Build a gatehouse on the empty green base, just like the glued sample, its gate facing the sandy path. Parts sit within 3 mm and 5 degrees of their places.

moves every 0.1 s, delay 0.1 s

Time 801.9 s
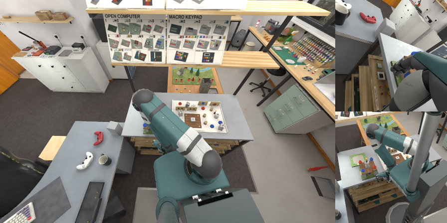C556 R481719308499600500427500568096t515488623i524605624m506606625e474588320

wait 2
Ri501500500
Ri502500500m501500500
Rm502500500
Rm502500500
hold
Ri501500500
hold
Rt500501500i500499500m500499500
R501499508500503500500t500511501i500485501m500488500
R501498519500507500500t500513501i500485501
R504497533499511501500t500514501i500488500m500488500
R508497546499515501500t500513500i500489500m500488500
R512496553499518501500t500513500i500490500m500488500
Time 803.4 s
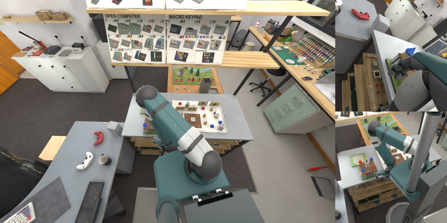C556 R482718318499600499435500576073t515503625i524589625m506592625e483583326

R517496554499518501500t500505500i500495500m500490500
R522496553500518501500t500504500i500497500m500495500
R526497552500518502500i500498500m500499500
R530497550500518502500t500512499i500493500m500496499
R534498547500517501500t500503500i500498500m500497500
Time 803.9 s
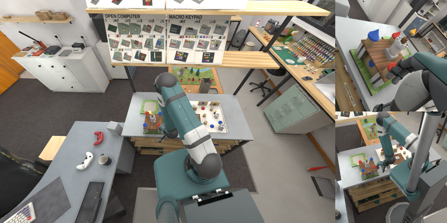C556 R490716343495600498460500592054t515512624i524581625m506581625e499577334

R538499544500517501500t501510499i500495499m500493499
R541500541500517502500t500495500i500503500m500501500
R544504537500517502500t500495500
R546509531500516502500
R539514522500513501500
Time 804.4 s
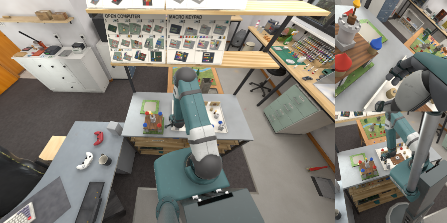C556 R508716365491600499490500600047t515516624i524579625m506578625e519576341

R526518512500508501500
R514515504500504500500
R506507501
hold
R501500500
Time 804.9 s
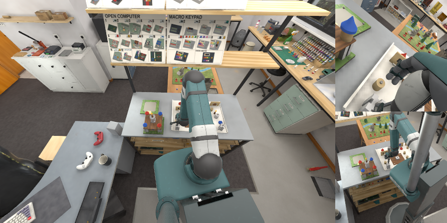C556 R520723371490599500504500600050t515514624i524580625m506579625e528583344

hold
R501505500
R503513499500501500500
R506522498500502501500
R507529497500503501500
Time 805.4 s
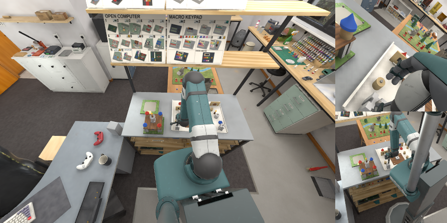C556 R521727372490599500505500600050t515514624i524580625m506579625e528588347

R506530498500503501500
R504527499
R502521499
R501516499
R500510500
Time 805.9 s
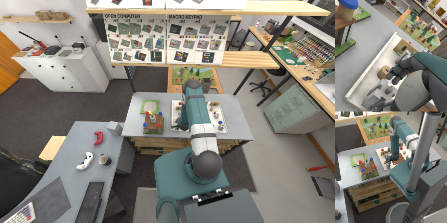C556 R523740371489599500508500600050t515514624i524580625m506580625e529601349

R500504500
hold
hold
Rt500502500i500499500m500499500
Rt500506500i500495500m500496500
hold
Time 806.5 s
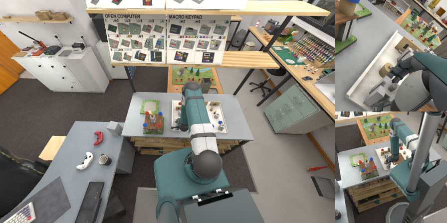C556 R523742371489599501508500600049t515515624i524579625m506579625e529602349

Ri500495500m500496500
Rt500504500i500495500m500496500
Ri500495500m500496500
Rt500503500i500495500m500496500
Rt499500500i500497500m500496500
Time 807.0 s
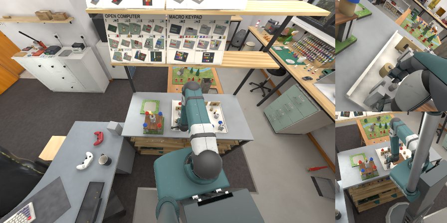C556 R523742371489599501508500600036t515521624i524571626m506572625e529602349

Rt500499500i500500499m500496500
Rt500502500i500498500m500501500
Rt501507499i500497500m500500499
Rt501508499i500496500
Ri499495499m500497500
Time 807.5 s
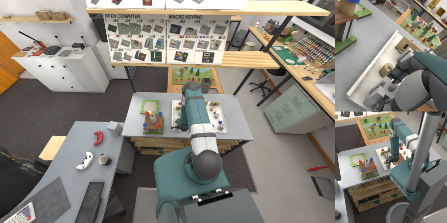C556 R523742371489599501508500600034t515521624i524570626m506571625e529602349

R500493500m500497500
R500483500
R496474508500499500500
R489470520500497500500
R482472532500496500500
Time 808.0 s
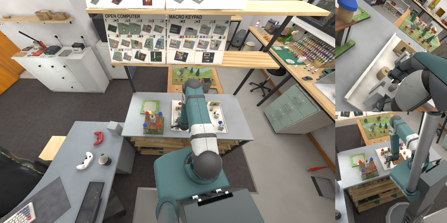C556 R522736372489599501508500600033t515522624i524570626m506570625e529596348

R476479539500495500500
R473485542500495500500
R471488543500495500500
R469490542500495500500
R467492540500495500500
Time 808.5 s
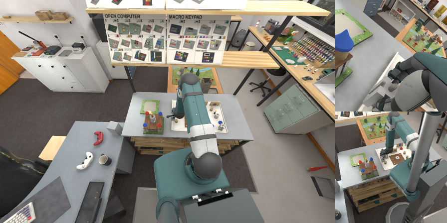C556 R510725391489599500499500600033t515522624i524570626m506570625e522587345

R465493539500495500500
R463494538501494500500
R462495536501494500500
R460496534501495500500
R458498531500495500500
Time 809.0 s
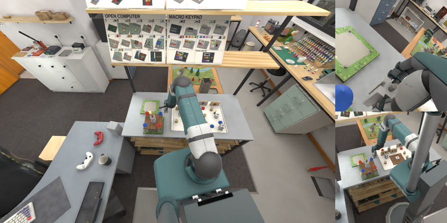C556 R492722412489599498489500599033t515522624i524570626m506570625e514592345

R456500528500494500500
R454506521501494500500
R454512512501493500500
R463519503501494500500
R477524498
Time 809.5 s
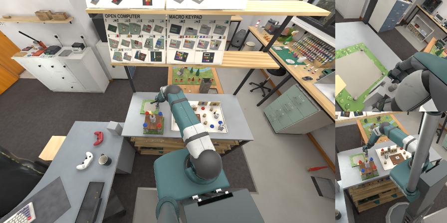C556 R467725424490599496477501597033t515522624i524570626m506570625e503609344

R489524496501499501500
R497520497
R499512499
R500505500500500500500
hold
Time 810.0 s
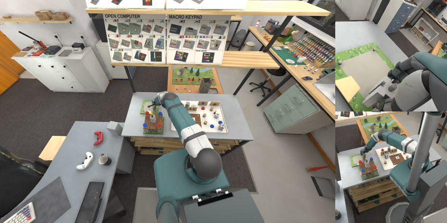C556 R462735423489599497475500597033t515522624i524570626m506570625e502618343

hold
R501506499501499500500
R501512498
R501515498
R501512500
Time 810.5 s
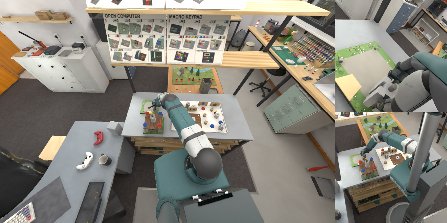C556 R462737423490599497474500597033t515522624i524570626m506570625e502620343

R501508500500503502500
R502503500499507505500
R502502500499511508500
R503502500499513510500
R503502500499514511500
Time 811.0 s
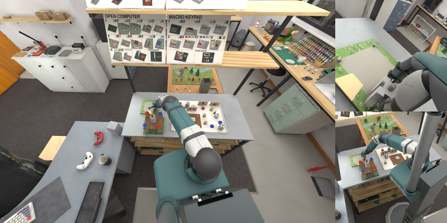C556 R463741423483599498483499598033t515522624i524569626m506570625e502623343

R503502500499513511500
R503502499500511509500
R502501500500508507500
R501501500
hold
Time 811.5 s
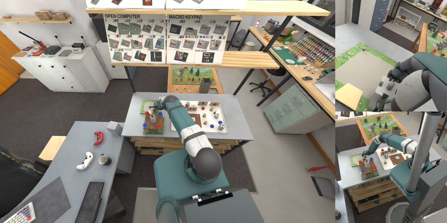C556 R463741423466594502504500600033t515522624i523569626m506570625e503623344

Rt500506499i500496499
Rt500505499m500499500
Rt500503500i500498500
Rt500501500i500499500m500499500
Rt500499500i500501500m500501500
Rt500497500i500503500m500503500
Rt500495500i499505500m500506500
Rt500493500i500509500m500507500
Rt500496500i500507500
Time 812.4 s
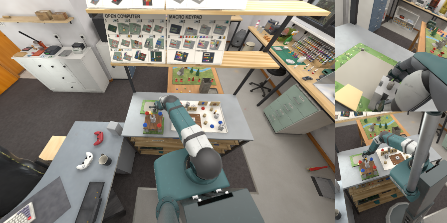C556 R463741423466594502504500600039t515518624i524572626m506573625e503623344

Rm500503500
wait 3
Rt500501500
hold
hold
R500488500
R502474499
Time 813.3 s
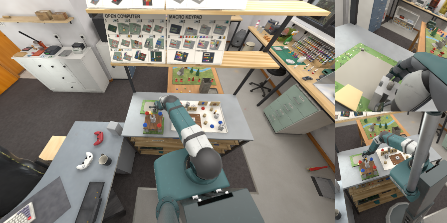C556 R463740423466594502504499600049t515515624i524579626m506579625e503621344

R507461498500500499500
R516457495
R530464490500501497500
R543477485500501496500
R551486482500502495500
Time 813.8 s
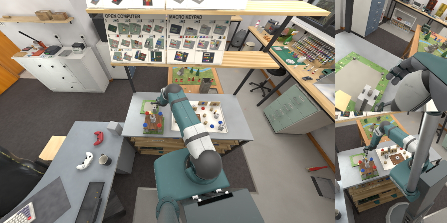C556 R473723420469595503505498600049t515515624i524579626m506579625e506602345

R552490481499502495500
R553493480499503495500
R553495479499503495500
R553497478499503495500
R553498477499504495500
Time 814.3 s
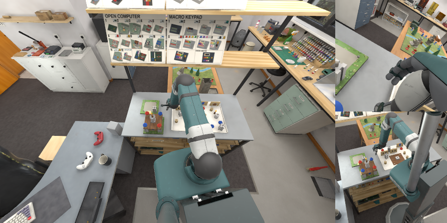C556 R503718408478597504511498599049t515515624i524579626m506579625e520586345

R552499476499504496500
R552499475499505496500
R552500474499505496500
R551501473499505496500
R551502472499506496500
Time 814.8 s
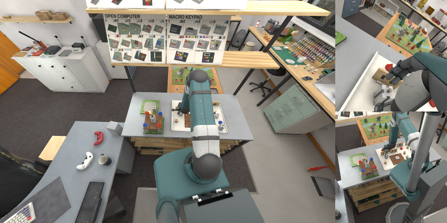C556 R529718395486599505519498598049t515515624i524579626m506579625e535581344

R550502471499506496500
R550503470498507496500
R549503469498507496500
R548504468498508496500
R547505467498508496500
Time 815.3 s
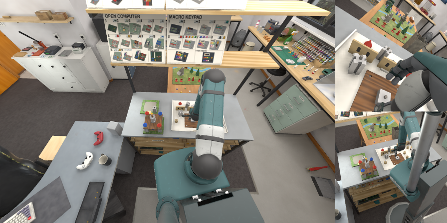C556 R554719380493600504531498595049t515515624i524579626m506579625e551580342

R546507465498508496500
R546509464498509497500
R543511464497509497500
R539514465497508497500
R530516473498506497500
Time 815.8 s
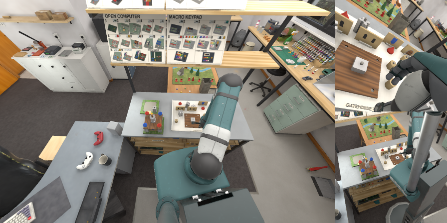C556 R576724362498600501545500589049t515515624i524579626m506579625e569584337

R519517482499504498500
R510511492
R504504497
hold
hold
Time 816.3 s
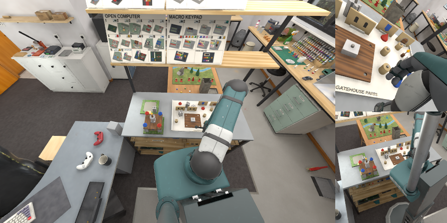C556 R582729357500600500549500587049t515515624i524579626m506579625e575588336

hold
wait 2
R500499500e500499499
Re499499498
Re499499497
Re499499497
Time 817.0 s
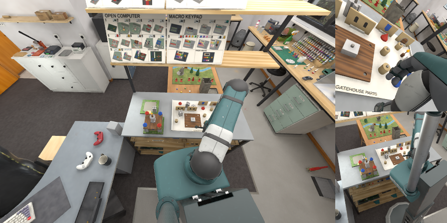C556 R582727357500600500549500587049t515515624i524579626m506579625e574587336

Re498499497
Re498499496
Re498499495
Re497499495
Re497499494
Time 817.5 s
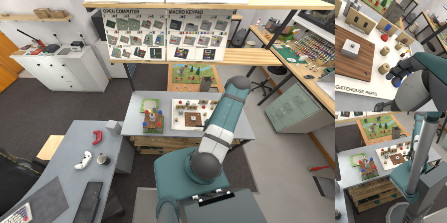C556 R582721357500600500549500587049t515515624i524579626m506579625e573581334

Re497499494
Re496499493
Re496499492
Re495499490
R500499500e494499489
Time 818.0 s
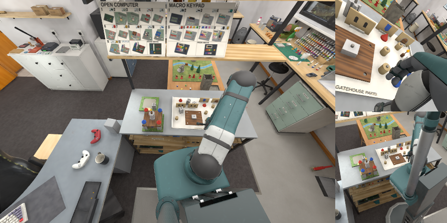C556 R582714357500600500549500587049t515515624i524579626m506579625e571573331

Re494499488
Re493500488
Re493501487
Re492501486
Re492501485
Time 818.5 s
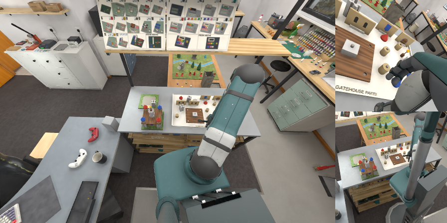C556 R582702357500600500549500587049t515515624i524579626m506579625e568562325

Re492502485
Re492502485
Re491503485
Re491503484
Re491504483
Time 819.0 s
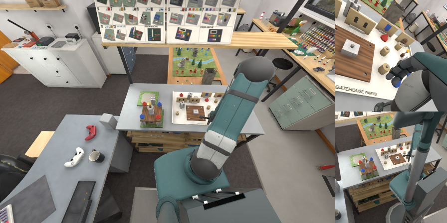C556 R582690357500600500549500587049t515515624i524579626m506579625e563551315

Re490504483
Re490505482
Re490506482
Re490507482
Re490507482
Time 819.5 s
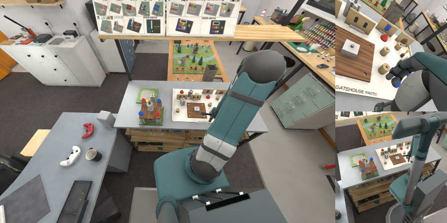C556 R582679357500600500549500587049t515515624i524579626m506579625e558542306

Re490508482
Re490509481
Re489510481
Re489511481
Re489511481
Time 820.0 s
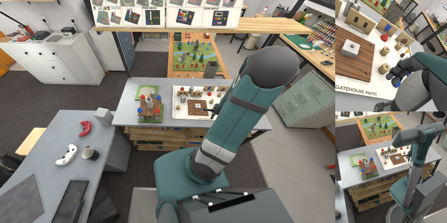C556 R582668357500600500549500587049t515515624i524579626m506579625e552536296

Re490512481
Re490513482
Re490513482
R500501500e491513483
Re492512486
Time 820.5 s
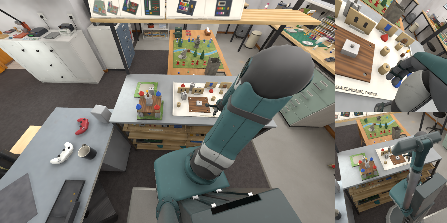C556 R582657357500600500549500587049t515515624i524579626m506579625e547532286

Re493511488
Re494509490
Re495508491
Re496507493
Re497507494
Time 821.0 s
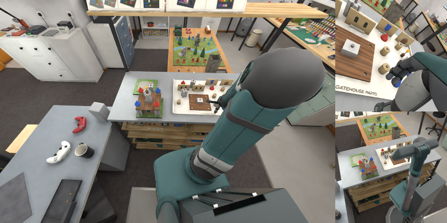C556 R582650357500600500549500587049t515515624i524579626m506579625e544530281

hold
Re498505496
hold
hold
hold
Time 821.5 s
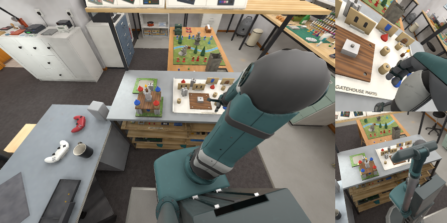C556 R582647357500600500549500587049t515515624i524579626m506579625e543529279

hold
hold
B493500506
B480500518
B465499531
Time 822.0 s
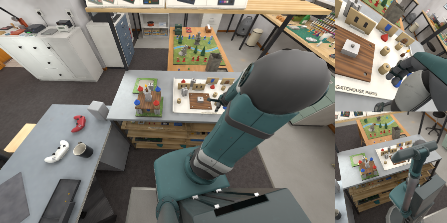C556 R582648356500600500549500587049t515515624i524579626m506579625e543529277

R500499497 B453498543
B444497550
B440497553
R500500500 B439497552
B444498549
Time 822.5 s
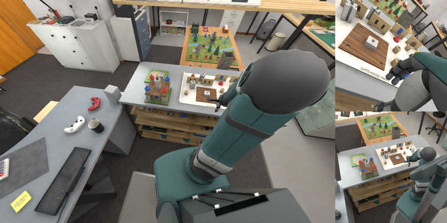C556 R582648357500600500548500587049t515515624i524579626m506579625e543529276

B453498541
B466499531
R500501502 B481499517
R501501501 B498500508
B515500514
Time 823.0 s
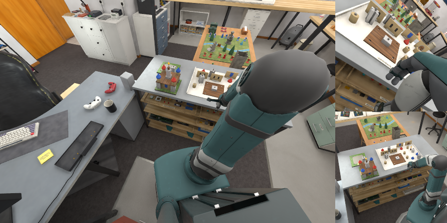C556 R582647357500600500548500587049t515515624i524579626m506579625e543529280

B531500529
R499501502 B544501544
B554502554
R499500501 B559503559
B559503558
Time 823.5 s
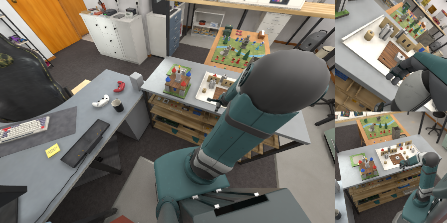C556 R581648357500600500548500587049t515515624i524579626m506579625e541529283

B553503552
B542502541
B528501527
B513500511
R501500498
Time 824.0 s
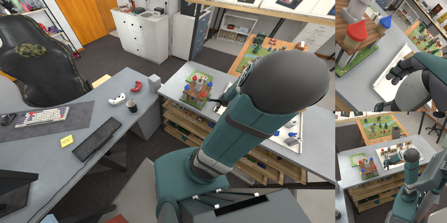C556 R582648357500600500548500587049t515515624i524579626m506579625e543529278

hold
R500500500
hold
hold
hold
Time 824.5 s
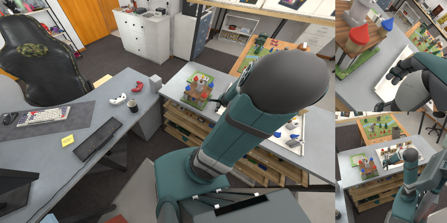C556 R582648357500600500549500587049t515515624i524579626m506579625e543529279

B504500496
B514500485
B529499468
R500501502 B543498453
R501501502 B553497443
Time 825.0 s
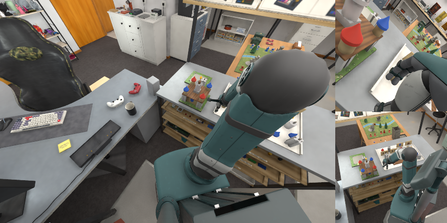C556 R582647357500600500549500587049t515515624i524579626m506579625e543529282

B559497437
B559497436
B555497439
B547498448
B535499462
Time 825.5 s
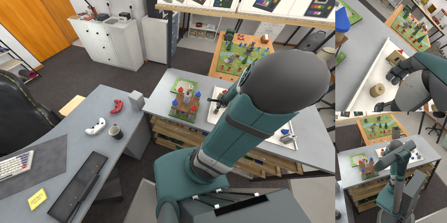C556 R582648357500600500549500587049t515515624i524579626m506579625e543529281

B520499479
R500499498
hold
hold
hold
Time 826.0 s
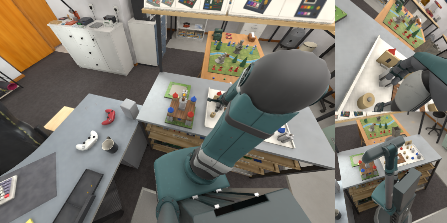C556 R582648357500600500549500587049t515515624i524579626m506579625e543529280

hold
hold
R507491496500501499500t500499500m500501500
R516483493499502498500
R530480487499503496500
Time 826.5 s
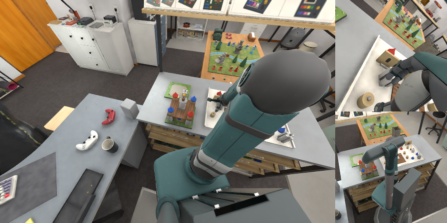C556 R584645356501600500549500587049t515515624i524579626m506579625e542528276

R542483482498504494500
R550487478498504493500
R552490477497504492500
R553494475497504492500
R554496475496504492500
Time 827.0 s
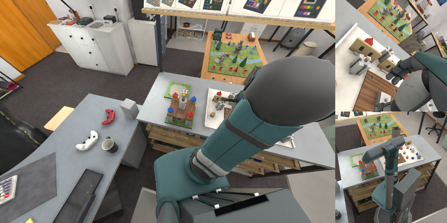C556 R606638347512599496555497583050t515514624i524579626m506579625e543528274

R555497475496504492500
R554498475496503492500
R554500475495503492500
R554501475495502493500
R554503474494502493500
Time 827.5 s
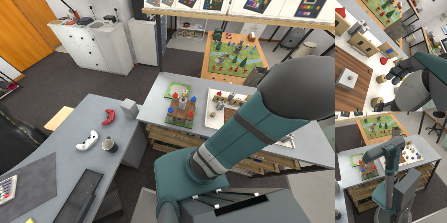C556 R631637336523597489559495581050t515514624i524579626m506579625e551529277

R554504474494501493500
R553505475494500493500
R553506475494500493500
R553508475494500493500
R552511476493499493500
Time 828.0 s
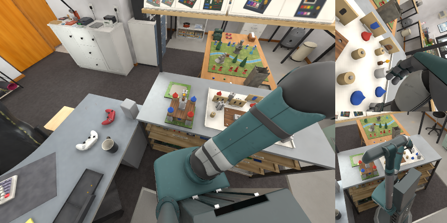C556 R661639323534591478560497580050t515514624i524579626m506579625e568536280

R550515477493499494500
R545518479494499494500
R534520484496499495500
R520519490497499497500
R509513495
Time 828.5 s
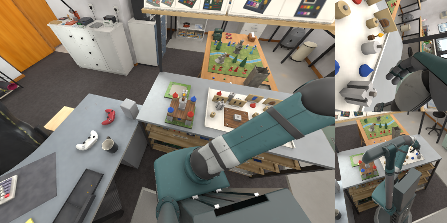C556 R683647313542585469559500581050t515514624i524579626m506579625e583544282

hold
hold
hold
R500506500501502502500
R500513500503503503500
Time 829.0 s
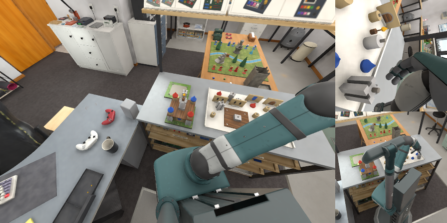C556 R684649312543585469558500581050t515514624i524579626m506579625e584545282

R500519500502503502500
R499521500501501501500
R499520500
R499515500
R500508500
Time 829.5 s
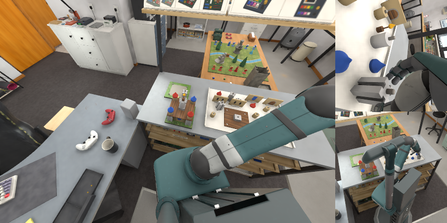C556 R684658312539587469561500579050t515514624i524579626m506579625e589549283

hold
hold
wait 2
Rt500505500i500495500m500495500
hold
Rt500505500i500494500m500495500
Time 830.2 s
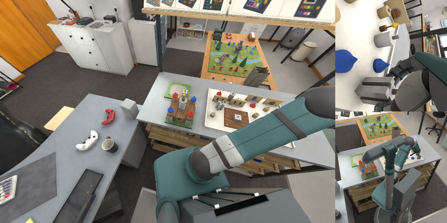C556 R684660312539587469561500579043t515518624i524576626m506576625e590550284

Rt500504500i500493500m500495500
Rt500504500i500493500m500495500
Rt500504500i500493500m500495500
Rt500499500i500498499m500495500
Rt500502500i500497499m500499500
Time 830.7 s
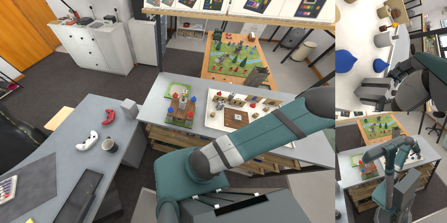C556 R684660313539587470561500579034t515520625i524569626m506569626e590550284

Rt501507499i500496499m500499499
Rt501510498i499495499
R500498500i499495499m500498499
R500488500m500497499
R498477502
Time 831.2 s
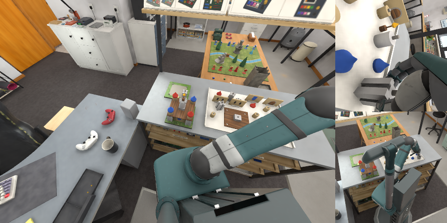C556 R684659312539587469561500579033t515521624i524568626m506570625e589549283

R487469509500498500500
R475467518500495500500
R465472526500493500500
R460480529500492500500
R458485531500491501500
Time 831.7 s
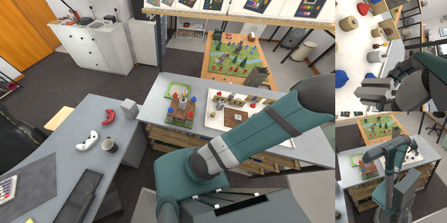C556 R673645321542587473555500584033t515521624i524568626m506569625e578541283

R457488532500491501500
R456490534500490500500
R455491534500490500500
R455492534500489501500
R455493534500489501500
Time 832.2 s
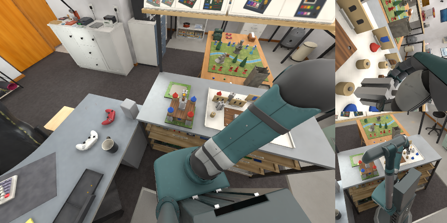C556 R648639339546587481538500593033t515521624i524568626m506569625e561534283

R455494535500489500500
R454495535500488500500
R454495535500488501500
R454495535500488501500
R454496535501488500500
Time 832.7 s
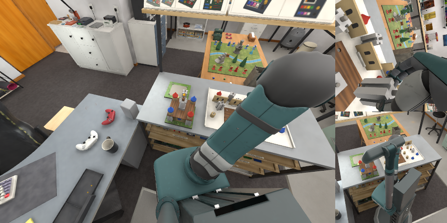C556 R626636356549587491517501598033t515521624i524568626m506569625e552531283

R454497534501487500500
R453498535500487501500
R453498535500487501500
R453498535500487501500
R453498535500487500500
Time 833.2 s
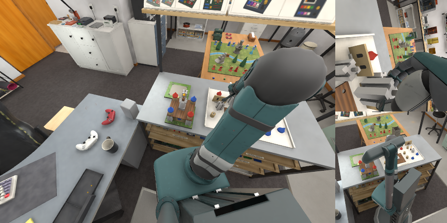C556 R605635371550587501497501600033t515521624i524568626m506569625e547530284

R453499535501488500500
R453499535501488501500
R453500535500488501500
R452500535500488500500
R452501534500488500500
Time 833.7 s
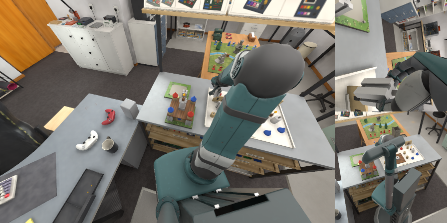C556 R580634390548587513474501596033t515521624i524568626m506569625e543532291

R452501534500489501500
R453502534501489501500
R453502534501490500500
R452503534501490500500
R453503534500490500500
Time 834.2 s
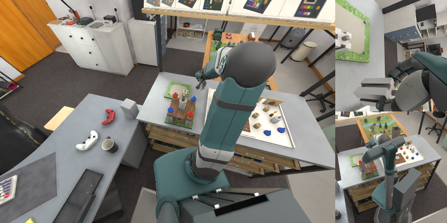C556 R559635405545587521457501591033t515521624i524568626m506569625e540534298

R453504534500491500500
R453505534501491500500
R453507533501491500500
R453508533501492500500
R454509533500492501500
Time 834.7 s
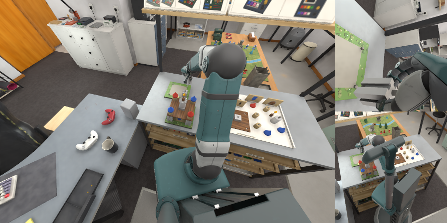C556 R533638424541587528442501582033t515521624i524568626m506569625e533542314

R454511532500493501500
R455514532501493500500
R458518530501493500500
R466522524501495500500
R476524516501497501500
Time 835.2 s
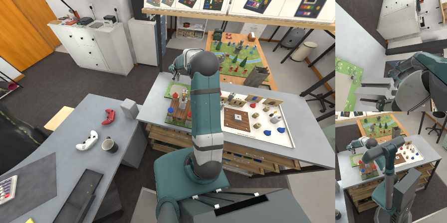C556 R512646440537587533433501574033t515521624i524568626m506569625e526555327

R487522508
R494517503
R498509501
R499503500
hold
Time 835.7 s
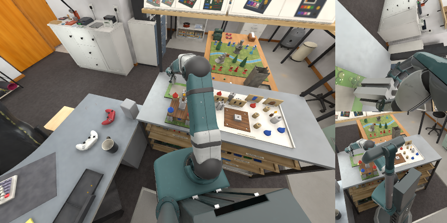C556 R509653442536587534432500574033t515521624i524568626m506569625e524560331

hold
R501506500
R501512501500501501500
R501514501
R501512501500501501500
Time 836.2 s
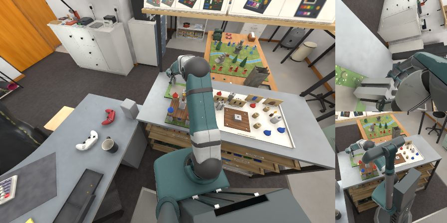C556 R509656442536587533433499574033t515521624i524568626m506569625e524561332

R501507500498503503500
R501503501496505505500
R501500501495508507500
R501500502494511509500
R502500502493513510500
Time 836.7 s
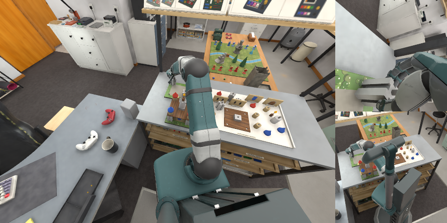C556 R509659442532591525440499580032t514521624i524568626m506569625e524563334

R502500502493514510500
R502500501494514511500
R502500501495514511500
R502500501496514510500
R502500501496515510500
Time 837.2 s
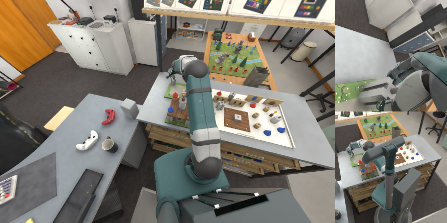C556 R510659443518598508463499593032t514521624i524568626m506569625e525566336

R502500501497515511500t503507499
R502500501498515511500
R502500501498515511500
R502500500499515511500
R502500500499514510500
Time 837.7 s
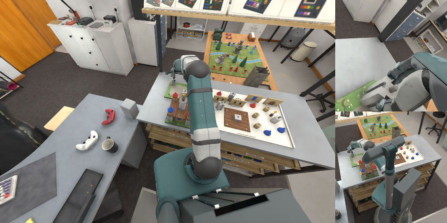C556 R510659443497600501492499600032t515521624i524568626m506569625e527566336

R502500499500514510500
R502501499501515511500
R502501499501515511500
R502500499501514511500
R502501499502513510500
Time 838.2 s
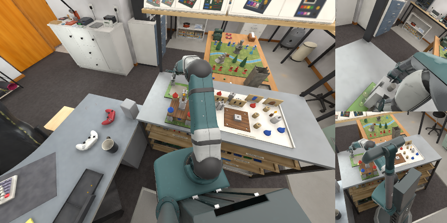C556 R511659442478598505518499598032t516521624i524568626m506569625e528565335

R502501499502510508500
R501500499502507506500
R500500500501504503500
Rt500507499
hold
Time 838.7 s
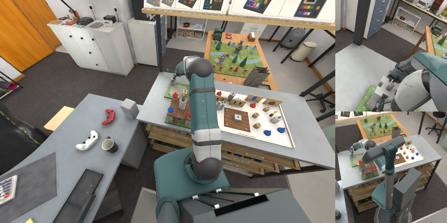C556 R511659442470595510529499596032t516521624i524568626m506569625e528563334

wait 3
R499500500
hold
hold
R499500500t500504500i500497500m500499500
Rt501500500i500501500m500499500
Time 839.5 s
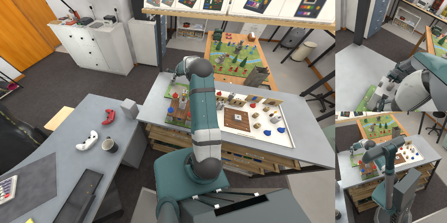C556 R511659442470595510529499596033t515521624i524568626m506569625e528564335

Rt500498500i500502500m500502500
Rt500496500i500504500m500504500
Rt500493500i500510500m500509500
Rt500495500
Rt500498500
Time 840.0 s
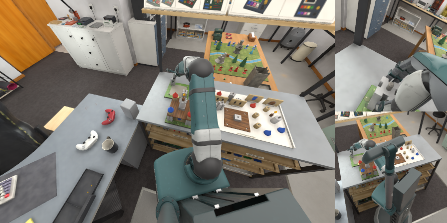C556 R511659442470595510529499596042t515517624i524573626m506574625e528564335

hold
hold
hold
R500488500t500499500m500501501
R501474500
R507462497m500501500
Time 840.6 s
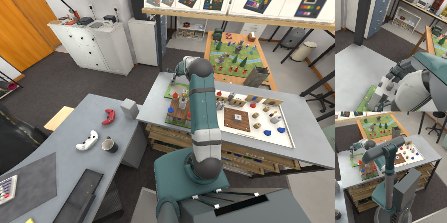C556 R511656442470595510529499596050t515514624i524579626m506579625e528561333

R517460493500501499500
R531467487499502498500
R543478482499503497500
R550486480499504496500
R552490480499504496500
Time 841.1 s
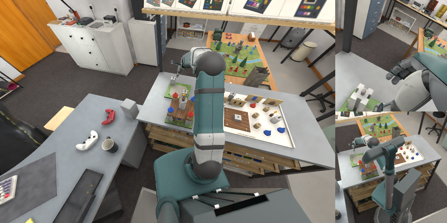C556 R525640437474596511533498594051t515514624i524579626m506580625e535550323

R552493479498504496500
R553495479498505496500
R553496479498505496500
R553498479498505496500
R554499479498505496500
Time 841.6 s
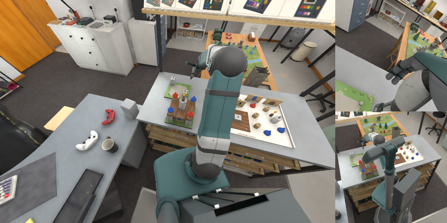C556 R552637426481598510540498592051t515514624i524579626m506580625e543544315

R554499479498505496500
R554500479498505497500
R554501479498505497500
R554502479497505497500
R554503478497505497500
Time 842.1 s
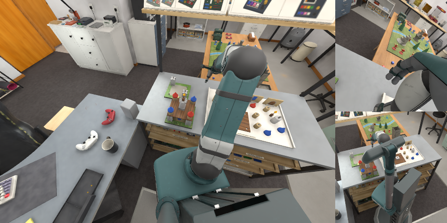C556 R577637416488599509548498588051t515514624i524579626m506580625e550543312

R554504478498505497500
R554506478498506497500
R554508478497505497500
R553510478497505497500
R551513479498505497500
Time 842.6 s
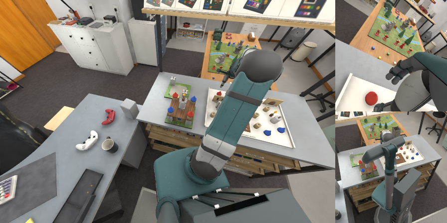C556 R607640404494600504557500582051t515514624i524579626m506580625e561544309

R547515481498504497500
R535518486498503498500
R522518491499502499500
R511512495
hold
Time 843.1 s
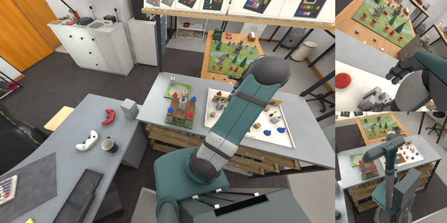C556 R625649397497600502562500579051t515514624i524579626m506580625e568549311

hold
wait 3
R500500500500500500500
R500499500
hold
hold
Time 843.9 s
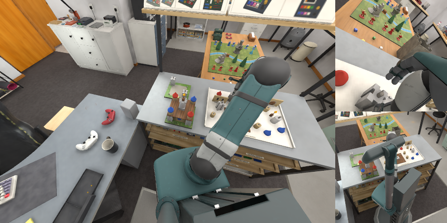C556 R625649397498600502562500579051t515514624i524579626m506580625e568549311

hold
R500508500
R501516500
R501521501
R500521501500501500500
R499518500
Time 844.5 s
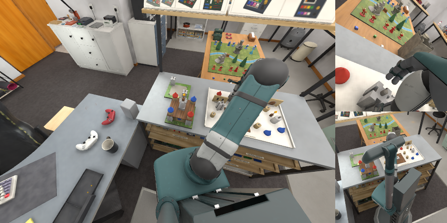C556 R626654397498600502562500579051t515514624i524579626m506580625e570551313

R500514499
R500508500500500500500
hold
hold
hold
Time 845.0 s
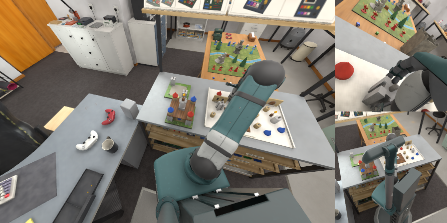C556 R626660397497600502562500578051t515514624i524579626m506580625e571554315

Rt500505500i500494499m500495500
hold
Rt500505500i500494500m500495500
Rt500504500i500496500m500495500
Rt500504500i500496500m500495500
Rt500504500i500495500m500495500
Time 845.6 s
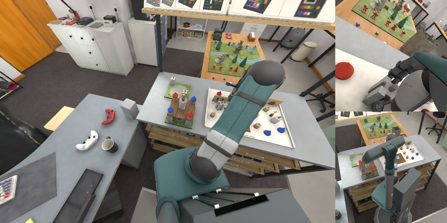C556 R626660397497600502562500578037t515520625i524572625m506573625e571554315

Rt500505500i500495500m500495500
Rt500501500i500499500m500499500
Rt500505499i499499499m500499499
Rt501508498i499498499m500498499
R500494500
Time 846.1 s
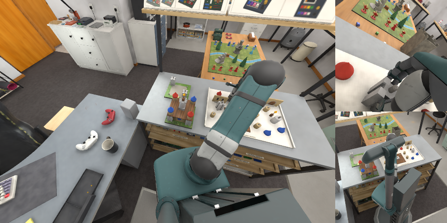C556 R626660397497600502562500578033t515522624i524570625m506570625e571554315

R500482500i500495499m500496499
R493471503500499500500
R480465508500496500500t500507499
R467468514500494500500
R458475519500492500500
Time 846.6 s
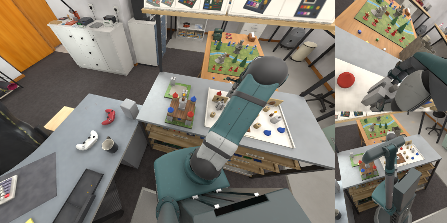C556 R620648399498600502559500580033t515522624i524569625m507570625e567549312

R453483522500491500500
R450488523500490500500
R449491523500490500500
R448494523500490500500
R448496523500490501500
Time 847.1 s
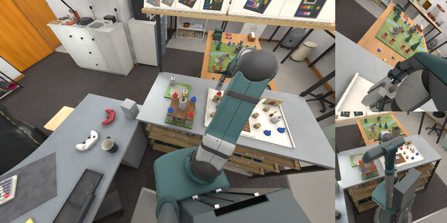C556 R593640411497600501543500590033t515522624i524569625m507570625e555545313

R448497523500490501500
R447499523500490500500
R447501523500490500500
R447503523500490500500
R447505523500491501500
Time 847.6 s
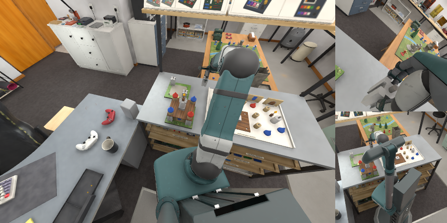C556 R567640423497600500526500597033t515522624i524569625m507570625e547547318

R448508523500491501500
R449511522500491500500
R455516519500492500500
R466520514501494500500
R479521509
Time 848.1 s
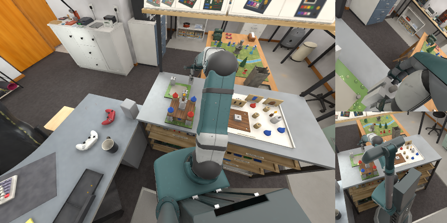C556 R545646432497600499512501599033t515522624i524569625m507570625e541552325

R490519504
R496513501
R499505499500500500500
R500501499
hold
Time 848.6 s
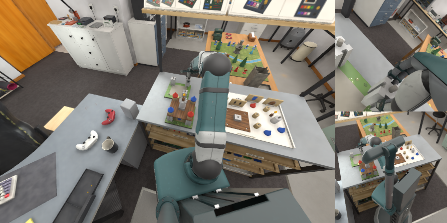C556 R541653434497600500511500599033t515522624i524569625m507570625e539556329

hold
R500506500500499499500
R501511500
R501514500501499499500
R500511500501500500500
R500508499500502502500
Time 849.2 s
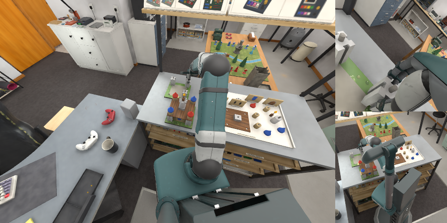C556 R541658434498600501509499600033t515522624i524569625m507570625e539558330

R501504500500505504500
R502502500501509506500
R502501499502511507500
R502501499502510507500
R501501500501507505500
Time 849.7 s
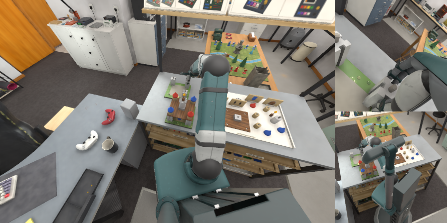C556 R541659434490599503520499598033t515522624i524569625m507569625e539558331

R501501500
R501501500500501501500
hold
R500501500
Rt501505500i500498500m500498500
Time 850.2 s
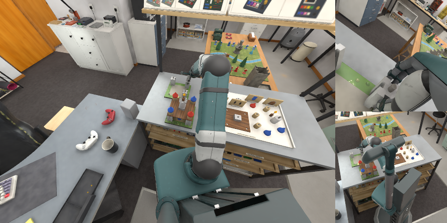C556 R542659434486599504527500596033t515522624i524569625m507569625e540558330

Rt500502500i500499500m500499500
Rt500499500i500501500m500501500
Rt500497500i500503500m500503500
Rt500495500i500505500m500505500
Rt500493500i500508500m500508500
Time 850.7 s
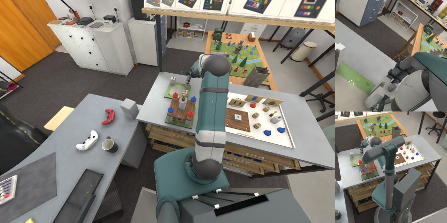C556 R542659434486599504527500596039t515518625i524572625m507573625e540558330

Rt500496500
hold
hold
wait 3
R500488500t501499500i499501500m500501500
R501476499
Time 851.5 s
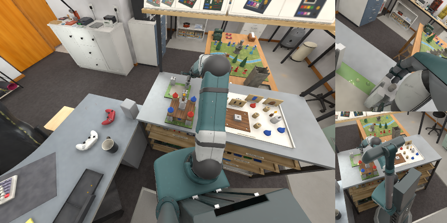C556 R542659434486599504527500596049t515514625i524579625m507579625e540557330

R504463496500499499500i500501500
R509459490500498497500
R519464479501496494500
R528475469501493491500
R532484463500492489500
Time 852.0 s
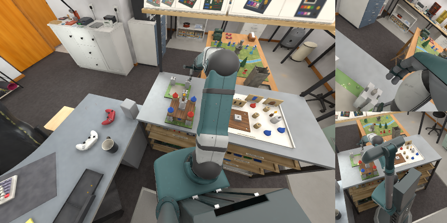C556 R546642429490599505524498597051t515514625i524580625m507580625e540549321

R534490462500492488500
R536494461500493488500
R537496460499493487500
R537499460499493487500
R537501461498494487500
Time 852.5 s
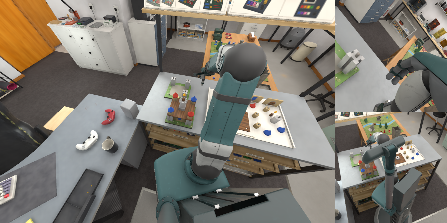C556 R566637408513599506508493599051t515514625i524580625m507580625e544537303

R537503461498494487500
R537505461498495487500
R537508461497495487500
R536511461497496487500
R535515463497497488500
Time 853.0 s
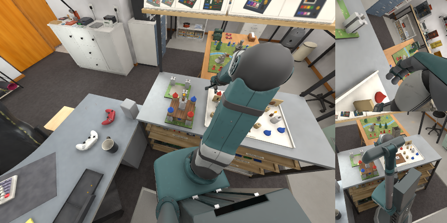C556 R583639390533594506497495600051t515514625i524580625m507580625e546533295

R532519466497497489500
R523521476497498492500
R514519486498499496500
R507512494499500498500
hold
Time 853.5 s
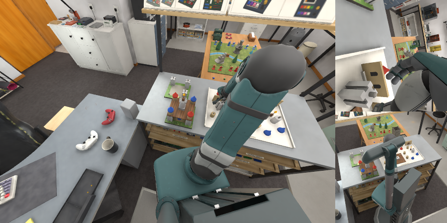C556 R597649375548588504492500600051t515514625i524580625m507580625e550534294

hold
R501500499
hold
R500500500
R500504500
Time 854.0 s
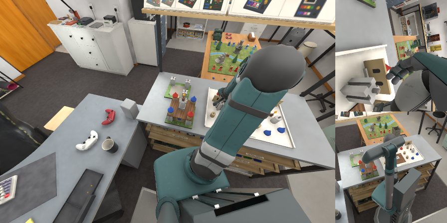C556 R598649375548587504493500600051t515514625i524580625m507580625e551534294

R500512500
R500519500
R499521500
R499519500500499499500
R500516500
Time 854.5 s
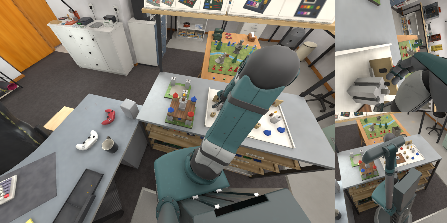C556 R597657375548587504493500600051t515514625i524580625m507580625e554537300

R500511500500500500500
hold
hold
hold
Rt500505500i500495500m500495500
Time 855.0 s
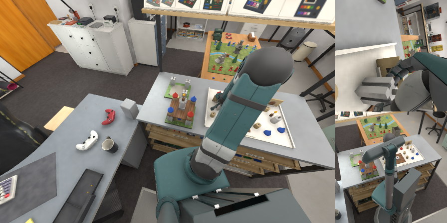C556 R598660375549587504492500600051t515514625i524580625m507580625e555539302

hold
R500500500t500505500i500495500m500495500
Rt500504500i500495500m500495500
Rt500504500i500495500m500495500
Rt500504500i500495500m500495500
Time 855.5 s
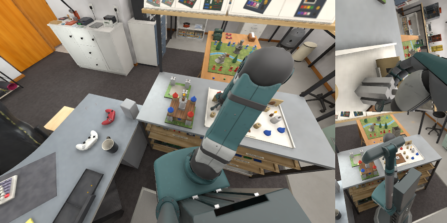C556 R598660375549587504492500600038t516520625i524572625m507573625e555539302

Rt500505500i500495500m500495500
Rt500502500i500499500m499500500
Rt500506498i499498499m499499499
Rt500507498m500498499
R500494500t500508498i499496499m500496499
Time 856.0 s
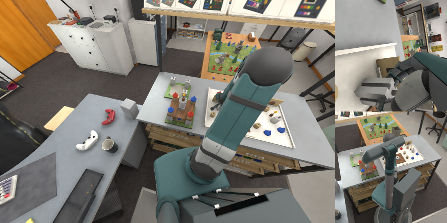C556 R597660375549587504492500600033t515522624i524570625m506570625e555539302

R500482500t500507499
R494470502500498500500
R485462505500496500500
R473461510500494500500
R463467514500491500500
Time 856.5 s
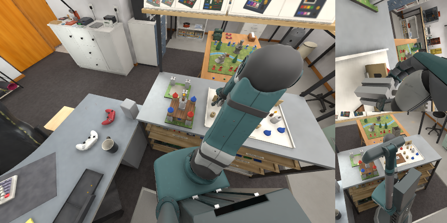C556 R593647376549587506488500599033t515522624i523570625m506570625e550534295

R457473516500489500500
R453478517500489500500
R450482518500488501500
R449485519500488501500
R448488520500488501500
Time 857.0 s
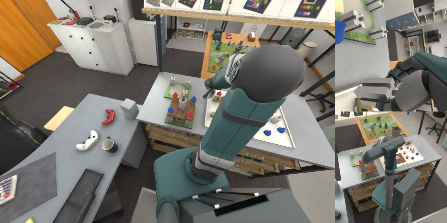C556 R568634386547587516467500595033t515522624i523570625m506570625e540530286

R447490519500488501500
R447492519500488500500
R446495519500488500500
R445497520500488501500
R445500520500489501500
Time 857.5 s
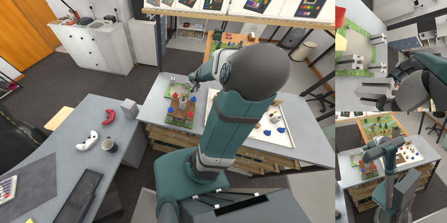C556 R542630396542587525448501585033t515522624i523570625m506570625e535530288

R445502519500489501500
R446505519500489500500
R447510519500489500500
R447515519501490501500
R450522517501491501500
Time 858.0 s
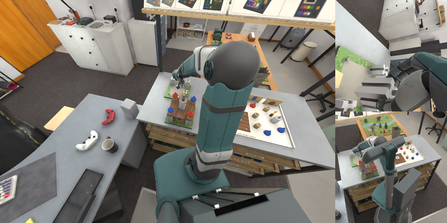C556 R515633406537587532433501574033t515522624i523570625m506570625e529534299

R455530515500492501500
R465535511500494500500
R478536507
R488531503501498501500
R494523500
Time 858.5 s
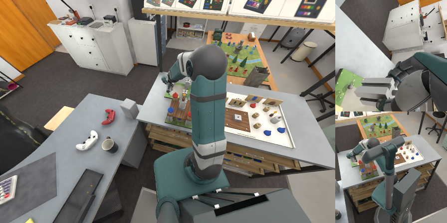C556 R501649411533587536427500568033t515522624i523570625m506570625e523542312

R497514499
R499506500500500500500
hold
hold
hold
R500506499
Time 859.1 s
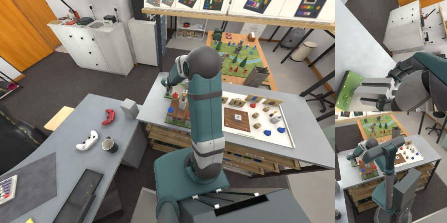C556 R500653411533587536426500568033t515522624i523570625m506570625e522544314

R501512498501500500500
R501514499
R500512500
R500507501498503502500
R500502501495506505500
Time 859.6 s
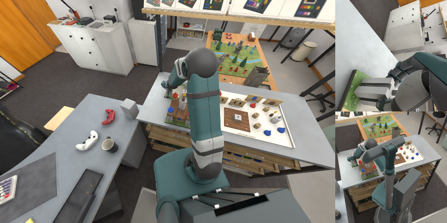C556 R500659411533588535427499569033t515522624i523570625m506570625e521546317

R501500501493510508500
R502500502492512509500
R502500502492514510500
R502500502492514510500
R502500502493515510500
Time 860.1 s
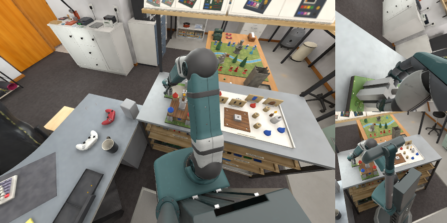C556 R501659411523596517444499583033t515522624i523570625m506570625e522547318

R502500502494515510500
R502499501495515510500
R502500501496515511500
R502500501496516511500
R502500501497516511500
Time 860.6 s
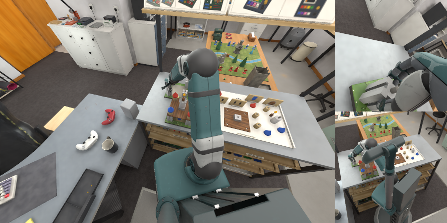C556 R501659411507600503469499595033t514522624i523570625m506570625e523548319

R502500501497515511500
R503500500498515511500
R503500500499515511500
R503500500499516511500
R502501499500515511500
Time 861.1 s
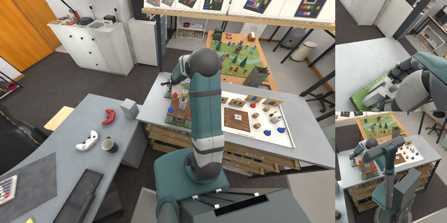C556 R501659411490599500494499600033t514522624i523570625m506570625e524547319

R502501499501515511500
R502501499501515512500
R502501499501514511500
R501501499502511509500
R501501499502507506500
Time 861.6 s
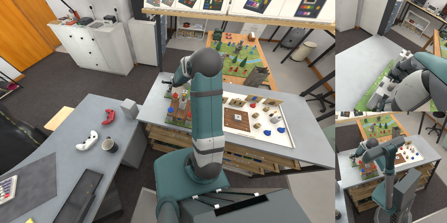C556 R502659411469595508522499598033t514522624i523570625m506570625e525547318

R501500499501504503500
hold
hold
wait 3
R499501500
hold
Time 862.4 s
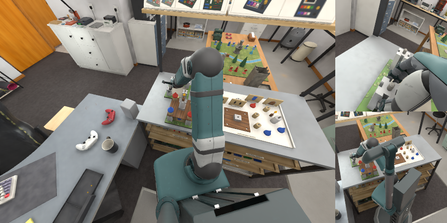C556 R502659411467594509525499597033t514522624i523570625m506570625e526547318

Rt502506500m500496499
hold
hold
Rt501505499i500497500m500497499
Rt500502500i500499500m500499500
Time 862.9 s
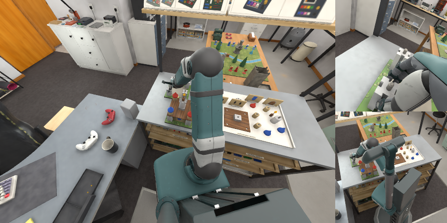C556 R502659411467594509525499597033t516522625i523570625m506569625e526547318

Rt500499500i500501500m500501500
Rt500497500i500503500m500503500
Rt500495500i500505500m500505500
Rt500493499i500507500m500509500
Rt500495500m500506501
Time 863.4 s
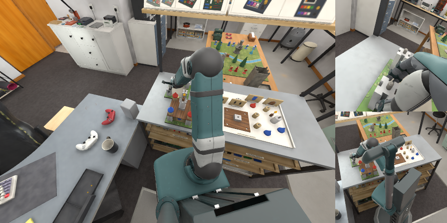C556 R502659411467594509525499597041t515518625i524574626m506574625e526547318

Rt500498500m500503500
hold
hold
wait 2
R500492500
R500483500
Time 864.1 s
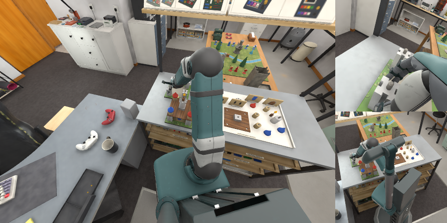C556 R502659411467594509525499597049t515515625i524578626m506578625e526547318

R500475500
R500472499
R500475500
R500481500
R499490500
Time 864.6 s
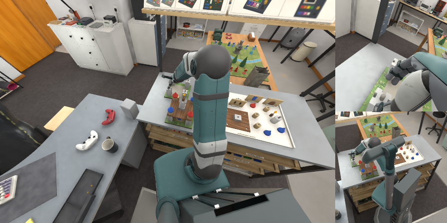C556 R502647411467594510525499597049t515515625i524578626m506578625e527542312

hold
hold
hold
R507492499500500499500t500513500i500488500m500488500
R516483497500500498500
R529480494500500496500t500512500i500489500m500489500
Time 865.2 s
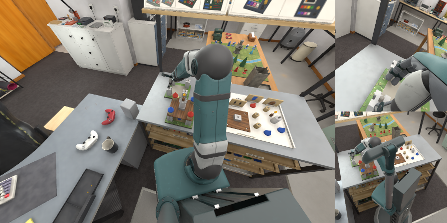C556 R504643410468594509525499597036t515521625i524572626m507572625e528539308

R540483491500500494500t500505499i500498499m500498499
R547488490499500492500t500503500i500497500m500497500
R551491490499500492500t500502499i500497500
R552494490499501492500t500501500i500498500
R553496489499501492500
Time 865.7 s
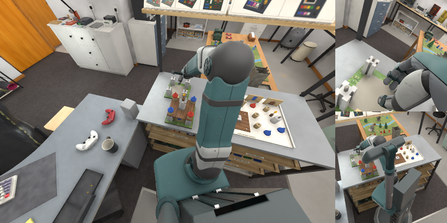C556 R526636406479597509526496597019t516530624i524564625m506564625e535535300

R553498489498501492500
R553499490498501492500
R553501490498501492500
R553502489498501492500
R554503489497501492500
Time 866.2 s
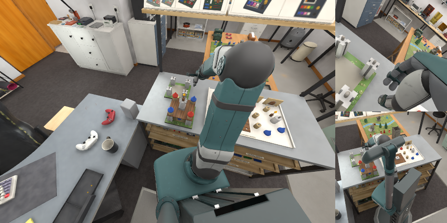C556 R550635401492599507527495596019t516530624i524564625m506564625e540534298

R554505489497501492500
R554507489497501492500
R553508489496501493500
R552510489496501493500
R551513489496500493500
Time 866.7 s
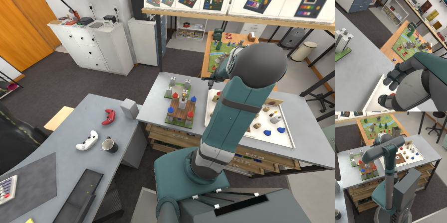C556 R580639395506600501528498596019t516530624i524564625m506564625e548536299

R549518490497500493500
R544521491497500494500
R531522493498500496500
R518520496499500498500
R507513497
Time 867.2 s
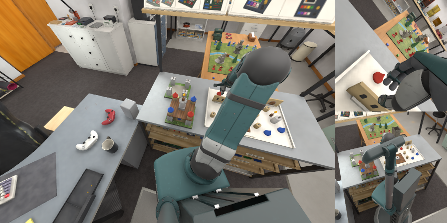C556 R600648391515599496528500596019t516530624i524564625m506564625e555540304

hold
R501500499500500500500
hold
R500501500
R500510500
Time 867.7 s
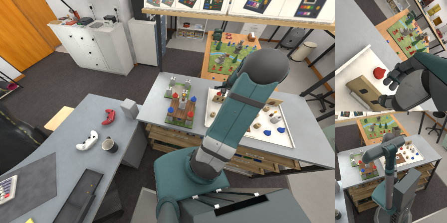C556 R602651391516599495528500596019t516530624i524564625m506564625e557541306

R500519500
R500521501
R500517500
R500510500
hold
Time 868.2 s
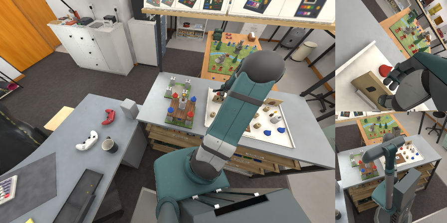C556 R602659391516599495528500596019t516530624i524564625m506564625e559544310

hold
hold
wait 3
R501499500
hold
hold
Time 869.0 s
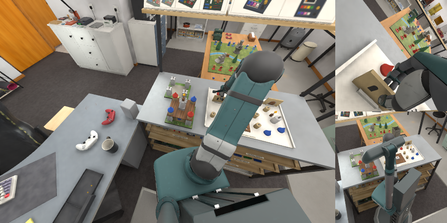C556 R602659391516599495528500596019t516530624i524564625m506564625e559544310

hold
Rt500504500i500496500m500495500
hold
Rt500504500i500495500m500495500
Rt499504500i500495500m500495500
Rt499504500i500495500m500495500
Rt500504500i500495500m500495500
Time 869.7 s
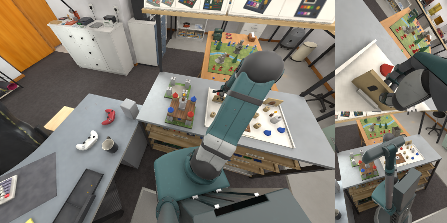C556 R602659391516599495528500596007t515535624i524557625m506557625e559544310

Rt500499500i500495500m500500499
Rt500504499i500499499m500498499
Rt501507498i499499499
Ri499500499
R500494500i499498499m500497499
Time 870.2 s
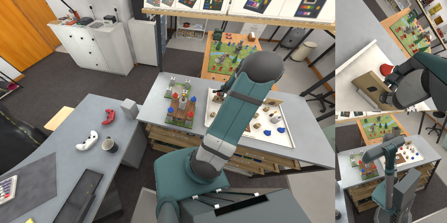C556 R602659391516599495528500596005t515536625i524556625m507556626e559544310

R500482500
R492474505500498500500
R478473513500495500500
R465480521500492500500
R457489527500490500500
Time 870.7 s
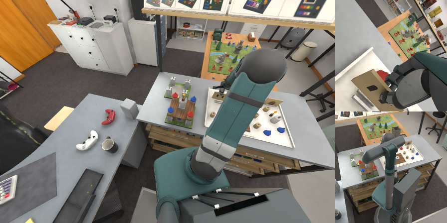C556 R596649394516599496523500597005t515536624i524556625m507555626e554541307

R454497529500490500500
R452503529499490501500
R453508528500490500500
R454514527500490500500
R462518522500492500500
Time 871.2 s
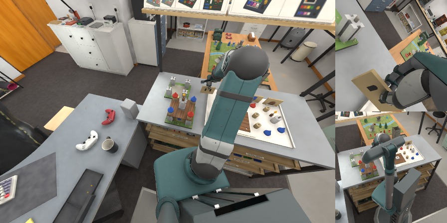C556 R575649407517599498507501600004t515536624i524556625m507555626e549543312

R474522515500495501500
R486522508
R494519504
R498512502501503502500
R500506502501506505500t499505498m499496498
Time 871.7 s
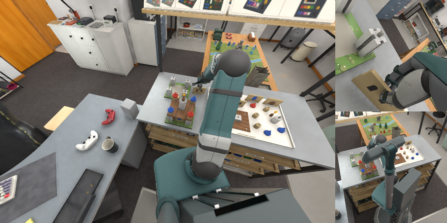C556 R564660414516599499499501600005t515536624i524556625m507555626e546550321

R502501504501510507500
R503500506501513509500
R503500506501515511500
R503500506502516511500
R504500505503515510500
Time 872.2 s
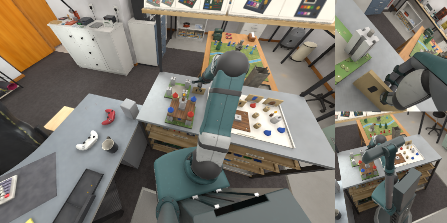C556 R564661417503600499518500598004t515536624i524556625m506555625e547551323

R504500505504515510500
R504500505504515510500
R505500505505515510500
R505501504505515510500
R505501503505514510500
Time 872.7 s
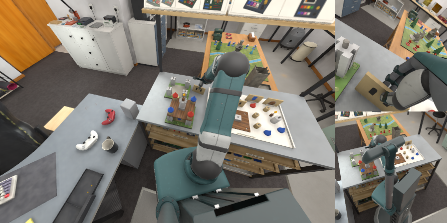C556 R566661420483598509546500589004t515536624i524556625m506554625e549552324

R504501503505512508500
R503501502505509506500
R502501501503506504500
hold
hold
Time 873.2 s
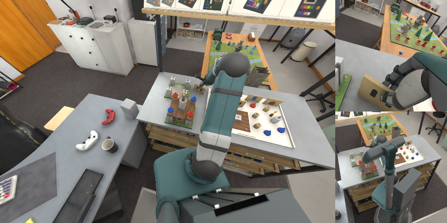C556 R567661422474595519561500580004t515535624i524556625m506554625e550553324

hold
R500488500
R499475501
R496461502500499500500
R491454503500497499500
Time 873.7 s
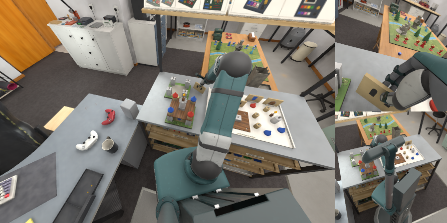C556 R567654422474595519561500579005t514535624i524556625m506554625e548549320

R484452506500495498500
R476454510500493498500
R467461514499490497500
R460469517499488496500
R454479519500487496500
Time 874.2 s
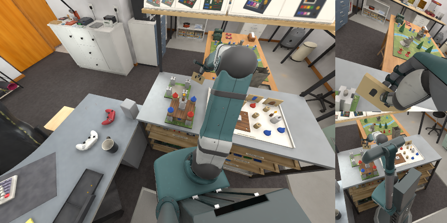C556 R555632426476596516550499586004t514535624i524556625m506554625e542543314

R450487520500486496500
R449497520500486496500
R450505520500486496500
R460513516501489497500
R472518510501493498500
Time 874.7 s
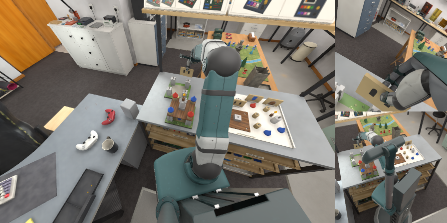C556 R533628435480597510530496595004t514535624i524556625m506554625e536547319

R485518505501496499500
R494516501
R499509500
hold
R500500500
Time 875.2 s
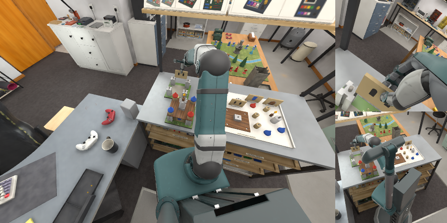C556 R526636438482598510522494597004t514535624i524556625m506554625e534551324

hold
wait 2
R501504499
R501508499500501501500
R501509500
R501507500
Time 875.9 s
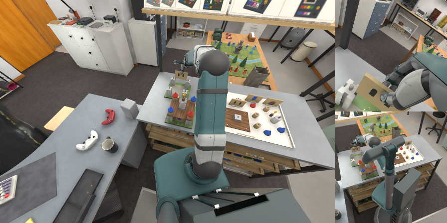C556 R526639438481598510524495597004t514535624i524556625m506554625e534551324

R500507500
R500507500
R500505500
hold
hold
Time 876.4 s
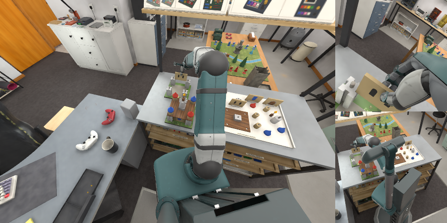C556 R526642438481598510524495597004t514535624i524556625m506554625e534552325

hold
R500507500
R500513500
R500517500
R500518500
R500521500
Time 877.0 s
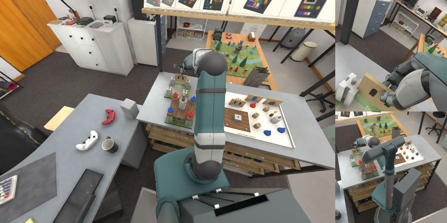C556 R526647438481598510524495597004t514535624i524556625m506554625e534555328

R500523500
R500521500
R500518500t501505499i500498500
R500510500
R500504500
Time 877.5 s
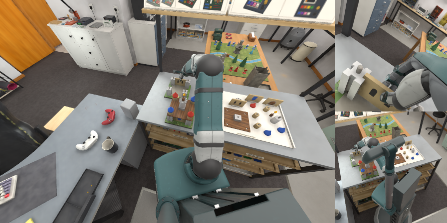C556 R526657438481598510524495597005t515535624i524556625m506554625e534558331

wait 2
Rt500503499i500499499m500498499
Rt499500500i500501500m500499500
Rt500498500i500502500m500502500
Rt500496500i500504500m500505500
Rt500494500i500507500m500508500
Rt500497500
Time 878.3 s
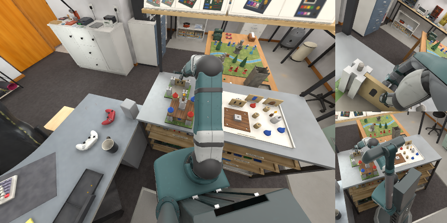C556 R526658438481598510524495597011t515532625i524558625m506558625e534559331

hold
hold
hold
hold
R501488500t501499500i500501500m500501500
R504476499
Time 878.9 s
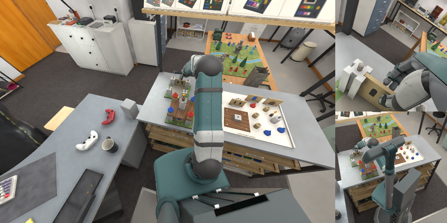C556 R526656438481598510524495597018t515530624i524564626m506563625e534558330

R518471494500500498500
R533474489500500496500
R544480485500501494500
R549485484501501494500
R551489484500501493500
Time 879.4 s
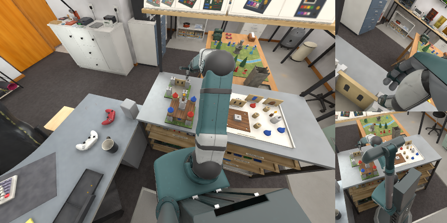C556 R540645433487599511524492597020t515529624i524564626m506564625e538551324

R553491484500501493500
R553493484500502493500
R553494483500502493500
R553495483499501493500
R554495484499501492500
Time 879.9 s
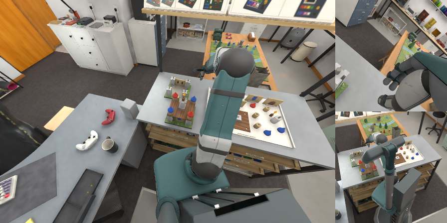C556 R570640424502599512526488596020t515529624i524564626m506564625e548546317

R554496484499502493500
R554496483498502493500
R554497483498502493500
R554498483498502493500
R554498483498502493500
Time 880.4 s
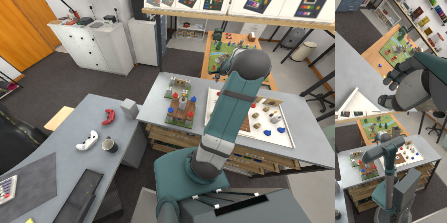C556 R598639416515599509527488595020t515529624i524564626m506564625e556545313

R553498483498502493500
R554499483498501492500
R554499483497501492500
R554500483497501493500
R553501483497502493500
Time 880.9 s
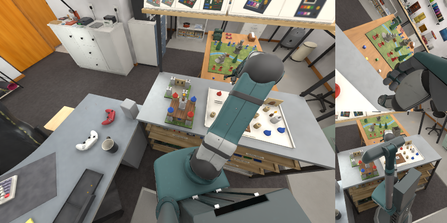C556 R626638408527596503528489595020t515529624i524564626m506564625e565548312

R553501483497501493500
R553501483497501493500
R553502483497501493500
R553502483496501493500
R553503483496501493500
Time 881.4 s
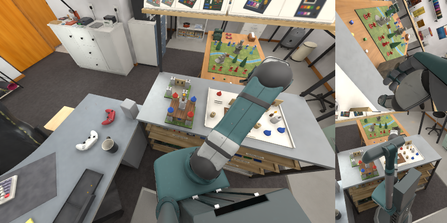C556 R651639400538593498529491595020t515529624i524564626m506564625e573553312

R553504483496500493500
R553506483496500494500
R553507484496500494500
R552508484495500494500
R551510483495499494500
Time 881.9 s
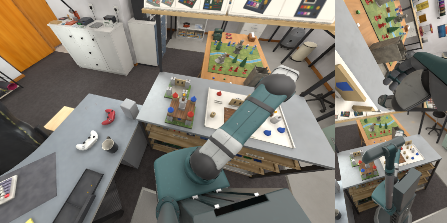C556 R681642391548587489528496596020t515529624i524564626m506564625e589567313

R549513484496499494500
R545517486496499494500
R533519490497499496500
R521518493498500497500
R509511497
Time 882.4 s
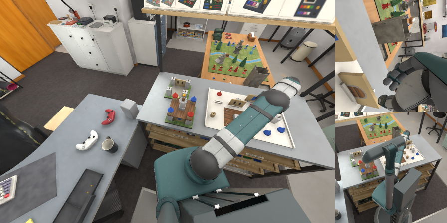C556 R700649385554582484527500596020t515529624i524564626m506564625e598582313

hold
hold
hold
R500510499
R499519499
R499522500
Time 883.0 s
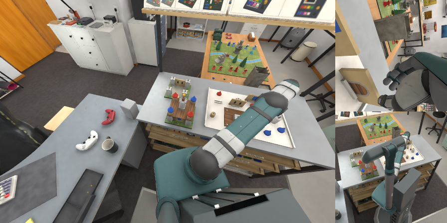C556 R702654384555582484527500596020t515529624i524564626m506564625e600586313

R500517501
R500510500
hold
hold
hold
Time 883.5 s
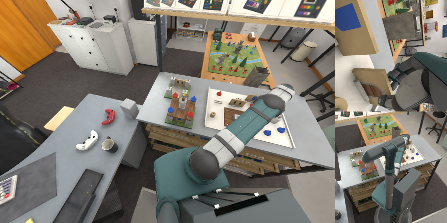C556 R702660384555582484527500596020t515529624i524564626m506564625e600589314

Rt500506500i500494500m500495500
hold
Ri500494500m500495500
Rt500505500i500494500m500495500
Rt500505500i500494500m500495500
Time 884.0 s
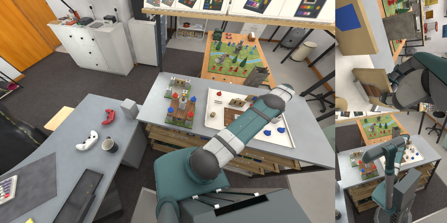C556 R702660384555582484527500596008t516535625i524558626m506559625e600588314

Rt500505500m500495500
Rt500503499i499497499m500499499
Rt500506497i499496498m500498498
R500498500
R500488500t500506498i499497499
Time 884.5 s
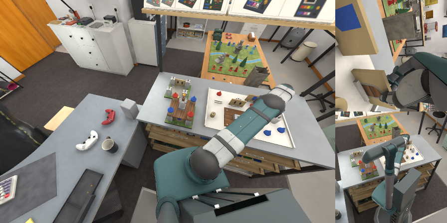C556 R702660384555582484527500596004t515536624i524555626m507556625e600588314

R499474500m500499500
R495460501
R490451503500499500500
R482449506500498500500
R474452508500497500500
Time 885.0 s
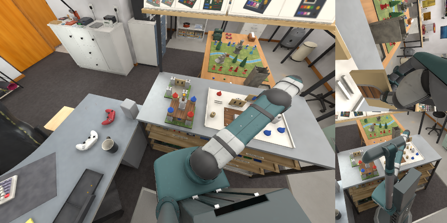C556 R698639386556582485526500597005t515536624i524555626m507557626e596576312

R466458510500496500500
R460462511500495500500t501505499m499497499
R455468513500494501500
R453473513499494501500
R450478513499493501500
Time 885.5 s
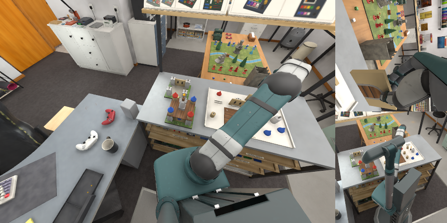C556 R677621392557581490517500599005t515536625i524555626m506556626e582557309

R448482512500493501500
R447485512500493501500
R446487512500493501500
R445489512500492500500
R445491511500492500500
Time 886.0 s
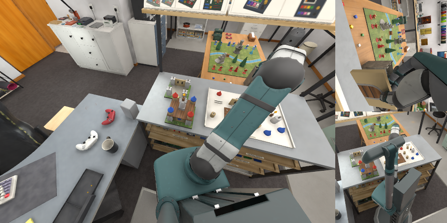C556 R652613397558582497505500600005t515536625i524555626m506556626e570546305

R444493510500492501500
R444494510499492501500
R443495509499491501500
R443497508500491500500
R443498507500491500500
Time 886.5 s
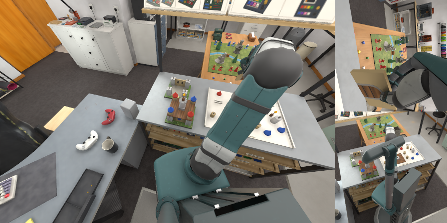C556 R621610402558581507488500599005t515536625i524555626m506556626e554536298

R443499507500491501500
R443499506499490501500
R442500505499490501500
R442502503500490501500
R442503502500490500500
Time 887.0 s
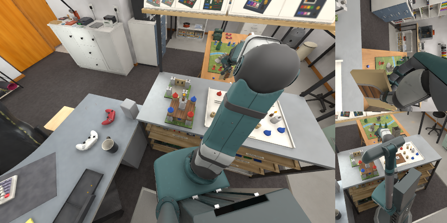C556 R591610404555582516471500596005t515536625i524555626m506556626e545532292

R442503502500489500500
R442504501500489501500
R442505499500489501500
R442506498500489501500
R442507497500489501500
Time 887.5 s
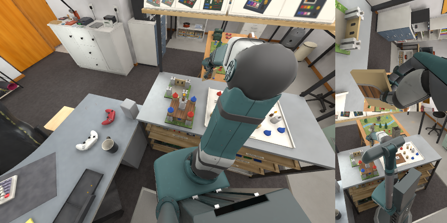C556 R562612404551581527453500588005t515536625i524555626m506556626e538530287

R443508496500489501500
R443510494499488500500
R443511493499488500500
R443512492500488501500
R443513491500489501500
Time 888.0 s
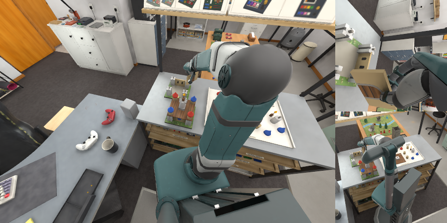C556 R536617401546582536437501578005t515536625i524555626m506556626e535529285

R444515490500488501500
R445518489500488500500
R447521488500489500500
R448524487500489501500
R450528486500489501500
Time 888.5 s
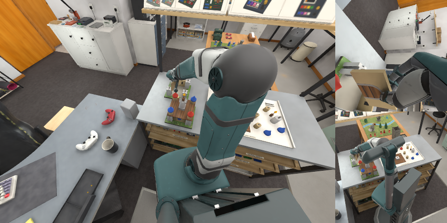C556 R507627395536582545422501562005t515536625i524555626m506556626e529530287

R453532486500490500500
R457537487500491500500
R462542488500492501500
R471546490500494501500
R480544493500496500500
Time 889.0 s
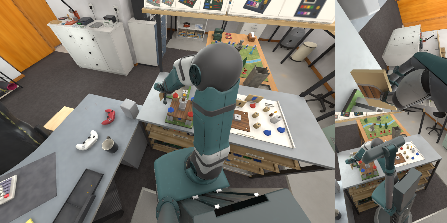C556 R487647389529582550413500550005t515536625i524555626m506556626e521535298

R489528496
R495511498500499500500
hold
hold
R499509500
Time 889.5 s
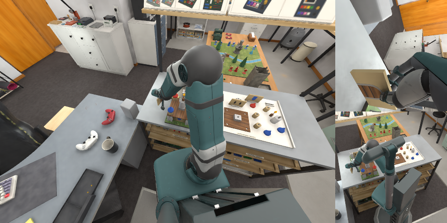C556 R484655388528582550412501548005t515536625i524555626m506556626e518538303

R498517499
R498518500499501501500
R499512501497503502500
R498505502494506504500
R497501504491508506500
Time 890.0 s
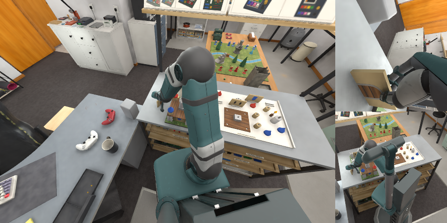C556 R483661388527585546414500551005t515536625i524555626m506556626e515541308

R496499506489511507500
R496499506488513508500
R497499506489514508500
R497499506490514509500
R496499506491515509500
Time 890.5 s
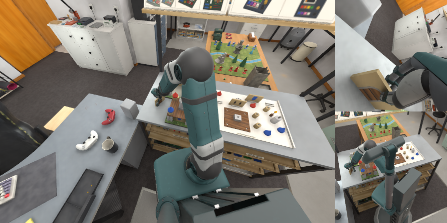C556 R482661390523594524426501567004t515536625i524555626m506556626e515542309

R496499507492515509500
R497499507493515509500
R498500507494515509500
R498500507494516510500
R498500507495516510500
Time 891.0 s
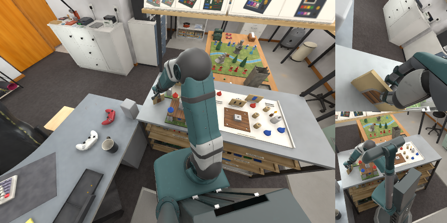C556 R480661393511599506447501585004t515536625i524555626m506556626e515544312

R499500508495516510500
R500500508496516510500
R500500507497516510500
R500500507497516511500
R501500506498516511500
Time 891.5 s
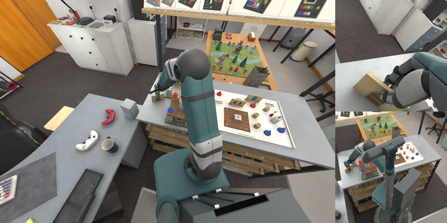C556 R478661397490599497477501597004t515536625i524555626m506556626e516546314

R502500506499515511500
R502501506499515511500
R502501506499515512500
R503501506500515512500
R503500505501514512500
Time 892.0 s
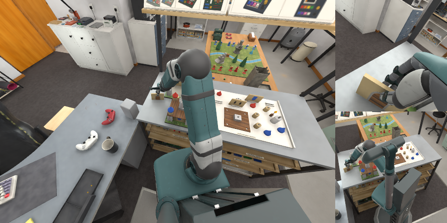C556 R478661400471596500502501600004t515536625i524555626m506556625e516546315

R503501504501511509500
R502501502501507507500
hold
hold
R500500500500500500500
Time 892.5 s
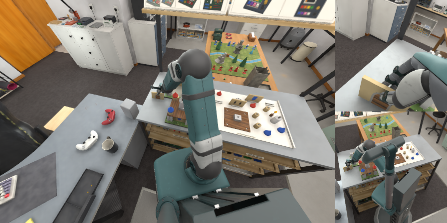C556 R479661401460591506516500599004t515536625i524555626m506556625e517547316

hold
R500498500
R500488500
R502475500
R507461501500501500500
R515453502500502499500
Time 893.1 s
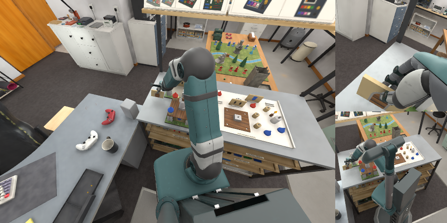C556 R480652402460591506517500599005t515536625i524555626m506556626e519542311

R525452503500502498500
R534456504500503497500
R542464505500504496500
R547471506500504495500
R551481507500505495500
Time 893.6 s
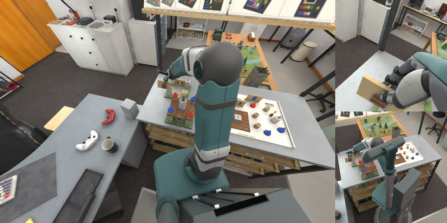C556 R498631404466594509523499597005t515536625i524555626m506556626e528534299

R552491507500505495500
R544506505499504496500
R532517504499503497500
R518521502
R507518501
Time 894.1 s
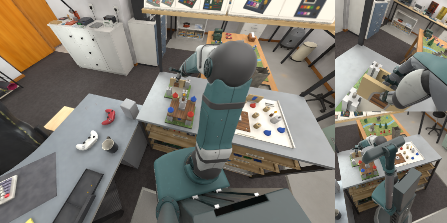C556 R517633406472595510529498596005t515536625i524555626m506556626e532534299

R503509500
hold
R501500500
hold
R500501500
R500504500
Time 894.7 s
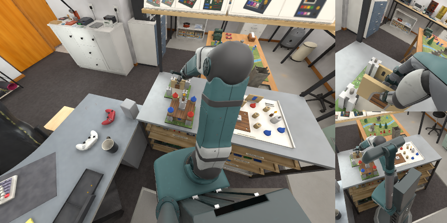C556 R518637406472596510529498596005t515536625i524555626m506556626e532536302

R501508500500501500500
R501510501
R500509500
R500509500500500500500
R500508500
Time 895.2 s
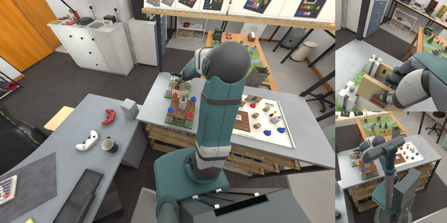C556 R518641407472595510530498596005t515536625i524555626m506556626e532537305

R500505500
hold
hold
hold
R499506500
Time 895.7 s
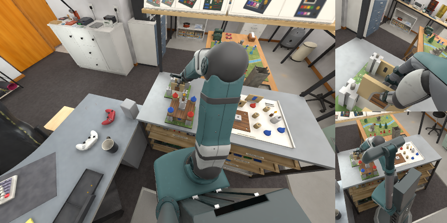C556 R518643407472595510530498596005t515536625i524555626m506556626e532537305

R499512500
R499517500
R499518500
R499520500
R500522500
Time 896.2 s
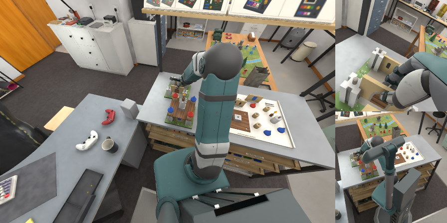C556 R517651407472595510529498596005t515536625i524555626m506556626e531540310

R500522500
R500518500500500500500
R500510500
R500503500
hold
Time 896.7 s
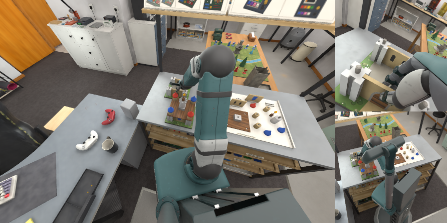C556 R517658407472595510529498596005t515536625i524555626m506556626e531543315

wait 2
Rt500504499i500498499
Rt500501500i500499500m500499500
Rt500499500i500501500m500501500
Rt500497500i500503500m500504500
Rt500495500i500506500m500506500
Rt500494500i500508500m500506500
Rt500497500i500505500
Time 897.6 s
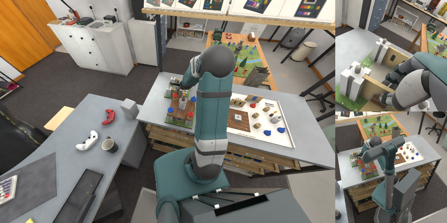C556 R517658407472595510529499596013t515532625i524560626m506561626e531543315

hold
hold
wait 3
R500489500i500500499
R501477501500499499500
R508465506499497496500
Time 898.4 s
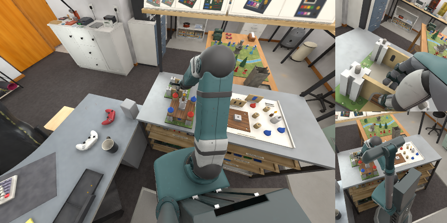C556 R517656407472595510529499596018t515530625i524563625m506563626e531542312

R517462513498495493500
R525468520498492490500
R531478525497490487500
R533487526497489487500
R532494525497489488500
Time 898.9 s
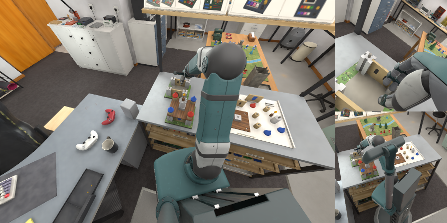C556 R529640416488599504516498599018t515530625i524563625m506563626e535541312

R525502519498491490500
R517508513499494494500
R509506506499497497500
R504502502
hold
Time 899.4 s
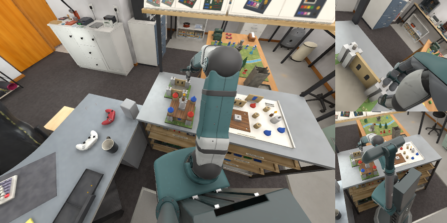C556 R539642423500600499505501600018t515530625i524563625m506563626e537545317

hold
B500500501
B499500505
B497500514
B494500524
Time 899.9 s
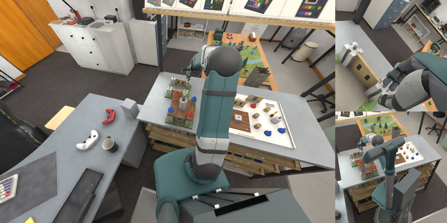C556 R539642423500600500505500600018t515530625i524563625m506563626e537545317

R499500499 B491500533
B489500541
B488500549
R499499500 B486499557
B484499565
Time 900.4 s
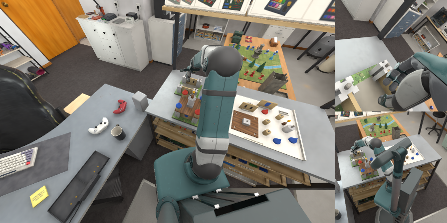C556 R538642423500600500505500600018t515530625i524563625m506563626e537545317

B483499570
B482499574
B481499579
R499500500 B481499581
B481498582
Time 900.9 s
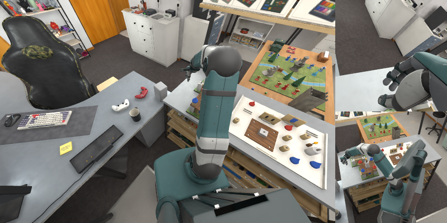C556 R538642423500600500505500600018t515530625i524563625m506563626e537545318

B481498582
B481498579
B482498576
B483499572
R500500500 B484499566
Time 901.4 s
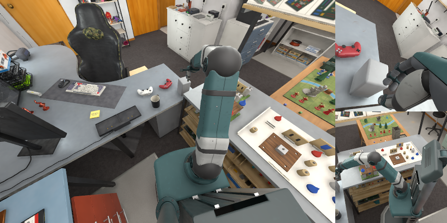C556 R538642423500600500505500600018t515530625i524563625m506563626e539545319

B486499561
B488499553
B490499545
R501501500 B492499536
R501500500 B494499527
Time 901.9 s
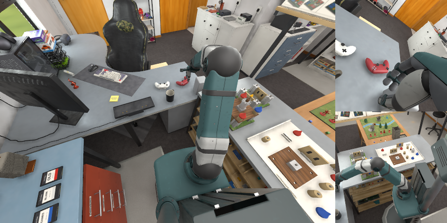C556 R538642423500600500505500600018t515530625i524563625m506563626e538545318

B497499517
R501500501 B498499508
B496499502
B489499498
B480499493
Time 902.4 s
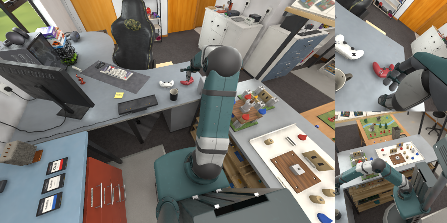C556 R539642423500600499505501600018t515530625i524563625m506563626e537545317

B472500486
B465500479
R501500499 B459501476
B452502474
R501499499 B446502472
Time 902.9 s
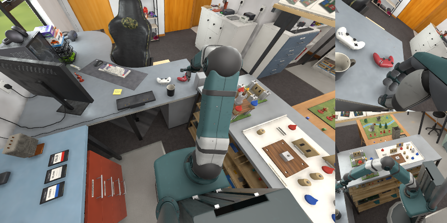C556 R539642422500600500505500600018t515530625i524563625m506563626e538545317

B440503473
B436503472
B432503472
B429503473
B427504473
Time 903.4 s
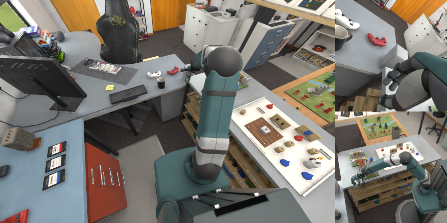C556 R539642423500600500505500600018t515530625i524563625m506563626e536545321

B426504474
B425504476
B425503478
B426503478
B429503479
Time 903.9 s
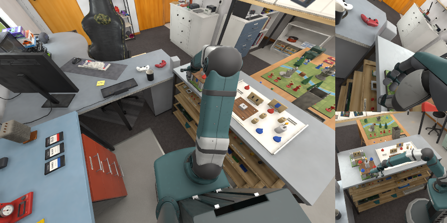C556 R539642423500600500505500600018t515530625i524563625m506563626e537545318

B432503480
B435502482
R499500500 B439502483
B444502484
B450502486
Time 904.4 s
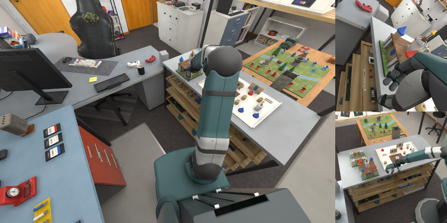C556 R539642423500600500505500600018t515530625i524563625m506563626e536545321

R500501501500500500500 B456502488
B463501490
R500500501 B471501494
B478501497
B486501498
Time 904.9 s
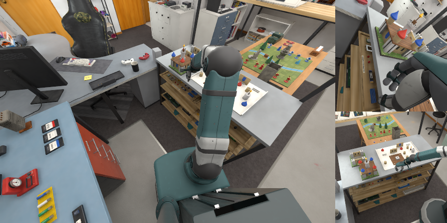C556 R539642423500600500505500600018t515530625i524563625m506563626e537545318

B493501500
hold
hold
hold
hold
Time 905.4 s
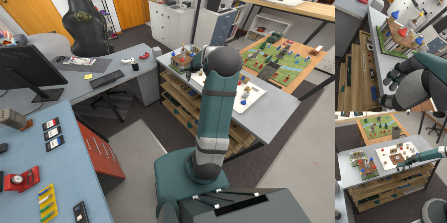C556 R539642423500600500505500600018t515530625i524563625m506563626e537545317

hold
hold
hold
hold
hold
B500500500
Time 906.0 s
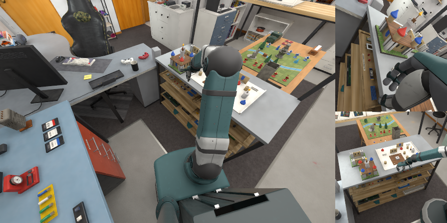C556 R539642423500600500505500600018t515530625i524563625m506563626e537545317

B504500495
B513500485
B524499470
R501502502 B535498453
B545497440
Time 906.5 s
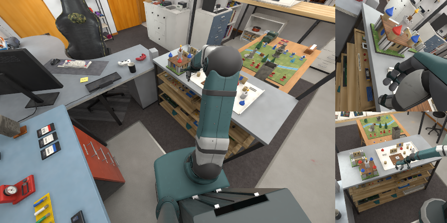C556 R539642423500600500505500600018t515530625i524563625m506563626e538545318

R501500501 B553496431
R501501502 B559495424
B565494419
B568493417
B569493417
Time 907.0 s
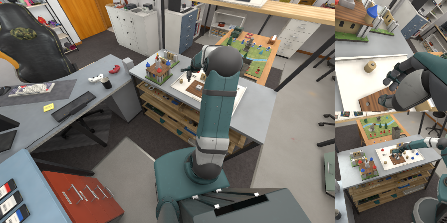C556 R540642423500600500505500600018t515530625i524563625m506563626e538545317

B568493420
B566494425
B561494432
B554495440
B546496450
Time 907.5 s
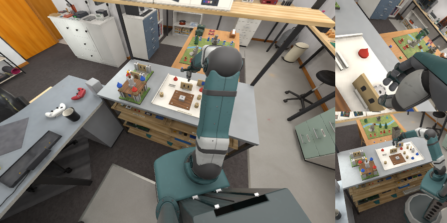C556 R540642423500600500505500600018t515530625i524563625m506563626e537545314

R500499498 B536497462
R499499499 B526498474
B515498487
R499499498
R499499498
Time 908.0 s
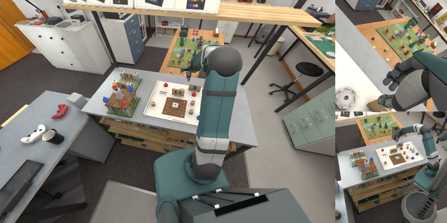C556 R539642423500600500505500600018t515530625i524563625m506563626e537545317

hold
hold
hold
hold
hold
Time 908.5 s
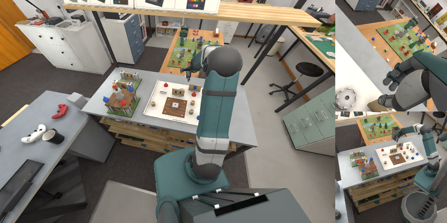C556 R539642423500600500505500600018t515530625i524563625m506563626e537545317

hold
hold
hold
R508496499500502500500i500501500m500501499 B500500500
R519494499500504501500
R531498498500507501500m500501500
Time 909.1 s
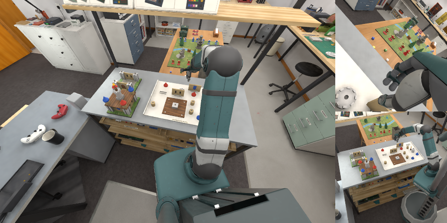C556 R541641423500600500507500600019t515530625i524564625m506564625e539545317

R539505498500508501500
R541515498500509501500
R538521498500508501500
R526521498501505500500
R514518499501503500500
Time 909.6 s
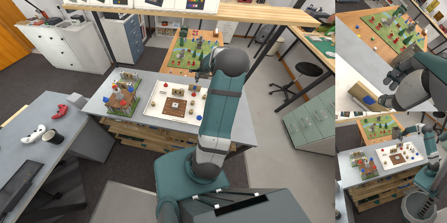C556 R559647422498600500521500598020t515530625i524564625m506564625e545548320

R506511499500501500500
hold
hold
hold
R500510500
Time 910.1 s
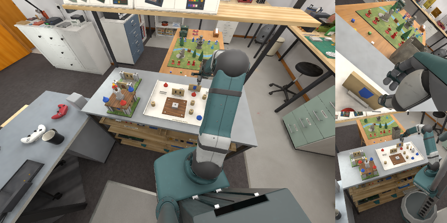C556 R561651422498600500522500598020t515530625i524564625m506564625e546549321

R500519500
R500522500
R500518500
R500510500
hold
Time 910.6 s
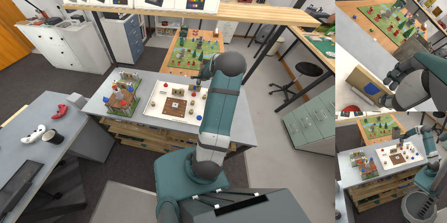C556 R561659422498600500522500598020t515530625i524564625m506564625e546553324

hold
hold
Rt500507499i500496500m500495500
hold
Rt500506500i500496501m500495500
Rt500504500i500496500m500495500
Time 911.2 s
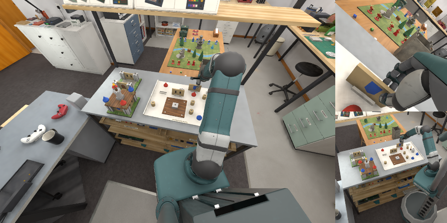C556 R561659422498600500522500598010t515535624i524561625m506560625e546553324

Rt500504500i500495500m500495500
Rt500503500i500494500m500497500
Rt500501500i499498500
Rt500505498i499499499m500497498
R500494500t500506498
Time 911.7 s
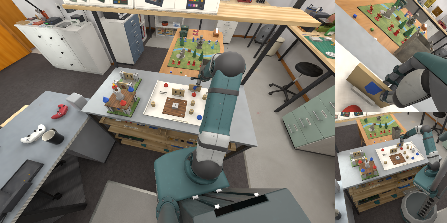C556 R561659422498600500522500598005t515536625i524557626m506557626e546552324

R500483500t501508498i500497499m500496499
R491473501500498500500t500507498
R475469504500495500500i499496499
R460473506500493500500
R451481508500491500500
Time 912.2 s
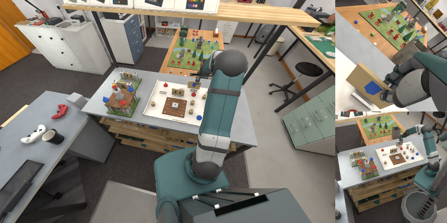C556 R555648423498600500518500598004t515537625i524557626m506556626e542548320

R447489508500491500500
R444493508500490500500
R443495508500490500500
R443496508500490500500
R443498508500491501500
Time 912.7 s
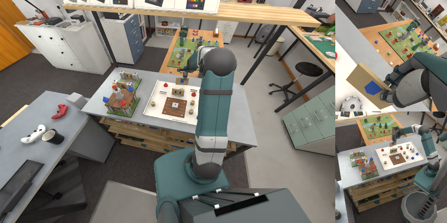C556 R527643427498600500500500600004t515537625i524557626m506556626e533548321

R442500508500491501500
R442501508500491500500
R443502508500491500500
R443503508500491500500
R443504508500491500500
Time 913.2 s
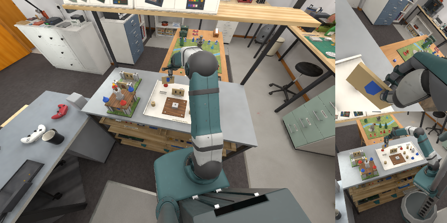C556 R501643430498600499485501599004t515537625i524557626m506556626e524552325

R443506508501492500500
R444508507501492501500
R445510507500492501500
R445513507500492500500
R449518507500493500500
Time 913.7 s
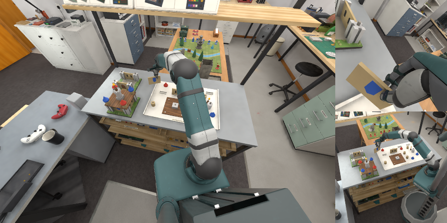C556 R469648435499600498468501595004t515537625i524557626m506556626e510566332

R457522506501495501500
R470523504501497501500
R484521502
R494517501501498500500
R498512501501496498500
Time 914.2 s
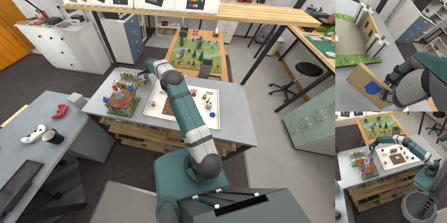C556 R453659437498600498462501592004t515537625i524557626m506556626e503578336

R497506503502493496500
R495503505504489494500
R494501506505486492500
R494501506506485491500
R493500506506485491500
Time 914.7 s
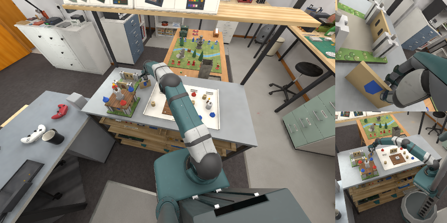C556 R451661440509599505446500584004t515537625i524557626m506556626e501584338

R493500506507485491500
R492500505508485491500
R492501505509485492500
R493501504509485492500t501506498i500498499m500495497
R493501503510485492500
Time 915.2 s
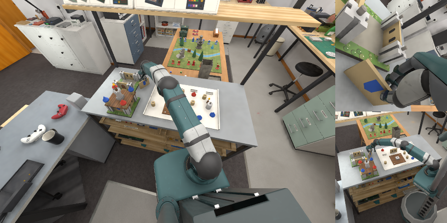C556 R448661443520595523425500566004t515537625i524557626m506556627e499587338

R493501503511486492500
R492501502511486493500
R493502501512487493500
R493502501513488493500
R494501501514488494500
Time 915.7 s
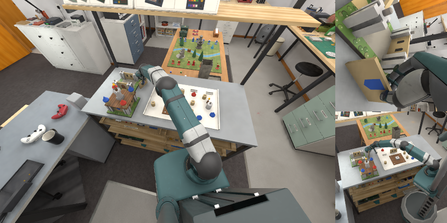C556 R444662445524586545412500547004t515537624i524557625m507556626e497585337

R494501500514489494500
R495502499515490494500
R495503499515491495500
R496502499514492496500
R497501499511494497500
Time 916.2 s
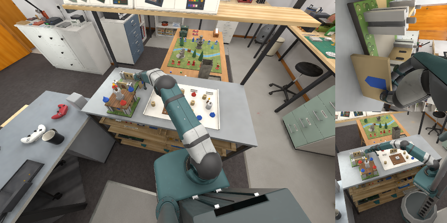C556 R441662446521568570404500529004t515537625i524557625m507556626e496582335

R499501500507497498500
hold
hold
hold
R500490500
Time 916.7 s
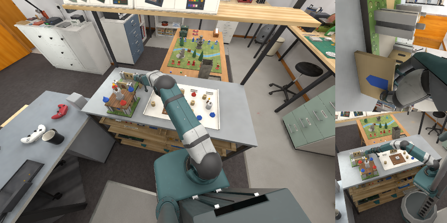C556 R440662446519560578403500524004t515537625i524557625m507556626e496582334

R499479500
R497467500500499499500
R494460499499499499500
R487456499498499500500
R480457498497498500500
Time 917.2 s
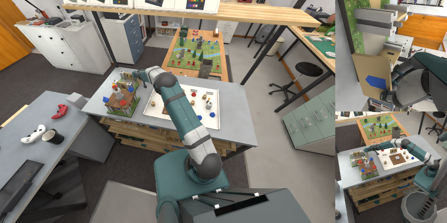C556 R438647446519560578403501523004t516537625i524557625m507556625e497574331

R471464497497497499500
R467473497496496499500
R470487497496497499500
R476499497497497499500
R487508498
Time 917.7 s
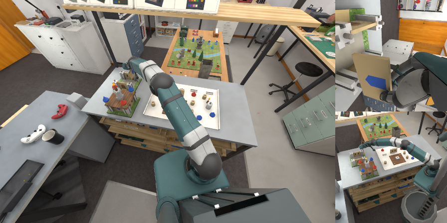C556 R425634444516564575402503518004t516537625i524557625m507556625e493577330

R495510500
R499507500
hold
hold
hold
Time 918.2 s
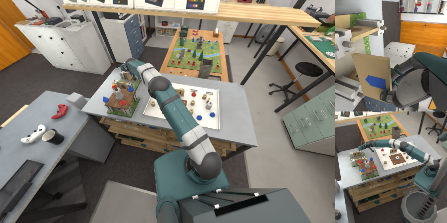C556 R422637444516565574402504517004t516537625i524557625m507556625e491581331

R500500500499500499500m499497499
R499501500498500498500
R499502500497500498500
R499501500497500498500
R500501500498500498500
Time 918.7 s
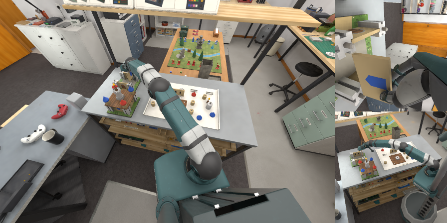C556 R421638444517567572402508516004t516537624i524557625m506556626e490584332

R500501500498499498500
hold
hold
R500500499
hold
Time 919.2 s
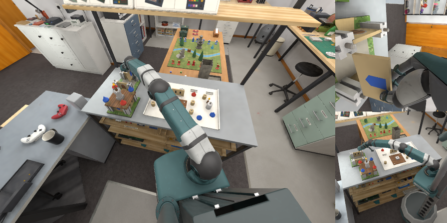C556 R421638444518568571402510516004t516537624i524557625m506556626e489586332

R500500500
hold
R500503500
R500506499501499500500
R500507499
R500507500
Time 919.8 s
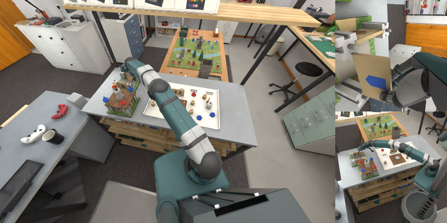C556 R421640444518567572402510515004t516537624i524557625m506556626e489585332

R501508500500500500500t499506499
R501507500
R500504500
hold
hold
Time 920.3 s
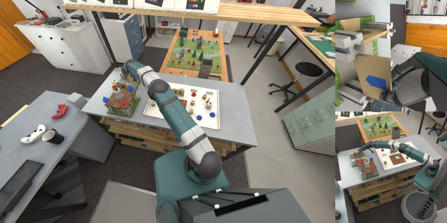C556 R421643444518567572402510515004t515537625i524557625m506556626e489586332

hold
R502505501
R503512501500501501500
R502517501
R501518501
R501520500
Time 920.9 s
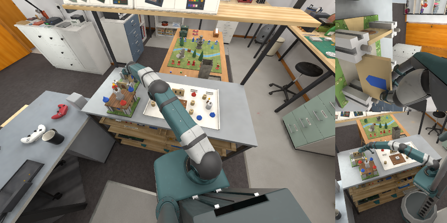C556 R422647444518567572402509516004t515537625i524557625m506556626e489588333

R501522500
R500521500
R500518500
R500511500
hold
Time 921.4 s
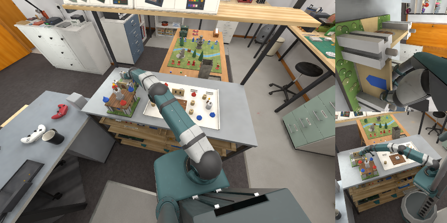C556 R422658444518567572402509516004t515537625i524557625m506556626e489593334

hold
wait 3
R501501499
hold
hold
hold
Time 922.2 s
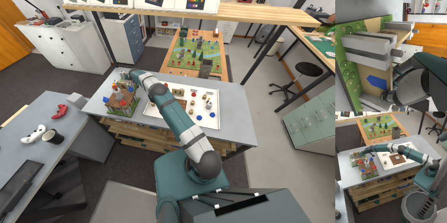C556 R422659444518567572402509516004t515537625i524557625m506556626e489593334

Rt500505499m500498499
R500500500t500502500i500499500m500499500
Rt500499500i500501500m500501500
Rt500497500i500503500m500503500
Rt500495500i500505500m500505500
Rt500493499i500507500m500507500
Rt500495499i500503500m500505499
Rt500498499m500502499
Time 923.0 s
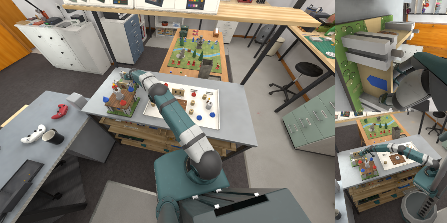C556 R422659444518567572402509516017t515531625i524564626m506562626e489593334

hold
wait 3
R500488500
R501476500
R508464497499502501500
R518460494497505503500
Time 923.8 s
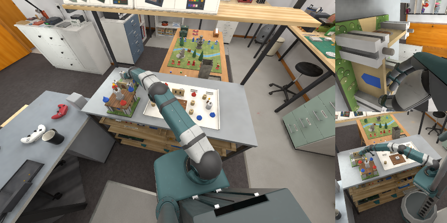C556 R423652444518567572402509516018t515530624i524564626m506563625e490587333

R531462491494508505500
R541469489492511506500
R546476487491513507500
R548481486491514507500
R550485486491515507500
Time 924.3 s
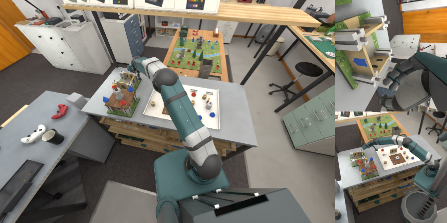C556 R439637439522576562405502531018t515530624i524563626m506563625e498568328

R551487487491515507500
R551489487492516508500
R550491486492516508500
R550492487492516507500
R549493488493516507500
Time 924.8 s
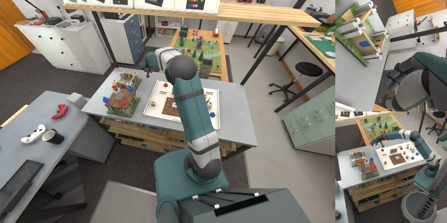C556 R466630430525588542418495558018t515530624i524563626m506563625e512550318

R548495488493516507500
R547496487493516507500
R547496487494516507500
R547497488494516507500
R546497488494516507500
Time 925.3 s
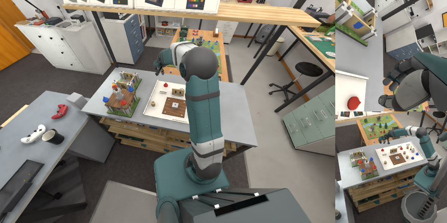C556 R490628422522594525439493579018t515530624i524563626m506563625e522542311

R546498488495516507500
R545499488495517507500
R545500488495517507500
R544502488496517507500
R544502488496516506500
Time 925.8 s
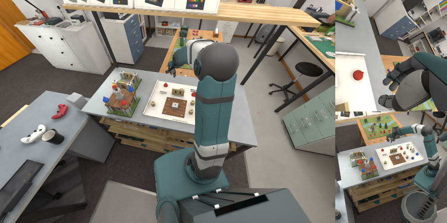C556 R513628415514598510467495594018t515530624i524563626m506563625e530537305

R543504488496516506500
R543505488497517506500
R542509488497517506500
R539511489497516506500
R530514492498512504500
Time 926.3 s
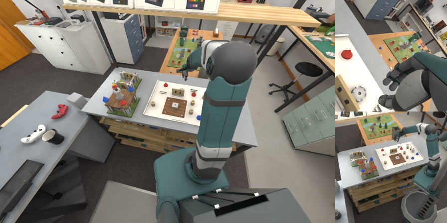C556 R533631409504600502497498600018t515530624i524563626m506563625e536536302

R521515495499508503500
R511510497
R505503499
hold
hold
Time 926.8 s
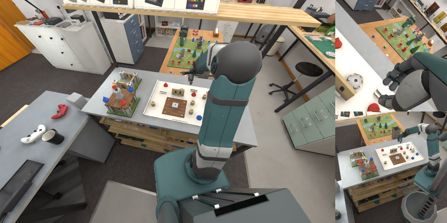C556 R540636407500600500507500600018t515530624i524563626m506563625e537536303

hold
B494500504
B483500510
B470500517
B459499524
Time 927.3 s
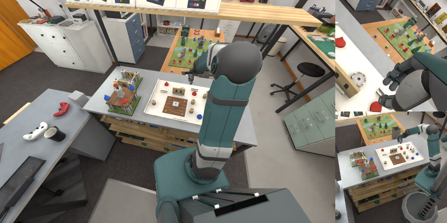C556 R541636406500600500507500600018t515530624i524563626m506563625e537536303

B450499531
R499500499 B442498534
B437498537
B433498539
B432498539
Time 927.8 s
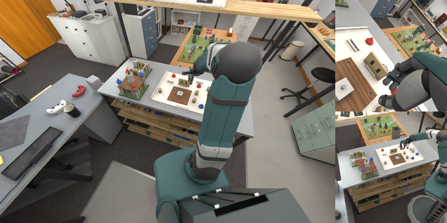C556 R540636407500600500507500600018t515530624i524563626m506563625e537536306

B434497540
B438498538
B444498532
B452499526
B463499522
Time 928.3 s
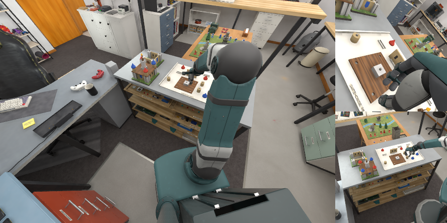C556 R540635407500600500507500600018t515530624i524563626m506563625e537536304

B474499515
R501501502 B486499508
B500500505
B515500511
B529500524
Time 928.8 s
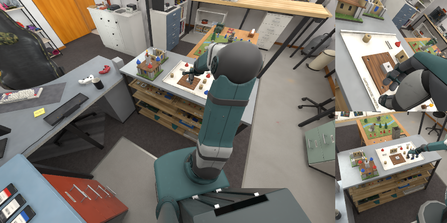C556 R540635407500600501507499600018t515530624i524563626m506563625e537536303

R498501502 B541501536
B552502547
R499501501 B559503553
R499501501 B563503555
B563503554
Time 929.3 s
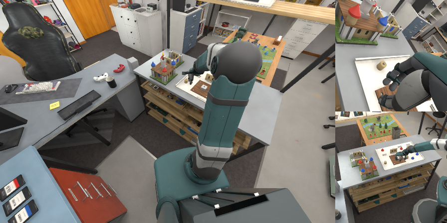C556 R540636407500600500507500600018t515530624i524563626m506563625e537536303

B560503550
B553502545
B543501536
R501499499 B530501525
B516500514
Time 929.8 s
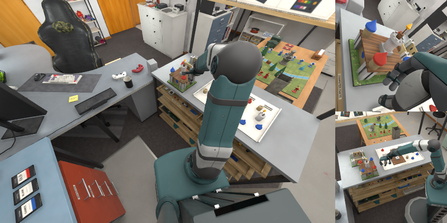C556 R540636406500600500507500600018t515530624i524563626m506563625e538536301

R501499498
R501499498
hold
hold
hold
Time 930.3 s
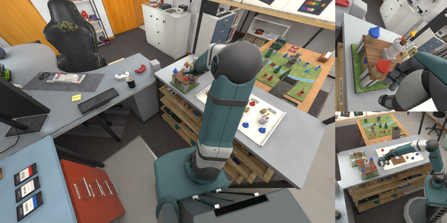C556 R541636407500600500507500600018t515530624i524563626m506563625e537536303

hold
hold
B504500492
B511500479
R501501501 B518499464
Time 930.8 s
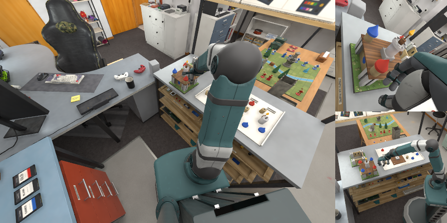C556 R541635407500600500507500600018t515530624i524563626m506563625e537536304

B525499452
R501500501 B530499442
R501500501500500500500 B534498434
B537498426
B538497424
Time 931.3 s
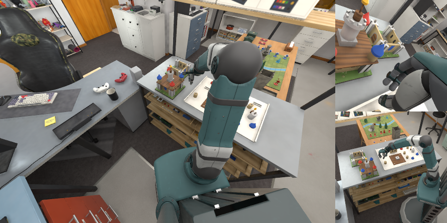C556 R541635407500600500507500600018t515530624i524563626m506563625e537536301

B538497424
B536497428
B533498435
B529498444
B523499455
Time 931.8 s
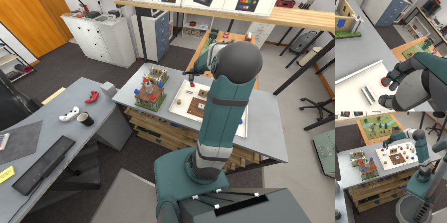C556 R541636407500600500507500600018t515530624i524563626m506563625e537536303

B517499467
R500499499 B509499481
R499499498
hold
hold
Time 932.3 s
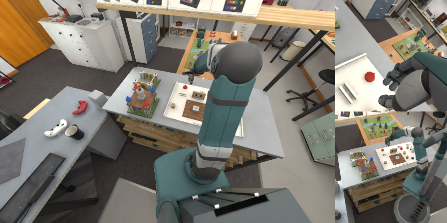C556 R540635407500600500507500600018t515530624i524563626m506563625e537536303

hold
R507497498500502500500i500501500m500501500 B500500500
R516493495500504501500
R528497493500507501500
R537506491500509501500
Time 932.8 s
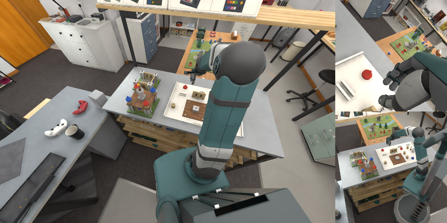C556 R547634405499600500512500599019t515530624i524564626m506564625e539535301

R540515490500510501500
R539520489500510501500
R534526491500509501500
R528529493500507501500
R518527495500504500500
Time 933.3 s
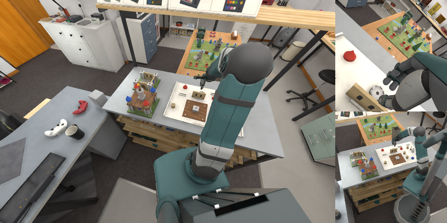C556 R564645400497600501528500596019t515530624i524564626m506564625e545538305

R509520497
R503511499
hold
hold
hold
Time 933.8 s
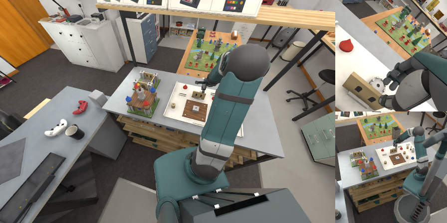C556 R566651400497600501529500596019t515530624i524564626m506564625e546539308

R501509500
R501519500
R500522500
R500518499
R500510499
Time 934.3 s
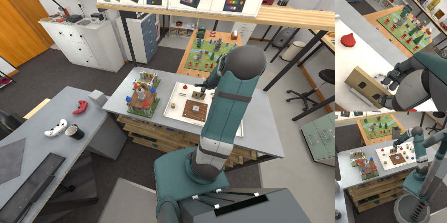C556 R566659400497600501529500596019t515530624i524564626m506564625e547542312

hold
hold
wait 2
Rt500505500i500494500m500495500
hold
Ri499494500m500495500
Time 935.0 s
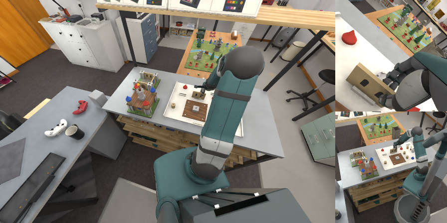C556 R567660400497600501529500596012t515533624i524560626m506561625e547543312

Rt500504500i499494500m500495500
Rt500504500i500494500m500495500
Rt500504500i500493499m500495500
Rt500501500i500497499m500499500
Rt501506498i499497499m500499499
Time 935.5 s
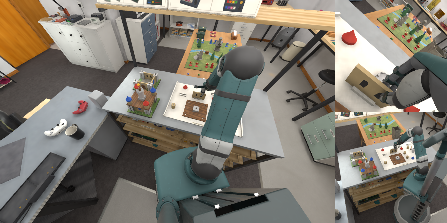C556 R567659400497600501529500596005t515535625i524554626m506555626e547543312

R500498500
R500489500t501508498i499496499m500497499
R497477501
R486469506500497500500
R473468512500494500500
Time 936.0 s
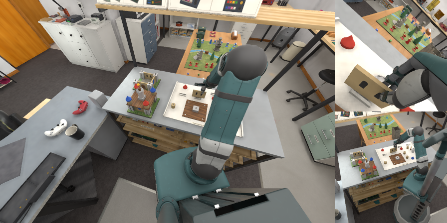C556 R564651401497600501528500596004t515536625i524555626m506556626e545540308

R461476517500491500500
R453484520500490500500
R449491521500490500500
R448495521500490500500
R448498521500490500500
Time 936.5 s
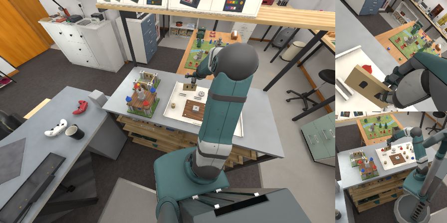C556 R542643410498600500511500599004t515536625i524555626m506556626e538540309

R447500522500490500500
R447504521500490500500
R447506521500491500500
R448508521500492501500
R449512521501492501500
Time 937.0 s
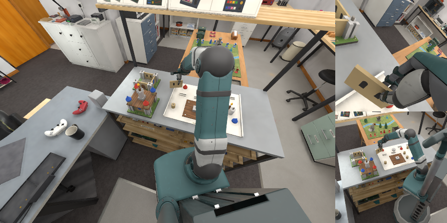C556 R515645421498600499494501600004t515536625i524555626m506556626e529546319

R451518519501492500500
R456522517500493500500
R468525512500495500500
R481525507
R492521503501499500500
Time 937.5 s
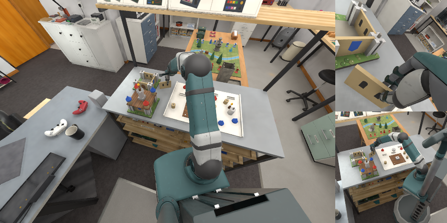C556 R497655428498600498483501599004t515536625i524555626m506556626e522555327

R497517501501498500500
R498510502501495497500
R497504504502492495500
R496500507503489493500
R496500508503486491500
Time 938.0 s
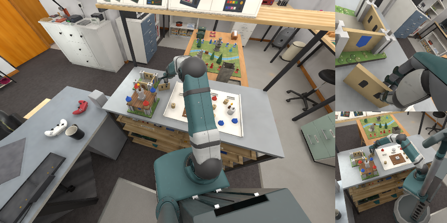C556 R495661431505600501472500596004t515536625i524555626m506556626e520561331

R495501508503485490500
R494500507504485490500
R494501507505485490500
R494501507506485490500
R494501506507485490500
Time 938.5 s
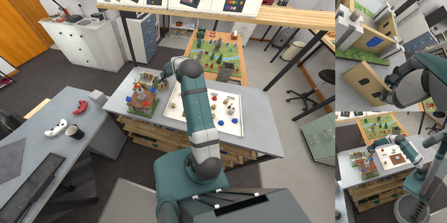C556 R493661435521597513447500585004t515536625i524555626m506556626e518564333

R494501505507485490500
R493501504508486490500
R493501504508486491500
R493501504509487491500
R494501503510487491500
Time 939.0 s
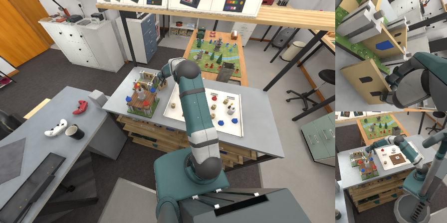C556 R490661438531589533427500569004t515536625i524554626m506556626e516564333

R494502502511487491500
R494502502512488491500
R494502501513489492500
R494502501513490492500t502506498m500496497
R495502500513490492500
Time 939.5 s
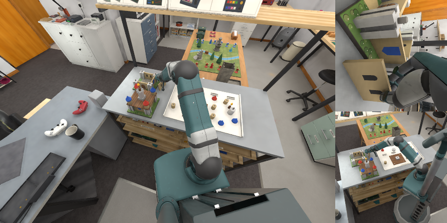C556 R486662440535574558414500552004t515536625i524554626m507556626e514564332

R496502500513491492500
R497502500511494494500
R498502500508496496500
hold
hold
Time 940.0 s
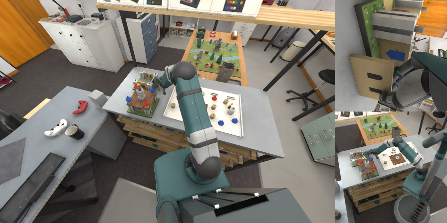C556 R485662441535559573410500543004t515536625i524554626m507556625e513566333

R500500500501500500500
hold
hold
R500489500
R499477501
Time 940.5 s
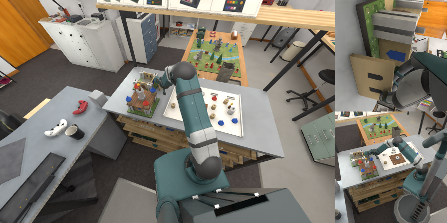C556 R485661441534559573410500543004t516536625i524554626m507556625e513565332

R496464501500499500500
R491456502
R483454505499498501500
R476456507499498502500
R469462508499497503500
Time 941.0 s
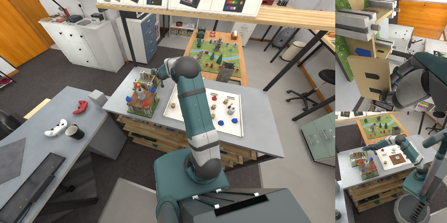C556 R479642442532560573409499541004t516535625i524554626m507555625e514557327

R462467509500497503500
R458474510500496503500t500507499m499498500
R454480511499496503500
R452486512499496504500
R450493512499496504500
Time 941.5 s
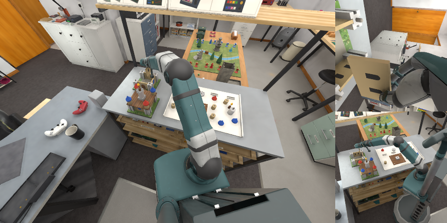C556 R456627448524563574406495535004t515536625i524554626m506556626e506561327

R451502511500496504500
R454510510500496503500
R465518507
R479522504500499502500
R490520501
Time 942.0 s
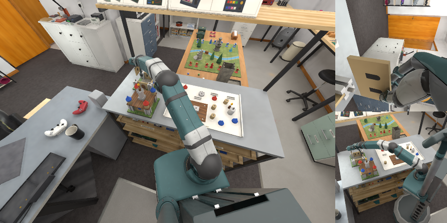C556 R436633453517565574405491530004t515536625i524554626m506556626e497577333

R496515500
R499508500
hold
R500501499500500500500
hold
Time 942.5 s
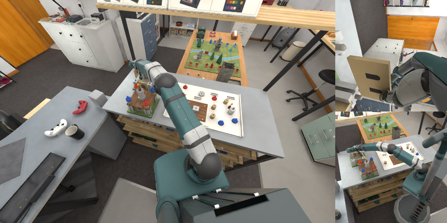C556 R435637453517564575405490530004t515536625i524554626m506556626e496579333

R500500500
R501501501498500499500
R501503500497500499500
R501504500497501499500
R501504500497501500500
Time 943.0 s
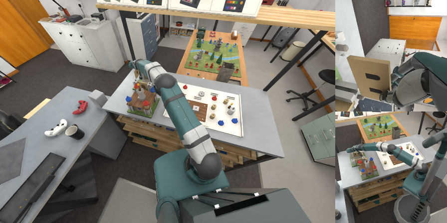C556 R435638453518567572405492531004t515536625i524554626m506556626e496580334

hold
R500501500499500500500
R500500500
hold
hold
R500503500t500507497
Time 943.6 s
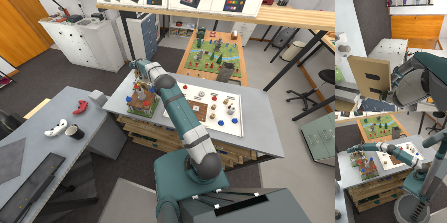C556 R436639453518568571405493532004t515536625i524554626m506556626e496581334

R500507500
R500509500
R500507500
R501505499
hold
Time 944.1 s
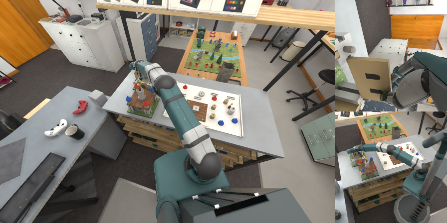C556 R435641453518568571405492531004t515536624i524554626m506556626e496582335

hold
R500502501
hold
hold
R501496500
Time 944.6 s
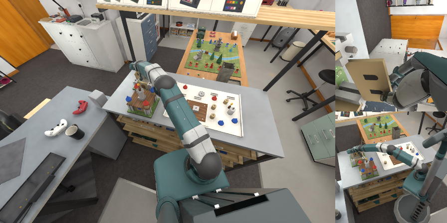C556 R436642453518568571405493531004t514536624i524554626m506556626e496582335

R501491500
R500488500
R500489500
R500493500
hold
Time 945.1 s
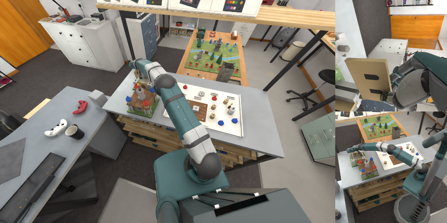C556 R436638453518568571405493531004t514536624i524554626m506556626e496580334

R500499500
hold
R500500500499500499500
R497501499498499499500
R495501498498499498500
R496501498
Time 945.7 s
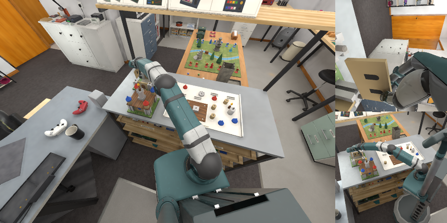C556 R435638453519569570405494531004t514536624i524554626m506556626e495582334

hold
hold
R500504499
R500507499
R500509500
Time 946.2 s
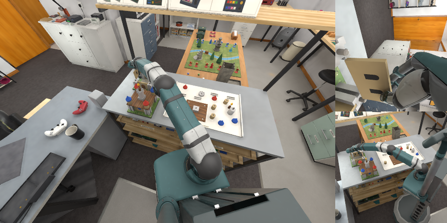C556 R434639452519569570405496530004t514536624i524554626m506556626e495582334

R500508500
R500507500t502507498m500496498
R500507500
R500504500
hold
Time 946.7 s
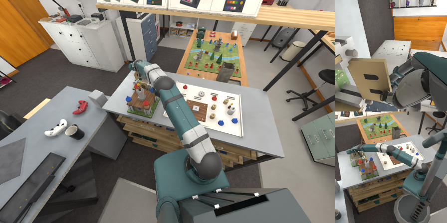C556 R434643452519569570405496530004t515536624i524554626m506556626e495584335

hold
R501506501499500499500
R503512502
R503517502499501500500
R502518501499501500500
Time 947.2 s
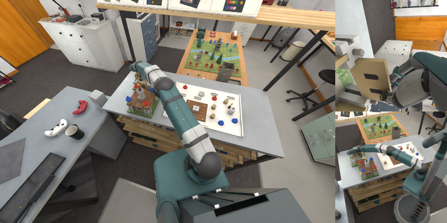C556 R435646453520570569405497531004t515536624i524554626m506556626e495586335

R501520501
R501521501
R501521500
R500518500
R500511500
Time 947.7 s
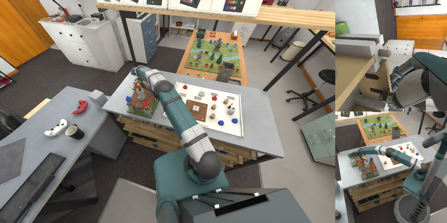C556 R435657453520570568405497531004t515536624i524555626m506556625e494592337

hold
hold
hold
Rt501505499m500497499
Rt500502500i500499500m500499500
Rt500499500i500501500m500501500
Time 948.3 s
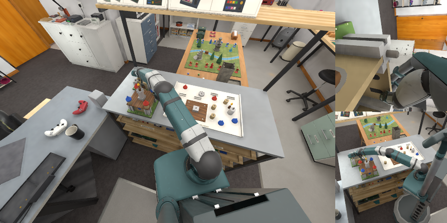C556 R435658453520570568405497531004t515535625i524554626m506556626e494593337

Rt500497500i500504500m500504500
Rt500495500i501508501m500505500
Rt500494500i500511500m500506500
Rt500498500i499506499
Ri499501499
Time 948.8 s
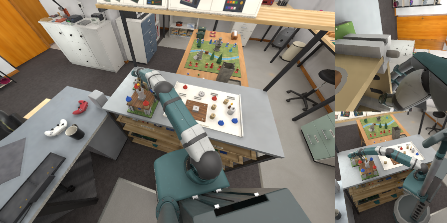C556 R435658453520570568405497531018t515530625i525564627m506562626e494593337

R500500500
hold
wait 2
R500488500
R501475499
R507462495498502502500
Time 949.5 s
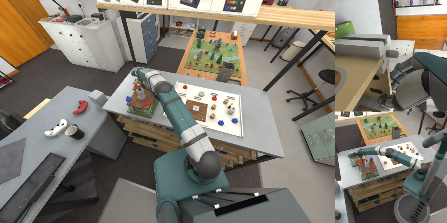C556 R435655453520570568405497531018t515530625i524563626m506563626e495590337

R515458491496505503500
R525460485493508506500
R533467480490511507500
R538474477489513508500
R540480477489513508500
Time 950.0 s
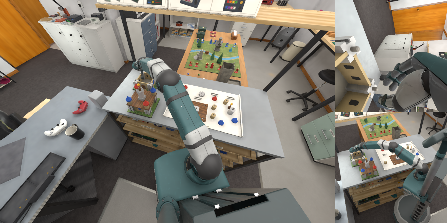C556 R447637445521579558410492544018t515530625i524563626m506563626e502567329

R539484477490514508500
R539487477490514508500
R539490477490515508500
R539492478490515508500
R538494478490515508500
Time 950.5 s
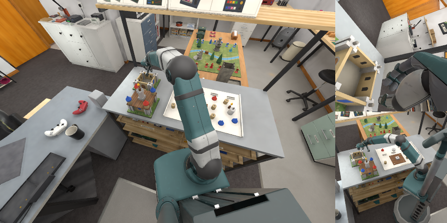C556 R465630434520590540424489564018t515530625i524563626m506563626e511553321

R538495478491515508500
R538496479491515508500
R538497479491516508500
R537499479492516507500
R537501479492515507500
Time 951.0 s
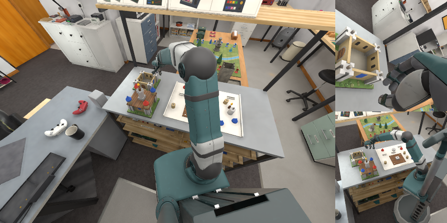C556 R485628420513597518448491585018t515530625i524563626m506563626e521541310

R537503480493516507500
R535505480493516507500
R534508481493516507500
R532512482494515506500
R525516486496511504500
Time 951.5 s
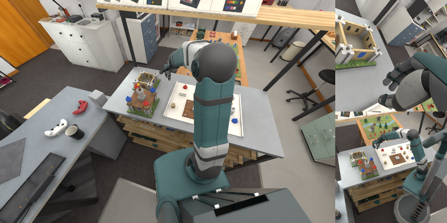C556 R503631409503600504475497597018t515530625i524563626m506563626e527537303

R517516491497507502500
R509511496498503501500
hold
R501500500500500500500
hold
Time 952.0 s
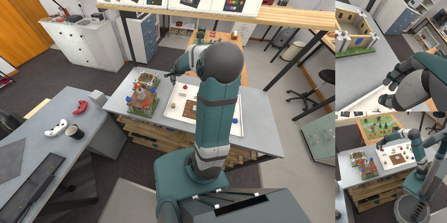C556 R508636405500600500484500599018t515530625i524563626m506563626e529537304

hold
B494500504
B485500512
B473499521
R500498498 B463499530
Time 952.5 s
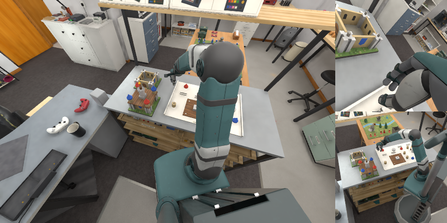C556 R508636405500600500484500599018t515530625i524563626m506563626e529537303

B453498536
R500499499 B445498542
B439497547
R500499499 B434497551
B431497553
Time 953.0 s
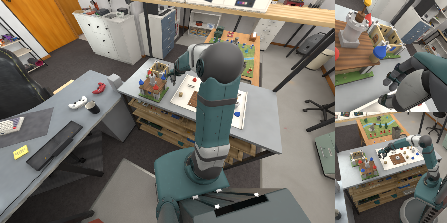C556 R508636405500600500484500599018t515530625i524563626m506563626e529537304

B430497553
R500499499 B432497554
B435497552
B440497547
B447498541
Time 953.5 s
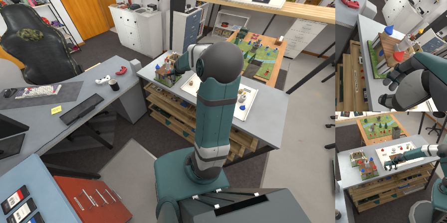C556 R508636405500600500484500599018t515530625i524563626m506563626e529537307

B455498534
B465499527
R500501502 B475499519
R501501502 B486499510
B498499504
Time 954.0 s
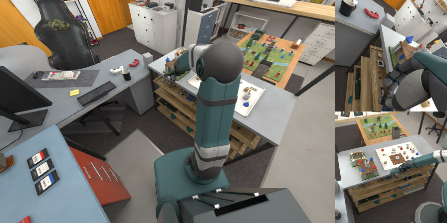C556 R508636406500600500484500599018t515530625i524563626m506563626e528537304

R500501501 B509499504
B519500510
B528500518
B537500523
B546501526
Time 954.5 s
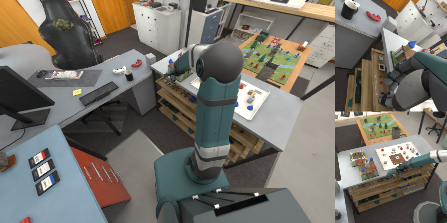C556 R508636406500600500484500599018t515530625i524563626m506563626e529537302

B554501531
R499501501 B559502533
B564502535
B568502536
B571502537
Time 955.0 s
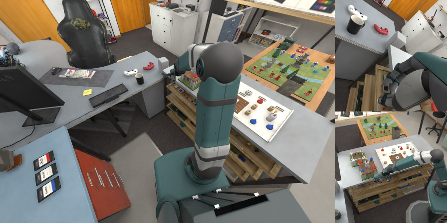C556 R508636405500600500484500599018t515530625i524563626m506563626e530537301

B572503539
B572503538
B570503536
B567502533
B562502531
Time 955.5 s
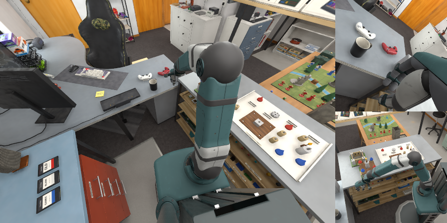C556 R508636405500600500484500599018t515530625i524563626m506563626e528537303

B556502529
B550502526
B542501520
B533501515
R501499499 B523501511
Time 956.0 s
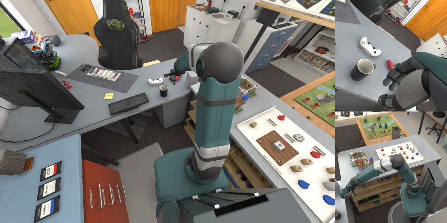C556 R508636405500600500484500599018t515530625i524563626m506563626e529537303

B514501507
hold
hold
hold
hold
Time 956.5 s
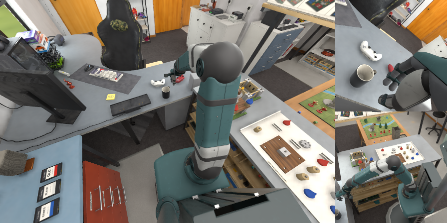C556 R508636405500600500484500599018t515530625i524563626m506563626e528537304

hold
B500500498
B502500492
B506500482
B509500470
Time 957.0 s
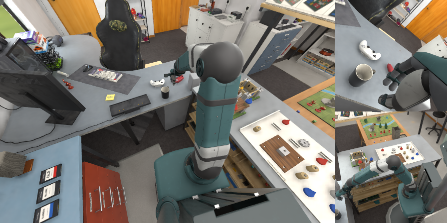C556 R508636406500600500484500599018t515530625i524563626m506563626e529537304

R501501501 B512500458
B515499447
R501500500 B518499439
R501500501 B519499432
R501500501 B521498426
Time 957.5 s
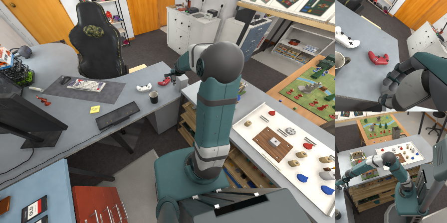C556 R509636405500600500484500599018t515530625i524563626m506563626e529537303

B523498421
B524498418
B524498417
B524498417
B523498419
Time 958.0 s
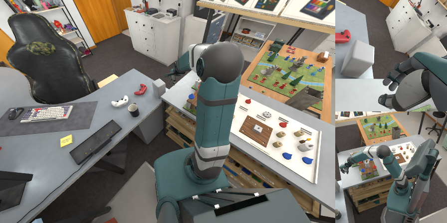C556 R509636406500600500484500599018t515530625i524563626m506563626e529537304

B522498423
B521498428
B519498436
B517499444
B514499453
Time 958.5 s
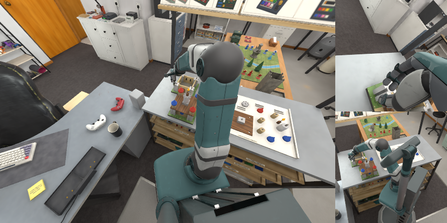C556 R509636405500600500484500599018t515530625i524563626m506563626e528537302

R500499499 B511499462
B508499473
B505499485
R499500499
hold
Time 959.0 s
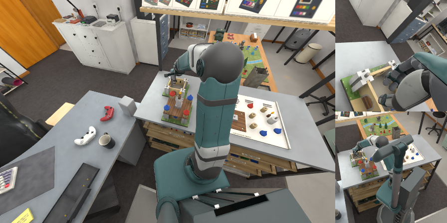C556 R508636405500600500484500599018t515530625i524563626m506563626e529537303

hold
hold
hold
R507492496500500499500t500492500i500508500m500508500 B500500500
R516485492501501499500t500480500i500520500m500520500
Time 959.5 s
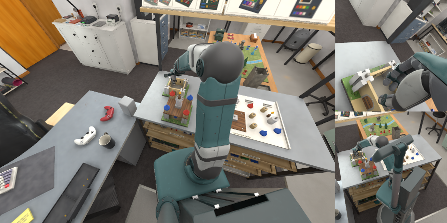C556 R510635405501600500484500599021t515529625i524565626m506565626e529536302

R528484485501502498500i500517500m500518500
R539488480501503497500i500511499
R546492477501503496500
R549495476501504495500
R549498476500504495500
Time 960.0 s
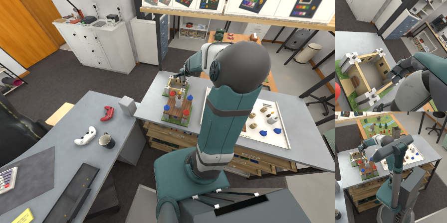C556 R526629396505600502489498599057t515511625i524583625m506583626e533532293

R550500476500505495500
R550502476500505495500
R551503476500506495500
R551504476500506495500
R551505476500506495500
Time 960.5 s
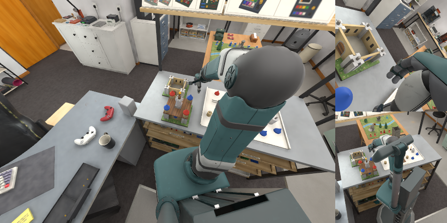C556 R551630384514599503498498600057t515510625i524583625m506583626e537529282

R551507476499507495500
R551508476499507495500
R551510476499507495500
R551510476499507494500
R551512475499507495500
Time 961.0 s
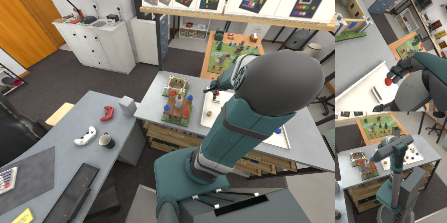C556 R576634372522598500510498599057t515510625i524583625m506583626e540528278

R550514476499507495500
R550516476498507495500
R549519476498507495500
R548521476498507495500
R546525477498506495500
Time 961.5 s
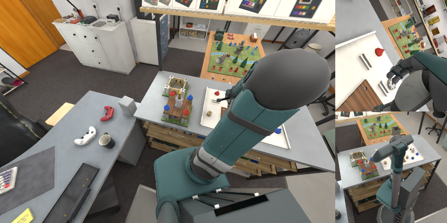C556 R603643359530595494524499597057t515510625i524583625m506583626e547530283

R541530480498506496500
R535534483498505497500
R524531488499503497500
R513525493
R505514496
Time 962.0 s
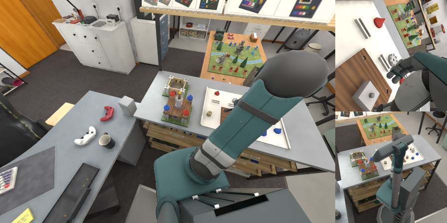C556 R617657352534593489530500595057t515510625i524583625m506583626e558535290

hold
R501501500500500500500
hold
R500501500
R500507500
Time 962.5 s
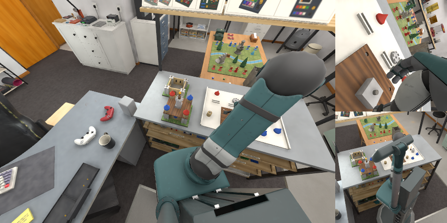C556 R618660352534593489530500595057t515510625i524583625m506583626e561536293

R500514500
R500518500
R500518500
R499515500
R500512500
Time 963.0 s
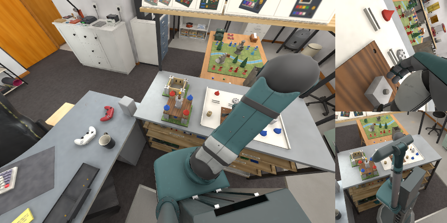C556 R618667352534593489530500595057t515510625i524583625m506583626e565539297

R500507500
hold
hold
hold
Rt500505499i500495500m500495499
hold
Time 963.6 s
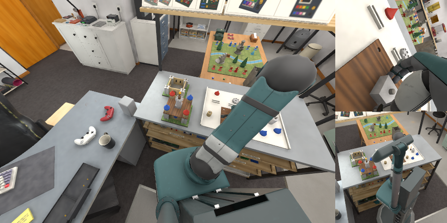C556 R618669352534593489530500595055t515512625i524582625m506582625e567541299

Rt500505500i500495500m500495500
Rt500504500i500495500m500495500
Rt500504500i500495500m500495500
Rt500504500i500495500m500495500
Rt500499500i500495500m500499500
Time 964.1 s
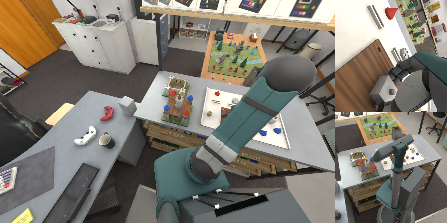C556 R618669352534593489530500595042t515517624i524574625m506574625e567541299

Rt500502500i500499500
Rt500506499m500499499
Rm500498499
R500493500i499498500m500497500
R500482500i499497500
R493481497500499500500
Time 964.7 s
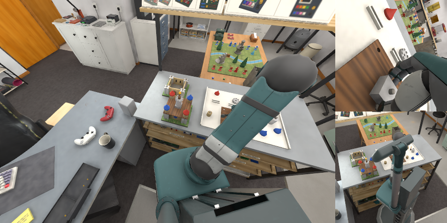C556 R618668352534593489530500595041t515518624i524574626m506574625e566541298

R481492492500498500500i500497499m500497499
R480506492500498500500
R489513495
R497513499500501502500
R500509500501505504500
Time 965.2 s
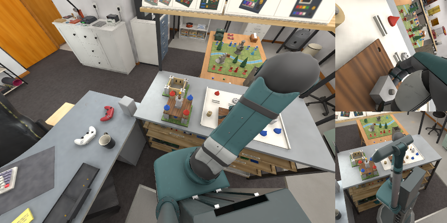C556 R612668349534594490529500596041t515518624i524574625m506574625e563538296

R501504500503508506500
R502500500504512509500
R503499500504514510500
R503499500505515510500
R502500499506516510500
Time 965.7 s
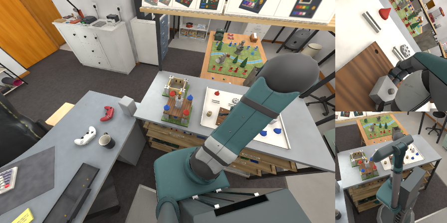C556 R612669349517598491548500588041t515518624i524574625m506573625e564539297

R502500499506516510500
R502499499506516509500
R502499498507516508500
R502500498508516508500
R502500498508516507500
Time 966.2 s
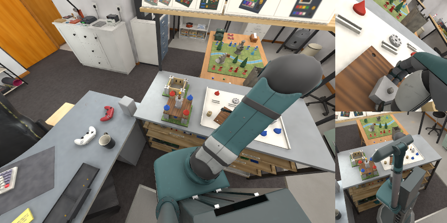C556 R612669349499600501572499570041t515518624i524574625m507573625e565539296

R501500498508516507500
R501500497509516507500
R501500497509516506500
R501500498510515506500
R501501498510515505500
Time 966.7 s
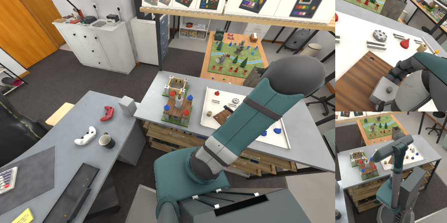C556 R612669348490598519588500547041t515518624i524573625m507574625e566539295

R500501497511514505500
R500500497510512504500
R500500498508509503500
R500500499505506502500
Rt502505500
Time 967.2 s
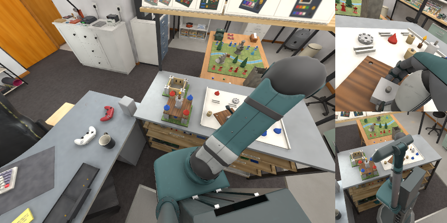C556 R613669348489593536596500528041t514518624i524573625m507574625e567540295

hold
hold
R499488501
R498476503500499500500
R492465511500496500500
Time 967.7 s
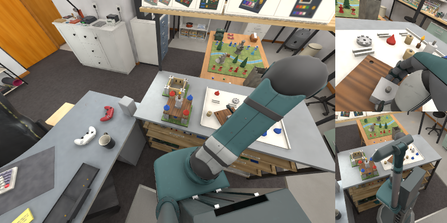C556 R612666348489593536596500528041t516518624i524573625m507574625e566539294

R486461521500493500500
R480463531500491500500
R474468537499489500500
R470474541499488500500
R467478542500487500500
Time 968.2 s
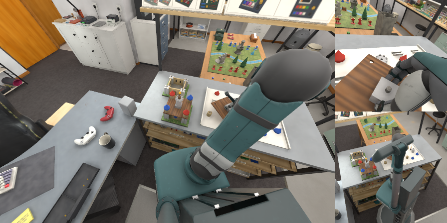C556 R601647364484593533590500544041t516518624i524573625m507574625e551531286

R464482542500487500500
R462484542499487500500
R461486541499487500500
R459488541500487500500
R457490539500488500500
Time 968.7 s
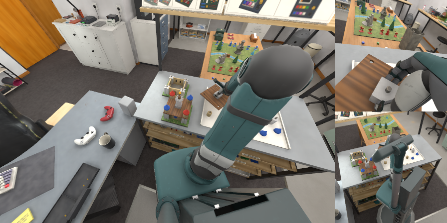C556 R585639382478594528579500562041t516518624i524573625m507574625e547531288

R456490538500488500500
R455491537500488500500
R454493536500488500500t499506499i500498500
R453494535500489500500
R452495534500489500500
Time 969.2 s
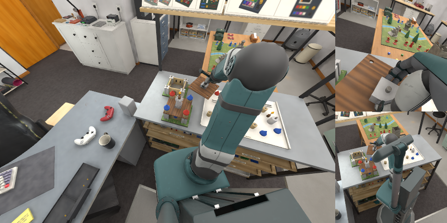C556 R560634402473594521562501578041t515518624i524574625m507574625e543534297

R452495533500489500500
R451497531500489500500
R450499530500489500500
R449501529500489500500
R449504527500490500500
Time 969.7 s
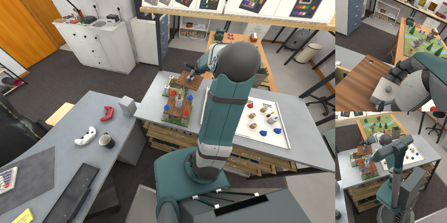C556 R535633418470594514545501589041t515518624i524574625m507574625e537539308

R451508524500490500500
R460514519500492500500
R470519513500495500500
R484519507501497500500t501505500
R494515502
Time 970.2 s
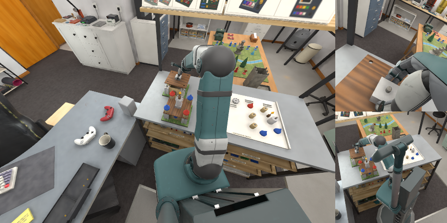C556 R518640426470595510534501594041t515518624i524574625m507574625e532545317

R498509499
R499503500
hold
hold
R501505499500499499500
R501510499
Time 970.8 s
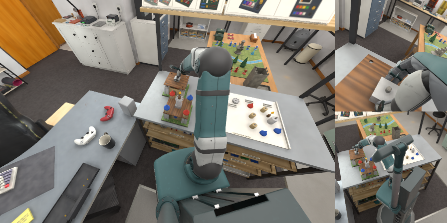C556 R517643426470595510534501594041t515518625i524574625m507574625e531546319

R500511499500499499500
R500510500
R500510500
R500510500
hold
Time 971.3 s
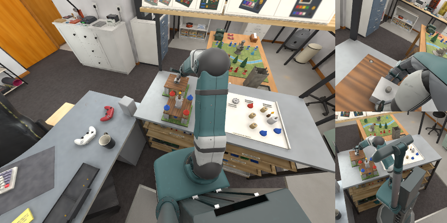C556 R518648426471595510532500595041t515518625i524574625m507574625e531548321

hold
hold
R500500500t501503500i500499500m500499500
Rt500499500i500499500m500499500
Rt500498500i500502500m500502500
Rt500496500i500505500m500504500
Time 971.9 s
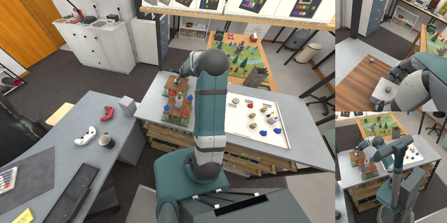C556 R517650426471595510533500595042t515517625i524574625m507574625e531549321

Rt500493500i500508500m500508500
Rt500495500m500506500
Rt500498500
hold
hold
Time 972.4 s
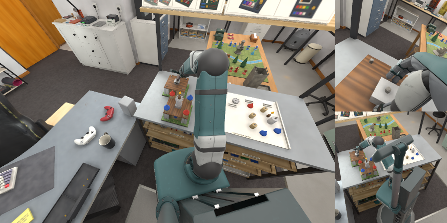C556 R517650426471595510533500595055t515511625i524582625m507582625e531549321

hold
R500488500
R503475499
R516469494500501499500
R531471488500503498500
R543479484500505498500
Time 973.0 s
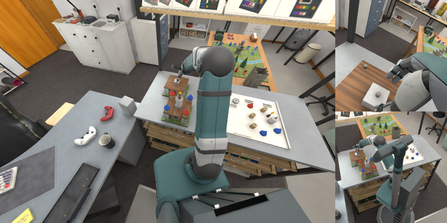C556 R524639424472595511535500594055t515511625i524582625m507582625e534543315

R550486483499506497500
R553493482499506497500
R554495481499506497500
R554497481499507497500
R555498481498507497500
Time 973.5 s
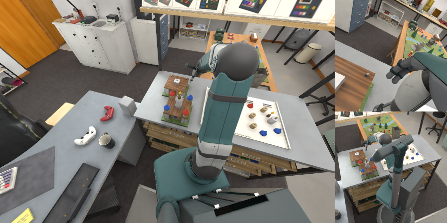C556 R548634415478597513544499590055t515511625i524582625m507582625e540539308

R556499481498507497500
R556499481498507497500
R555500481498507497500
R555501481498507497500
R556502480498507497500
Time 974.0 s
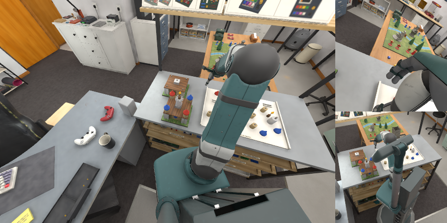C556 R578634405484598512556499583055t515511625i524582625m507582625e548537302

R556503480498507497500
R556503480498507497500
R556503480498507497500
R556504480498507497500
R555505480498507498500
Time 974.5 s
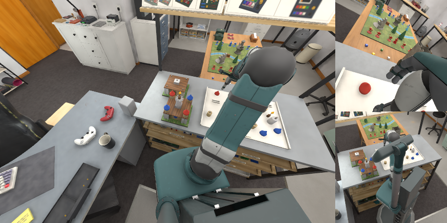C556 R604636396490599510565499576055t515511625i524582625m507582625e555538301

R555506480498507498500
R555506480498506498500
R555506480498506497500
R555507480498506497500
R555509480498506498500
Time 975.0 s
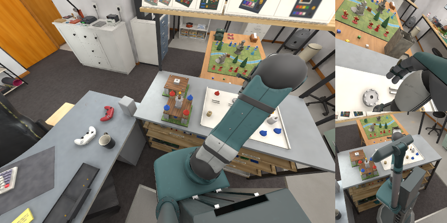C556 R635639386495600507574499567055t515511625i524582625m507582625e568543303

R554510480498505498500
R554511481498505498500
R553512481498505498500
R553515480497504498500
R552517481498504498500
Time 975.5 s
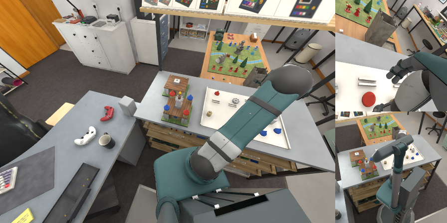C556 R660645377498600504580500560055t515511625i524582625m507582625e579551304

R548521482498503498500
R543525484498503498500
R531526488
R518522493
R507513496
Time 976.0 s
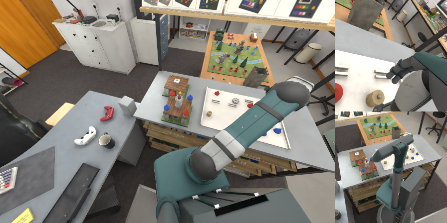C556 R681656370499600500583501556055t515511625i524582625m507582625e593565305

hold
R500501500500500500500
hold
R500500500
R500500500t500505500i500495500m500495500
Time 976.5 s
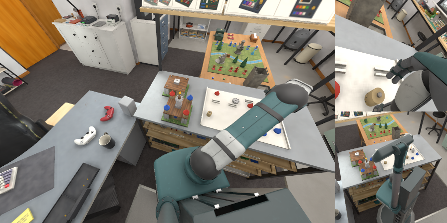C556 R682659369500600500583500556055t515511625i524582625m507582625e595567305

R500506500
R500514500t500502500i500499500m500499500
R500518500t500506499i500498500m500498499
R499518500t500502500
R499515500t500504499i500496499m500496499
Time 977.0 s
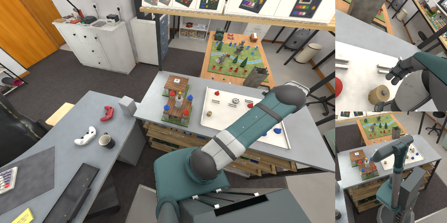C556 R682665369500600500583500556044t515518624i524577626m507577625e596570307

R500512500t500499500i500499500m500500501
R500507500
hold
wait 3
Rt500505500i500495500m500494500
hold
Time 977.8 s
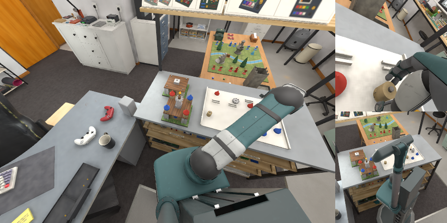C556 R682669369500600500583500556044t515517624i524576625m507577626e597572307

Rt500505500i500495500m500494500
Rt500504500i500495500m500494500
Rt500504500i500495500m500494500
Rt500504500i500494500m500494500
Rt500500499i500494500m500499500
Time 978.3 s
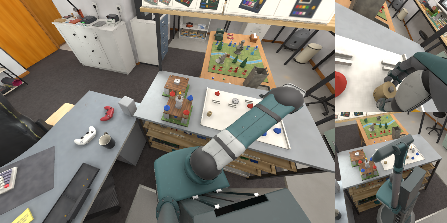C556 R682668369500600500583500556028t515524625i524567626m507567626e597572307

Rt500502500i500499500m500498499
Rt500507499i499499499m500497498
hold
R500494500i499498499m500497499
R500483500
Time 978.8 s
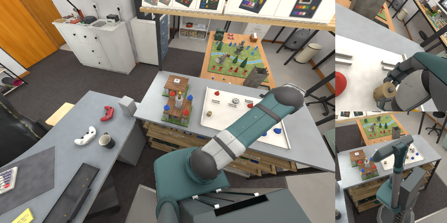C556 R682668369500600500583500556027t515525625i524566625m507566625e597572307

R494471503500499500500
R483463507500498500500i500497500
R472462513500496500500m500496499
R462468516500494500500t501507498
R456476520500493500500
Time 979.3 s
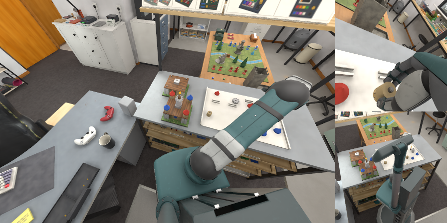C556 R674652373500600500580500560026t515524625i524566626m507566626e588559305

R454481521500493501500t501508499i499497499
R453483522499492501500m499495499
R452485522499492500500
R450487523500491500500
R450488523500491501500
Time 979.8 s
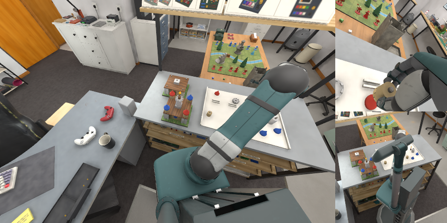C556 R650643383501600500571500571026t515525625i523566626m506565626e574549305

R450489523500491501500
R450490523500491501500
R449491523500491501500
R449492524500491500500
R449493524500490500500
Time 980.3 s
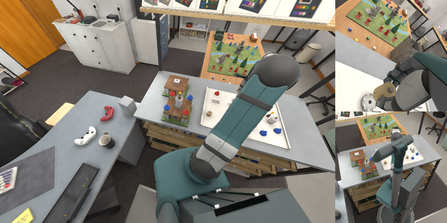C556 R624638394500600500558500581026t516525625i523566626m506565626e563543306

R449494523500490500500t499508498m500496498
R449494523500490501500
R449494523500490501500
R448495524500490501500
R448496523500490500500
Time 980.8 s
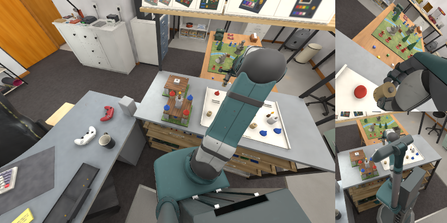C556 R601635405500600500544500590026t515525625i523566626m506566626e556542307

R448496523500490500500
R448496523500490500500
R449497523500490500500
R448497523500490500500
R448498522500491501500
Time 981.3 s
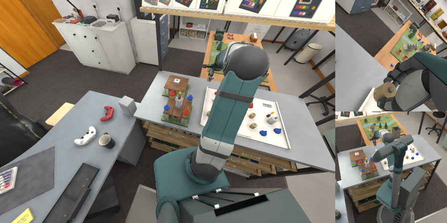C556 R572633418501600500525500597026t515525625i523566626m506566626e547543312

R448498522500491501500
R448499522500491500500
R448500523500491500500
R448500523501491500500
R448501522501491500500
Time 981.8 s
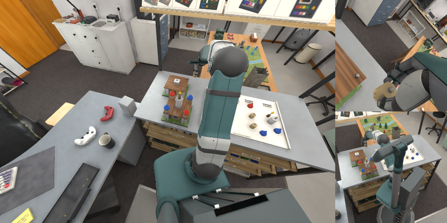C556 R546632429500600499508501600026t515525625i523566626m506566626e539547320

R448502522500491500500
R449503522500492500500
R449505522501492501500
R449507521501493501500
R455511519501493500500
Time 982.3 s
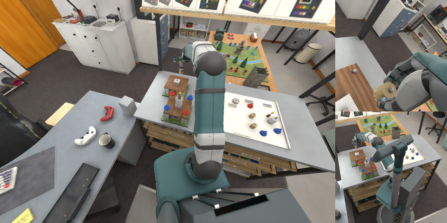C556 R522633439501600499494501600026t514525625i523566626m506566626e532554327

R465515515500495500500
R477516510500497500500
R488515504
R496512500
R499506500501500500500
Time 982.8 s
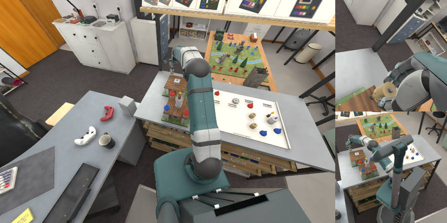C556 R506641446500600499486501599026t514525625i523566626m506566626e525564334

R500501500
hold
hold
hold
R500506500
R500512500
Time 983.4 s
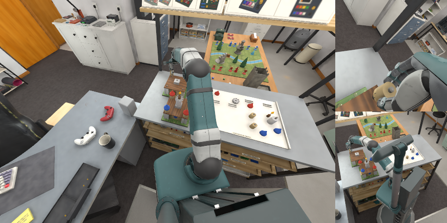C556 R506642446500600500486500599026t514525625i523566626m506566626e525564334

R500514501
R500512500
R500507500
R500503500
hold
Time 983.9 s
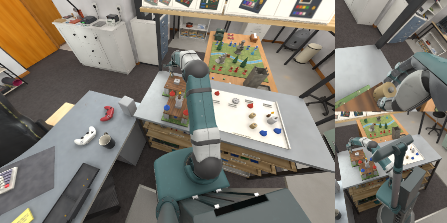C556 R506648446500600500486500599026t515525625i523566626m506566626e525566336

hold
Rt501506499m500497500
Rt500502500i500499500m500499500
Rt500499500i500501500m500501500
Rt500497500i500503500m500503500
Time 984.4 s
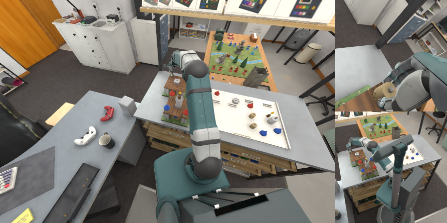C556 R506648446500600500486500599028t514524625i524567626m506567626e525566336

Rt500495500i500505500m500505500
Rt500492500i500509500m500510500
Rt501496500i500507500m500507499
hold
Ri500501500
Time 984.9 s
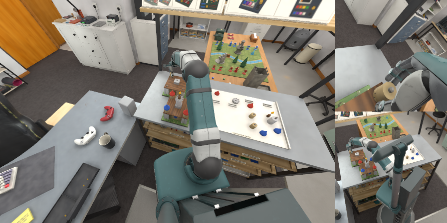C556 R506648446500600500486500599043t515518625i524576626m506576625e525566336

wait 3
R500488500t500499500i500501500m500501500
R502476498
R512469490500502500500
R524471480500504500500
R534478473500505500500
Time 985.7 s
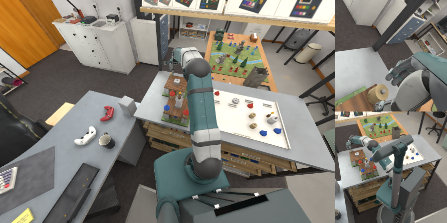C556 R510639443500600500488500599045t515517625i524577626m506577625e528558330

R540487468500506500500
R543493466499507500500
R544495465499507500500
R545497465499508500500
R545498466499508500500
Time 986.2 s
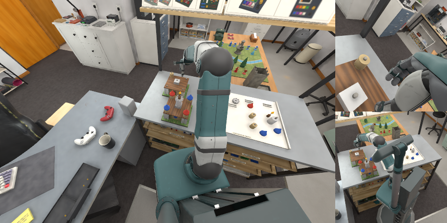C556 R528633428500600501498499600045t515517625i524577626m506577625e534546318

R545499466499508500500
R545500466499508500500
R545500465499509500500
R546501465499509500500
R546502465500510500500
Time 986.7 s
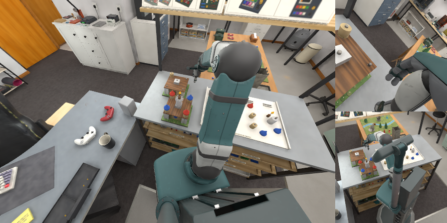C556 R550632411500600500514500599045t515517625i524577626m506577625e540537305

R546502466500510500500
R546503465499510500500
R546503465499510499500
R546504465499511500500
R546504465500512500500
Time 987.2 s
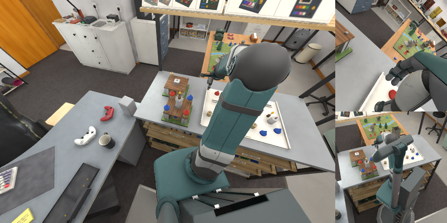C556 R575634391500600500534500594045t515517625i524577626m506577625e545532292

R546505465500512500500
R546506464499512499500
R547506464499512499500
R547507464499512500500
R546508464499513500500
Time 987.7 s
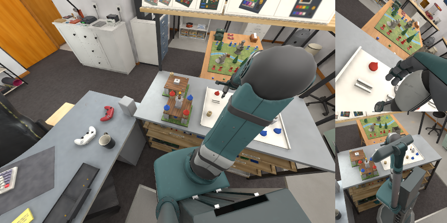C556 R596636375500600500552500586045t515517625i524577626m506577625e548531287

R546508465500513499500
R546509464500512499500
R546511464499512499500
R546512464500512500500
R546513464500513500500
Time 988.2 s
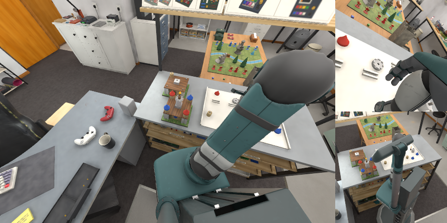C556 R620641356500600500571500570045t515517625i524577626m506577625e556532285

R545516464500512500500
R544518465500511499500
R541523468500510499500
R536526471500509499500
R526526478499506500500
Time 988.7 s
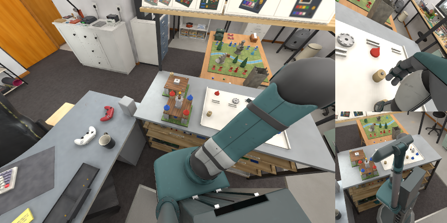C556 R641651339500600500584500554045t515517625i524577626m506577625e568537286

R516522487499503500500
R507513494500502499500
R502505497
hold
hold
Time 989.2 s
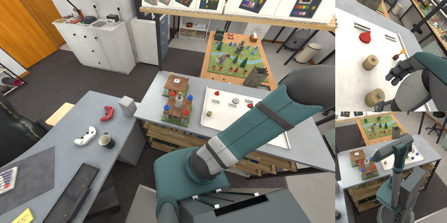C556 R647658335500600500587500550045t515517625i524577626m506577625e574540288

R501508500
R500515500
R500518500
R500517500
R500516500
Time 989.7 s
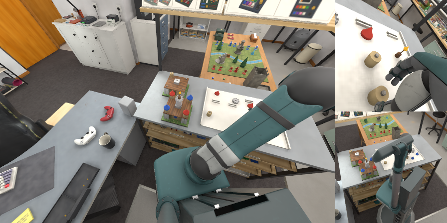C556 R647664335500600500587500550045t515517625i524577626m506577625e577543290

R500513500
hold
R499502500
hold
R500500500
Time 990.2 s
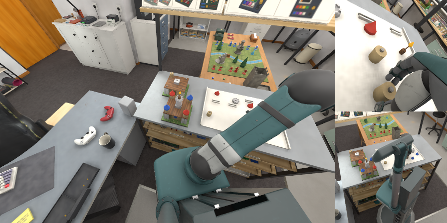C556 R647669335500600500587500550045t515517625i524577626m506577625e579545291

hold
hold
Rt500506500i500494500m500495500
hold
Rt500506500i500494500m500495500
Rt500505500i500494500m500495500
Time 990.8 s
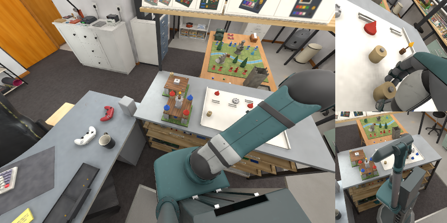C556 R647669335500600500587500550034t515522625i524571626m506572625e579545291

Rt500505500i500494500m500495500
Rt500505500i500494500m500495500
Rt500500499i500499499m500495500
Rt500503499i500497499m501500500
Rt500508498i500496499m500499499
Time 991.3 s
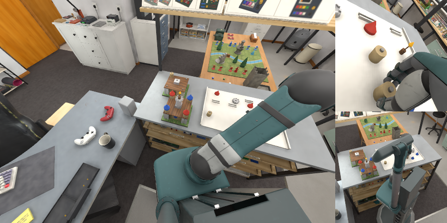C556 R647669335500600500587500550028t515524625i524567626m506566626e579545291

Rt501510498i499495499m500499499
R500494500i499495499m500497499
R500482500
R495469504500498500500
R487461512500496500500
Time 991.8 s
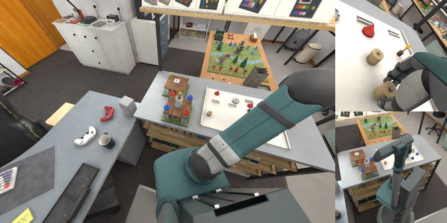C556 R647664335500600500586500550026t515526624i524567626m507567625e577543290

R478460521500494500500
R470465528500491501500
R465473533500490501500
R462479536500489500500
R460482538500488500500
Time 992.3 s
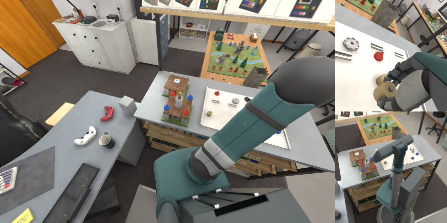C556 R632645349501600500577500564026t515526624i524567626m507567625e561534286

R459484539500488501500
R458486540500488501500
R458488541500487501500
R458489541500487500500
R457490541501488500500
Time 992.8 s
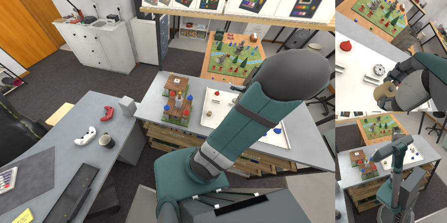C556 R611638368500600499561500579026t515526624i524567626m507567625e553532288

R457492540501488500500
R456493540500488501500
R456494541500488501500
R456494541500489501500
R456495541501489500500
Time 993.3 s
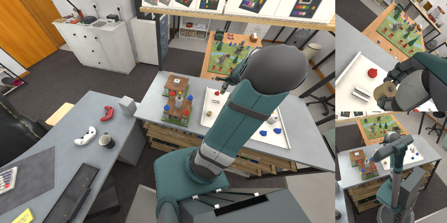C556 R590634388500600499543500590026t515526624i524567626m507567625e549533294

R456496540501489500500
R456497540501489500500
R456498540500490500500
R456499540500490501500
R456500540501491500500
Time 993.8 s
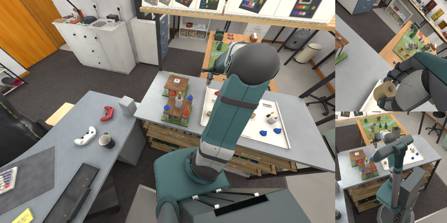C556 R568632408500600499525501597026t515526624i524567626m507567625e545538304

R456501540501491500500t502508499
R457503539501491500500
R457505539501492500500
R457507538501492500500
R461511534500493500500
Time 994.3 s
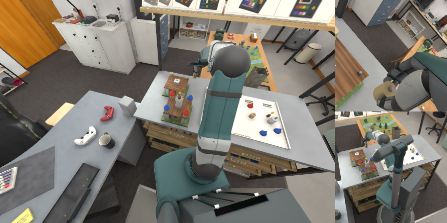C556 R546634428500600500509500600026t516526625i524567626m507567625e540546318

R469516527500495500500
R481518518501497501500
R491517508
R497512502
R499506500
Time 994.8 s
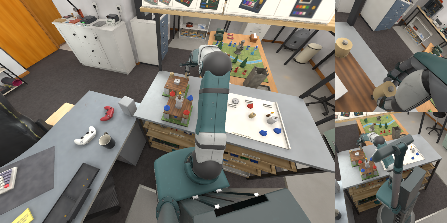C556 R538641436500600500504500600026t516526625i524567626m507567625e537553326

hold
hold
hold
R500506500
R500512500501500500500
R501514500
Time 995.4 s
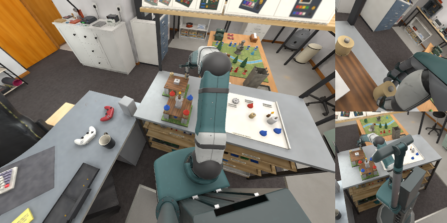C556 R537645436500600501504499600026t516526625i524567626m507567625e537554327

R501512499
R500507499
hold
R500500500
hold
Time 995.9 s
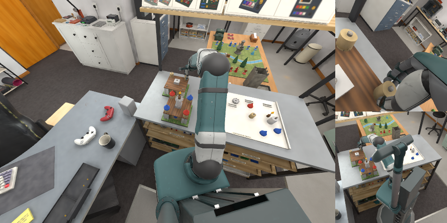C556 R537648436500600501504499600026t516526625i524567626m507567625e537555328

Rt500506499i500496499
Rt500502500i500499500m500499500
Rt500499500i500501500m500501500
Rt500497500i500503500m500503500
Rt500495500i500505500m500505500
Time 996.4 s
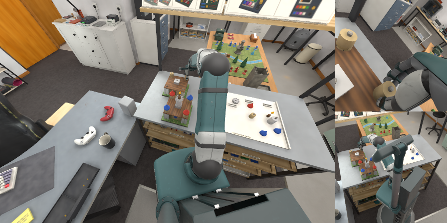C556 R538648436500600501504499600029t516524625i524568626m507569625e537555328

Rt500492500i499509500m500509500
Rt500495500i499506500m500506500
Rm500503500
hold
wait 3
R500488500t500499500i500501500m500501500
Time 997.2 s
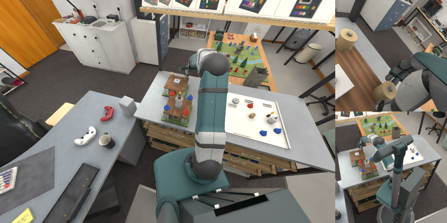C556 R538648436500600501504499600043t515518625i523576626m507576625e537555328

R501475498
R506466487500501500500
R513467473500502500500
R520475461499504500500
R524486453499505500500
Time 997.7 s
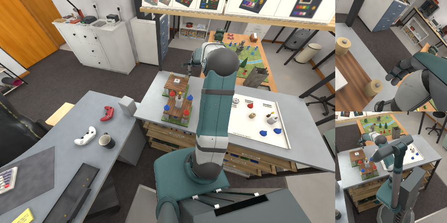C556 R542634427500600501507499600045t515517625i523577626m507577625e538545317

R525496450499505500500
R526500449499506500500
R526503449499506500500
R527506448499507500500
R527509448499507500500
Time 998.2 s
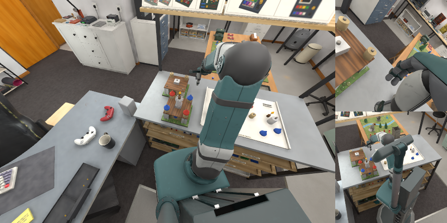C556 R555634400500600501518499598045t515517625i523577626m507577625e541534297

R527511449499508500500
R527514450499508500500
R526517450499509500500
R526521451499509500500
R525525454499509500500
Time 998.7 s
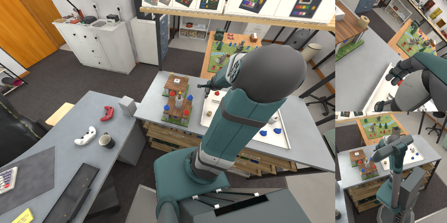C556 R566640377500600501531499595045t515517625i523577626m507577625e541530286

R522531459499509500500
R519535465499508500500
R514533477499505500500
R508527488
R504516495
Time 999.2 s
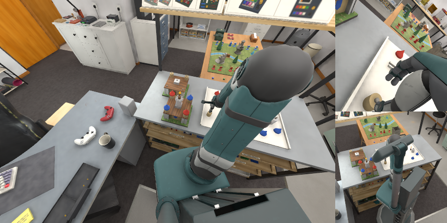C556 R575657360500600500543500590045t515517625i523577626m507577625e546531288

hold
R501500499500500500500
hold
hold
hold
R501499500
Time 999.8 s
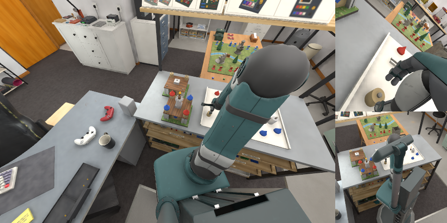C556 R576659359500600500543500590045t515517625i523577626m507577625e546532289

hold
hold
hold
R500507500
R500514500
R500519500
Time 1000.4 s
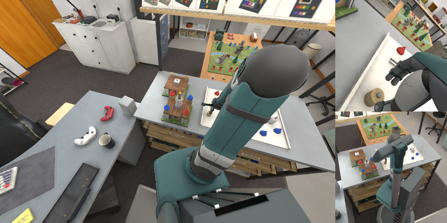C556 R576659360500600500543500590045t515517625i523577626m507577625e547532290

R500518500
R499516500
R500512500
R500507500
hold
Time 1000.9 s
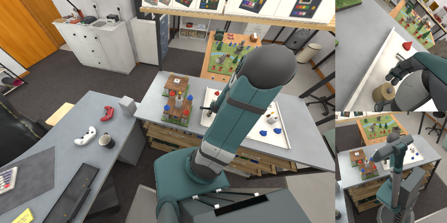C556 R576668359500600500543500590045t515517625i523577626m507577625e551536299

hold
hold
Rt500506500i500494500m500495500
hold
Rt500507500i500493500m500495500
Rt500506500i500493500m500495500
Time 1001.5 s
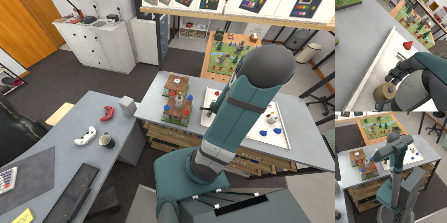C556 R576669359500600500543500590035t516522625i523571626m507573625e551536299

Rt500506500i500493500m500495500
Rt499506499i500493499m500495500
Rt500501499i500498499m500495500
Rt500505499i500496499m500499500
Rt501510498i499495499m500498499
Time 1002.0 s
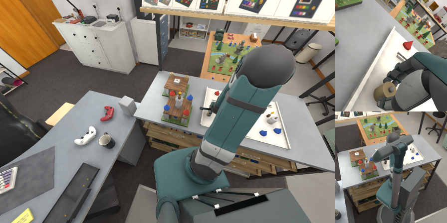C556 R576669359500600500543500590027t515524625i524566626m507567626e551536299

Rt501511498
R500494500i499494499
R500482500t501509498
R497469504500499500500
R492459511500497500500
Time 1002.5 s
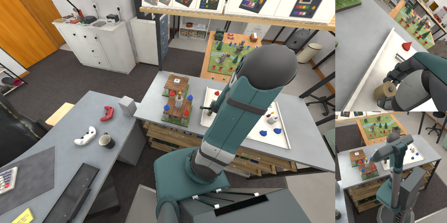C556 R576664359500600500543500590026t515526625i524566626m507568626e548533292

R485458521500494500500
R477463530500491500500
R470470536500490500500
R466475538500489500500
R463479537500489500500
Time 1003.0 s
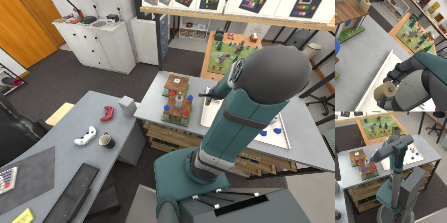C556 R567646371500600500532500595026t515526625i524566626m507568626e542530285

R460482537500489500500
R457485537500489501500
R455487536500489501500
R454489534500489500500t502508498m499497498
R453491532501490500500
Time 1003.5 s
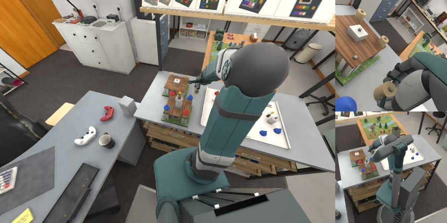C556 R545636391501600499510501599026t515526625i524566626m507568626e537532293

R451492531501490501500
R449494529500490501500
R448496527500490500500
R448498525501490500500
R447501523501491501500
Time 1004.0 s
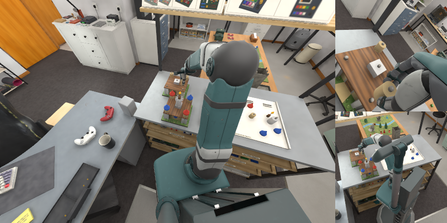C556 R520632406501600499492501600026t516526625i524566626m506567625e531536303

R446505520501491501500
R452512516501492500500
R464519511500494500500
R478521506500497500500
R490519502
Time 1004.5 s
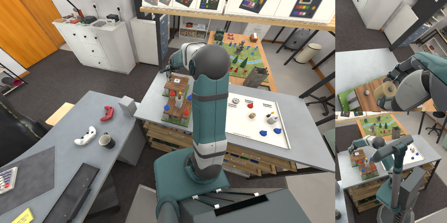C556 R498638415501600499478501598026t516526625i524566626m506567625e524543313

R496513500
R499506499501500500500
hold
hold
hold
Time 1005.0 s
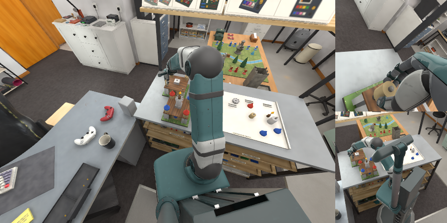C556 R497642415500600500477500597026t516526625i524566626m506567625e523544314

R500503500500502502500
R500506500500504503500
R501509500500504503500
R501509500501503502500
R501510500
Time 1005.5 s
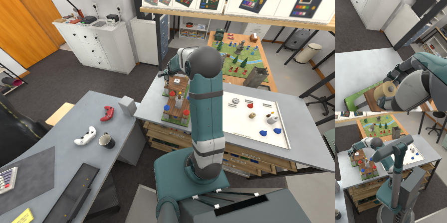C556 R497645415497600500482499598026t516526625i524566626m506567625e523545315

R500510499
R500507499t500508499i499493498m501498500
hold
R500500500
hold
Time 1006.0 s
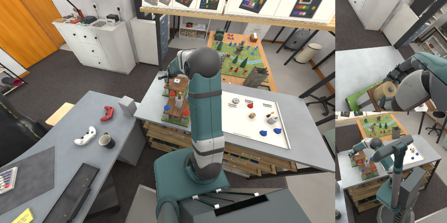C556 R497648415496600501483498598026t515526625i524566626m507567625e523545316

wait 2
Rt500504499i499497499m500499500
Rt501500500i500499500m500499500
Rt500498500i500502500m500502500
Rt500496500i500504500m500504500
Rt500491500i500512500m500510500
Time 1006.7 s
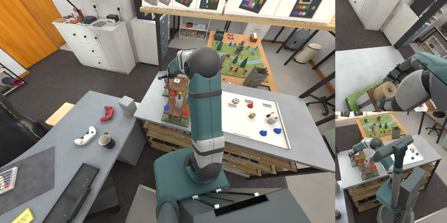C556 R497648415496600501482498598030t515523625i524568626m507569625e523545316

Rt500493499i500510499m500508500
Rt500497499i500505499m500503500
hold
Ri500499500
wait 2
R500488500t500499500m500501500
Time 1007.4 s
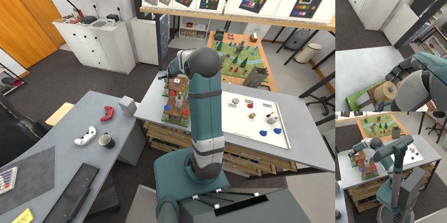C556 R497648415496600501482498598043t515518624i524576625m507575625e523545316

R503476499i500501500
R514469494500503500500
R528470489499505500500
R541478485499507500500
R548486482500508499500
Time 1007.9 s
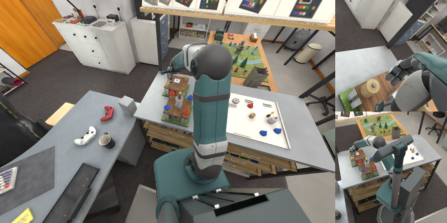C556 R507635411496600501489499599045t515517624i524577625m507576625e528539307

R552493481500509499500
R553495480500510499500
R554497481499510499500
R555498481499510499500
R555500481499511499500
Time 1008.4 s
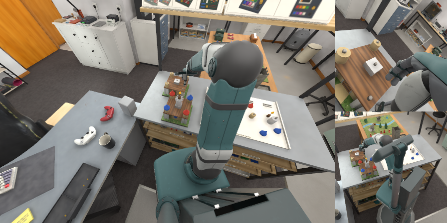C556 R533632401497600501506499600045t515517624i524577625m507576625e535533297

R555500480500511499500
R555501480500511499500
R555502480499512499500
R555503480499512499500
R555503480499512499500
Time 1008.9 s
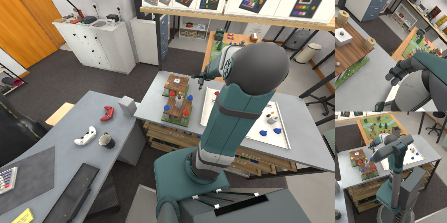C556 R560633391498600502526499596045t515517624i524577625m507576625e541531290

R555503479499512499500
R556504479499512499500
R556505480500512499500
R556506480500512499500
R556506479500512499500
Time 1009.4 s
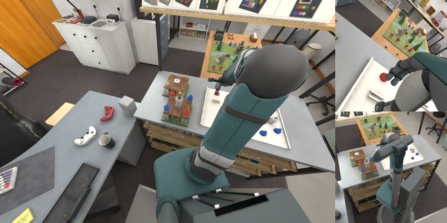C556 R585635382498600502545499589045t515517624i524577625m507576625e545531289

R556507479499512499500
R555508479499511499500
R555509479499511499500
R555509478500511499500
R555510478500511499500
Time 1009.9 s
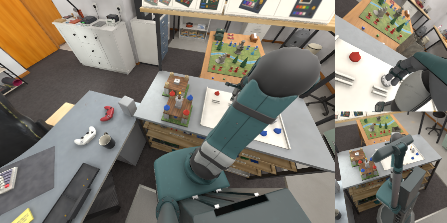C556 R614639371499600501564500577045t515517624i524577625m507576625e555534291

R554512479500510499500
R553514479499510499500
R553517479499510499500
R552519480500509499500
R548523482500508499500
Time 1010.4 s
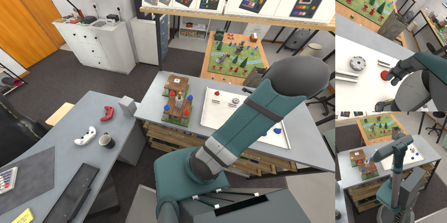C556 R638646362499600500575500566045t515517624i524577625m507576625e566538294

R543527483500507499500
R530527487500505499500
R517523493
R507514496
R503505498
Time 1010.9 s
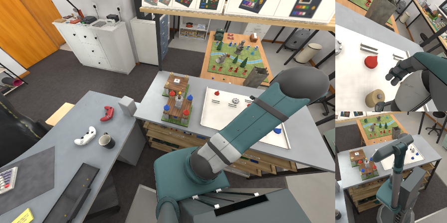C556 R654659356500600500581500559045t515517624i524577625m507576625e579548297

R501500499500500500500
hold
hold
R500507500
R500514500
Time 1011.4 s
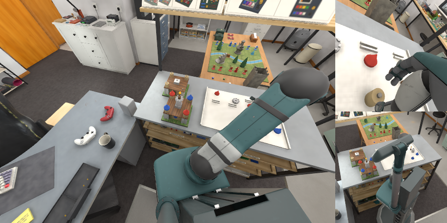C556 R654659356500600500581500559045t515517624i524577625m507576625e580548298

R500519500
R500518500
R500516500
R500512500
R500507500
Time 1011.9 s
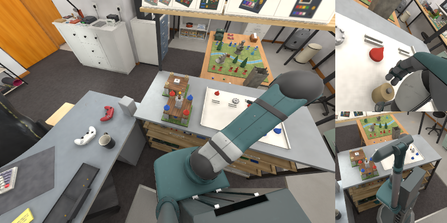C556 R654668356500600500581500559045t515517624i524577625m507576625e584552300

hold
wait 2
Rt500505500i500495500m499495500
hold
Ri500495500m500495500
Rt500504500i500495500m500495500
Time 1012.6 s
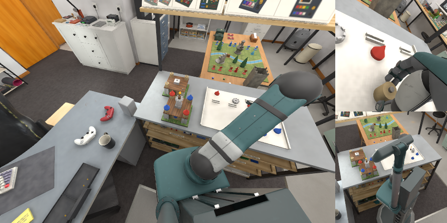C556 R654669356500600500581500559037t515521624i524573625m506572625e584552300

Ri500495500m500495500
Rt500503500i500495500m500495500
Rt500503500i500495500m500495500
Rt500499500i500495500m500499500
Rt500500501i500499500m500499500
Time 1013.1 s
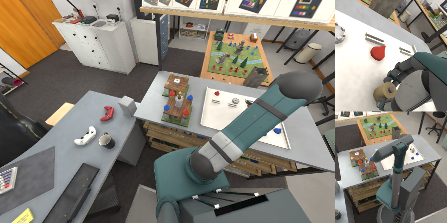C556 R654669356500600500581500559028t515523624i524566626m506566626e584552300

Rt500505499i499499499m500498499
Rt501509498i499498499m500496498
hold
R500493500i500496500m500495499
R500482500t500507499i500496499
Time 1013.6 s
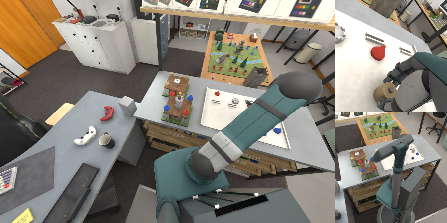C556 R654669356500600500581500559026t515524624i524565625m506565625e584552300

R494469502500499500500
R485460506500497500500
R473460511500495500500
R463465515500494500500
R456472518500492501500
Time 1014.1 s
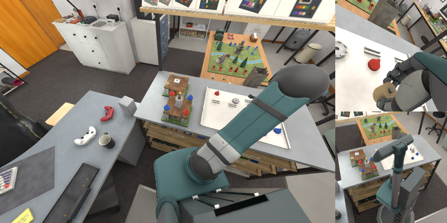C556 R647651359501600500578499563026t515524624i524565625m506565626e571542295

R453477519499491501500
R451481520500490500500
R449483521500490500500
R448486522500489501500
R448488522500489501500
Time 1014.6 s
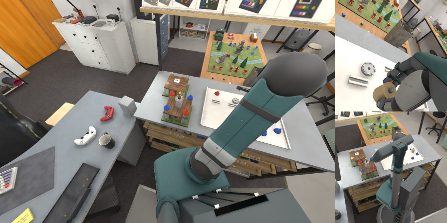C556 R625641367501600500568499574026t515524624i524565625m506565626e560535292

R448489522500489501500
R447490522500488501500
R446492523500488501500
R446493523500488501500
R445494523500488501500
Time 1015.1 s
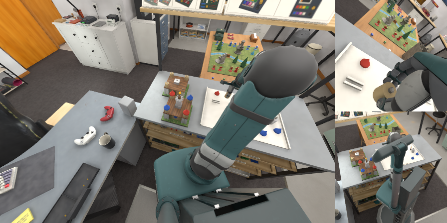C556 R596635379501600500549500587026t515524624i524565625m506565626e548532289

R445494523500487500500
R445496523500487500500
R445497522500488501500
R444498522500488501500
R444499523500487500500
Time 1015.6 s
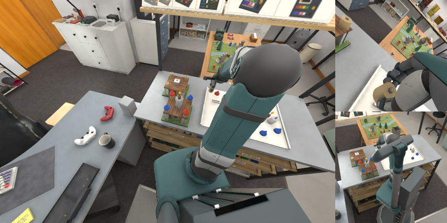C556 R569633389500600500529500596026t515524624i524565625m506565626e542531291

R444501523500487500500
R444502522500488501500
R445504522500489501500
R445508522501489501500
R451512519501490501500
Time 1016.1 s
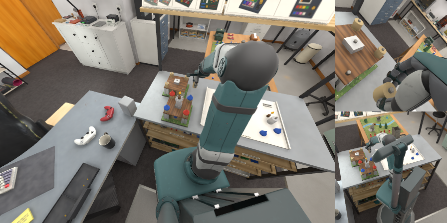C556 R542633400501600499507501600026t515524624i524565625m506565626e537534298

R461517515500492500500
R474519509500495500500
R486518505
R495513501
R498506500
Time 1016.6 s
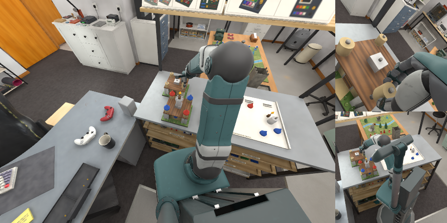C556 R528641405501600500497501600026t515524624i524565625m506565626e534537305

hold
hold
hold
R500504501500498499500
R500507501501497498500
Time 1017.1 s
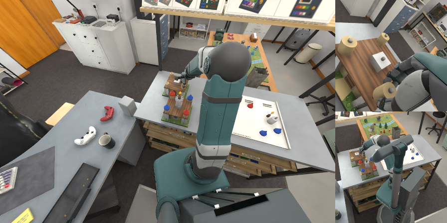C556 R528643405501600500497500600026t515524624i524565625m506565626e534538306

R500509501
R500509501500499499500
R500509500
R500508500
R500505500
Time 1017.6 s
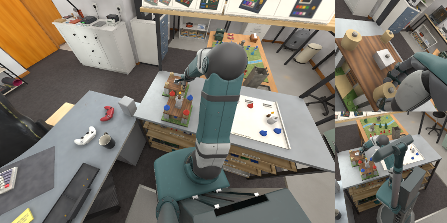C556 R528647406503600500494500600026t515524624i524565625m506565626e534539308

hold
hold
Rt501506499i499498500m500497499
Rt500502500i500499500m500499500
Rt500499500i500501500m500501500
Rt500497500i500503500m500503500
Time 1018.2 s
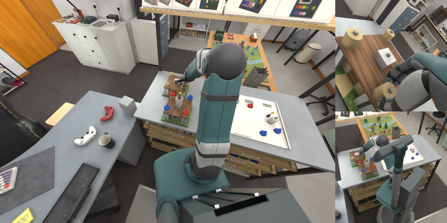C556 R528648406503600500494500600028t515523625i524565625m507565626e534540309

Rt500495500i500505500m500505500
Rt500493500i500509500m500511500
Rt500497500m500508500
Rm500505499
hold
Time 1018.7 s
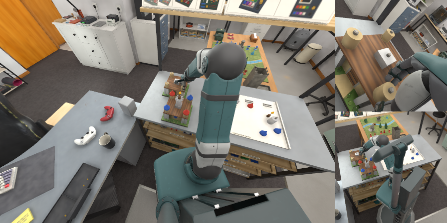C556 R528648406503600500494500600043t515517625i524574625m507575626e534540309

Rt500501500
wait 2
R500488500t500495500i500506500m500505500
R502476499
R514469494500503500500
R527470489500506500500
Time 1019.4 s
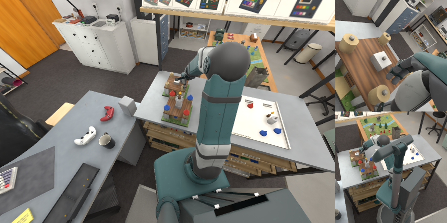C556 R530640405503600500495500600052t515514625i524580625m507581625e534537304

R540477485500509500500
R547486482500510500500
R551492480500511500500
R553494480500512500500
R554496479499512500500
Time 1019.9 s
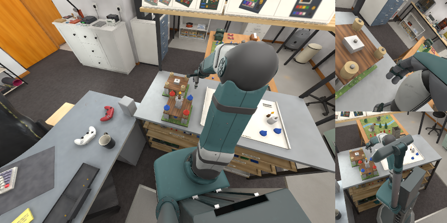C556 R553632396502600501514499599053t515513625i524581625m507581625e539532294

R554498479499512500500
R554499479500512500500
R555499479500513500500
R555500478500513500500
R556501478500512500500
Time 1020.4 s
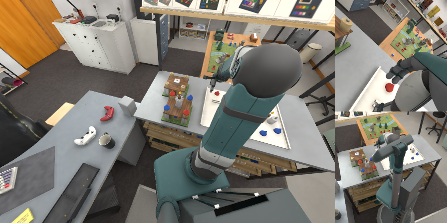C556 R579632386501600500536500593053t515513625i524581625m507581625e544531289

R555501478500512499500
R555502479500512500500
R555502478500512500500
R555503478500512500500
R555504478500512500500
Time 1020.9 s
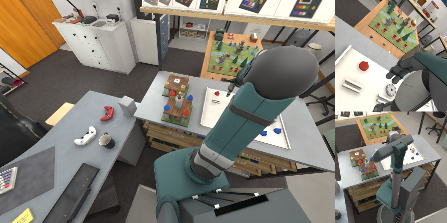C556 R603632376501600500554500584053t515513625i524581625m507581625e549532288

R555504478500512500500
R555505477500511500500
R554506477500511500500
R554507478500511500500
R554507478500510499500
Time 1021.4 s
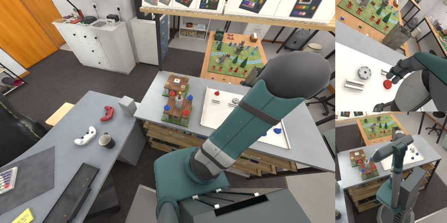C556 R633635365500600499572500570053t515513625i524581625m507581625e561536291

R553508478500510499500
R553509477500510499500
R553510477500509500500
R553512478500509500500
R551514479500508499500
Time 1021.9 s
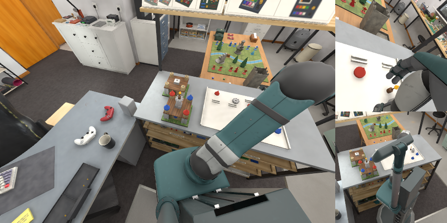C556 R660640354499600499583501556053t515513625i524581625m507581625e575543292

R550516479500508499500
R547520479500507499500
R543524481501507499500
R531524487
R517521493500502499500
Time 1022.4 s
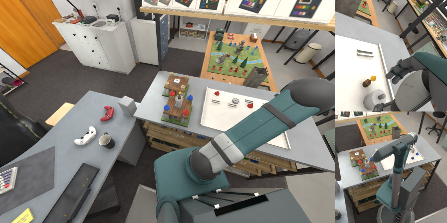C556 R681649346500600500589500546053t515513625i524581625m507581625e588552293

R507513496
hold
hold
hold
R500508500
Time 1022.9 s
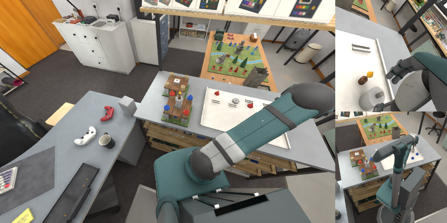C556 R684653345500600500589500545053t515513625i524581625m507581625e592556294

R500516500
R500521500
R500520501
R499518500
R500513500
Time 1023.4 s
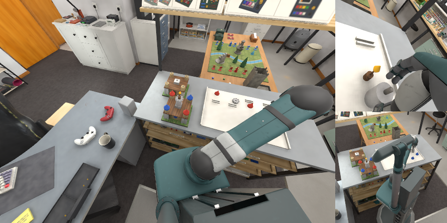C556 R684662345500600500589500546053t515513625i524581625m507581625e594560295

R499507500
R500502500
hold
hold
Rt500506500i500495500m500495500
hold
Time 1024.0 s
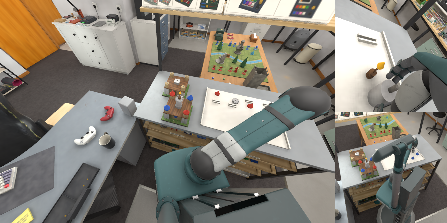C556 R684665345500600500589500546053t515513625i524581625m507581625e596561296

Rt500506500i500495500m500495500
Rt500504500i500495500m500495500
Rt500504500i500495500m500495500
Rt500504500i500495500m500495500
Rt500504500i500495500m500495500
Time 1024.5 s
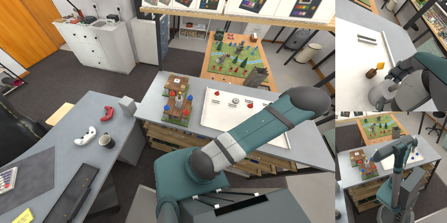C556 R684665345500600500589500546036t515521625i524571626m507572625e596561296

Rt500501500i499499500m500499500
Rt500506498i499498499m500499499
Rt500508498i499498499m500498499
R500494500i500496499m500497499
R499482500m500496499
R493469502
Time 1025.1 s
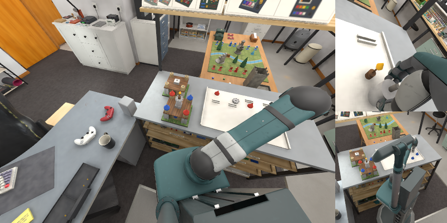C556 R684661345500600500589500546034t515522624i524571625m507572625e594560295

R482461505500498501500
R470460510500496500500
R459466513500495500500
R453473515500494500500
R451478516499493501500
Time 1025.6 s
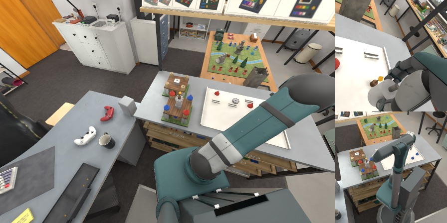C556 R668643350501600501586499552034t515522624i524571625m507571625e580545292

R449481518499492501500
R448483519500491501500
R447485519500491500500
R446486519500491501500
R446487520500490501500
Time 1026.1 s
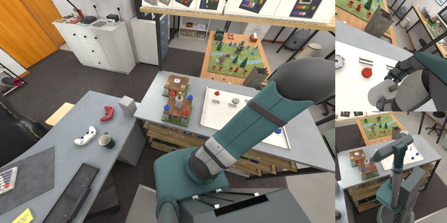C556 R644635357501600500578499563034t515522624i524571625m507571625e567537290

R446488521500490501500
R446490522500489501500
R446490523500489501500
R446491523500488501500
R446491524500488501500
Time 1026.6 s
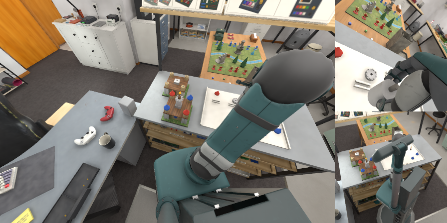C556 R614629368501600500563499578034t515522624i524571625m507571625e551531285

R446492525500487501500
R446493526500487501500
R446494527500487501500
R447494529500487501500t502507499
R447495530500487501500
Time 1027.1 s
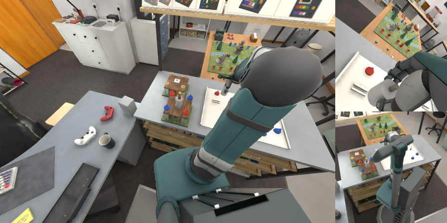C556 R588625380501600500543500590034t515522624i524571625m507571625e544530284

R447496530500487501500
R447497531501487500500
R448497531501488500500
R448498532500488501500
R448499532500489501500
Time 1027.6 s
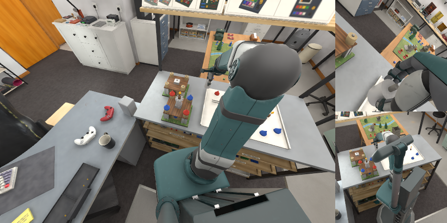C556 R562623395501600500522500597034t516522624i524571625m507571625e541531290

R448500533500489501500t499507499
R449500533501489500500
R449502533501489500500
R449503534501490500500
R450505534500491501500
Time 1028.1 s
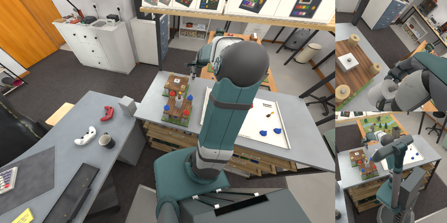C556 R540624410501600500505500600034t515522624i524571625m507571625e537534299

R451507533500491501500
R456510530501492500500
R463514525501494500500
R475517517501496501500
R487517508
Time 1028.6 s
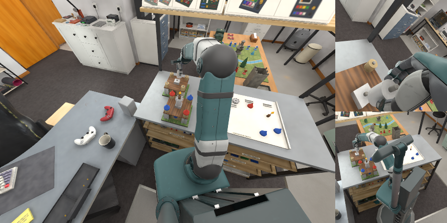C556 R518629425501600500491500600034t515522624i524571625m507571625e531544315

R495513502
hold
R499502500500500500500
R500500500
hold
R500503500
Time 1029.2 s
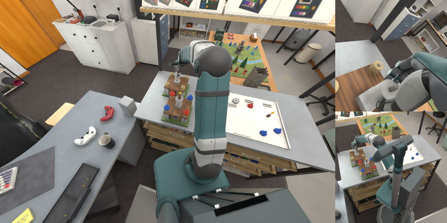C556 R517633426500600500491500600034t515522624i524571625m507571625e530545317

R501510499501499499500
R501514499
R501514500500499499500
R500510500
hold
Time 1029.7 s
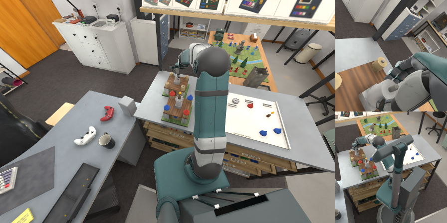C556 R517638426502600501489499599034t515522624i524571625m507571625e530546318

hold
hold
hold
Rt501507499
Rt501503500i500498500m500498500
Rt500499500i500501500m500501500
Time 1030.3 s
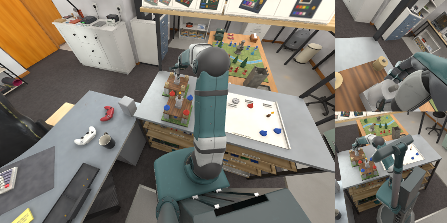C556 R517639426502600501489499599036t515520624i524572625m507572625e530546319

Rt500498500i500502500m500502500
Rt500496500i500504500m500504500
Rt500493500i500508500m500508500
Rm500506500
Rt500497500
Rt500499500i499501500
hold
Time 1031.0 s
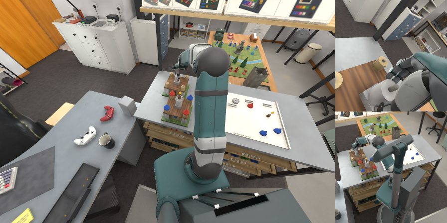C556 R517639426502600501489499599051t515514624i524580625m507579625e530546318

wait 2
R500488500i500501500m500501500
R501475499
R509464494500502500500
R518463487500503500500
R531473478500506500500
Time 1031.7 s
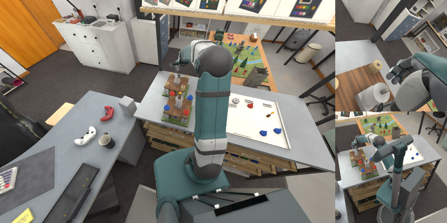C556 R520628424501600501491499600052t515514624i524580625m507580625e532541312

R541485470500508500500
R546493467500509500500
R547497467499509500500
R547500467499510500500
R548501466499510500500
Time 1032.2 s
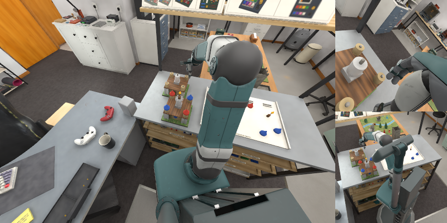C556 R540622409501600501505499600052t515514624i524580625m507580625e537533297

R548501466499510500500
R549502466499511500500
R549503466500512500500
R549504466500512500500
R549505466499512500500
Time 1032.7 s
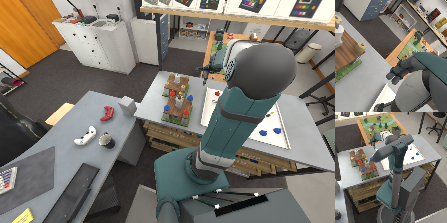C556 R564623391501600501525499597052t515514624i524580625m507580625e540530285

R550506466499512500500
R550507466499513500500
R550508465500513500500
R550508465500513499500
R550508465500513499500
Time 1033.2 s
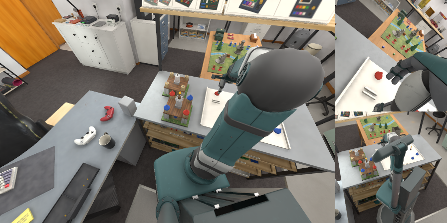C556 R585625376500600500544500590052t515514624i524580625m507580625e542529280

R550509465499514500500
R549510465499514500500
R549512465500514500500
R549512464500514499500
R549513464500513499500
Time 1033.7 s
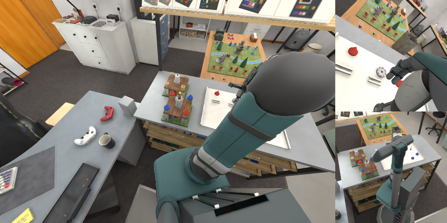C556 R609630359500600500565500576052t515514624i524580625m507580625e546529278

R549514464499513500500
R548516465499513500500
R548517465500512500500
R547519465500512499500
R546521466500511499500
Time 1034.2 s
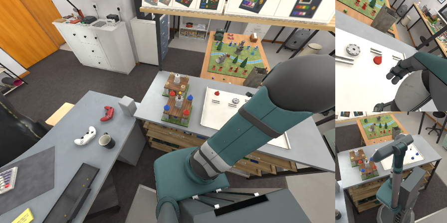C556 R635639341500600500582500558052t515514624i524580625m507580625e559532281

R544524466500511499500
R543528468500510500500
R538533471500509500500
R533536475500507499500
R522534482500505499500
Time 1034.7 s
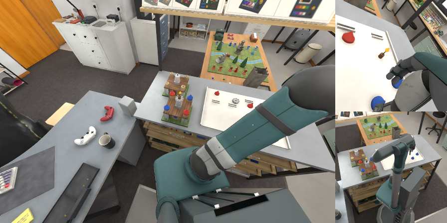C556 R654651327499600500590501543052t515514624i524580625m507580625e572538283

R512528490
R505516495
hold
hold
hold
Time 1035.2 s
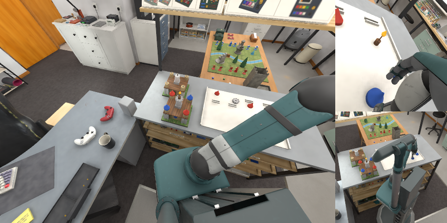C556 R660662322500600500592500539052t515514624i524580625m507580625e581544285

R501507500
R501515500
R500519500
R500519500
R499516500
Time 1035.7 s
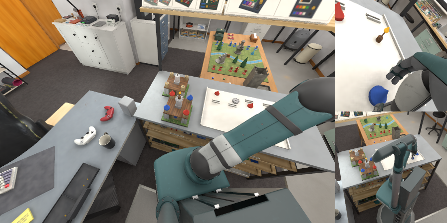C556 R661668322500600500592500539052t515514624i524580625m507580625e585547286

R500513500
R500507500
hold
hold
Rt500505500i500495500m500495500
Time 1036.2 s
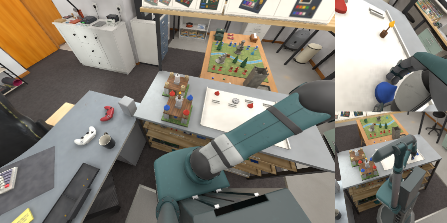C556 R661672322500600500592500539052t515514624i524580625m507580625e587549287

hold
Rt500505500i500495500
Rt500505500i500495500m500495500
R500501500i500495500m500495500
Rt500504500i500495500m500495500
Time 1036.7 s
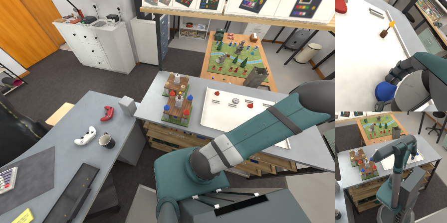C556 R661672322500600500592500539039t515518625i524573625m507572625e587549287

Rt500505500i500495500m500495500
Rt500505500i500495500m500495500
Rt500501500i500495500m499500500
Rt500505499i500499500m500499500
Rt501509498i500498499m500497499
Rt501514497i499497498m500495498
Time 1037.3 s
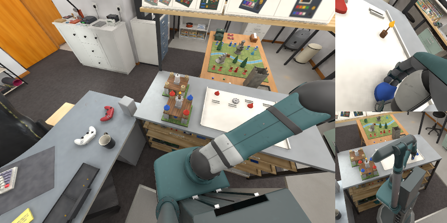C556 R661672322500600500592500539035t515519625i524569626m506569626e587549287

R500495500i499496499
R500482500i499494499m500494498
R496468505500499500500
R489458513500497500500
R481458522500494500500
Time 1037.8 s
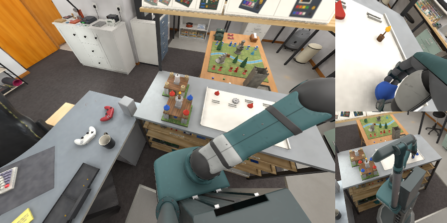C556 R660665323500600500592500540033t515521624i524569625m507569625e583545286

R474463531500492500500
R469470537500490500500
R466475540500489500500
R463479541500489501500
R462481542500489501500
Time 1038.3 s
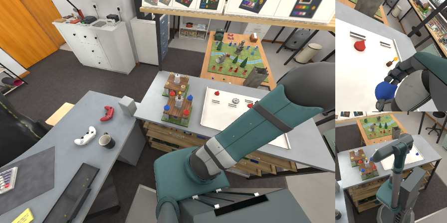C556 R647647338501600500585499553033t515521624i524569625m507569625e568536285

R461483542500488501500
R460486542500488500500
R459487543500488500500
R458488543500488501500
R457489542500488501500
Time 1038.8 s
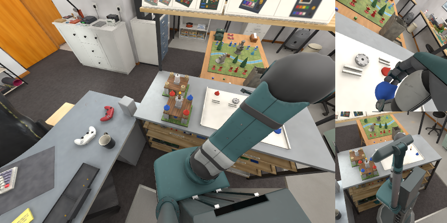C556 R625638361500600500570500571033t515521624i524569625m507569625e556533288

R456490541500488500500
R456490541501488500500
R455491540501488500500
R454492540500488500500
R454492539500488501500
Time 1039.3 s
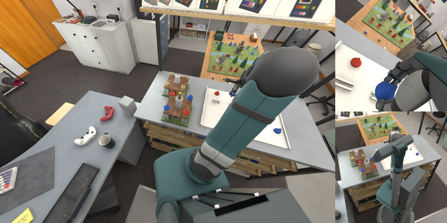C556 R603633380501600500553500585033t515521624i524569625m507569625e551533292

R453493538500488501500
R452494537501488500500
R452494537501489500500
R452494537500489501500
R451495536500489501500
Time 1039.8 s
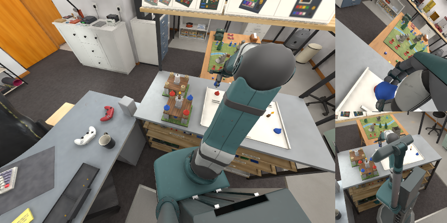C556 R580629399500600500534500594033t515521624i524569625m507569625e546535299

R450496535501489500500
R450496534501490500500
R451497533500490501500
R450497533500490501500
R449498532501490500500
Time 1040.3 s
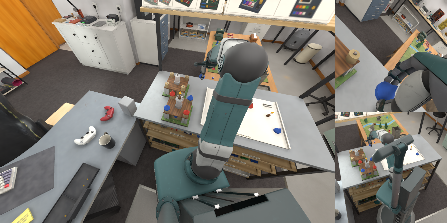C556 R558627415500600499517501599033t515521624i524569625m507569625e542538307

R450499531501491500500
R450500531501491501500
R450501531501492501500
R449502530500492500500
R449505529500492500500
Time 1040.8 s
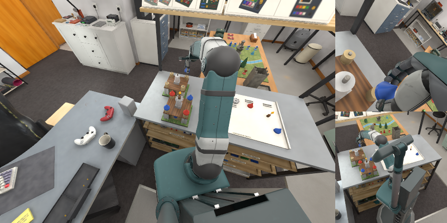C556 R530627433500600500499500600033t515521624i524569625m507569625e533548321

R450508529501492500500
R456513525501493500500
R466519519501495500500
R477521512
R489519506501499501500
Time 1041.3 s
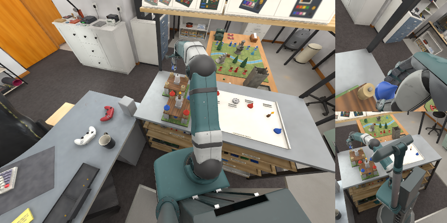C556 R509632444501600499487501599033t515521624i524569625m507569625e527559331

R496513502
R500506500
hold
hold
hold
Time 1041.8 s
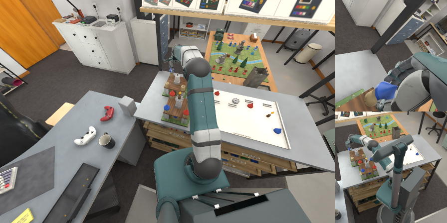C556 R506638446500600500486500599033t515521624i524569625m507569625e525562333

R500506500500501501500
R500512500
R500514500500501501500
R501511500
R501506500
hold
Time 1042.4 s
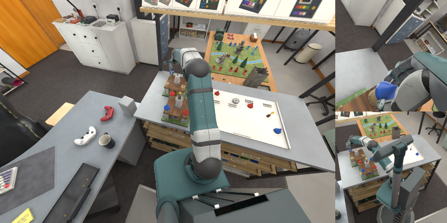C556 R507643446499600500488500599033t515521624i524569625m507569625e525564334

hold
hold
Rt500505499i500497499m500497499
Rt500499500i500499500m500499500
Rt500498500i500502500m500502500
Rt500497500i500505500m500505500
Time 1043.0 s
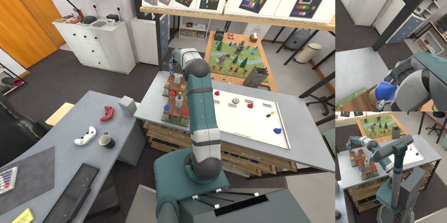C556 R507643446499600500488500599035t515519624i524569625m507569625e525564334

Rt500493500i500510500m500510500
Rt500495500
Rt500498500
hold
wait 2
R500489500t500501500i500499500m500499500
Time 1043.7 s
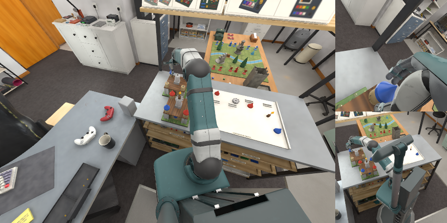C556 R507643446499600500488500599050t515514624i524579625m507579625e525564334

R501476499
R508465496500501500500
R517463492500503500500
R531471487500505500500
R543483482500507500500
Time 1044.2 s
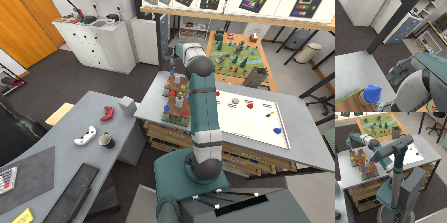C556 R511629444499600501491499600048t515515624i524579625m507578625e529556328

R549492479500508500500
R551496479499509500500
R551498479499509500500
R551500478499509500500
R551500478500509500500
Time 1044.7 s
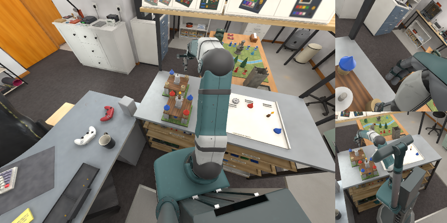C556 R536626433498600501506499600048t515515624i524579625m507578625e537546319

R552501478500510500500
R552502479500510500500
R552503479499510500500
R552504478499510500500
R552504478500510500500
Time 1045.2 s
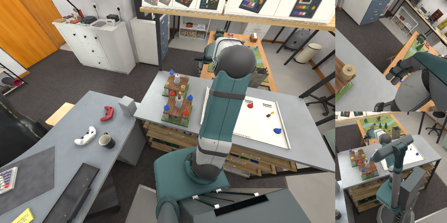C556 R560627423497600501522499598048t515515624i524579625m507578625e544542313

R552505478500510500500
R552506478500510500500
R552507478500511500500
R552507478500511500500
R552508478500510500500
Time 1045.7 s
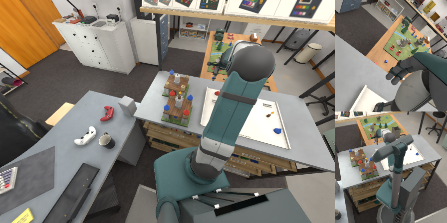C556 R589630411497600502542499591048t515515624i524579625m507578625e553541308

R551508478500510500500
R551509478500510500500
R551510477500510500500
R551511477500510500500
R551512478500510500500
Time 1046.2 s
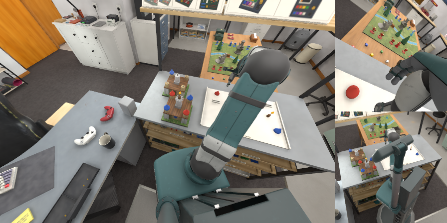C556 R612634402497600503556500583048t515515624i524579625m507578625e560542307

R550513478500510500500
R550515478500510500500
R549517478500509500500
R548519478500509500500
R547521479500508500500
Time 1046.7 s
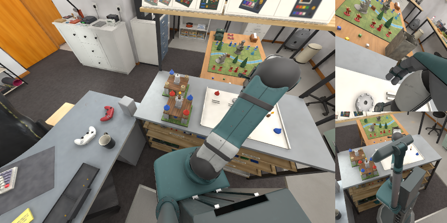C556 R640643390496600503571500570048t515515624i524579625m507578625e573549307

R545524480500508499500
R541529481501507499500
R534533484501506500500
R523531489500504500500
R512524494
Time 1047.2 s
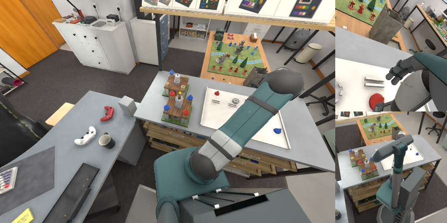C556 R660657381496600504580500561048t515515624i524579625m507578625e585560309

R504513497
hold
hold
hold
R501507500
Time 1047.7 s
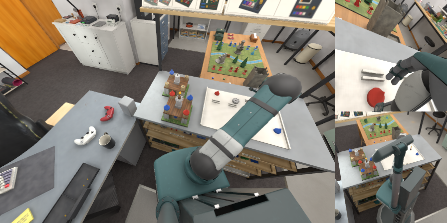C556 R662662380497600504580500560048t515515624i524579625m507578625e587562310

R501515500
R500519500
R500518500
R499516500
R500513500
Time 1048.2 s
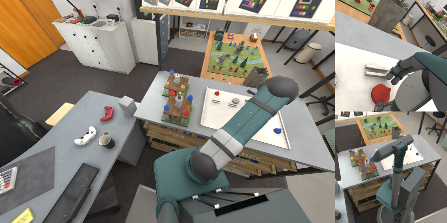C556 R662670380497600504580500560048t515515624i524579625m507578625e589566312

R500507500
hold
hold
Rm499500500
Rt500505500i500495500m499495500
hold
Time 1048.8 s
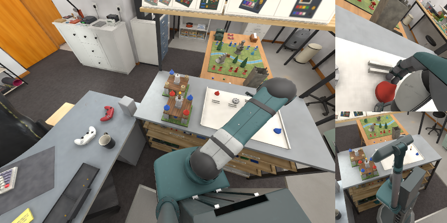C556 R662672380497600504580500560046t515516624i524577625m506578625e589567312

Ri500495500
Rt500504500i500495500m500496500
Ri500495500m500496500
Rt500500501i500498500m500496500
Rt500499500i500501500m500496500
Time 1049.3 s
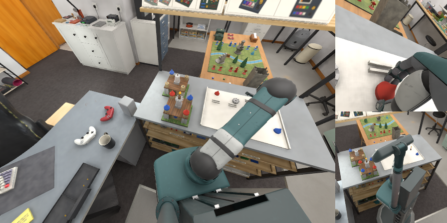C556 R662672380497600504580500560036t515520625i524571626m506571625e589567312

Rm500496501
Rt501505499i499497500m501500500
Rt501510498i499494499m500499499
R500499500t501513498i499493499m500497499
R500488500m500496499
R498475501
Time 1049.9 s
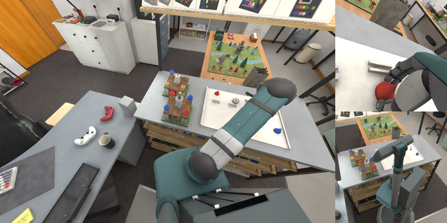C556 R662672380497600504580500560034t515521624i524570626m506571625e589567312

R491462504500499500500
R482455508500497500500
R471456513500495500500
R463463517500494500500
R457469521500493500500
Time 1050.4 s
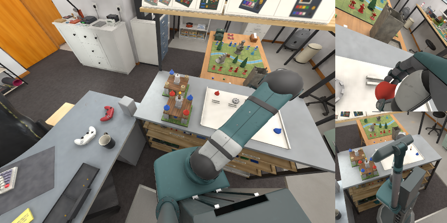C556 R655654383497600504578500563034t515522624i524571626m506571625e581556308

R454474522500492501500
R452478523499491501500
R451480523499491500500
R450483524500491500500
R449484524500490500500
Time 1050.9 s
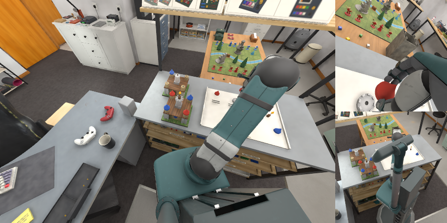C556 R629639395497600503566500575034t515522624i524571626m506571625e566545307

R448486524500490500500
R448488525500490501500
R447489525500490501500
R447490525500490500500
R447491524500490500500
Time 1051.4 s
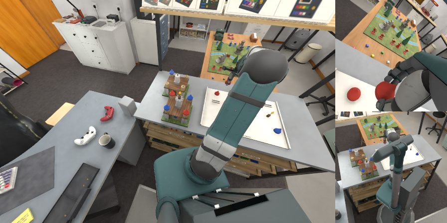C556 R603632407496600503551500586034t515522624i524571626m506571625e556542308

R447493524500490500500
R447494525500490500500
R446494525500490500500
R446496524500490500500
R446497525500490500500
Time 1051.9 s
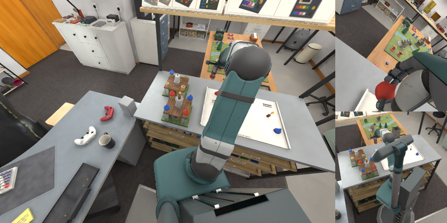C556 R579629418496600502536500593034t515522624i524571626m506571625e549542311

R446499525500490500500
R446500524500490500500
R447503524500491500500
R448507523500491501500
R456513519500493500500
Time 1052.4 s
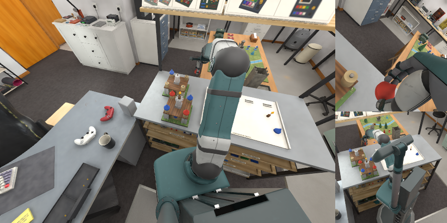C556 R549629431496600500517500599034t515522624i524571626m506571625e540548321

R467516514501495500500
R482517508
R492516503m499495498
R498509500500500500500
R499503499500500500500
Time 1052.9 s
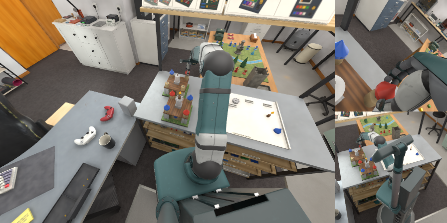C556 R538637436495600500511500599034t515522624i524571626m506570625e537552325

hold
R500500500
hold
R501504500501502501500
R501507500501503502500
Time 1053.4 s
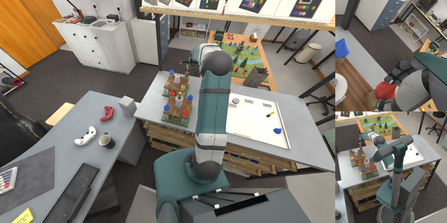C556 R538638436495600501511500599034t515522624i524570626m506570625e537552325

R501509500501503502500
R501509500501503502500
R500509500
R500508500
R500505500
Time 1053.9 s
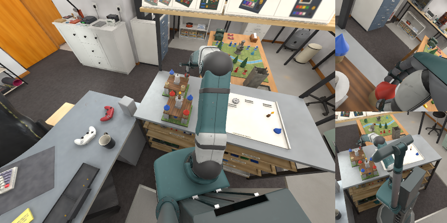C556 R538642436492600502515499599034t515522624i524570626m506570625e537553326

hold
R500500500
Rt500510499
Rt500508499i500495499m500497499
Rt500503500i500499500m500499500
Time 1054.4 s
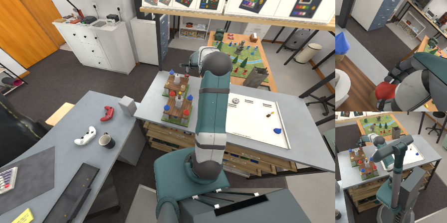C556 R538643436492600502515499599034t515521625i524570626m506570625e538553326

Rt500499500i500501500m500501500
Rt500497500i500504500m500503500
Rt500495500i500505500m500505500
Rt500493499i500508499m500508500
Rt500496500i500506500
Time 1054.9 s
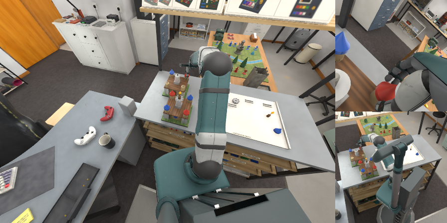C556 R538643436492600502515499599042t515517625i524575626m506574625e538553326

Ri500503500m501503500
hold
hold
R500488500t501495500i500505500m500505501
R501475500
R507464497500501500500m500504500
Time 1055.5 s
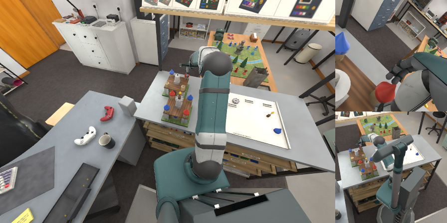C556 R538640436492600503515499599055t515512625i524582626m506582626e537552325

R516462492499503500500
R531470487499506500500
R543483482500508500500
R550494479500509500500
R551499478500510500500
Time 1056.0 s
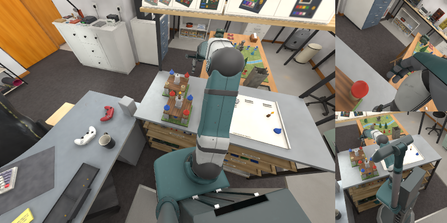C556 R552626430492600503524499597060t515509625i524584626m506584625e542545316

R551502478500510500500
R552503478500510500500
R552506477499510500500
R552507477499510500500
R552509478500510500500
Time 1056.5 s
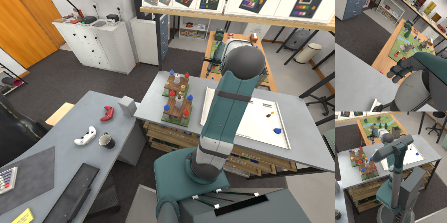C556 R578628419492600504541499591060t515509625i524584626m506584625e550542311

R552510478500510500500
R551512478500510500500
R551514478500510500500
R550516478500510500500
R549518478500510500500
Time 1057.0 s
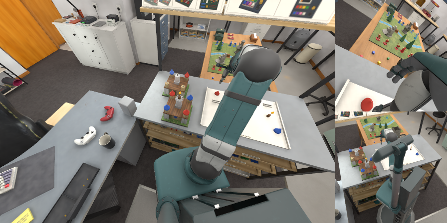C556 R604634408492600506557500582060t515509625i524584626m506584625e559544309

R549521478500509500500
R548523479500509500500
R545527480500509500500
R542531481500508500500
R536536483500507500500
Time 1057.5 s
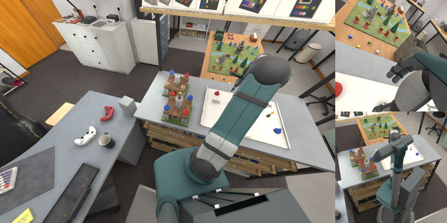C556 R627646398492599507570500571060t515509625i524584626m506584625e570550311

R529538486500505500500
R519534491500503499500
R510526495
R504514498
R501505499500501500500
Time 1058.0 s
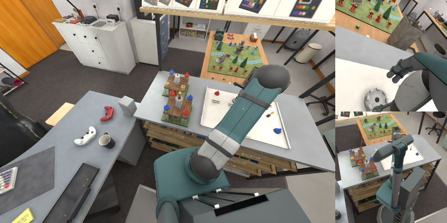C556 R638663394493599507575500567060t515509625i524584626m506584625e577558314

hold
R500500499500500500500
R500501499
R500510500
R500519500
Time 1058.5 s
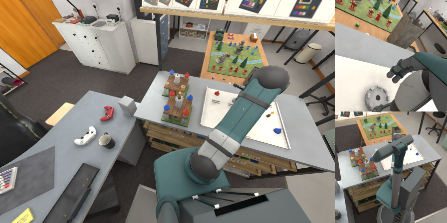C556 R638665393493599508575500566060t515509625i524584626m506584625e578558315

R500522500
R500517500
R500510499
R500503500
Rm500501500
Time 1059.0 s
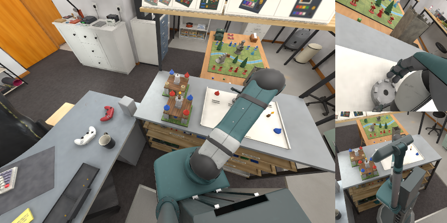C556 R638672393493599508575500566060t515509625i524584626m507584625e580562317

hold
Rt500505500i500495500m500495500
hold
Ri500495500
Rt500504500i500495500m500495500
Rt500504500i500495500m500495500
Ri500494500
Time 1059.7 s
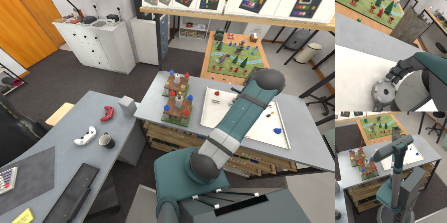C556 R638672393493599508575500566049t516514625i524578626m507579625e580562317

Rt500499500i500499500m500495501
Rt500503499i500499499m500499500
Rt500508499i499497499m500499499
hold
R500499500i499496500m500497500
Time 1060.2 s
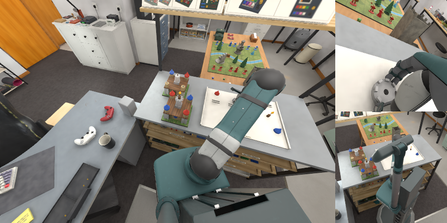C556 R638672393493599508575500566045t515515624i524576625m507576625e580562317

R500488500i500496500
R499475501
R494461502500499500500
R487454503500498500500
R478453506500497500500
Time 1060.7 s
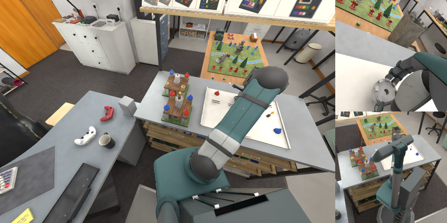C556 R637660394493599508574500567045t515516624i524575626m507576626e575554313

R470456509500495500500
R463461511500494500500
R459465512500493500500
R455470513499492500500
R453473514499491500500
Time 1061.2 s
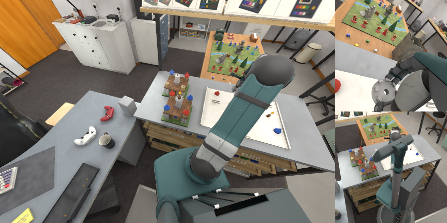C556 R619639398493599508567499574045t515516624i524575626m507576626e562543307

R451476514500491501500
R450478514500491501500
R449480515500491501500
R448482516500490500500
R448484516500490500500
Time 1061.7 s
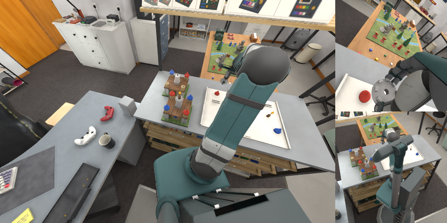C556 R594628405492599506554500584045t515516624i524575626m507576626e552538303

R447485515500490500500
R447487515500490501500
R446488515500490501500
R445489516500490501500
R445490515500490500500
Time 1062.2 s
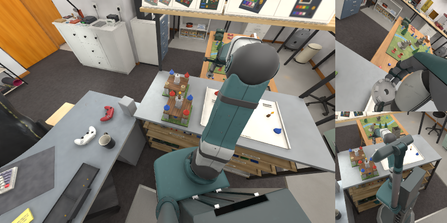C556 R567620412491599504538500593045t515516624i524575626m507576626e544536303

R445492515500489500500
R445494515500490500500
R445496515500490501500
R445498515500490500500
R445501515500490500500
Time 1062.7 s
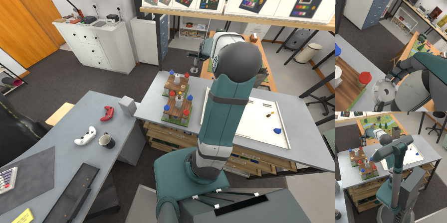C556 R540617420490600502520500598045t515516624i524575626m507576626e537538307

R447505514500491500500
R456510512500493501500t502506500m499497499
R468515508500495501500
R482517504501497500500
R492515501
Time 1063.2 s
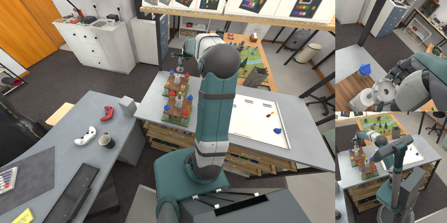C556 R518622426490600500506501600045t517516625i524575626m506576625e531542313

R498509500t499507499
hold
hold
hold
R500505500500499499500
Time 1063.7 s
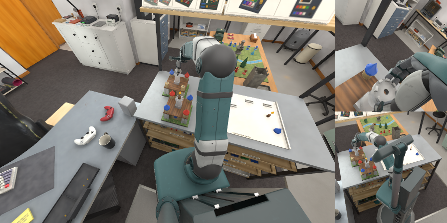C556 R517625426490599501506500600044t516516625i524575626m506576625e531543314

R500511500501498499500
R500514501501498499500
R500512500
R500512500
R500512500500499499500
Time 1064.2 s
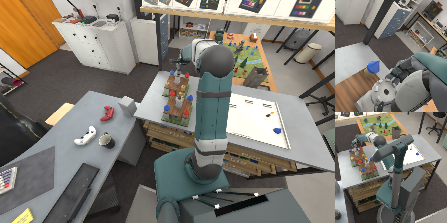C556 R517630426492600502503499600044t516516625i524575626m506576625e531544316

R499508500500496497500
R499503500500494496500
R499501500500494495500
R499500500500494496500
R499500500500496497500
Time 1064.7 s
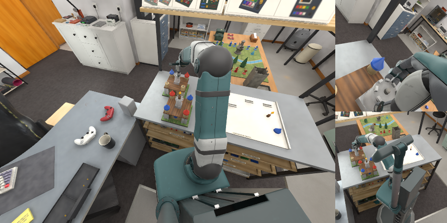C556 R517633426497600501495499600044t516516625i524575626m506576625e530545317

R500500500
hold
hold
Rt500503500i500498500m500499500
Rt500501500i500500501m500499500
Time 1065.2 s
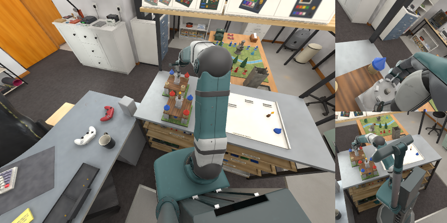C556 R517633426499600501493499600044t516516625i524575626m506576625e530545317

Rt500498500i500502500m500502500
Rt500496500i500504500m500504500
Rt500491500i500510499m500509500
Rt500493500
Rt500496500i500505500
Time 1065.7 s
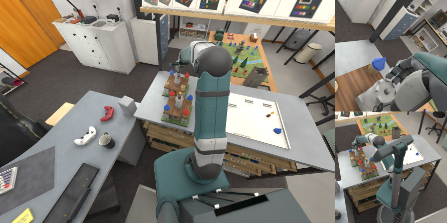C556 R517633426499600501493499600054t516511625i524581626m506581625e530545317

hold
Rt500501500
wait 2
R500488500
R504477499500501500500
R519474497500503500500
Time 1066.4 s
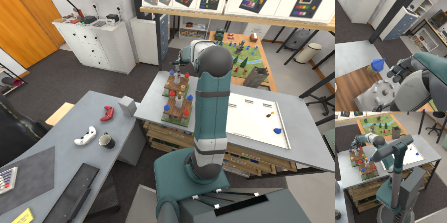C556 R518629426499600501493499600062t516508625i524586626m506585625e531544315

R536478495499506500500
R548487493499508500500
R553495492500509500500
R554501492500510500500
R555505493500510500500
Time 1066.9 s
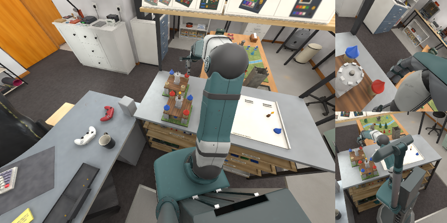C556 R538623423499600501506499600062t516508625i524586626m506585625e536541311

R555509493500509499500
R555511493500509499500
R554513492499509500500
R554515492499509500500
R553518492500509500500
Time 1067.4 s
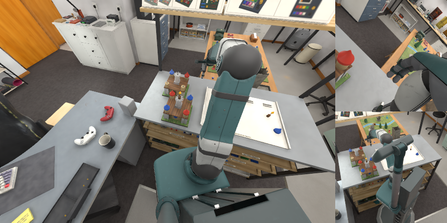C556 R568629419499600500524500597062t516508625i524586626m506585625e546542311

R552521492500509499500
R550524492500508499500
R548527493500508499500
R545531494500507500500
R542535494500507500500
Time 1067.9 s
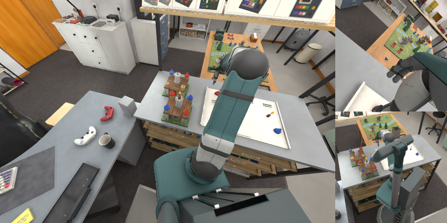C556 R591641416500600500537500593062t516508625i524586626m506585625e554546315

R534539494500505500500
R526541495500504499500
R516536497
R508527498
R504514499500501500500
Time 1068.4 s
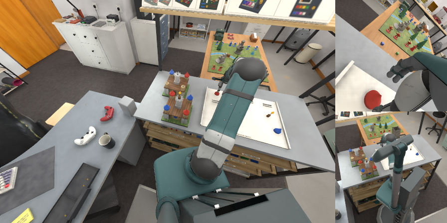C556 R604660414500600500544500590062t516508625i524586626m506585625e562555322

hold
hold
hold
R500507500t500504500i500496500m500495500
R500515500
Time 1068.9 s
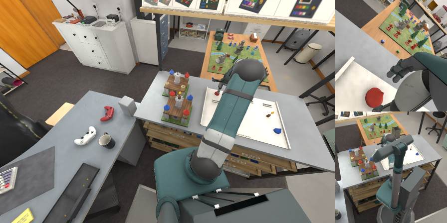C556 R605663414500600500545500590060t516509625i524585626m506584625e564558324

R500519500i500496500
R499519500i499499500
R499516499t500506499i499497499m500497499
R500513499t499501500i500499500m500499500
Rt500505500i500497500m500497500
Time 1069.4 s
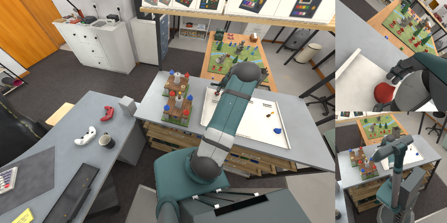C556 R605671414500600500545500590050t516515624i523580625m506579625e565561326

R500502500t500498500i500501500m501501500
Ri500501500
Rm500502500
Rt500505500i500495500m500495500
Rt500505500m500495500
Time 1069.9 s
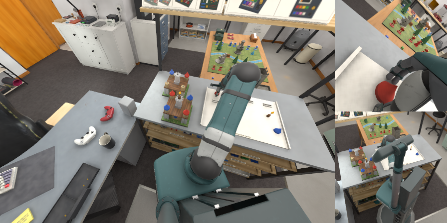C556 R605672414500600500545500590050t515514624i523579625m506579625e565562327

Rt500505500m500495500
Rt500504500i500495500m500495500
Rt500504500i500495500
Rt500504500i500495500m500496500
Rt499500500i500495500m500498500
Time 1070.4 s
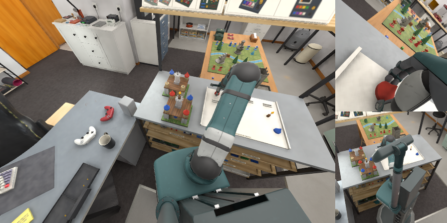C556 R605672414500600500545500589037t516520625i524572626m506572625e565562327

Ri500495500m500501500
Ri500494500m500501500
Rt500502500i500499500m500499500
Rt501507499i500498499m500497499
Rt501511498i499496499m500495499
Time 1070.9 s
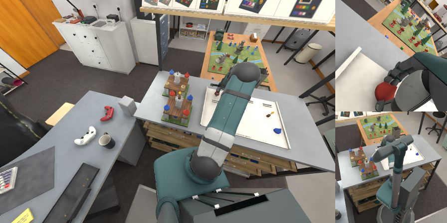C556 R605672414500600500545500589036t515520625i524570626m506571625e565562327

R500499500t501512498i499494499m500495499
R500488500
R499475500i499493498m500495498
R492461498500499500500
R482454495500497500500m500495499
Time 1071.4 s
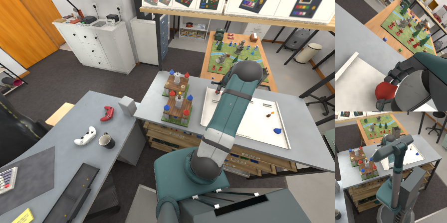C556 R604665414500600500544500590033t515521624i524569625m507570625e564560325

R471455492500496500500
R462460491500494500500
R456466490500493500500
R452471490499493500500
R449474490499492501500
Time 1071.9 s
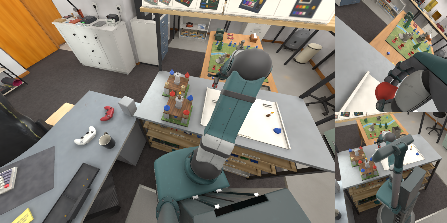C556 R587644409501600500536499593033t515521624i524569625m507570625e554545313

R447476492499491500500
R446479493500491500500
R445481495500490501500
R444483497499490501500
R442485499499489501500
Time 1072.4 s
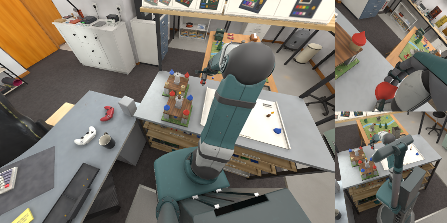C556 R557632405500600500518500598033t515521624i524569625m507570625e541535301

R441487502500489500500
R441489504500488500500
R441491506500489500500
R441493509500489501500
R441497512500489501500i500495500
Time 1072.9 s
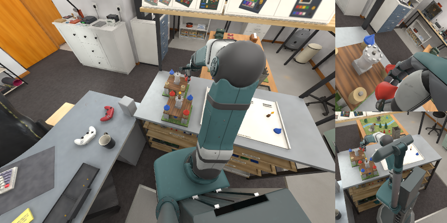C556 R528626407500600500497500600033t515521624i524569625m507570625e534534299

R441501513499489500500
R442505515500490500500
R445510515500491501500
R455517512500493501500
R468523509500495500500
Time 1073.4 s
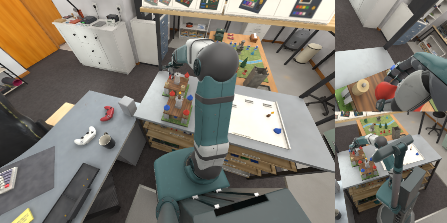C556 R503629413500600499481501598034t515521624i524569626m507570625e528538306

R483522505501497500500
R493517502
R498510499
hold
hold
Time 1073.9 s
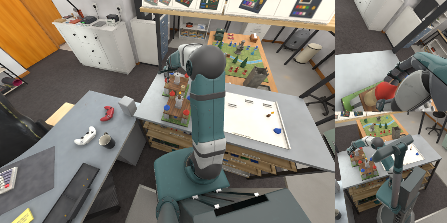C556 R497638415500600500478500597034t515521624i524569626m507570625e524542312

hold
R500505501501499500500
R500511501
R500513500501499500500
R500511500
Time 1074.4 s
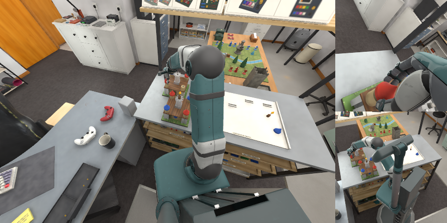C556 R497641415501600501477499597034t515521624i524569626m507570625e524543314

R500507500
hold
hold
hold
Rt501506499i499497499m500498499
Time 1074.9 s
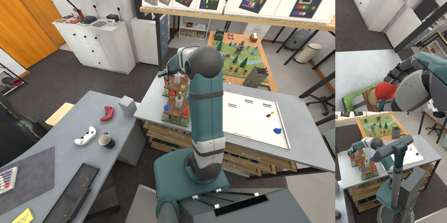C556 R497643415501600501476499597034t515521624i524569626m507570625e523544315

Rt499500500i500499500m500499500
Rt500498500i500502500m500502500
Rt500496500i500504500m500504500
Rt500492500i500512500m500509500
Rt500494500i500509500
Rt500498500i500505499
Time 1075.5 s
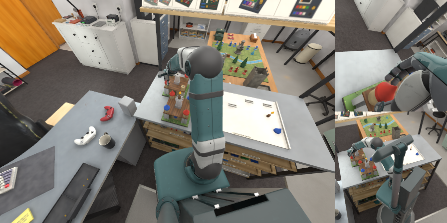C556 R497643415501600501476499597050t515514625i524579626m507578625e523544314

hold
hold
hold
R501488500t500501500i500498500m500499500
R502475499500500500500
R509466495500501500500t500501500
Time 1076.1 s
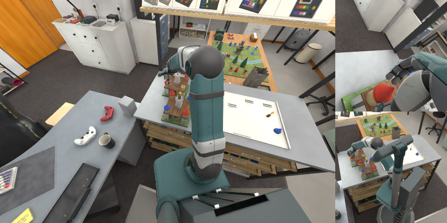C556 R497638415501600501477499597049t515515625i524578625m507579625e524542312

R519465490500503500500
R533473484500505500500
R544484480500507500500
R550492477499508499500
R551496477499509499500
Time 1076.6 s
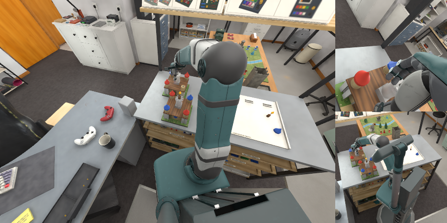C556 R512627408501600502485498599048t515515625i524578625m507579625e529536302

R552498477499510499500
R552499477500510499500
R553499476500510499500
R553500476499511499500
R553501476499511499500
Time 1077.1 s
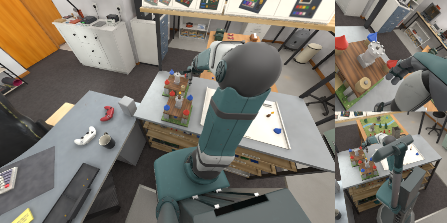C556 R540625395502600501505499600048t515515625i524578625m507579625e536530288

R553502476499512499500
R554503476499512499500
R554503476499512499500
R554503476500512499500
R554504476500513499500
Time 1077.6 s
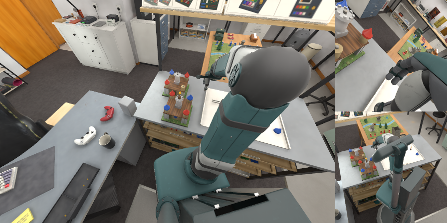C556 R563627384502600500523499597048t515515625i524578625m507579625e539529282

R554504476500513499500
R554505475499513499500
R554505475499513499500
R554506475499513499500
R554506475499513499500
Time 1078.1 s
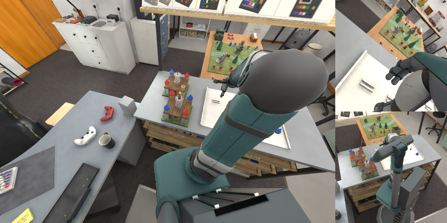C556 R592629371503600499547499588048t515515625i524578625m507579625e543529280

R554506475499513499500
R554507475500512499500
R554508474500512499500
R554508474499512499500
R553509474499511499500
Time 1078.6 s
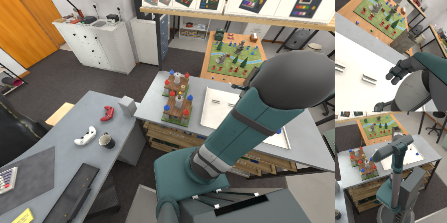C556 R616632360503600498564500577048t515515625i524578625m507579625e549530281

R553510474500511499500
R553510474500511499500
R553511475499510499500
R552512475499510499500
R551513475500509499500
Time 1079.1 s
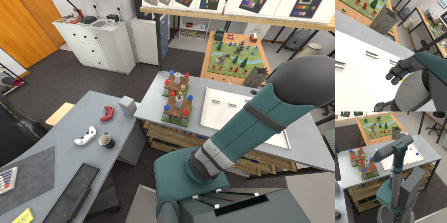C556 R645638347502600497578500562048t515515625i524578625m507579625e564535286

R551514474500509499500
R551516475500509499500
R550518475500508499500
R549520476499507499500
R547523476499507500500
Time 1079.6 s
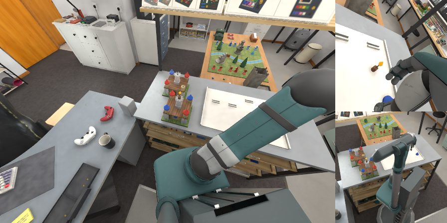C556 R670646335502600496587500550048t515515625i524578625m507579625e580544287

R543528479500506500500
R538532482500505499500
R526530487500503499500
R514525492500502499500
R506514496
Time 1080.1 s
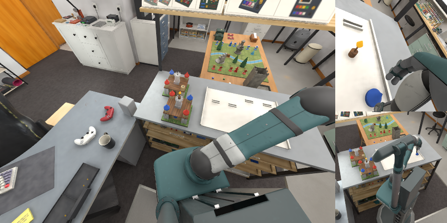C556 R686661327501600495591501542048t515515625i524578625m507579625e594556288

hold
R500501499
hold
hold
hold
R500507501
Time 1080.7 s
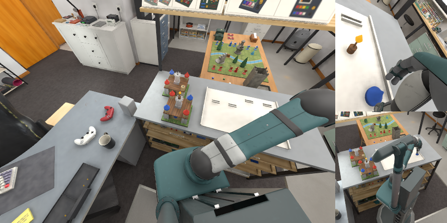C556 R686662326502600495591500542048t515515625i524578625m507579625e595556288

R500515501
R500519500
R500519500
R500516500
R500512500
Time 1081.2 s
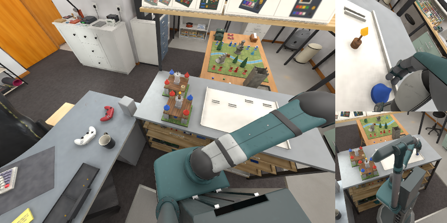C556 R686670327502600495591500542048t515515625i524578625m507579625e598561289

R500507500
hold
hold
Rt500505500i500495500m500495500
hold
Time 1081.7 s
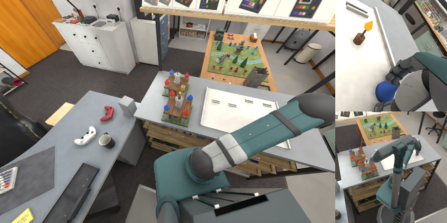C556 R686672327502600495591500542048t515515625i524578625m507579625e599562290

Rt500505500m500495500
Rt500504500i500495500m500495500
Rt500504500m500495500
Rt500500499i500495500m500499500
Ri499495500
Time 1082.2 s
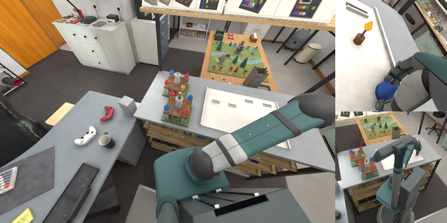C556 R686672327502600495591500542036t515520625i524571625m507572626e599562290

Rt500504499i499499500m500497499
Rt500510499i499498499m500495498
Rt501513498i499497499m499494498
R500495499i500496499
R500483499
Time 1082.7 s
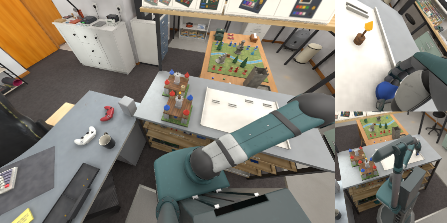C556 R686672327502600495591500542034t515522624i524570625m506571625e598561289

R495470502500499500500
R487460507500498500500
R477459512500497500500
R467463516500495500500
R461470520500494500500
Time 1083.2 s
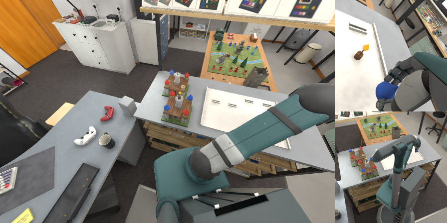C556 R677653331503600496589499546034t515522624i524570625m506571625e587549288

R457475523500493501500
R455479524500492501500
R453481524500492501500
R453483525500491501500
R452485525500491501500
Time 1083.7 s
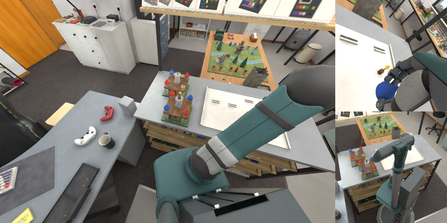C556 R654642342504600496581499558034t515522624i524570625m506571625e570538287

R452487526500490501500
R451488526500490501500
R451489526500489501500t499510498i499495499
R450490526500489500500
R450490527500489501500
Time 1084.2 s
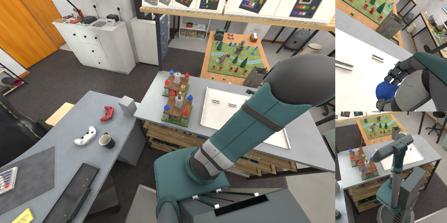C556 R632636353504600496570500571034t515522624i524570625m506571625e559533285

R450491527500489501500
R450492528500488501500
R449493527500488501500
R449493527500488500500
R449494527500487500500
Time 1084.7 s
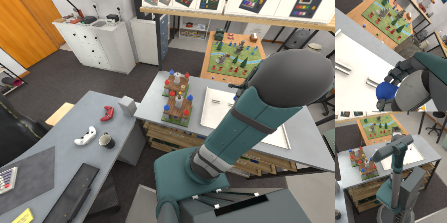C556 R605631367505600497552500585034t514522624i524570625m506571625e547530282

R448495528500487501500
R448495528500487501500
R448495528501487501500
R448496527501487501500
R447497527500487501500
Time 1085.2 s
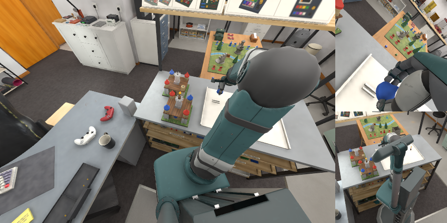C556 R579629380506600498531500595034t514522624i524570625m506571625e542529283

R447498527500487501500
R448499527501488501500
R448500526501488501500
R447501526500488501500
R447502527500488501500
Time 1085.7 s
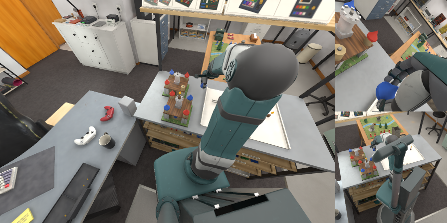C556 R556628391506600499512500599034t514522624i524570625m506571625e540530287

R447504526500489501500
R448506526501489501500
R453510523501490500500
R463515518500493500500
R475517512500496501500
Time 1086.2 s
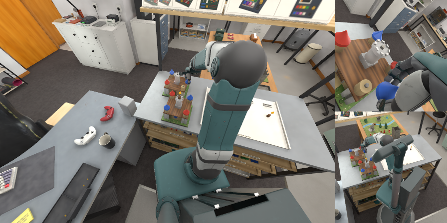C556 R531633404506600499492501600034t514522624i524570625m506571625e535535300

R487516506
R495512501501499500500
R498506500
hold
hold
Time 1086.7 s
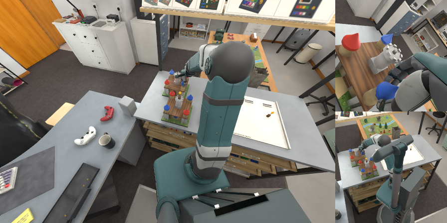C556 R528638406505600500490500599034t514522624i524570625m506571625e534536303

hold
R500506499500501501500
R500512499500502501500
R500514500
R500512500
hold
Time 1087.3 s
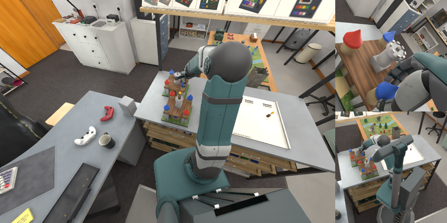C556 R527642405504600500491500600034t514522624i524570625m506571625e534538306

R500502499
hold
hold
hold
Rt501507499i499497499m500496499
Rt500502500i500499500m500499500
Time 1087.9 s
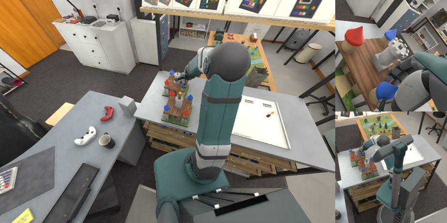C556 R528643405504600500491500600034t514522624i524570625m506571625e534538306

Rt500499500i500501500m500501500
Rt500497500i500504500m500504500
Rt500495500i500506500m500506500
Rt500494500i500507500m500507500
hold
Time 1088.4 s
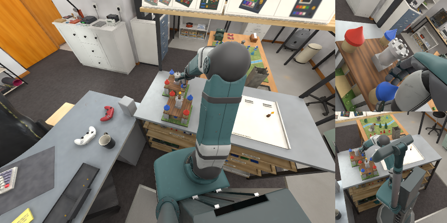C556 R528643405504600500491500600045t514516624i524576625m506577625e534538306

Rt501498500
hold
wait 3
R500492500
R500484500
R500476500
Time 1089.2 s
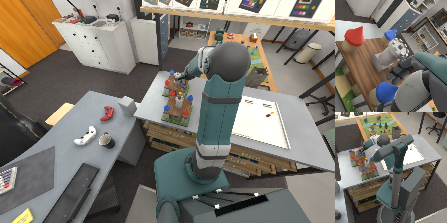C556 R528641405504600500491500600050t515514624i524579625m506580625e534537304

R500473500
R500476500500500500500
R499481500
R499490500
hold
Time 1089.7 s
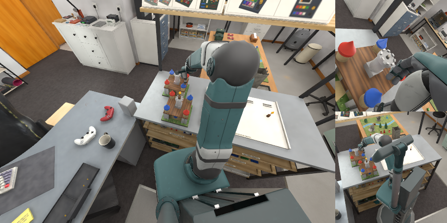C556 R527630405504600501491500600050t515514624i524579625m506580625e534534299

hold
R510493497500502500500t500506500i500495500m500494500
R520486494500505500500m500490500
R535485489500508500500t500505500m501495500
R546489486500510500500t500504500i500496500m501495500
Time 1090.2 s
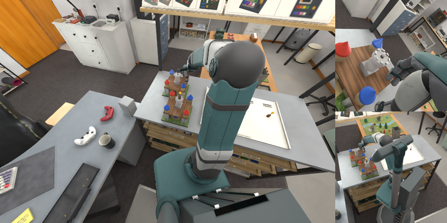C556 R533626404504600500496500600040t515519624i524574625m506573625e536533295

R553493484500511500500t500504500i500496500
R555495483500512500500t500504500i500496500
R556497483500513500500i500499500m500498499
R557499483500513500500i500499500m499500500
R558500483500513500500t500503499i500499500m499498499
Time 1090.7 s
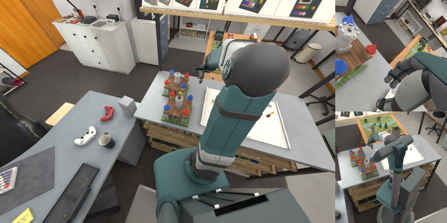C556 R559623396503600500517499598031t515524624i524570625m507569625e540531289

R558501482500513500500t499500500m500501500
R558502482499513500500
R558503482499513500500t500499500
R558504483500513500500
R558505482500512499500
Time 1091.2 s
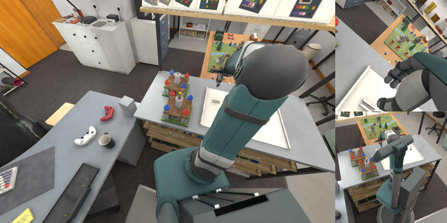C556 R585623388502600499537500593030t515524624i524569625m507570625e545531288

R557506481500512499500
R558506481500512500500
R558506482500512500500
R557508482500512500500
R557509482500511500500
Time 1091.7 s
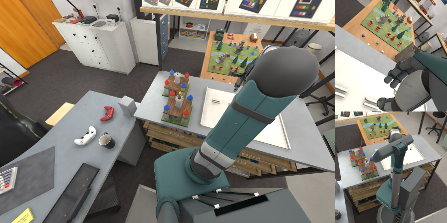C556 R616627379501600499559501581030t515524624i524569625m507570625e555534291

R556509481500511499500
R556510481501510499500
R556511482501510499500
R556513482500510500500
R555515482500509500500
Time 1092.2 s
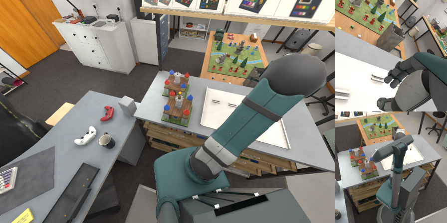C556 R644632370500600499573500568030t515524624i524569625m507570625e569540295

R554516482500509499500
R553517482501509499500
R552520482501508499500
R550524483500507499500
R546529485500506500500
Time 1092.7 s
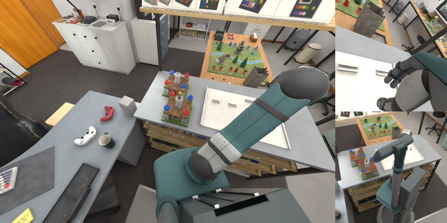C556 R671641362500600500583500556030t515524624i524569625m507570625e585552298

R540532487500506500500
R527531491501504499500
R515526494
R505515497
hold
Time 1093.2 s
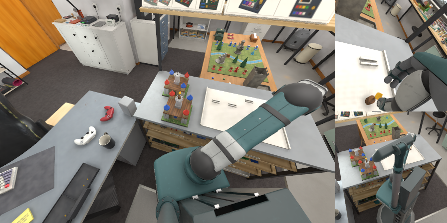C556 R685654357500600500586500550030t515524624i524569625m507570625e594562300

R500501500500500500500
hold
hold
R500509500
R500518500
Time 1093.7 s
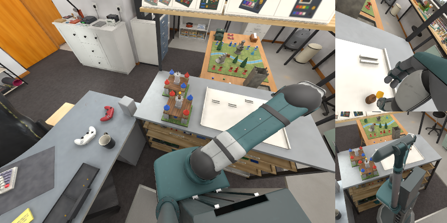C556 R686656357500600500586500550030t515524624i524569625m507570625e595564300

R500525500
R500527500
R499523500
R499516500
R500508500
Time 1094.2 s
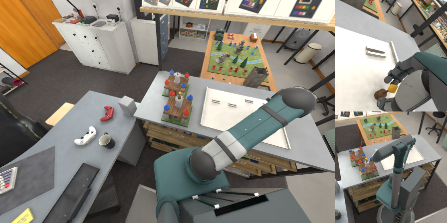C556 R686668357500600500586500550030t515524624i524569625m507570625e598569302

R500503500
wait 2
Rt500504500i500496500m500496500
hold
Ri500496500m500496500
Rt500503500i500496500m500496500
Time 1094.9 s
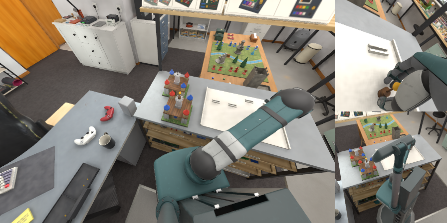C556 R686670357500600500586500550024t515527624i524566625m507567625e598570302

Ri500496500m500496500
Rt500503500i500496500m500496500
Rt500503500i500496500m500496500
Rt500503500i500496500m500496500
Rt500503500i500495500m500495500
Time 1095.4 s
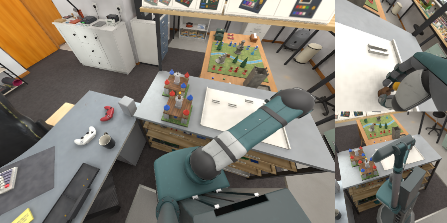C556 R686670357500600500586500550015t515531624i524560625m507561625e598570302

Rt500499500i500499500m499500500
Rt500504499i499499499m500499499
Rt500506498
R500494500i500498499m500498499
R500481500t500505499m500497499
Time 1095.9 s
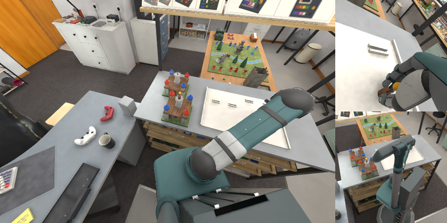C556 R686669357500600500586500550012t515532624i524559625m506560625e598569302

R495467502
R488457505500498500500
R478454509500497500500
R468458513500495500500
R461464516500494500500
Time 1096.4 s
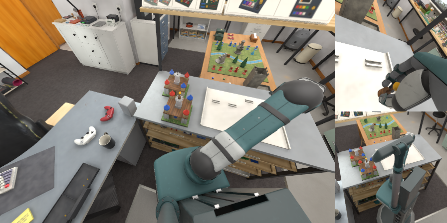C556 R677649360501600500584499554012t515532624i524559625m507559625e589556299

R456469519500493501500
R454473520500493501500
R452476521500492501500
R450478522500492501500
R450480522500491501500
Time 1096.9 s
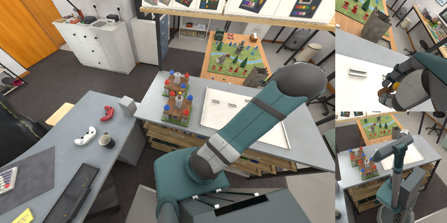C556 R654635370500600500576499564012t515532624i524559625m507559625e573543297

R449482522500491500500
R448484522500490501500
R448485523499490501500
R448486523500490501500
R447487524500490501500
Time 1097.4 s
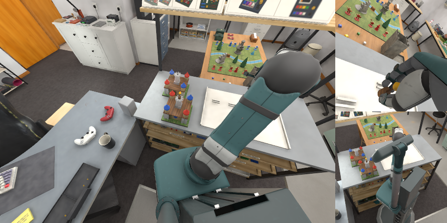C556 R627626380500600500564500577012t515532624i524559625m507559625e560537295

R447488523500490501500
R447489523500489500500
R447490524500489500500
R446490524500489501500t501505499
R445491523500489501500
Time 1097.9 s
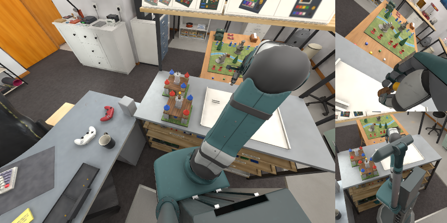C556 R601620392500600500548500588012t515532624i524559625m507559625e550534293

R445491523500489500500
R445492523500489500500
R446494523500489501500
R446494523500489501500
R445495523500489500500
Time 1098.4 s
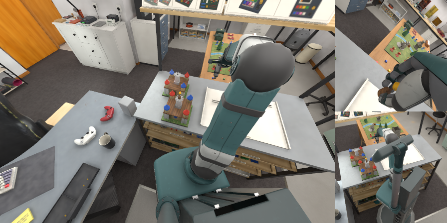C556 R573616403500600500529500596012t516532624i524559625m507559625e544533295

R444495523500489500500
R445496523500489500500
R445497523500489500500
R445499522500490500500
R445499522501490501500
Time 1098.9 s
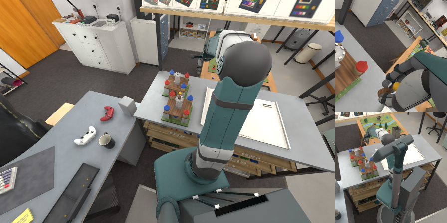C556 R546615414500600499509501600012t516532624i524559625m507559625e538535301

R445501522501490501500
R445504522500490500500
R450509520500491500500
R459513516501493501500
R473515510501496501500
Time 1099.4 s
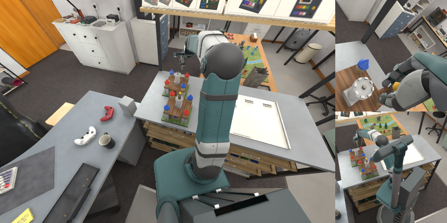C556 R521618424501600499493501600012t516532624i524559625m507559625e532541311

R486516505
R495513501
R499506500
hold
hold
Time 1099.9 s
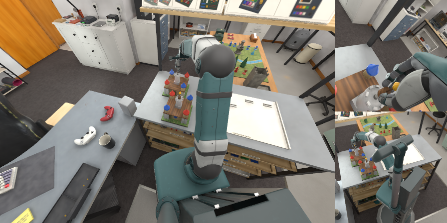C556 R517623426500600500492500600012t516532624i524559625m507559625e531543314

R500500500
R500504500
R500510499500499499500
R500513499
R500513500
R500510500
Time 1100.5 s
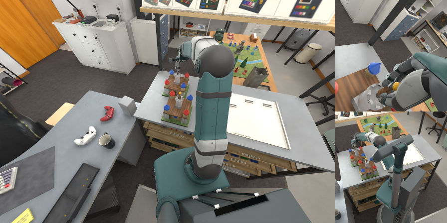C556 R517627426501600500491500600012t516532624i524559625m507559625e530543315

hold
hold
hold
Rt500502500i500499500m500499500
Rt500501500i500499500m500499500
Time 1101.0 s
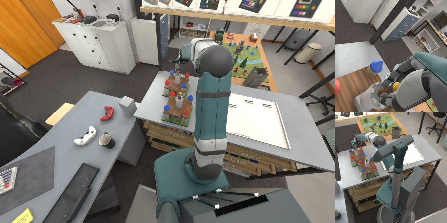C556 R517628426501600500491500600012t516532624i524559625m507559625e530544315

Rt500498500i500502500m500502500
Rt500497500i500504500m500504500
hold
Rt500499500i500503500m500503500
Ri500502500
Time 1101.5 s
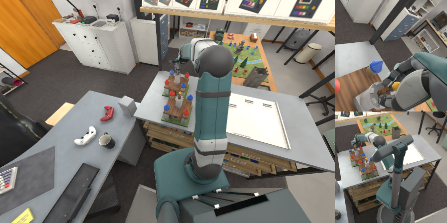C556 R517628426501600500491500600019t516529624i524563625m507563625e530544315

Rm500501500
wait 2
R500490500t499500500i499501500
R500478499
R501465497
R501460491
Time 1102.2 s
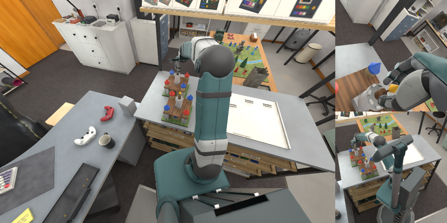C556 R517623425501600500491500600020t515529624i524565625m507564625e531542312

R502465477
R504474463
R505483456
R505489457499500500500
R504494465
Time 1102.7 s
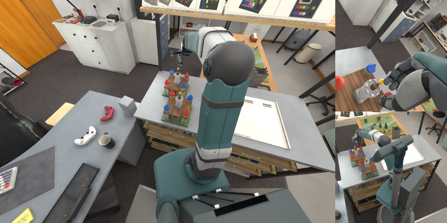C556 R519609412501600501491499600021t515529624i523565625m507564625e532534298

R502496475
R501498487
hold
hold
hold
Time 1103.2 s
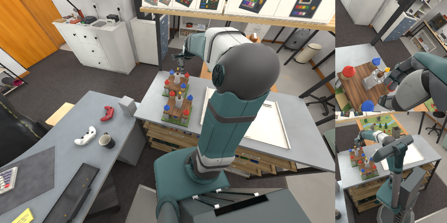C556 R520607401501600500491500600021t515529624i523565625m507564625e533530288

hold
hold
hold
hold
hold
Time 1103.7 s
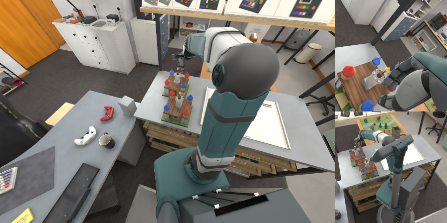C556 R520607401501600500491500600021t515529624i523565625m507564625e533530288

hold
hold
hold
hold
hold
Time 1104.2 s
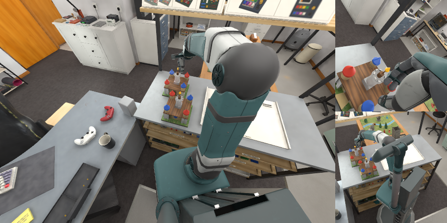C556 R520607401501600500491500600021t515529624i523565625m507564625e533530288

done
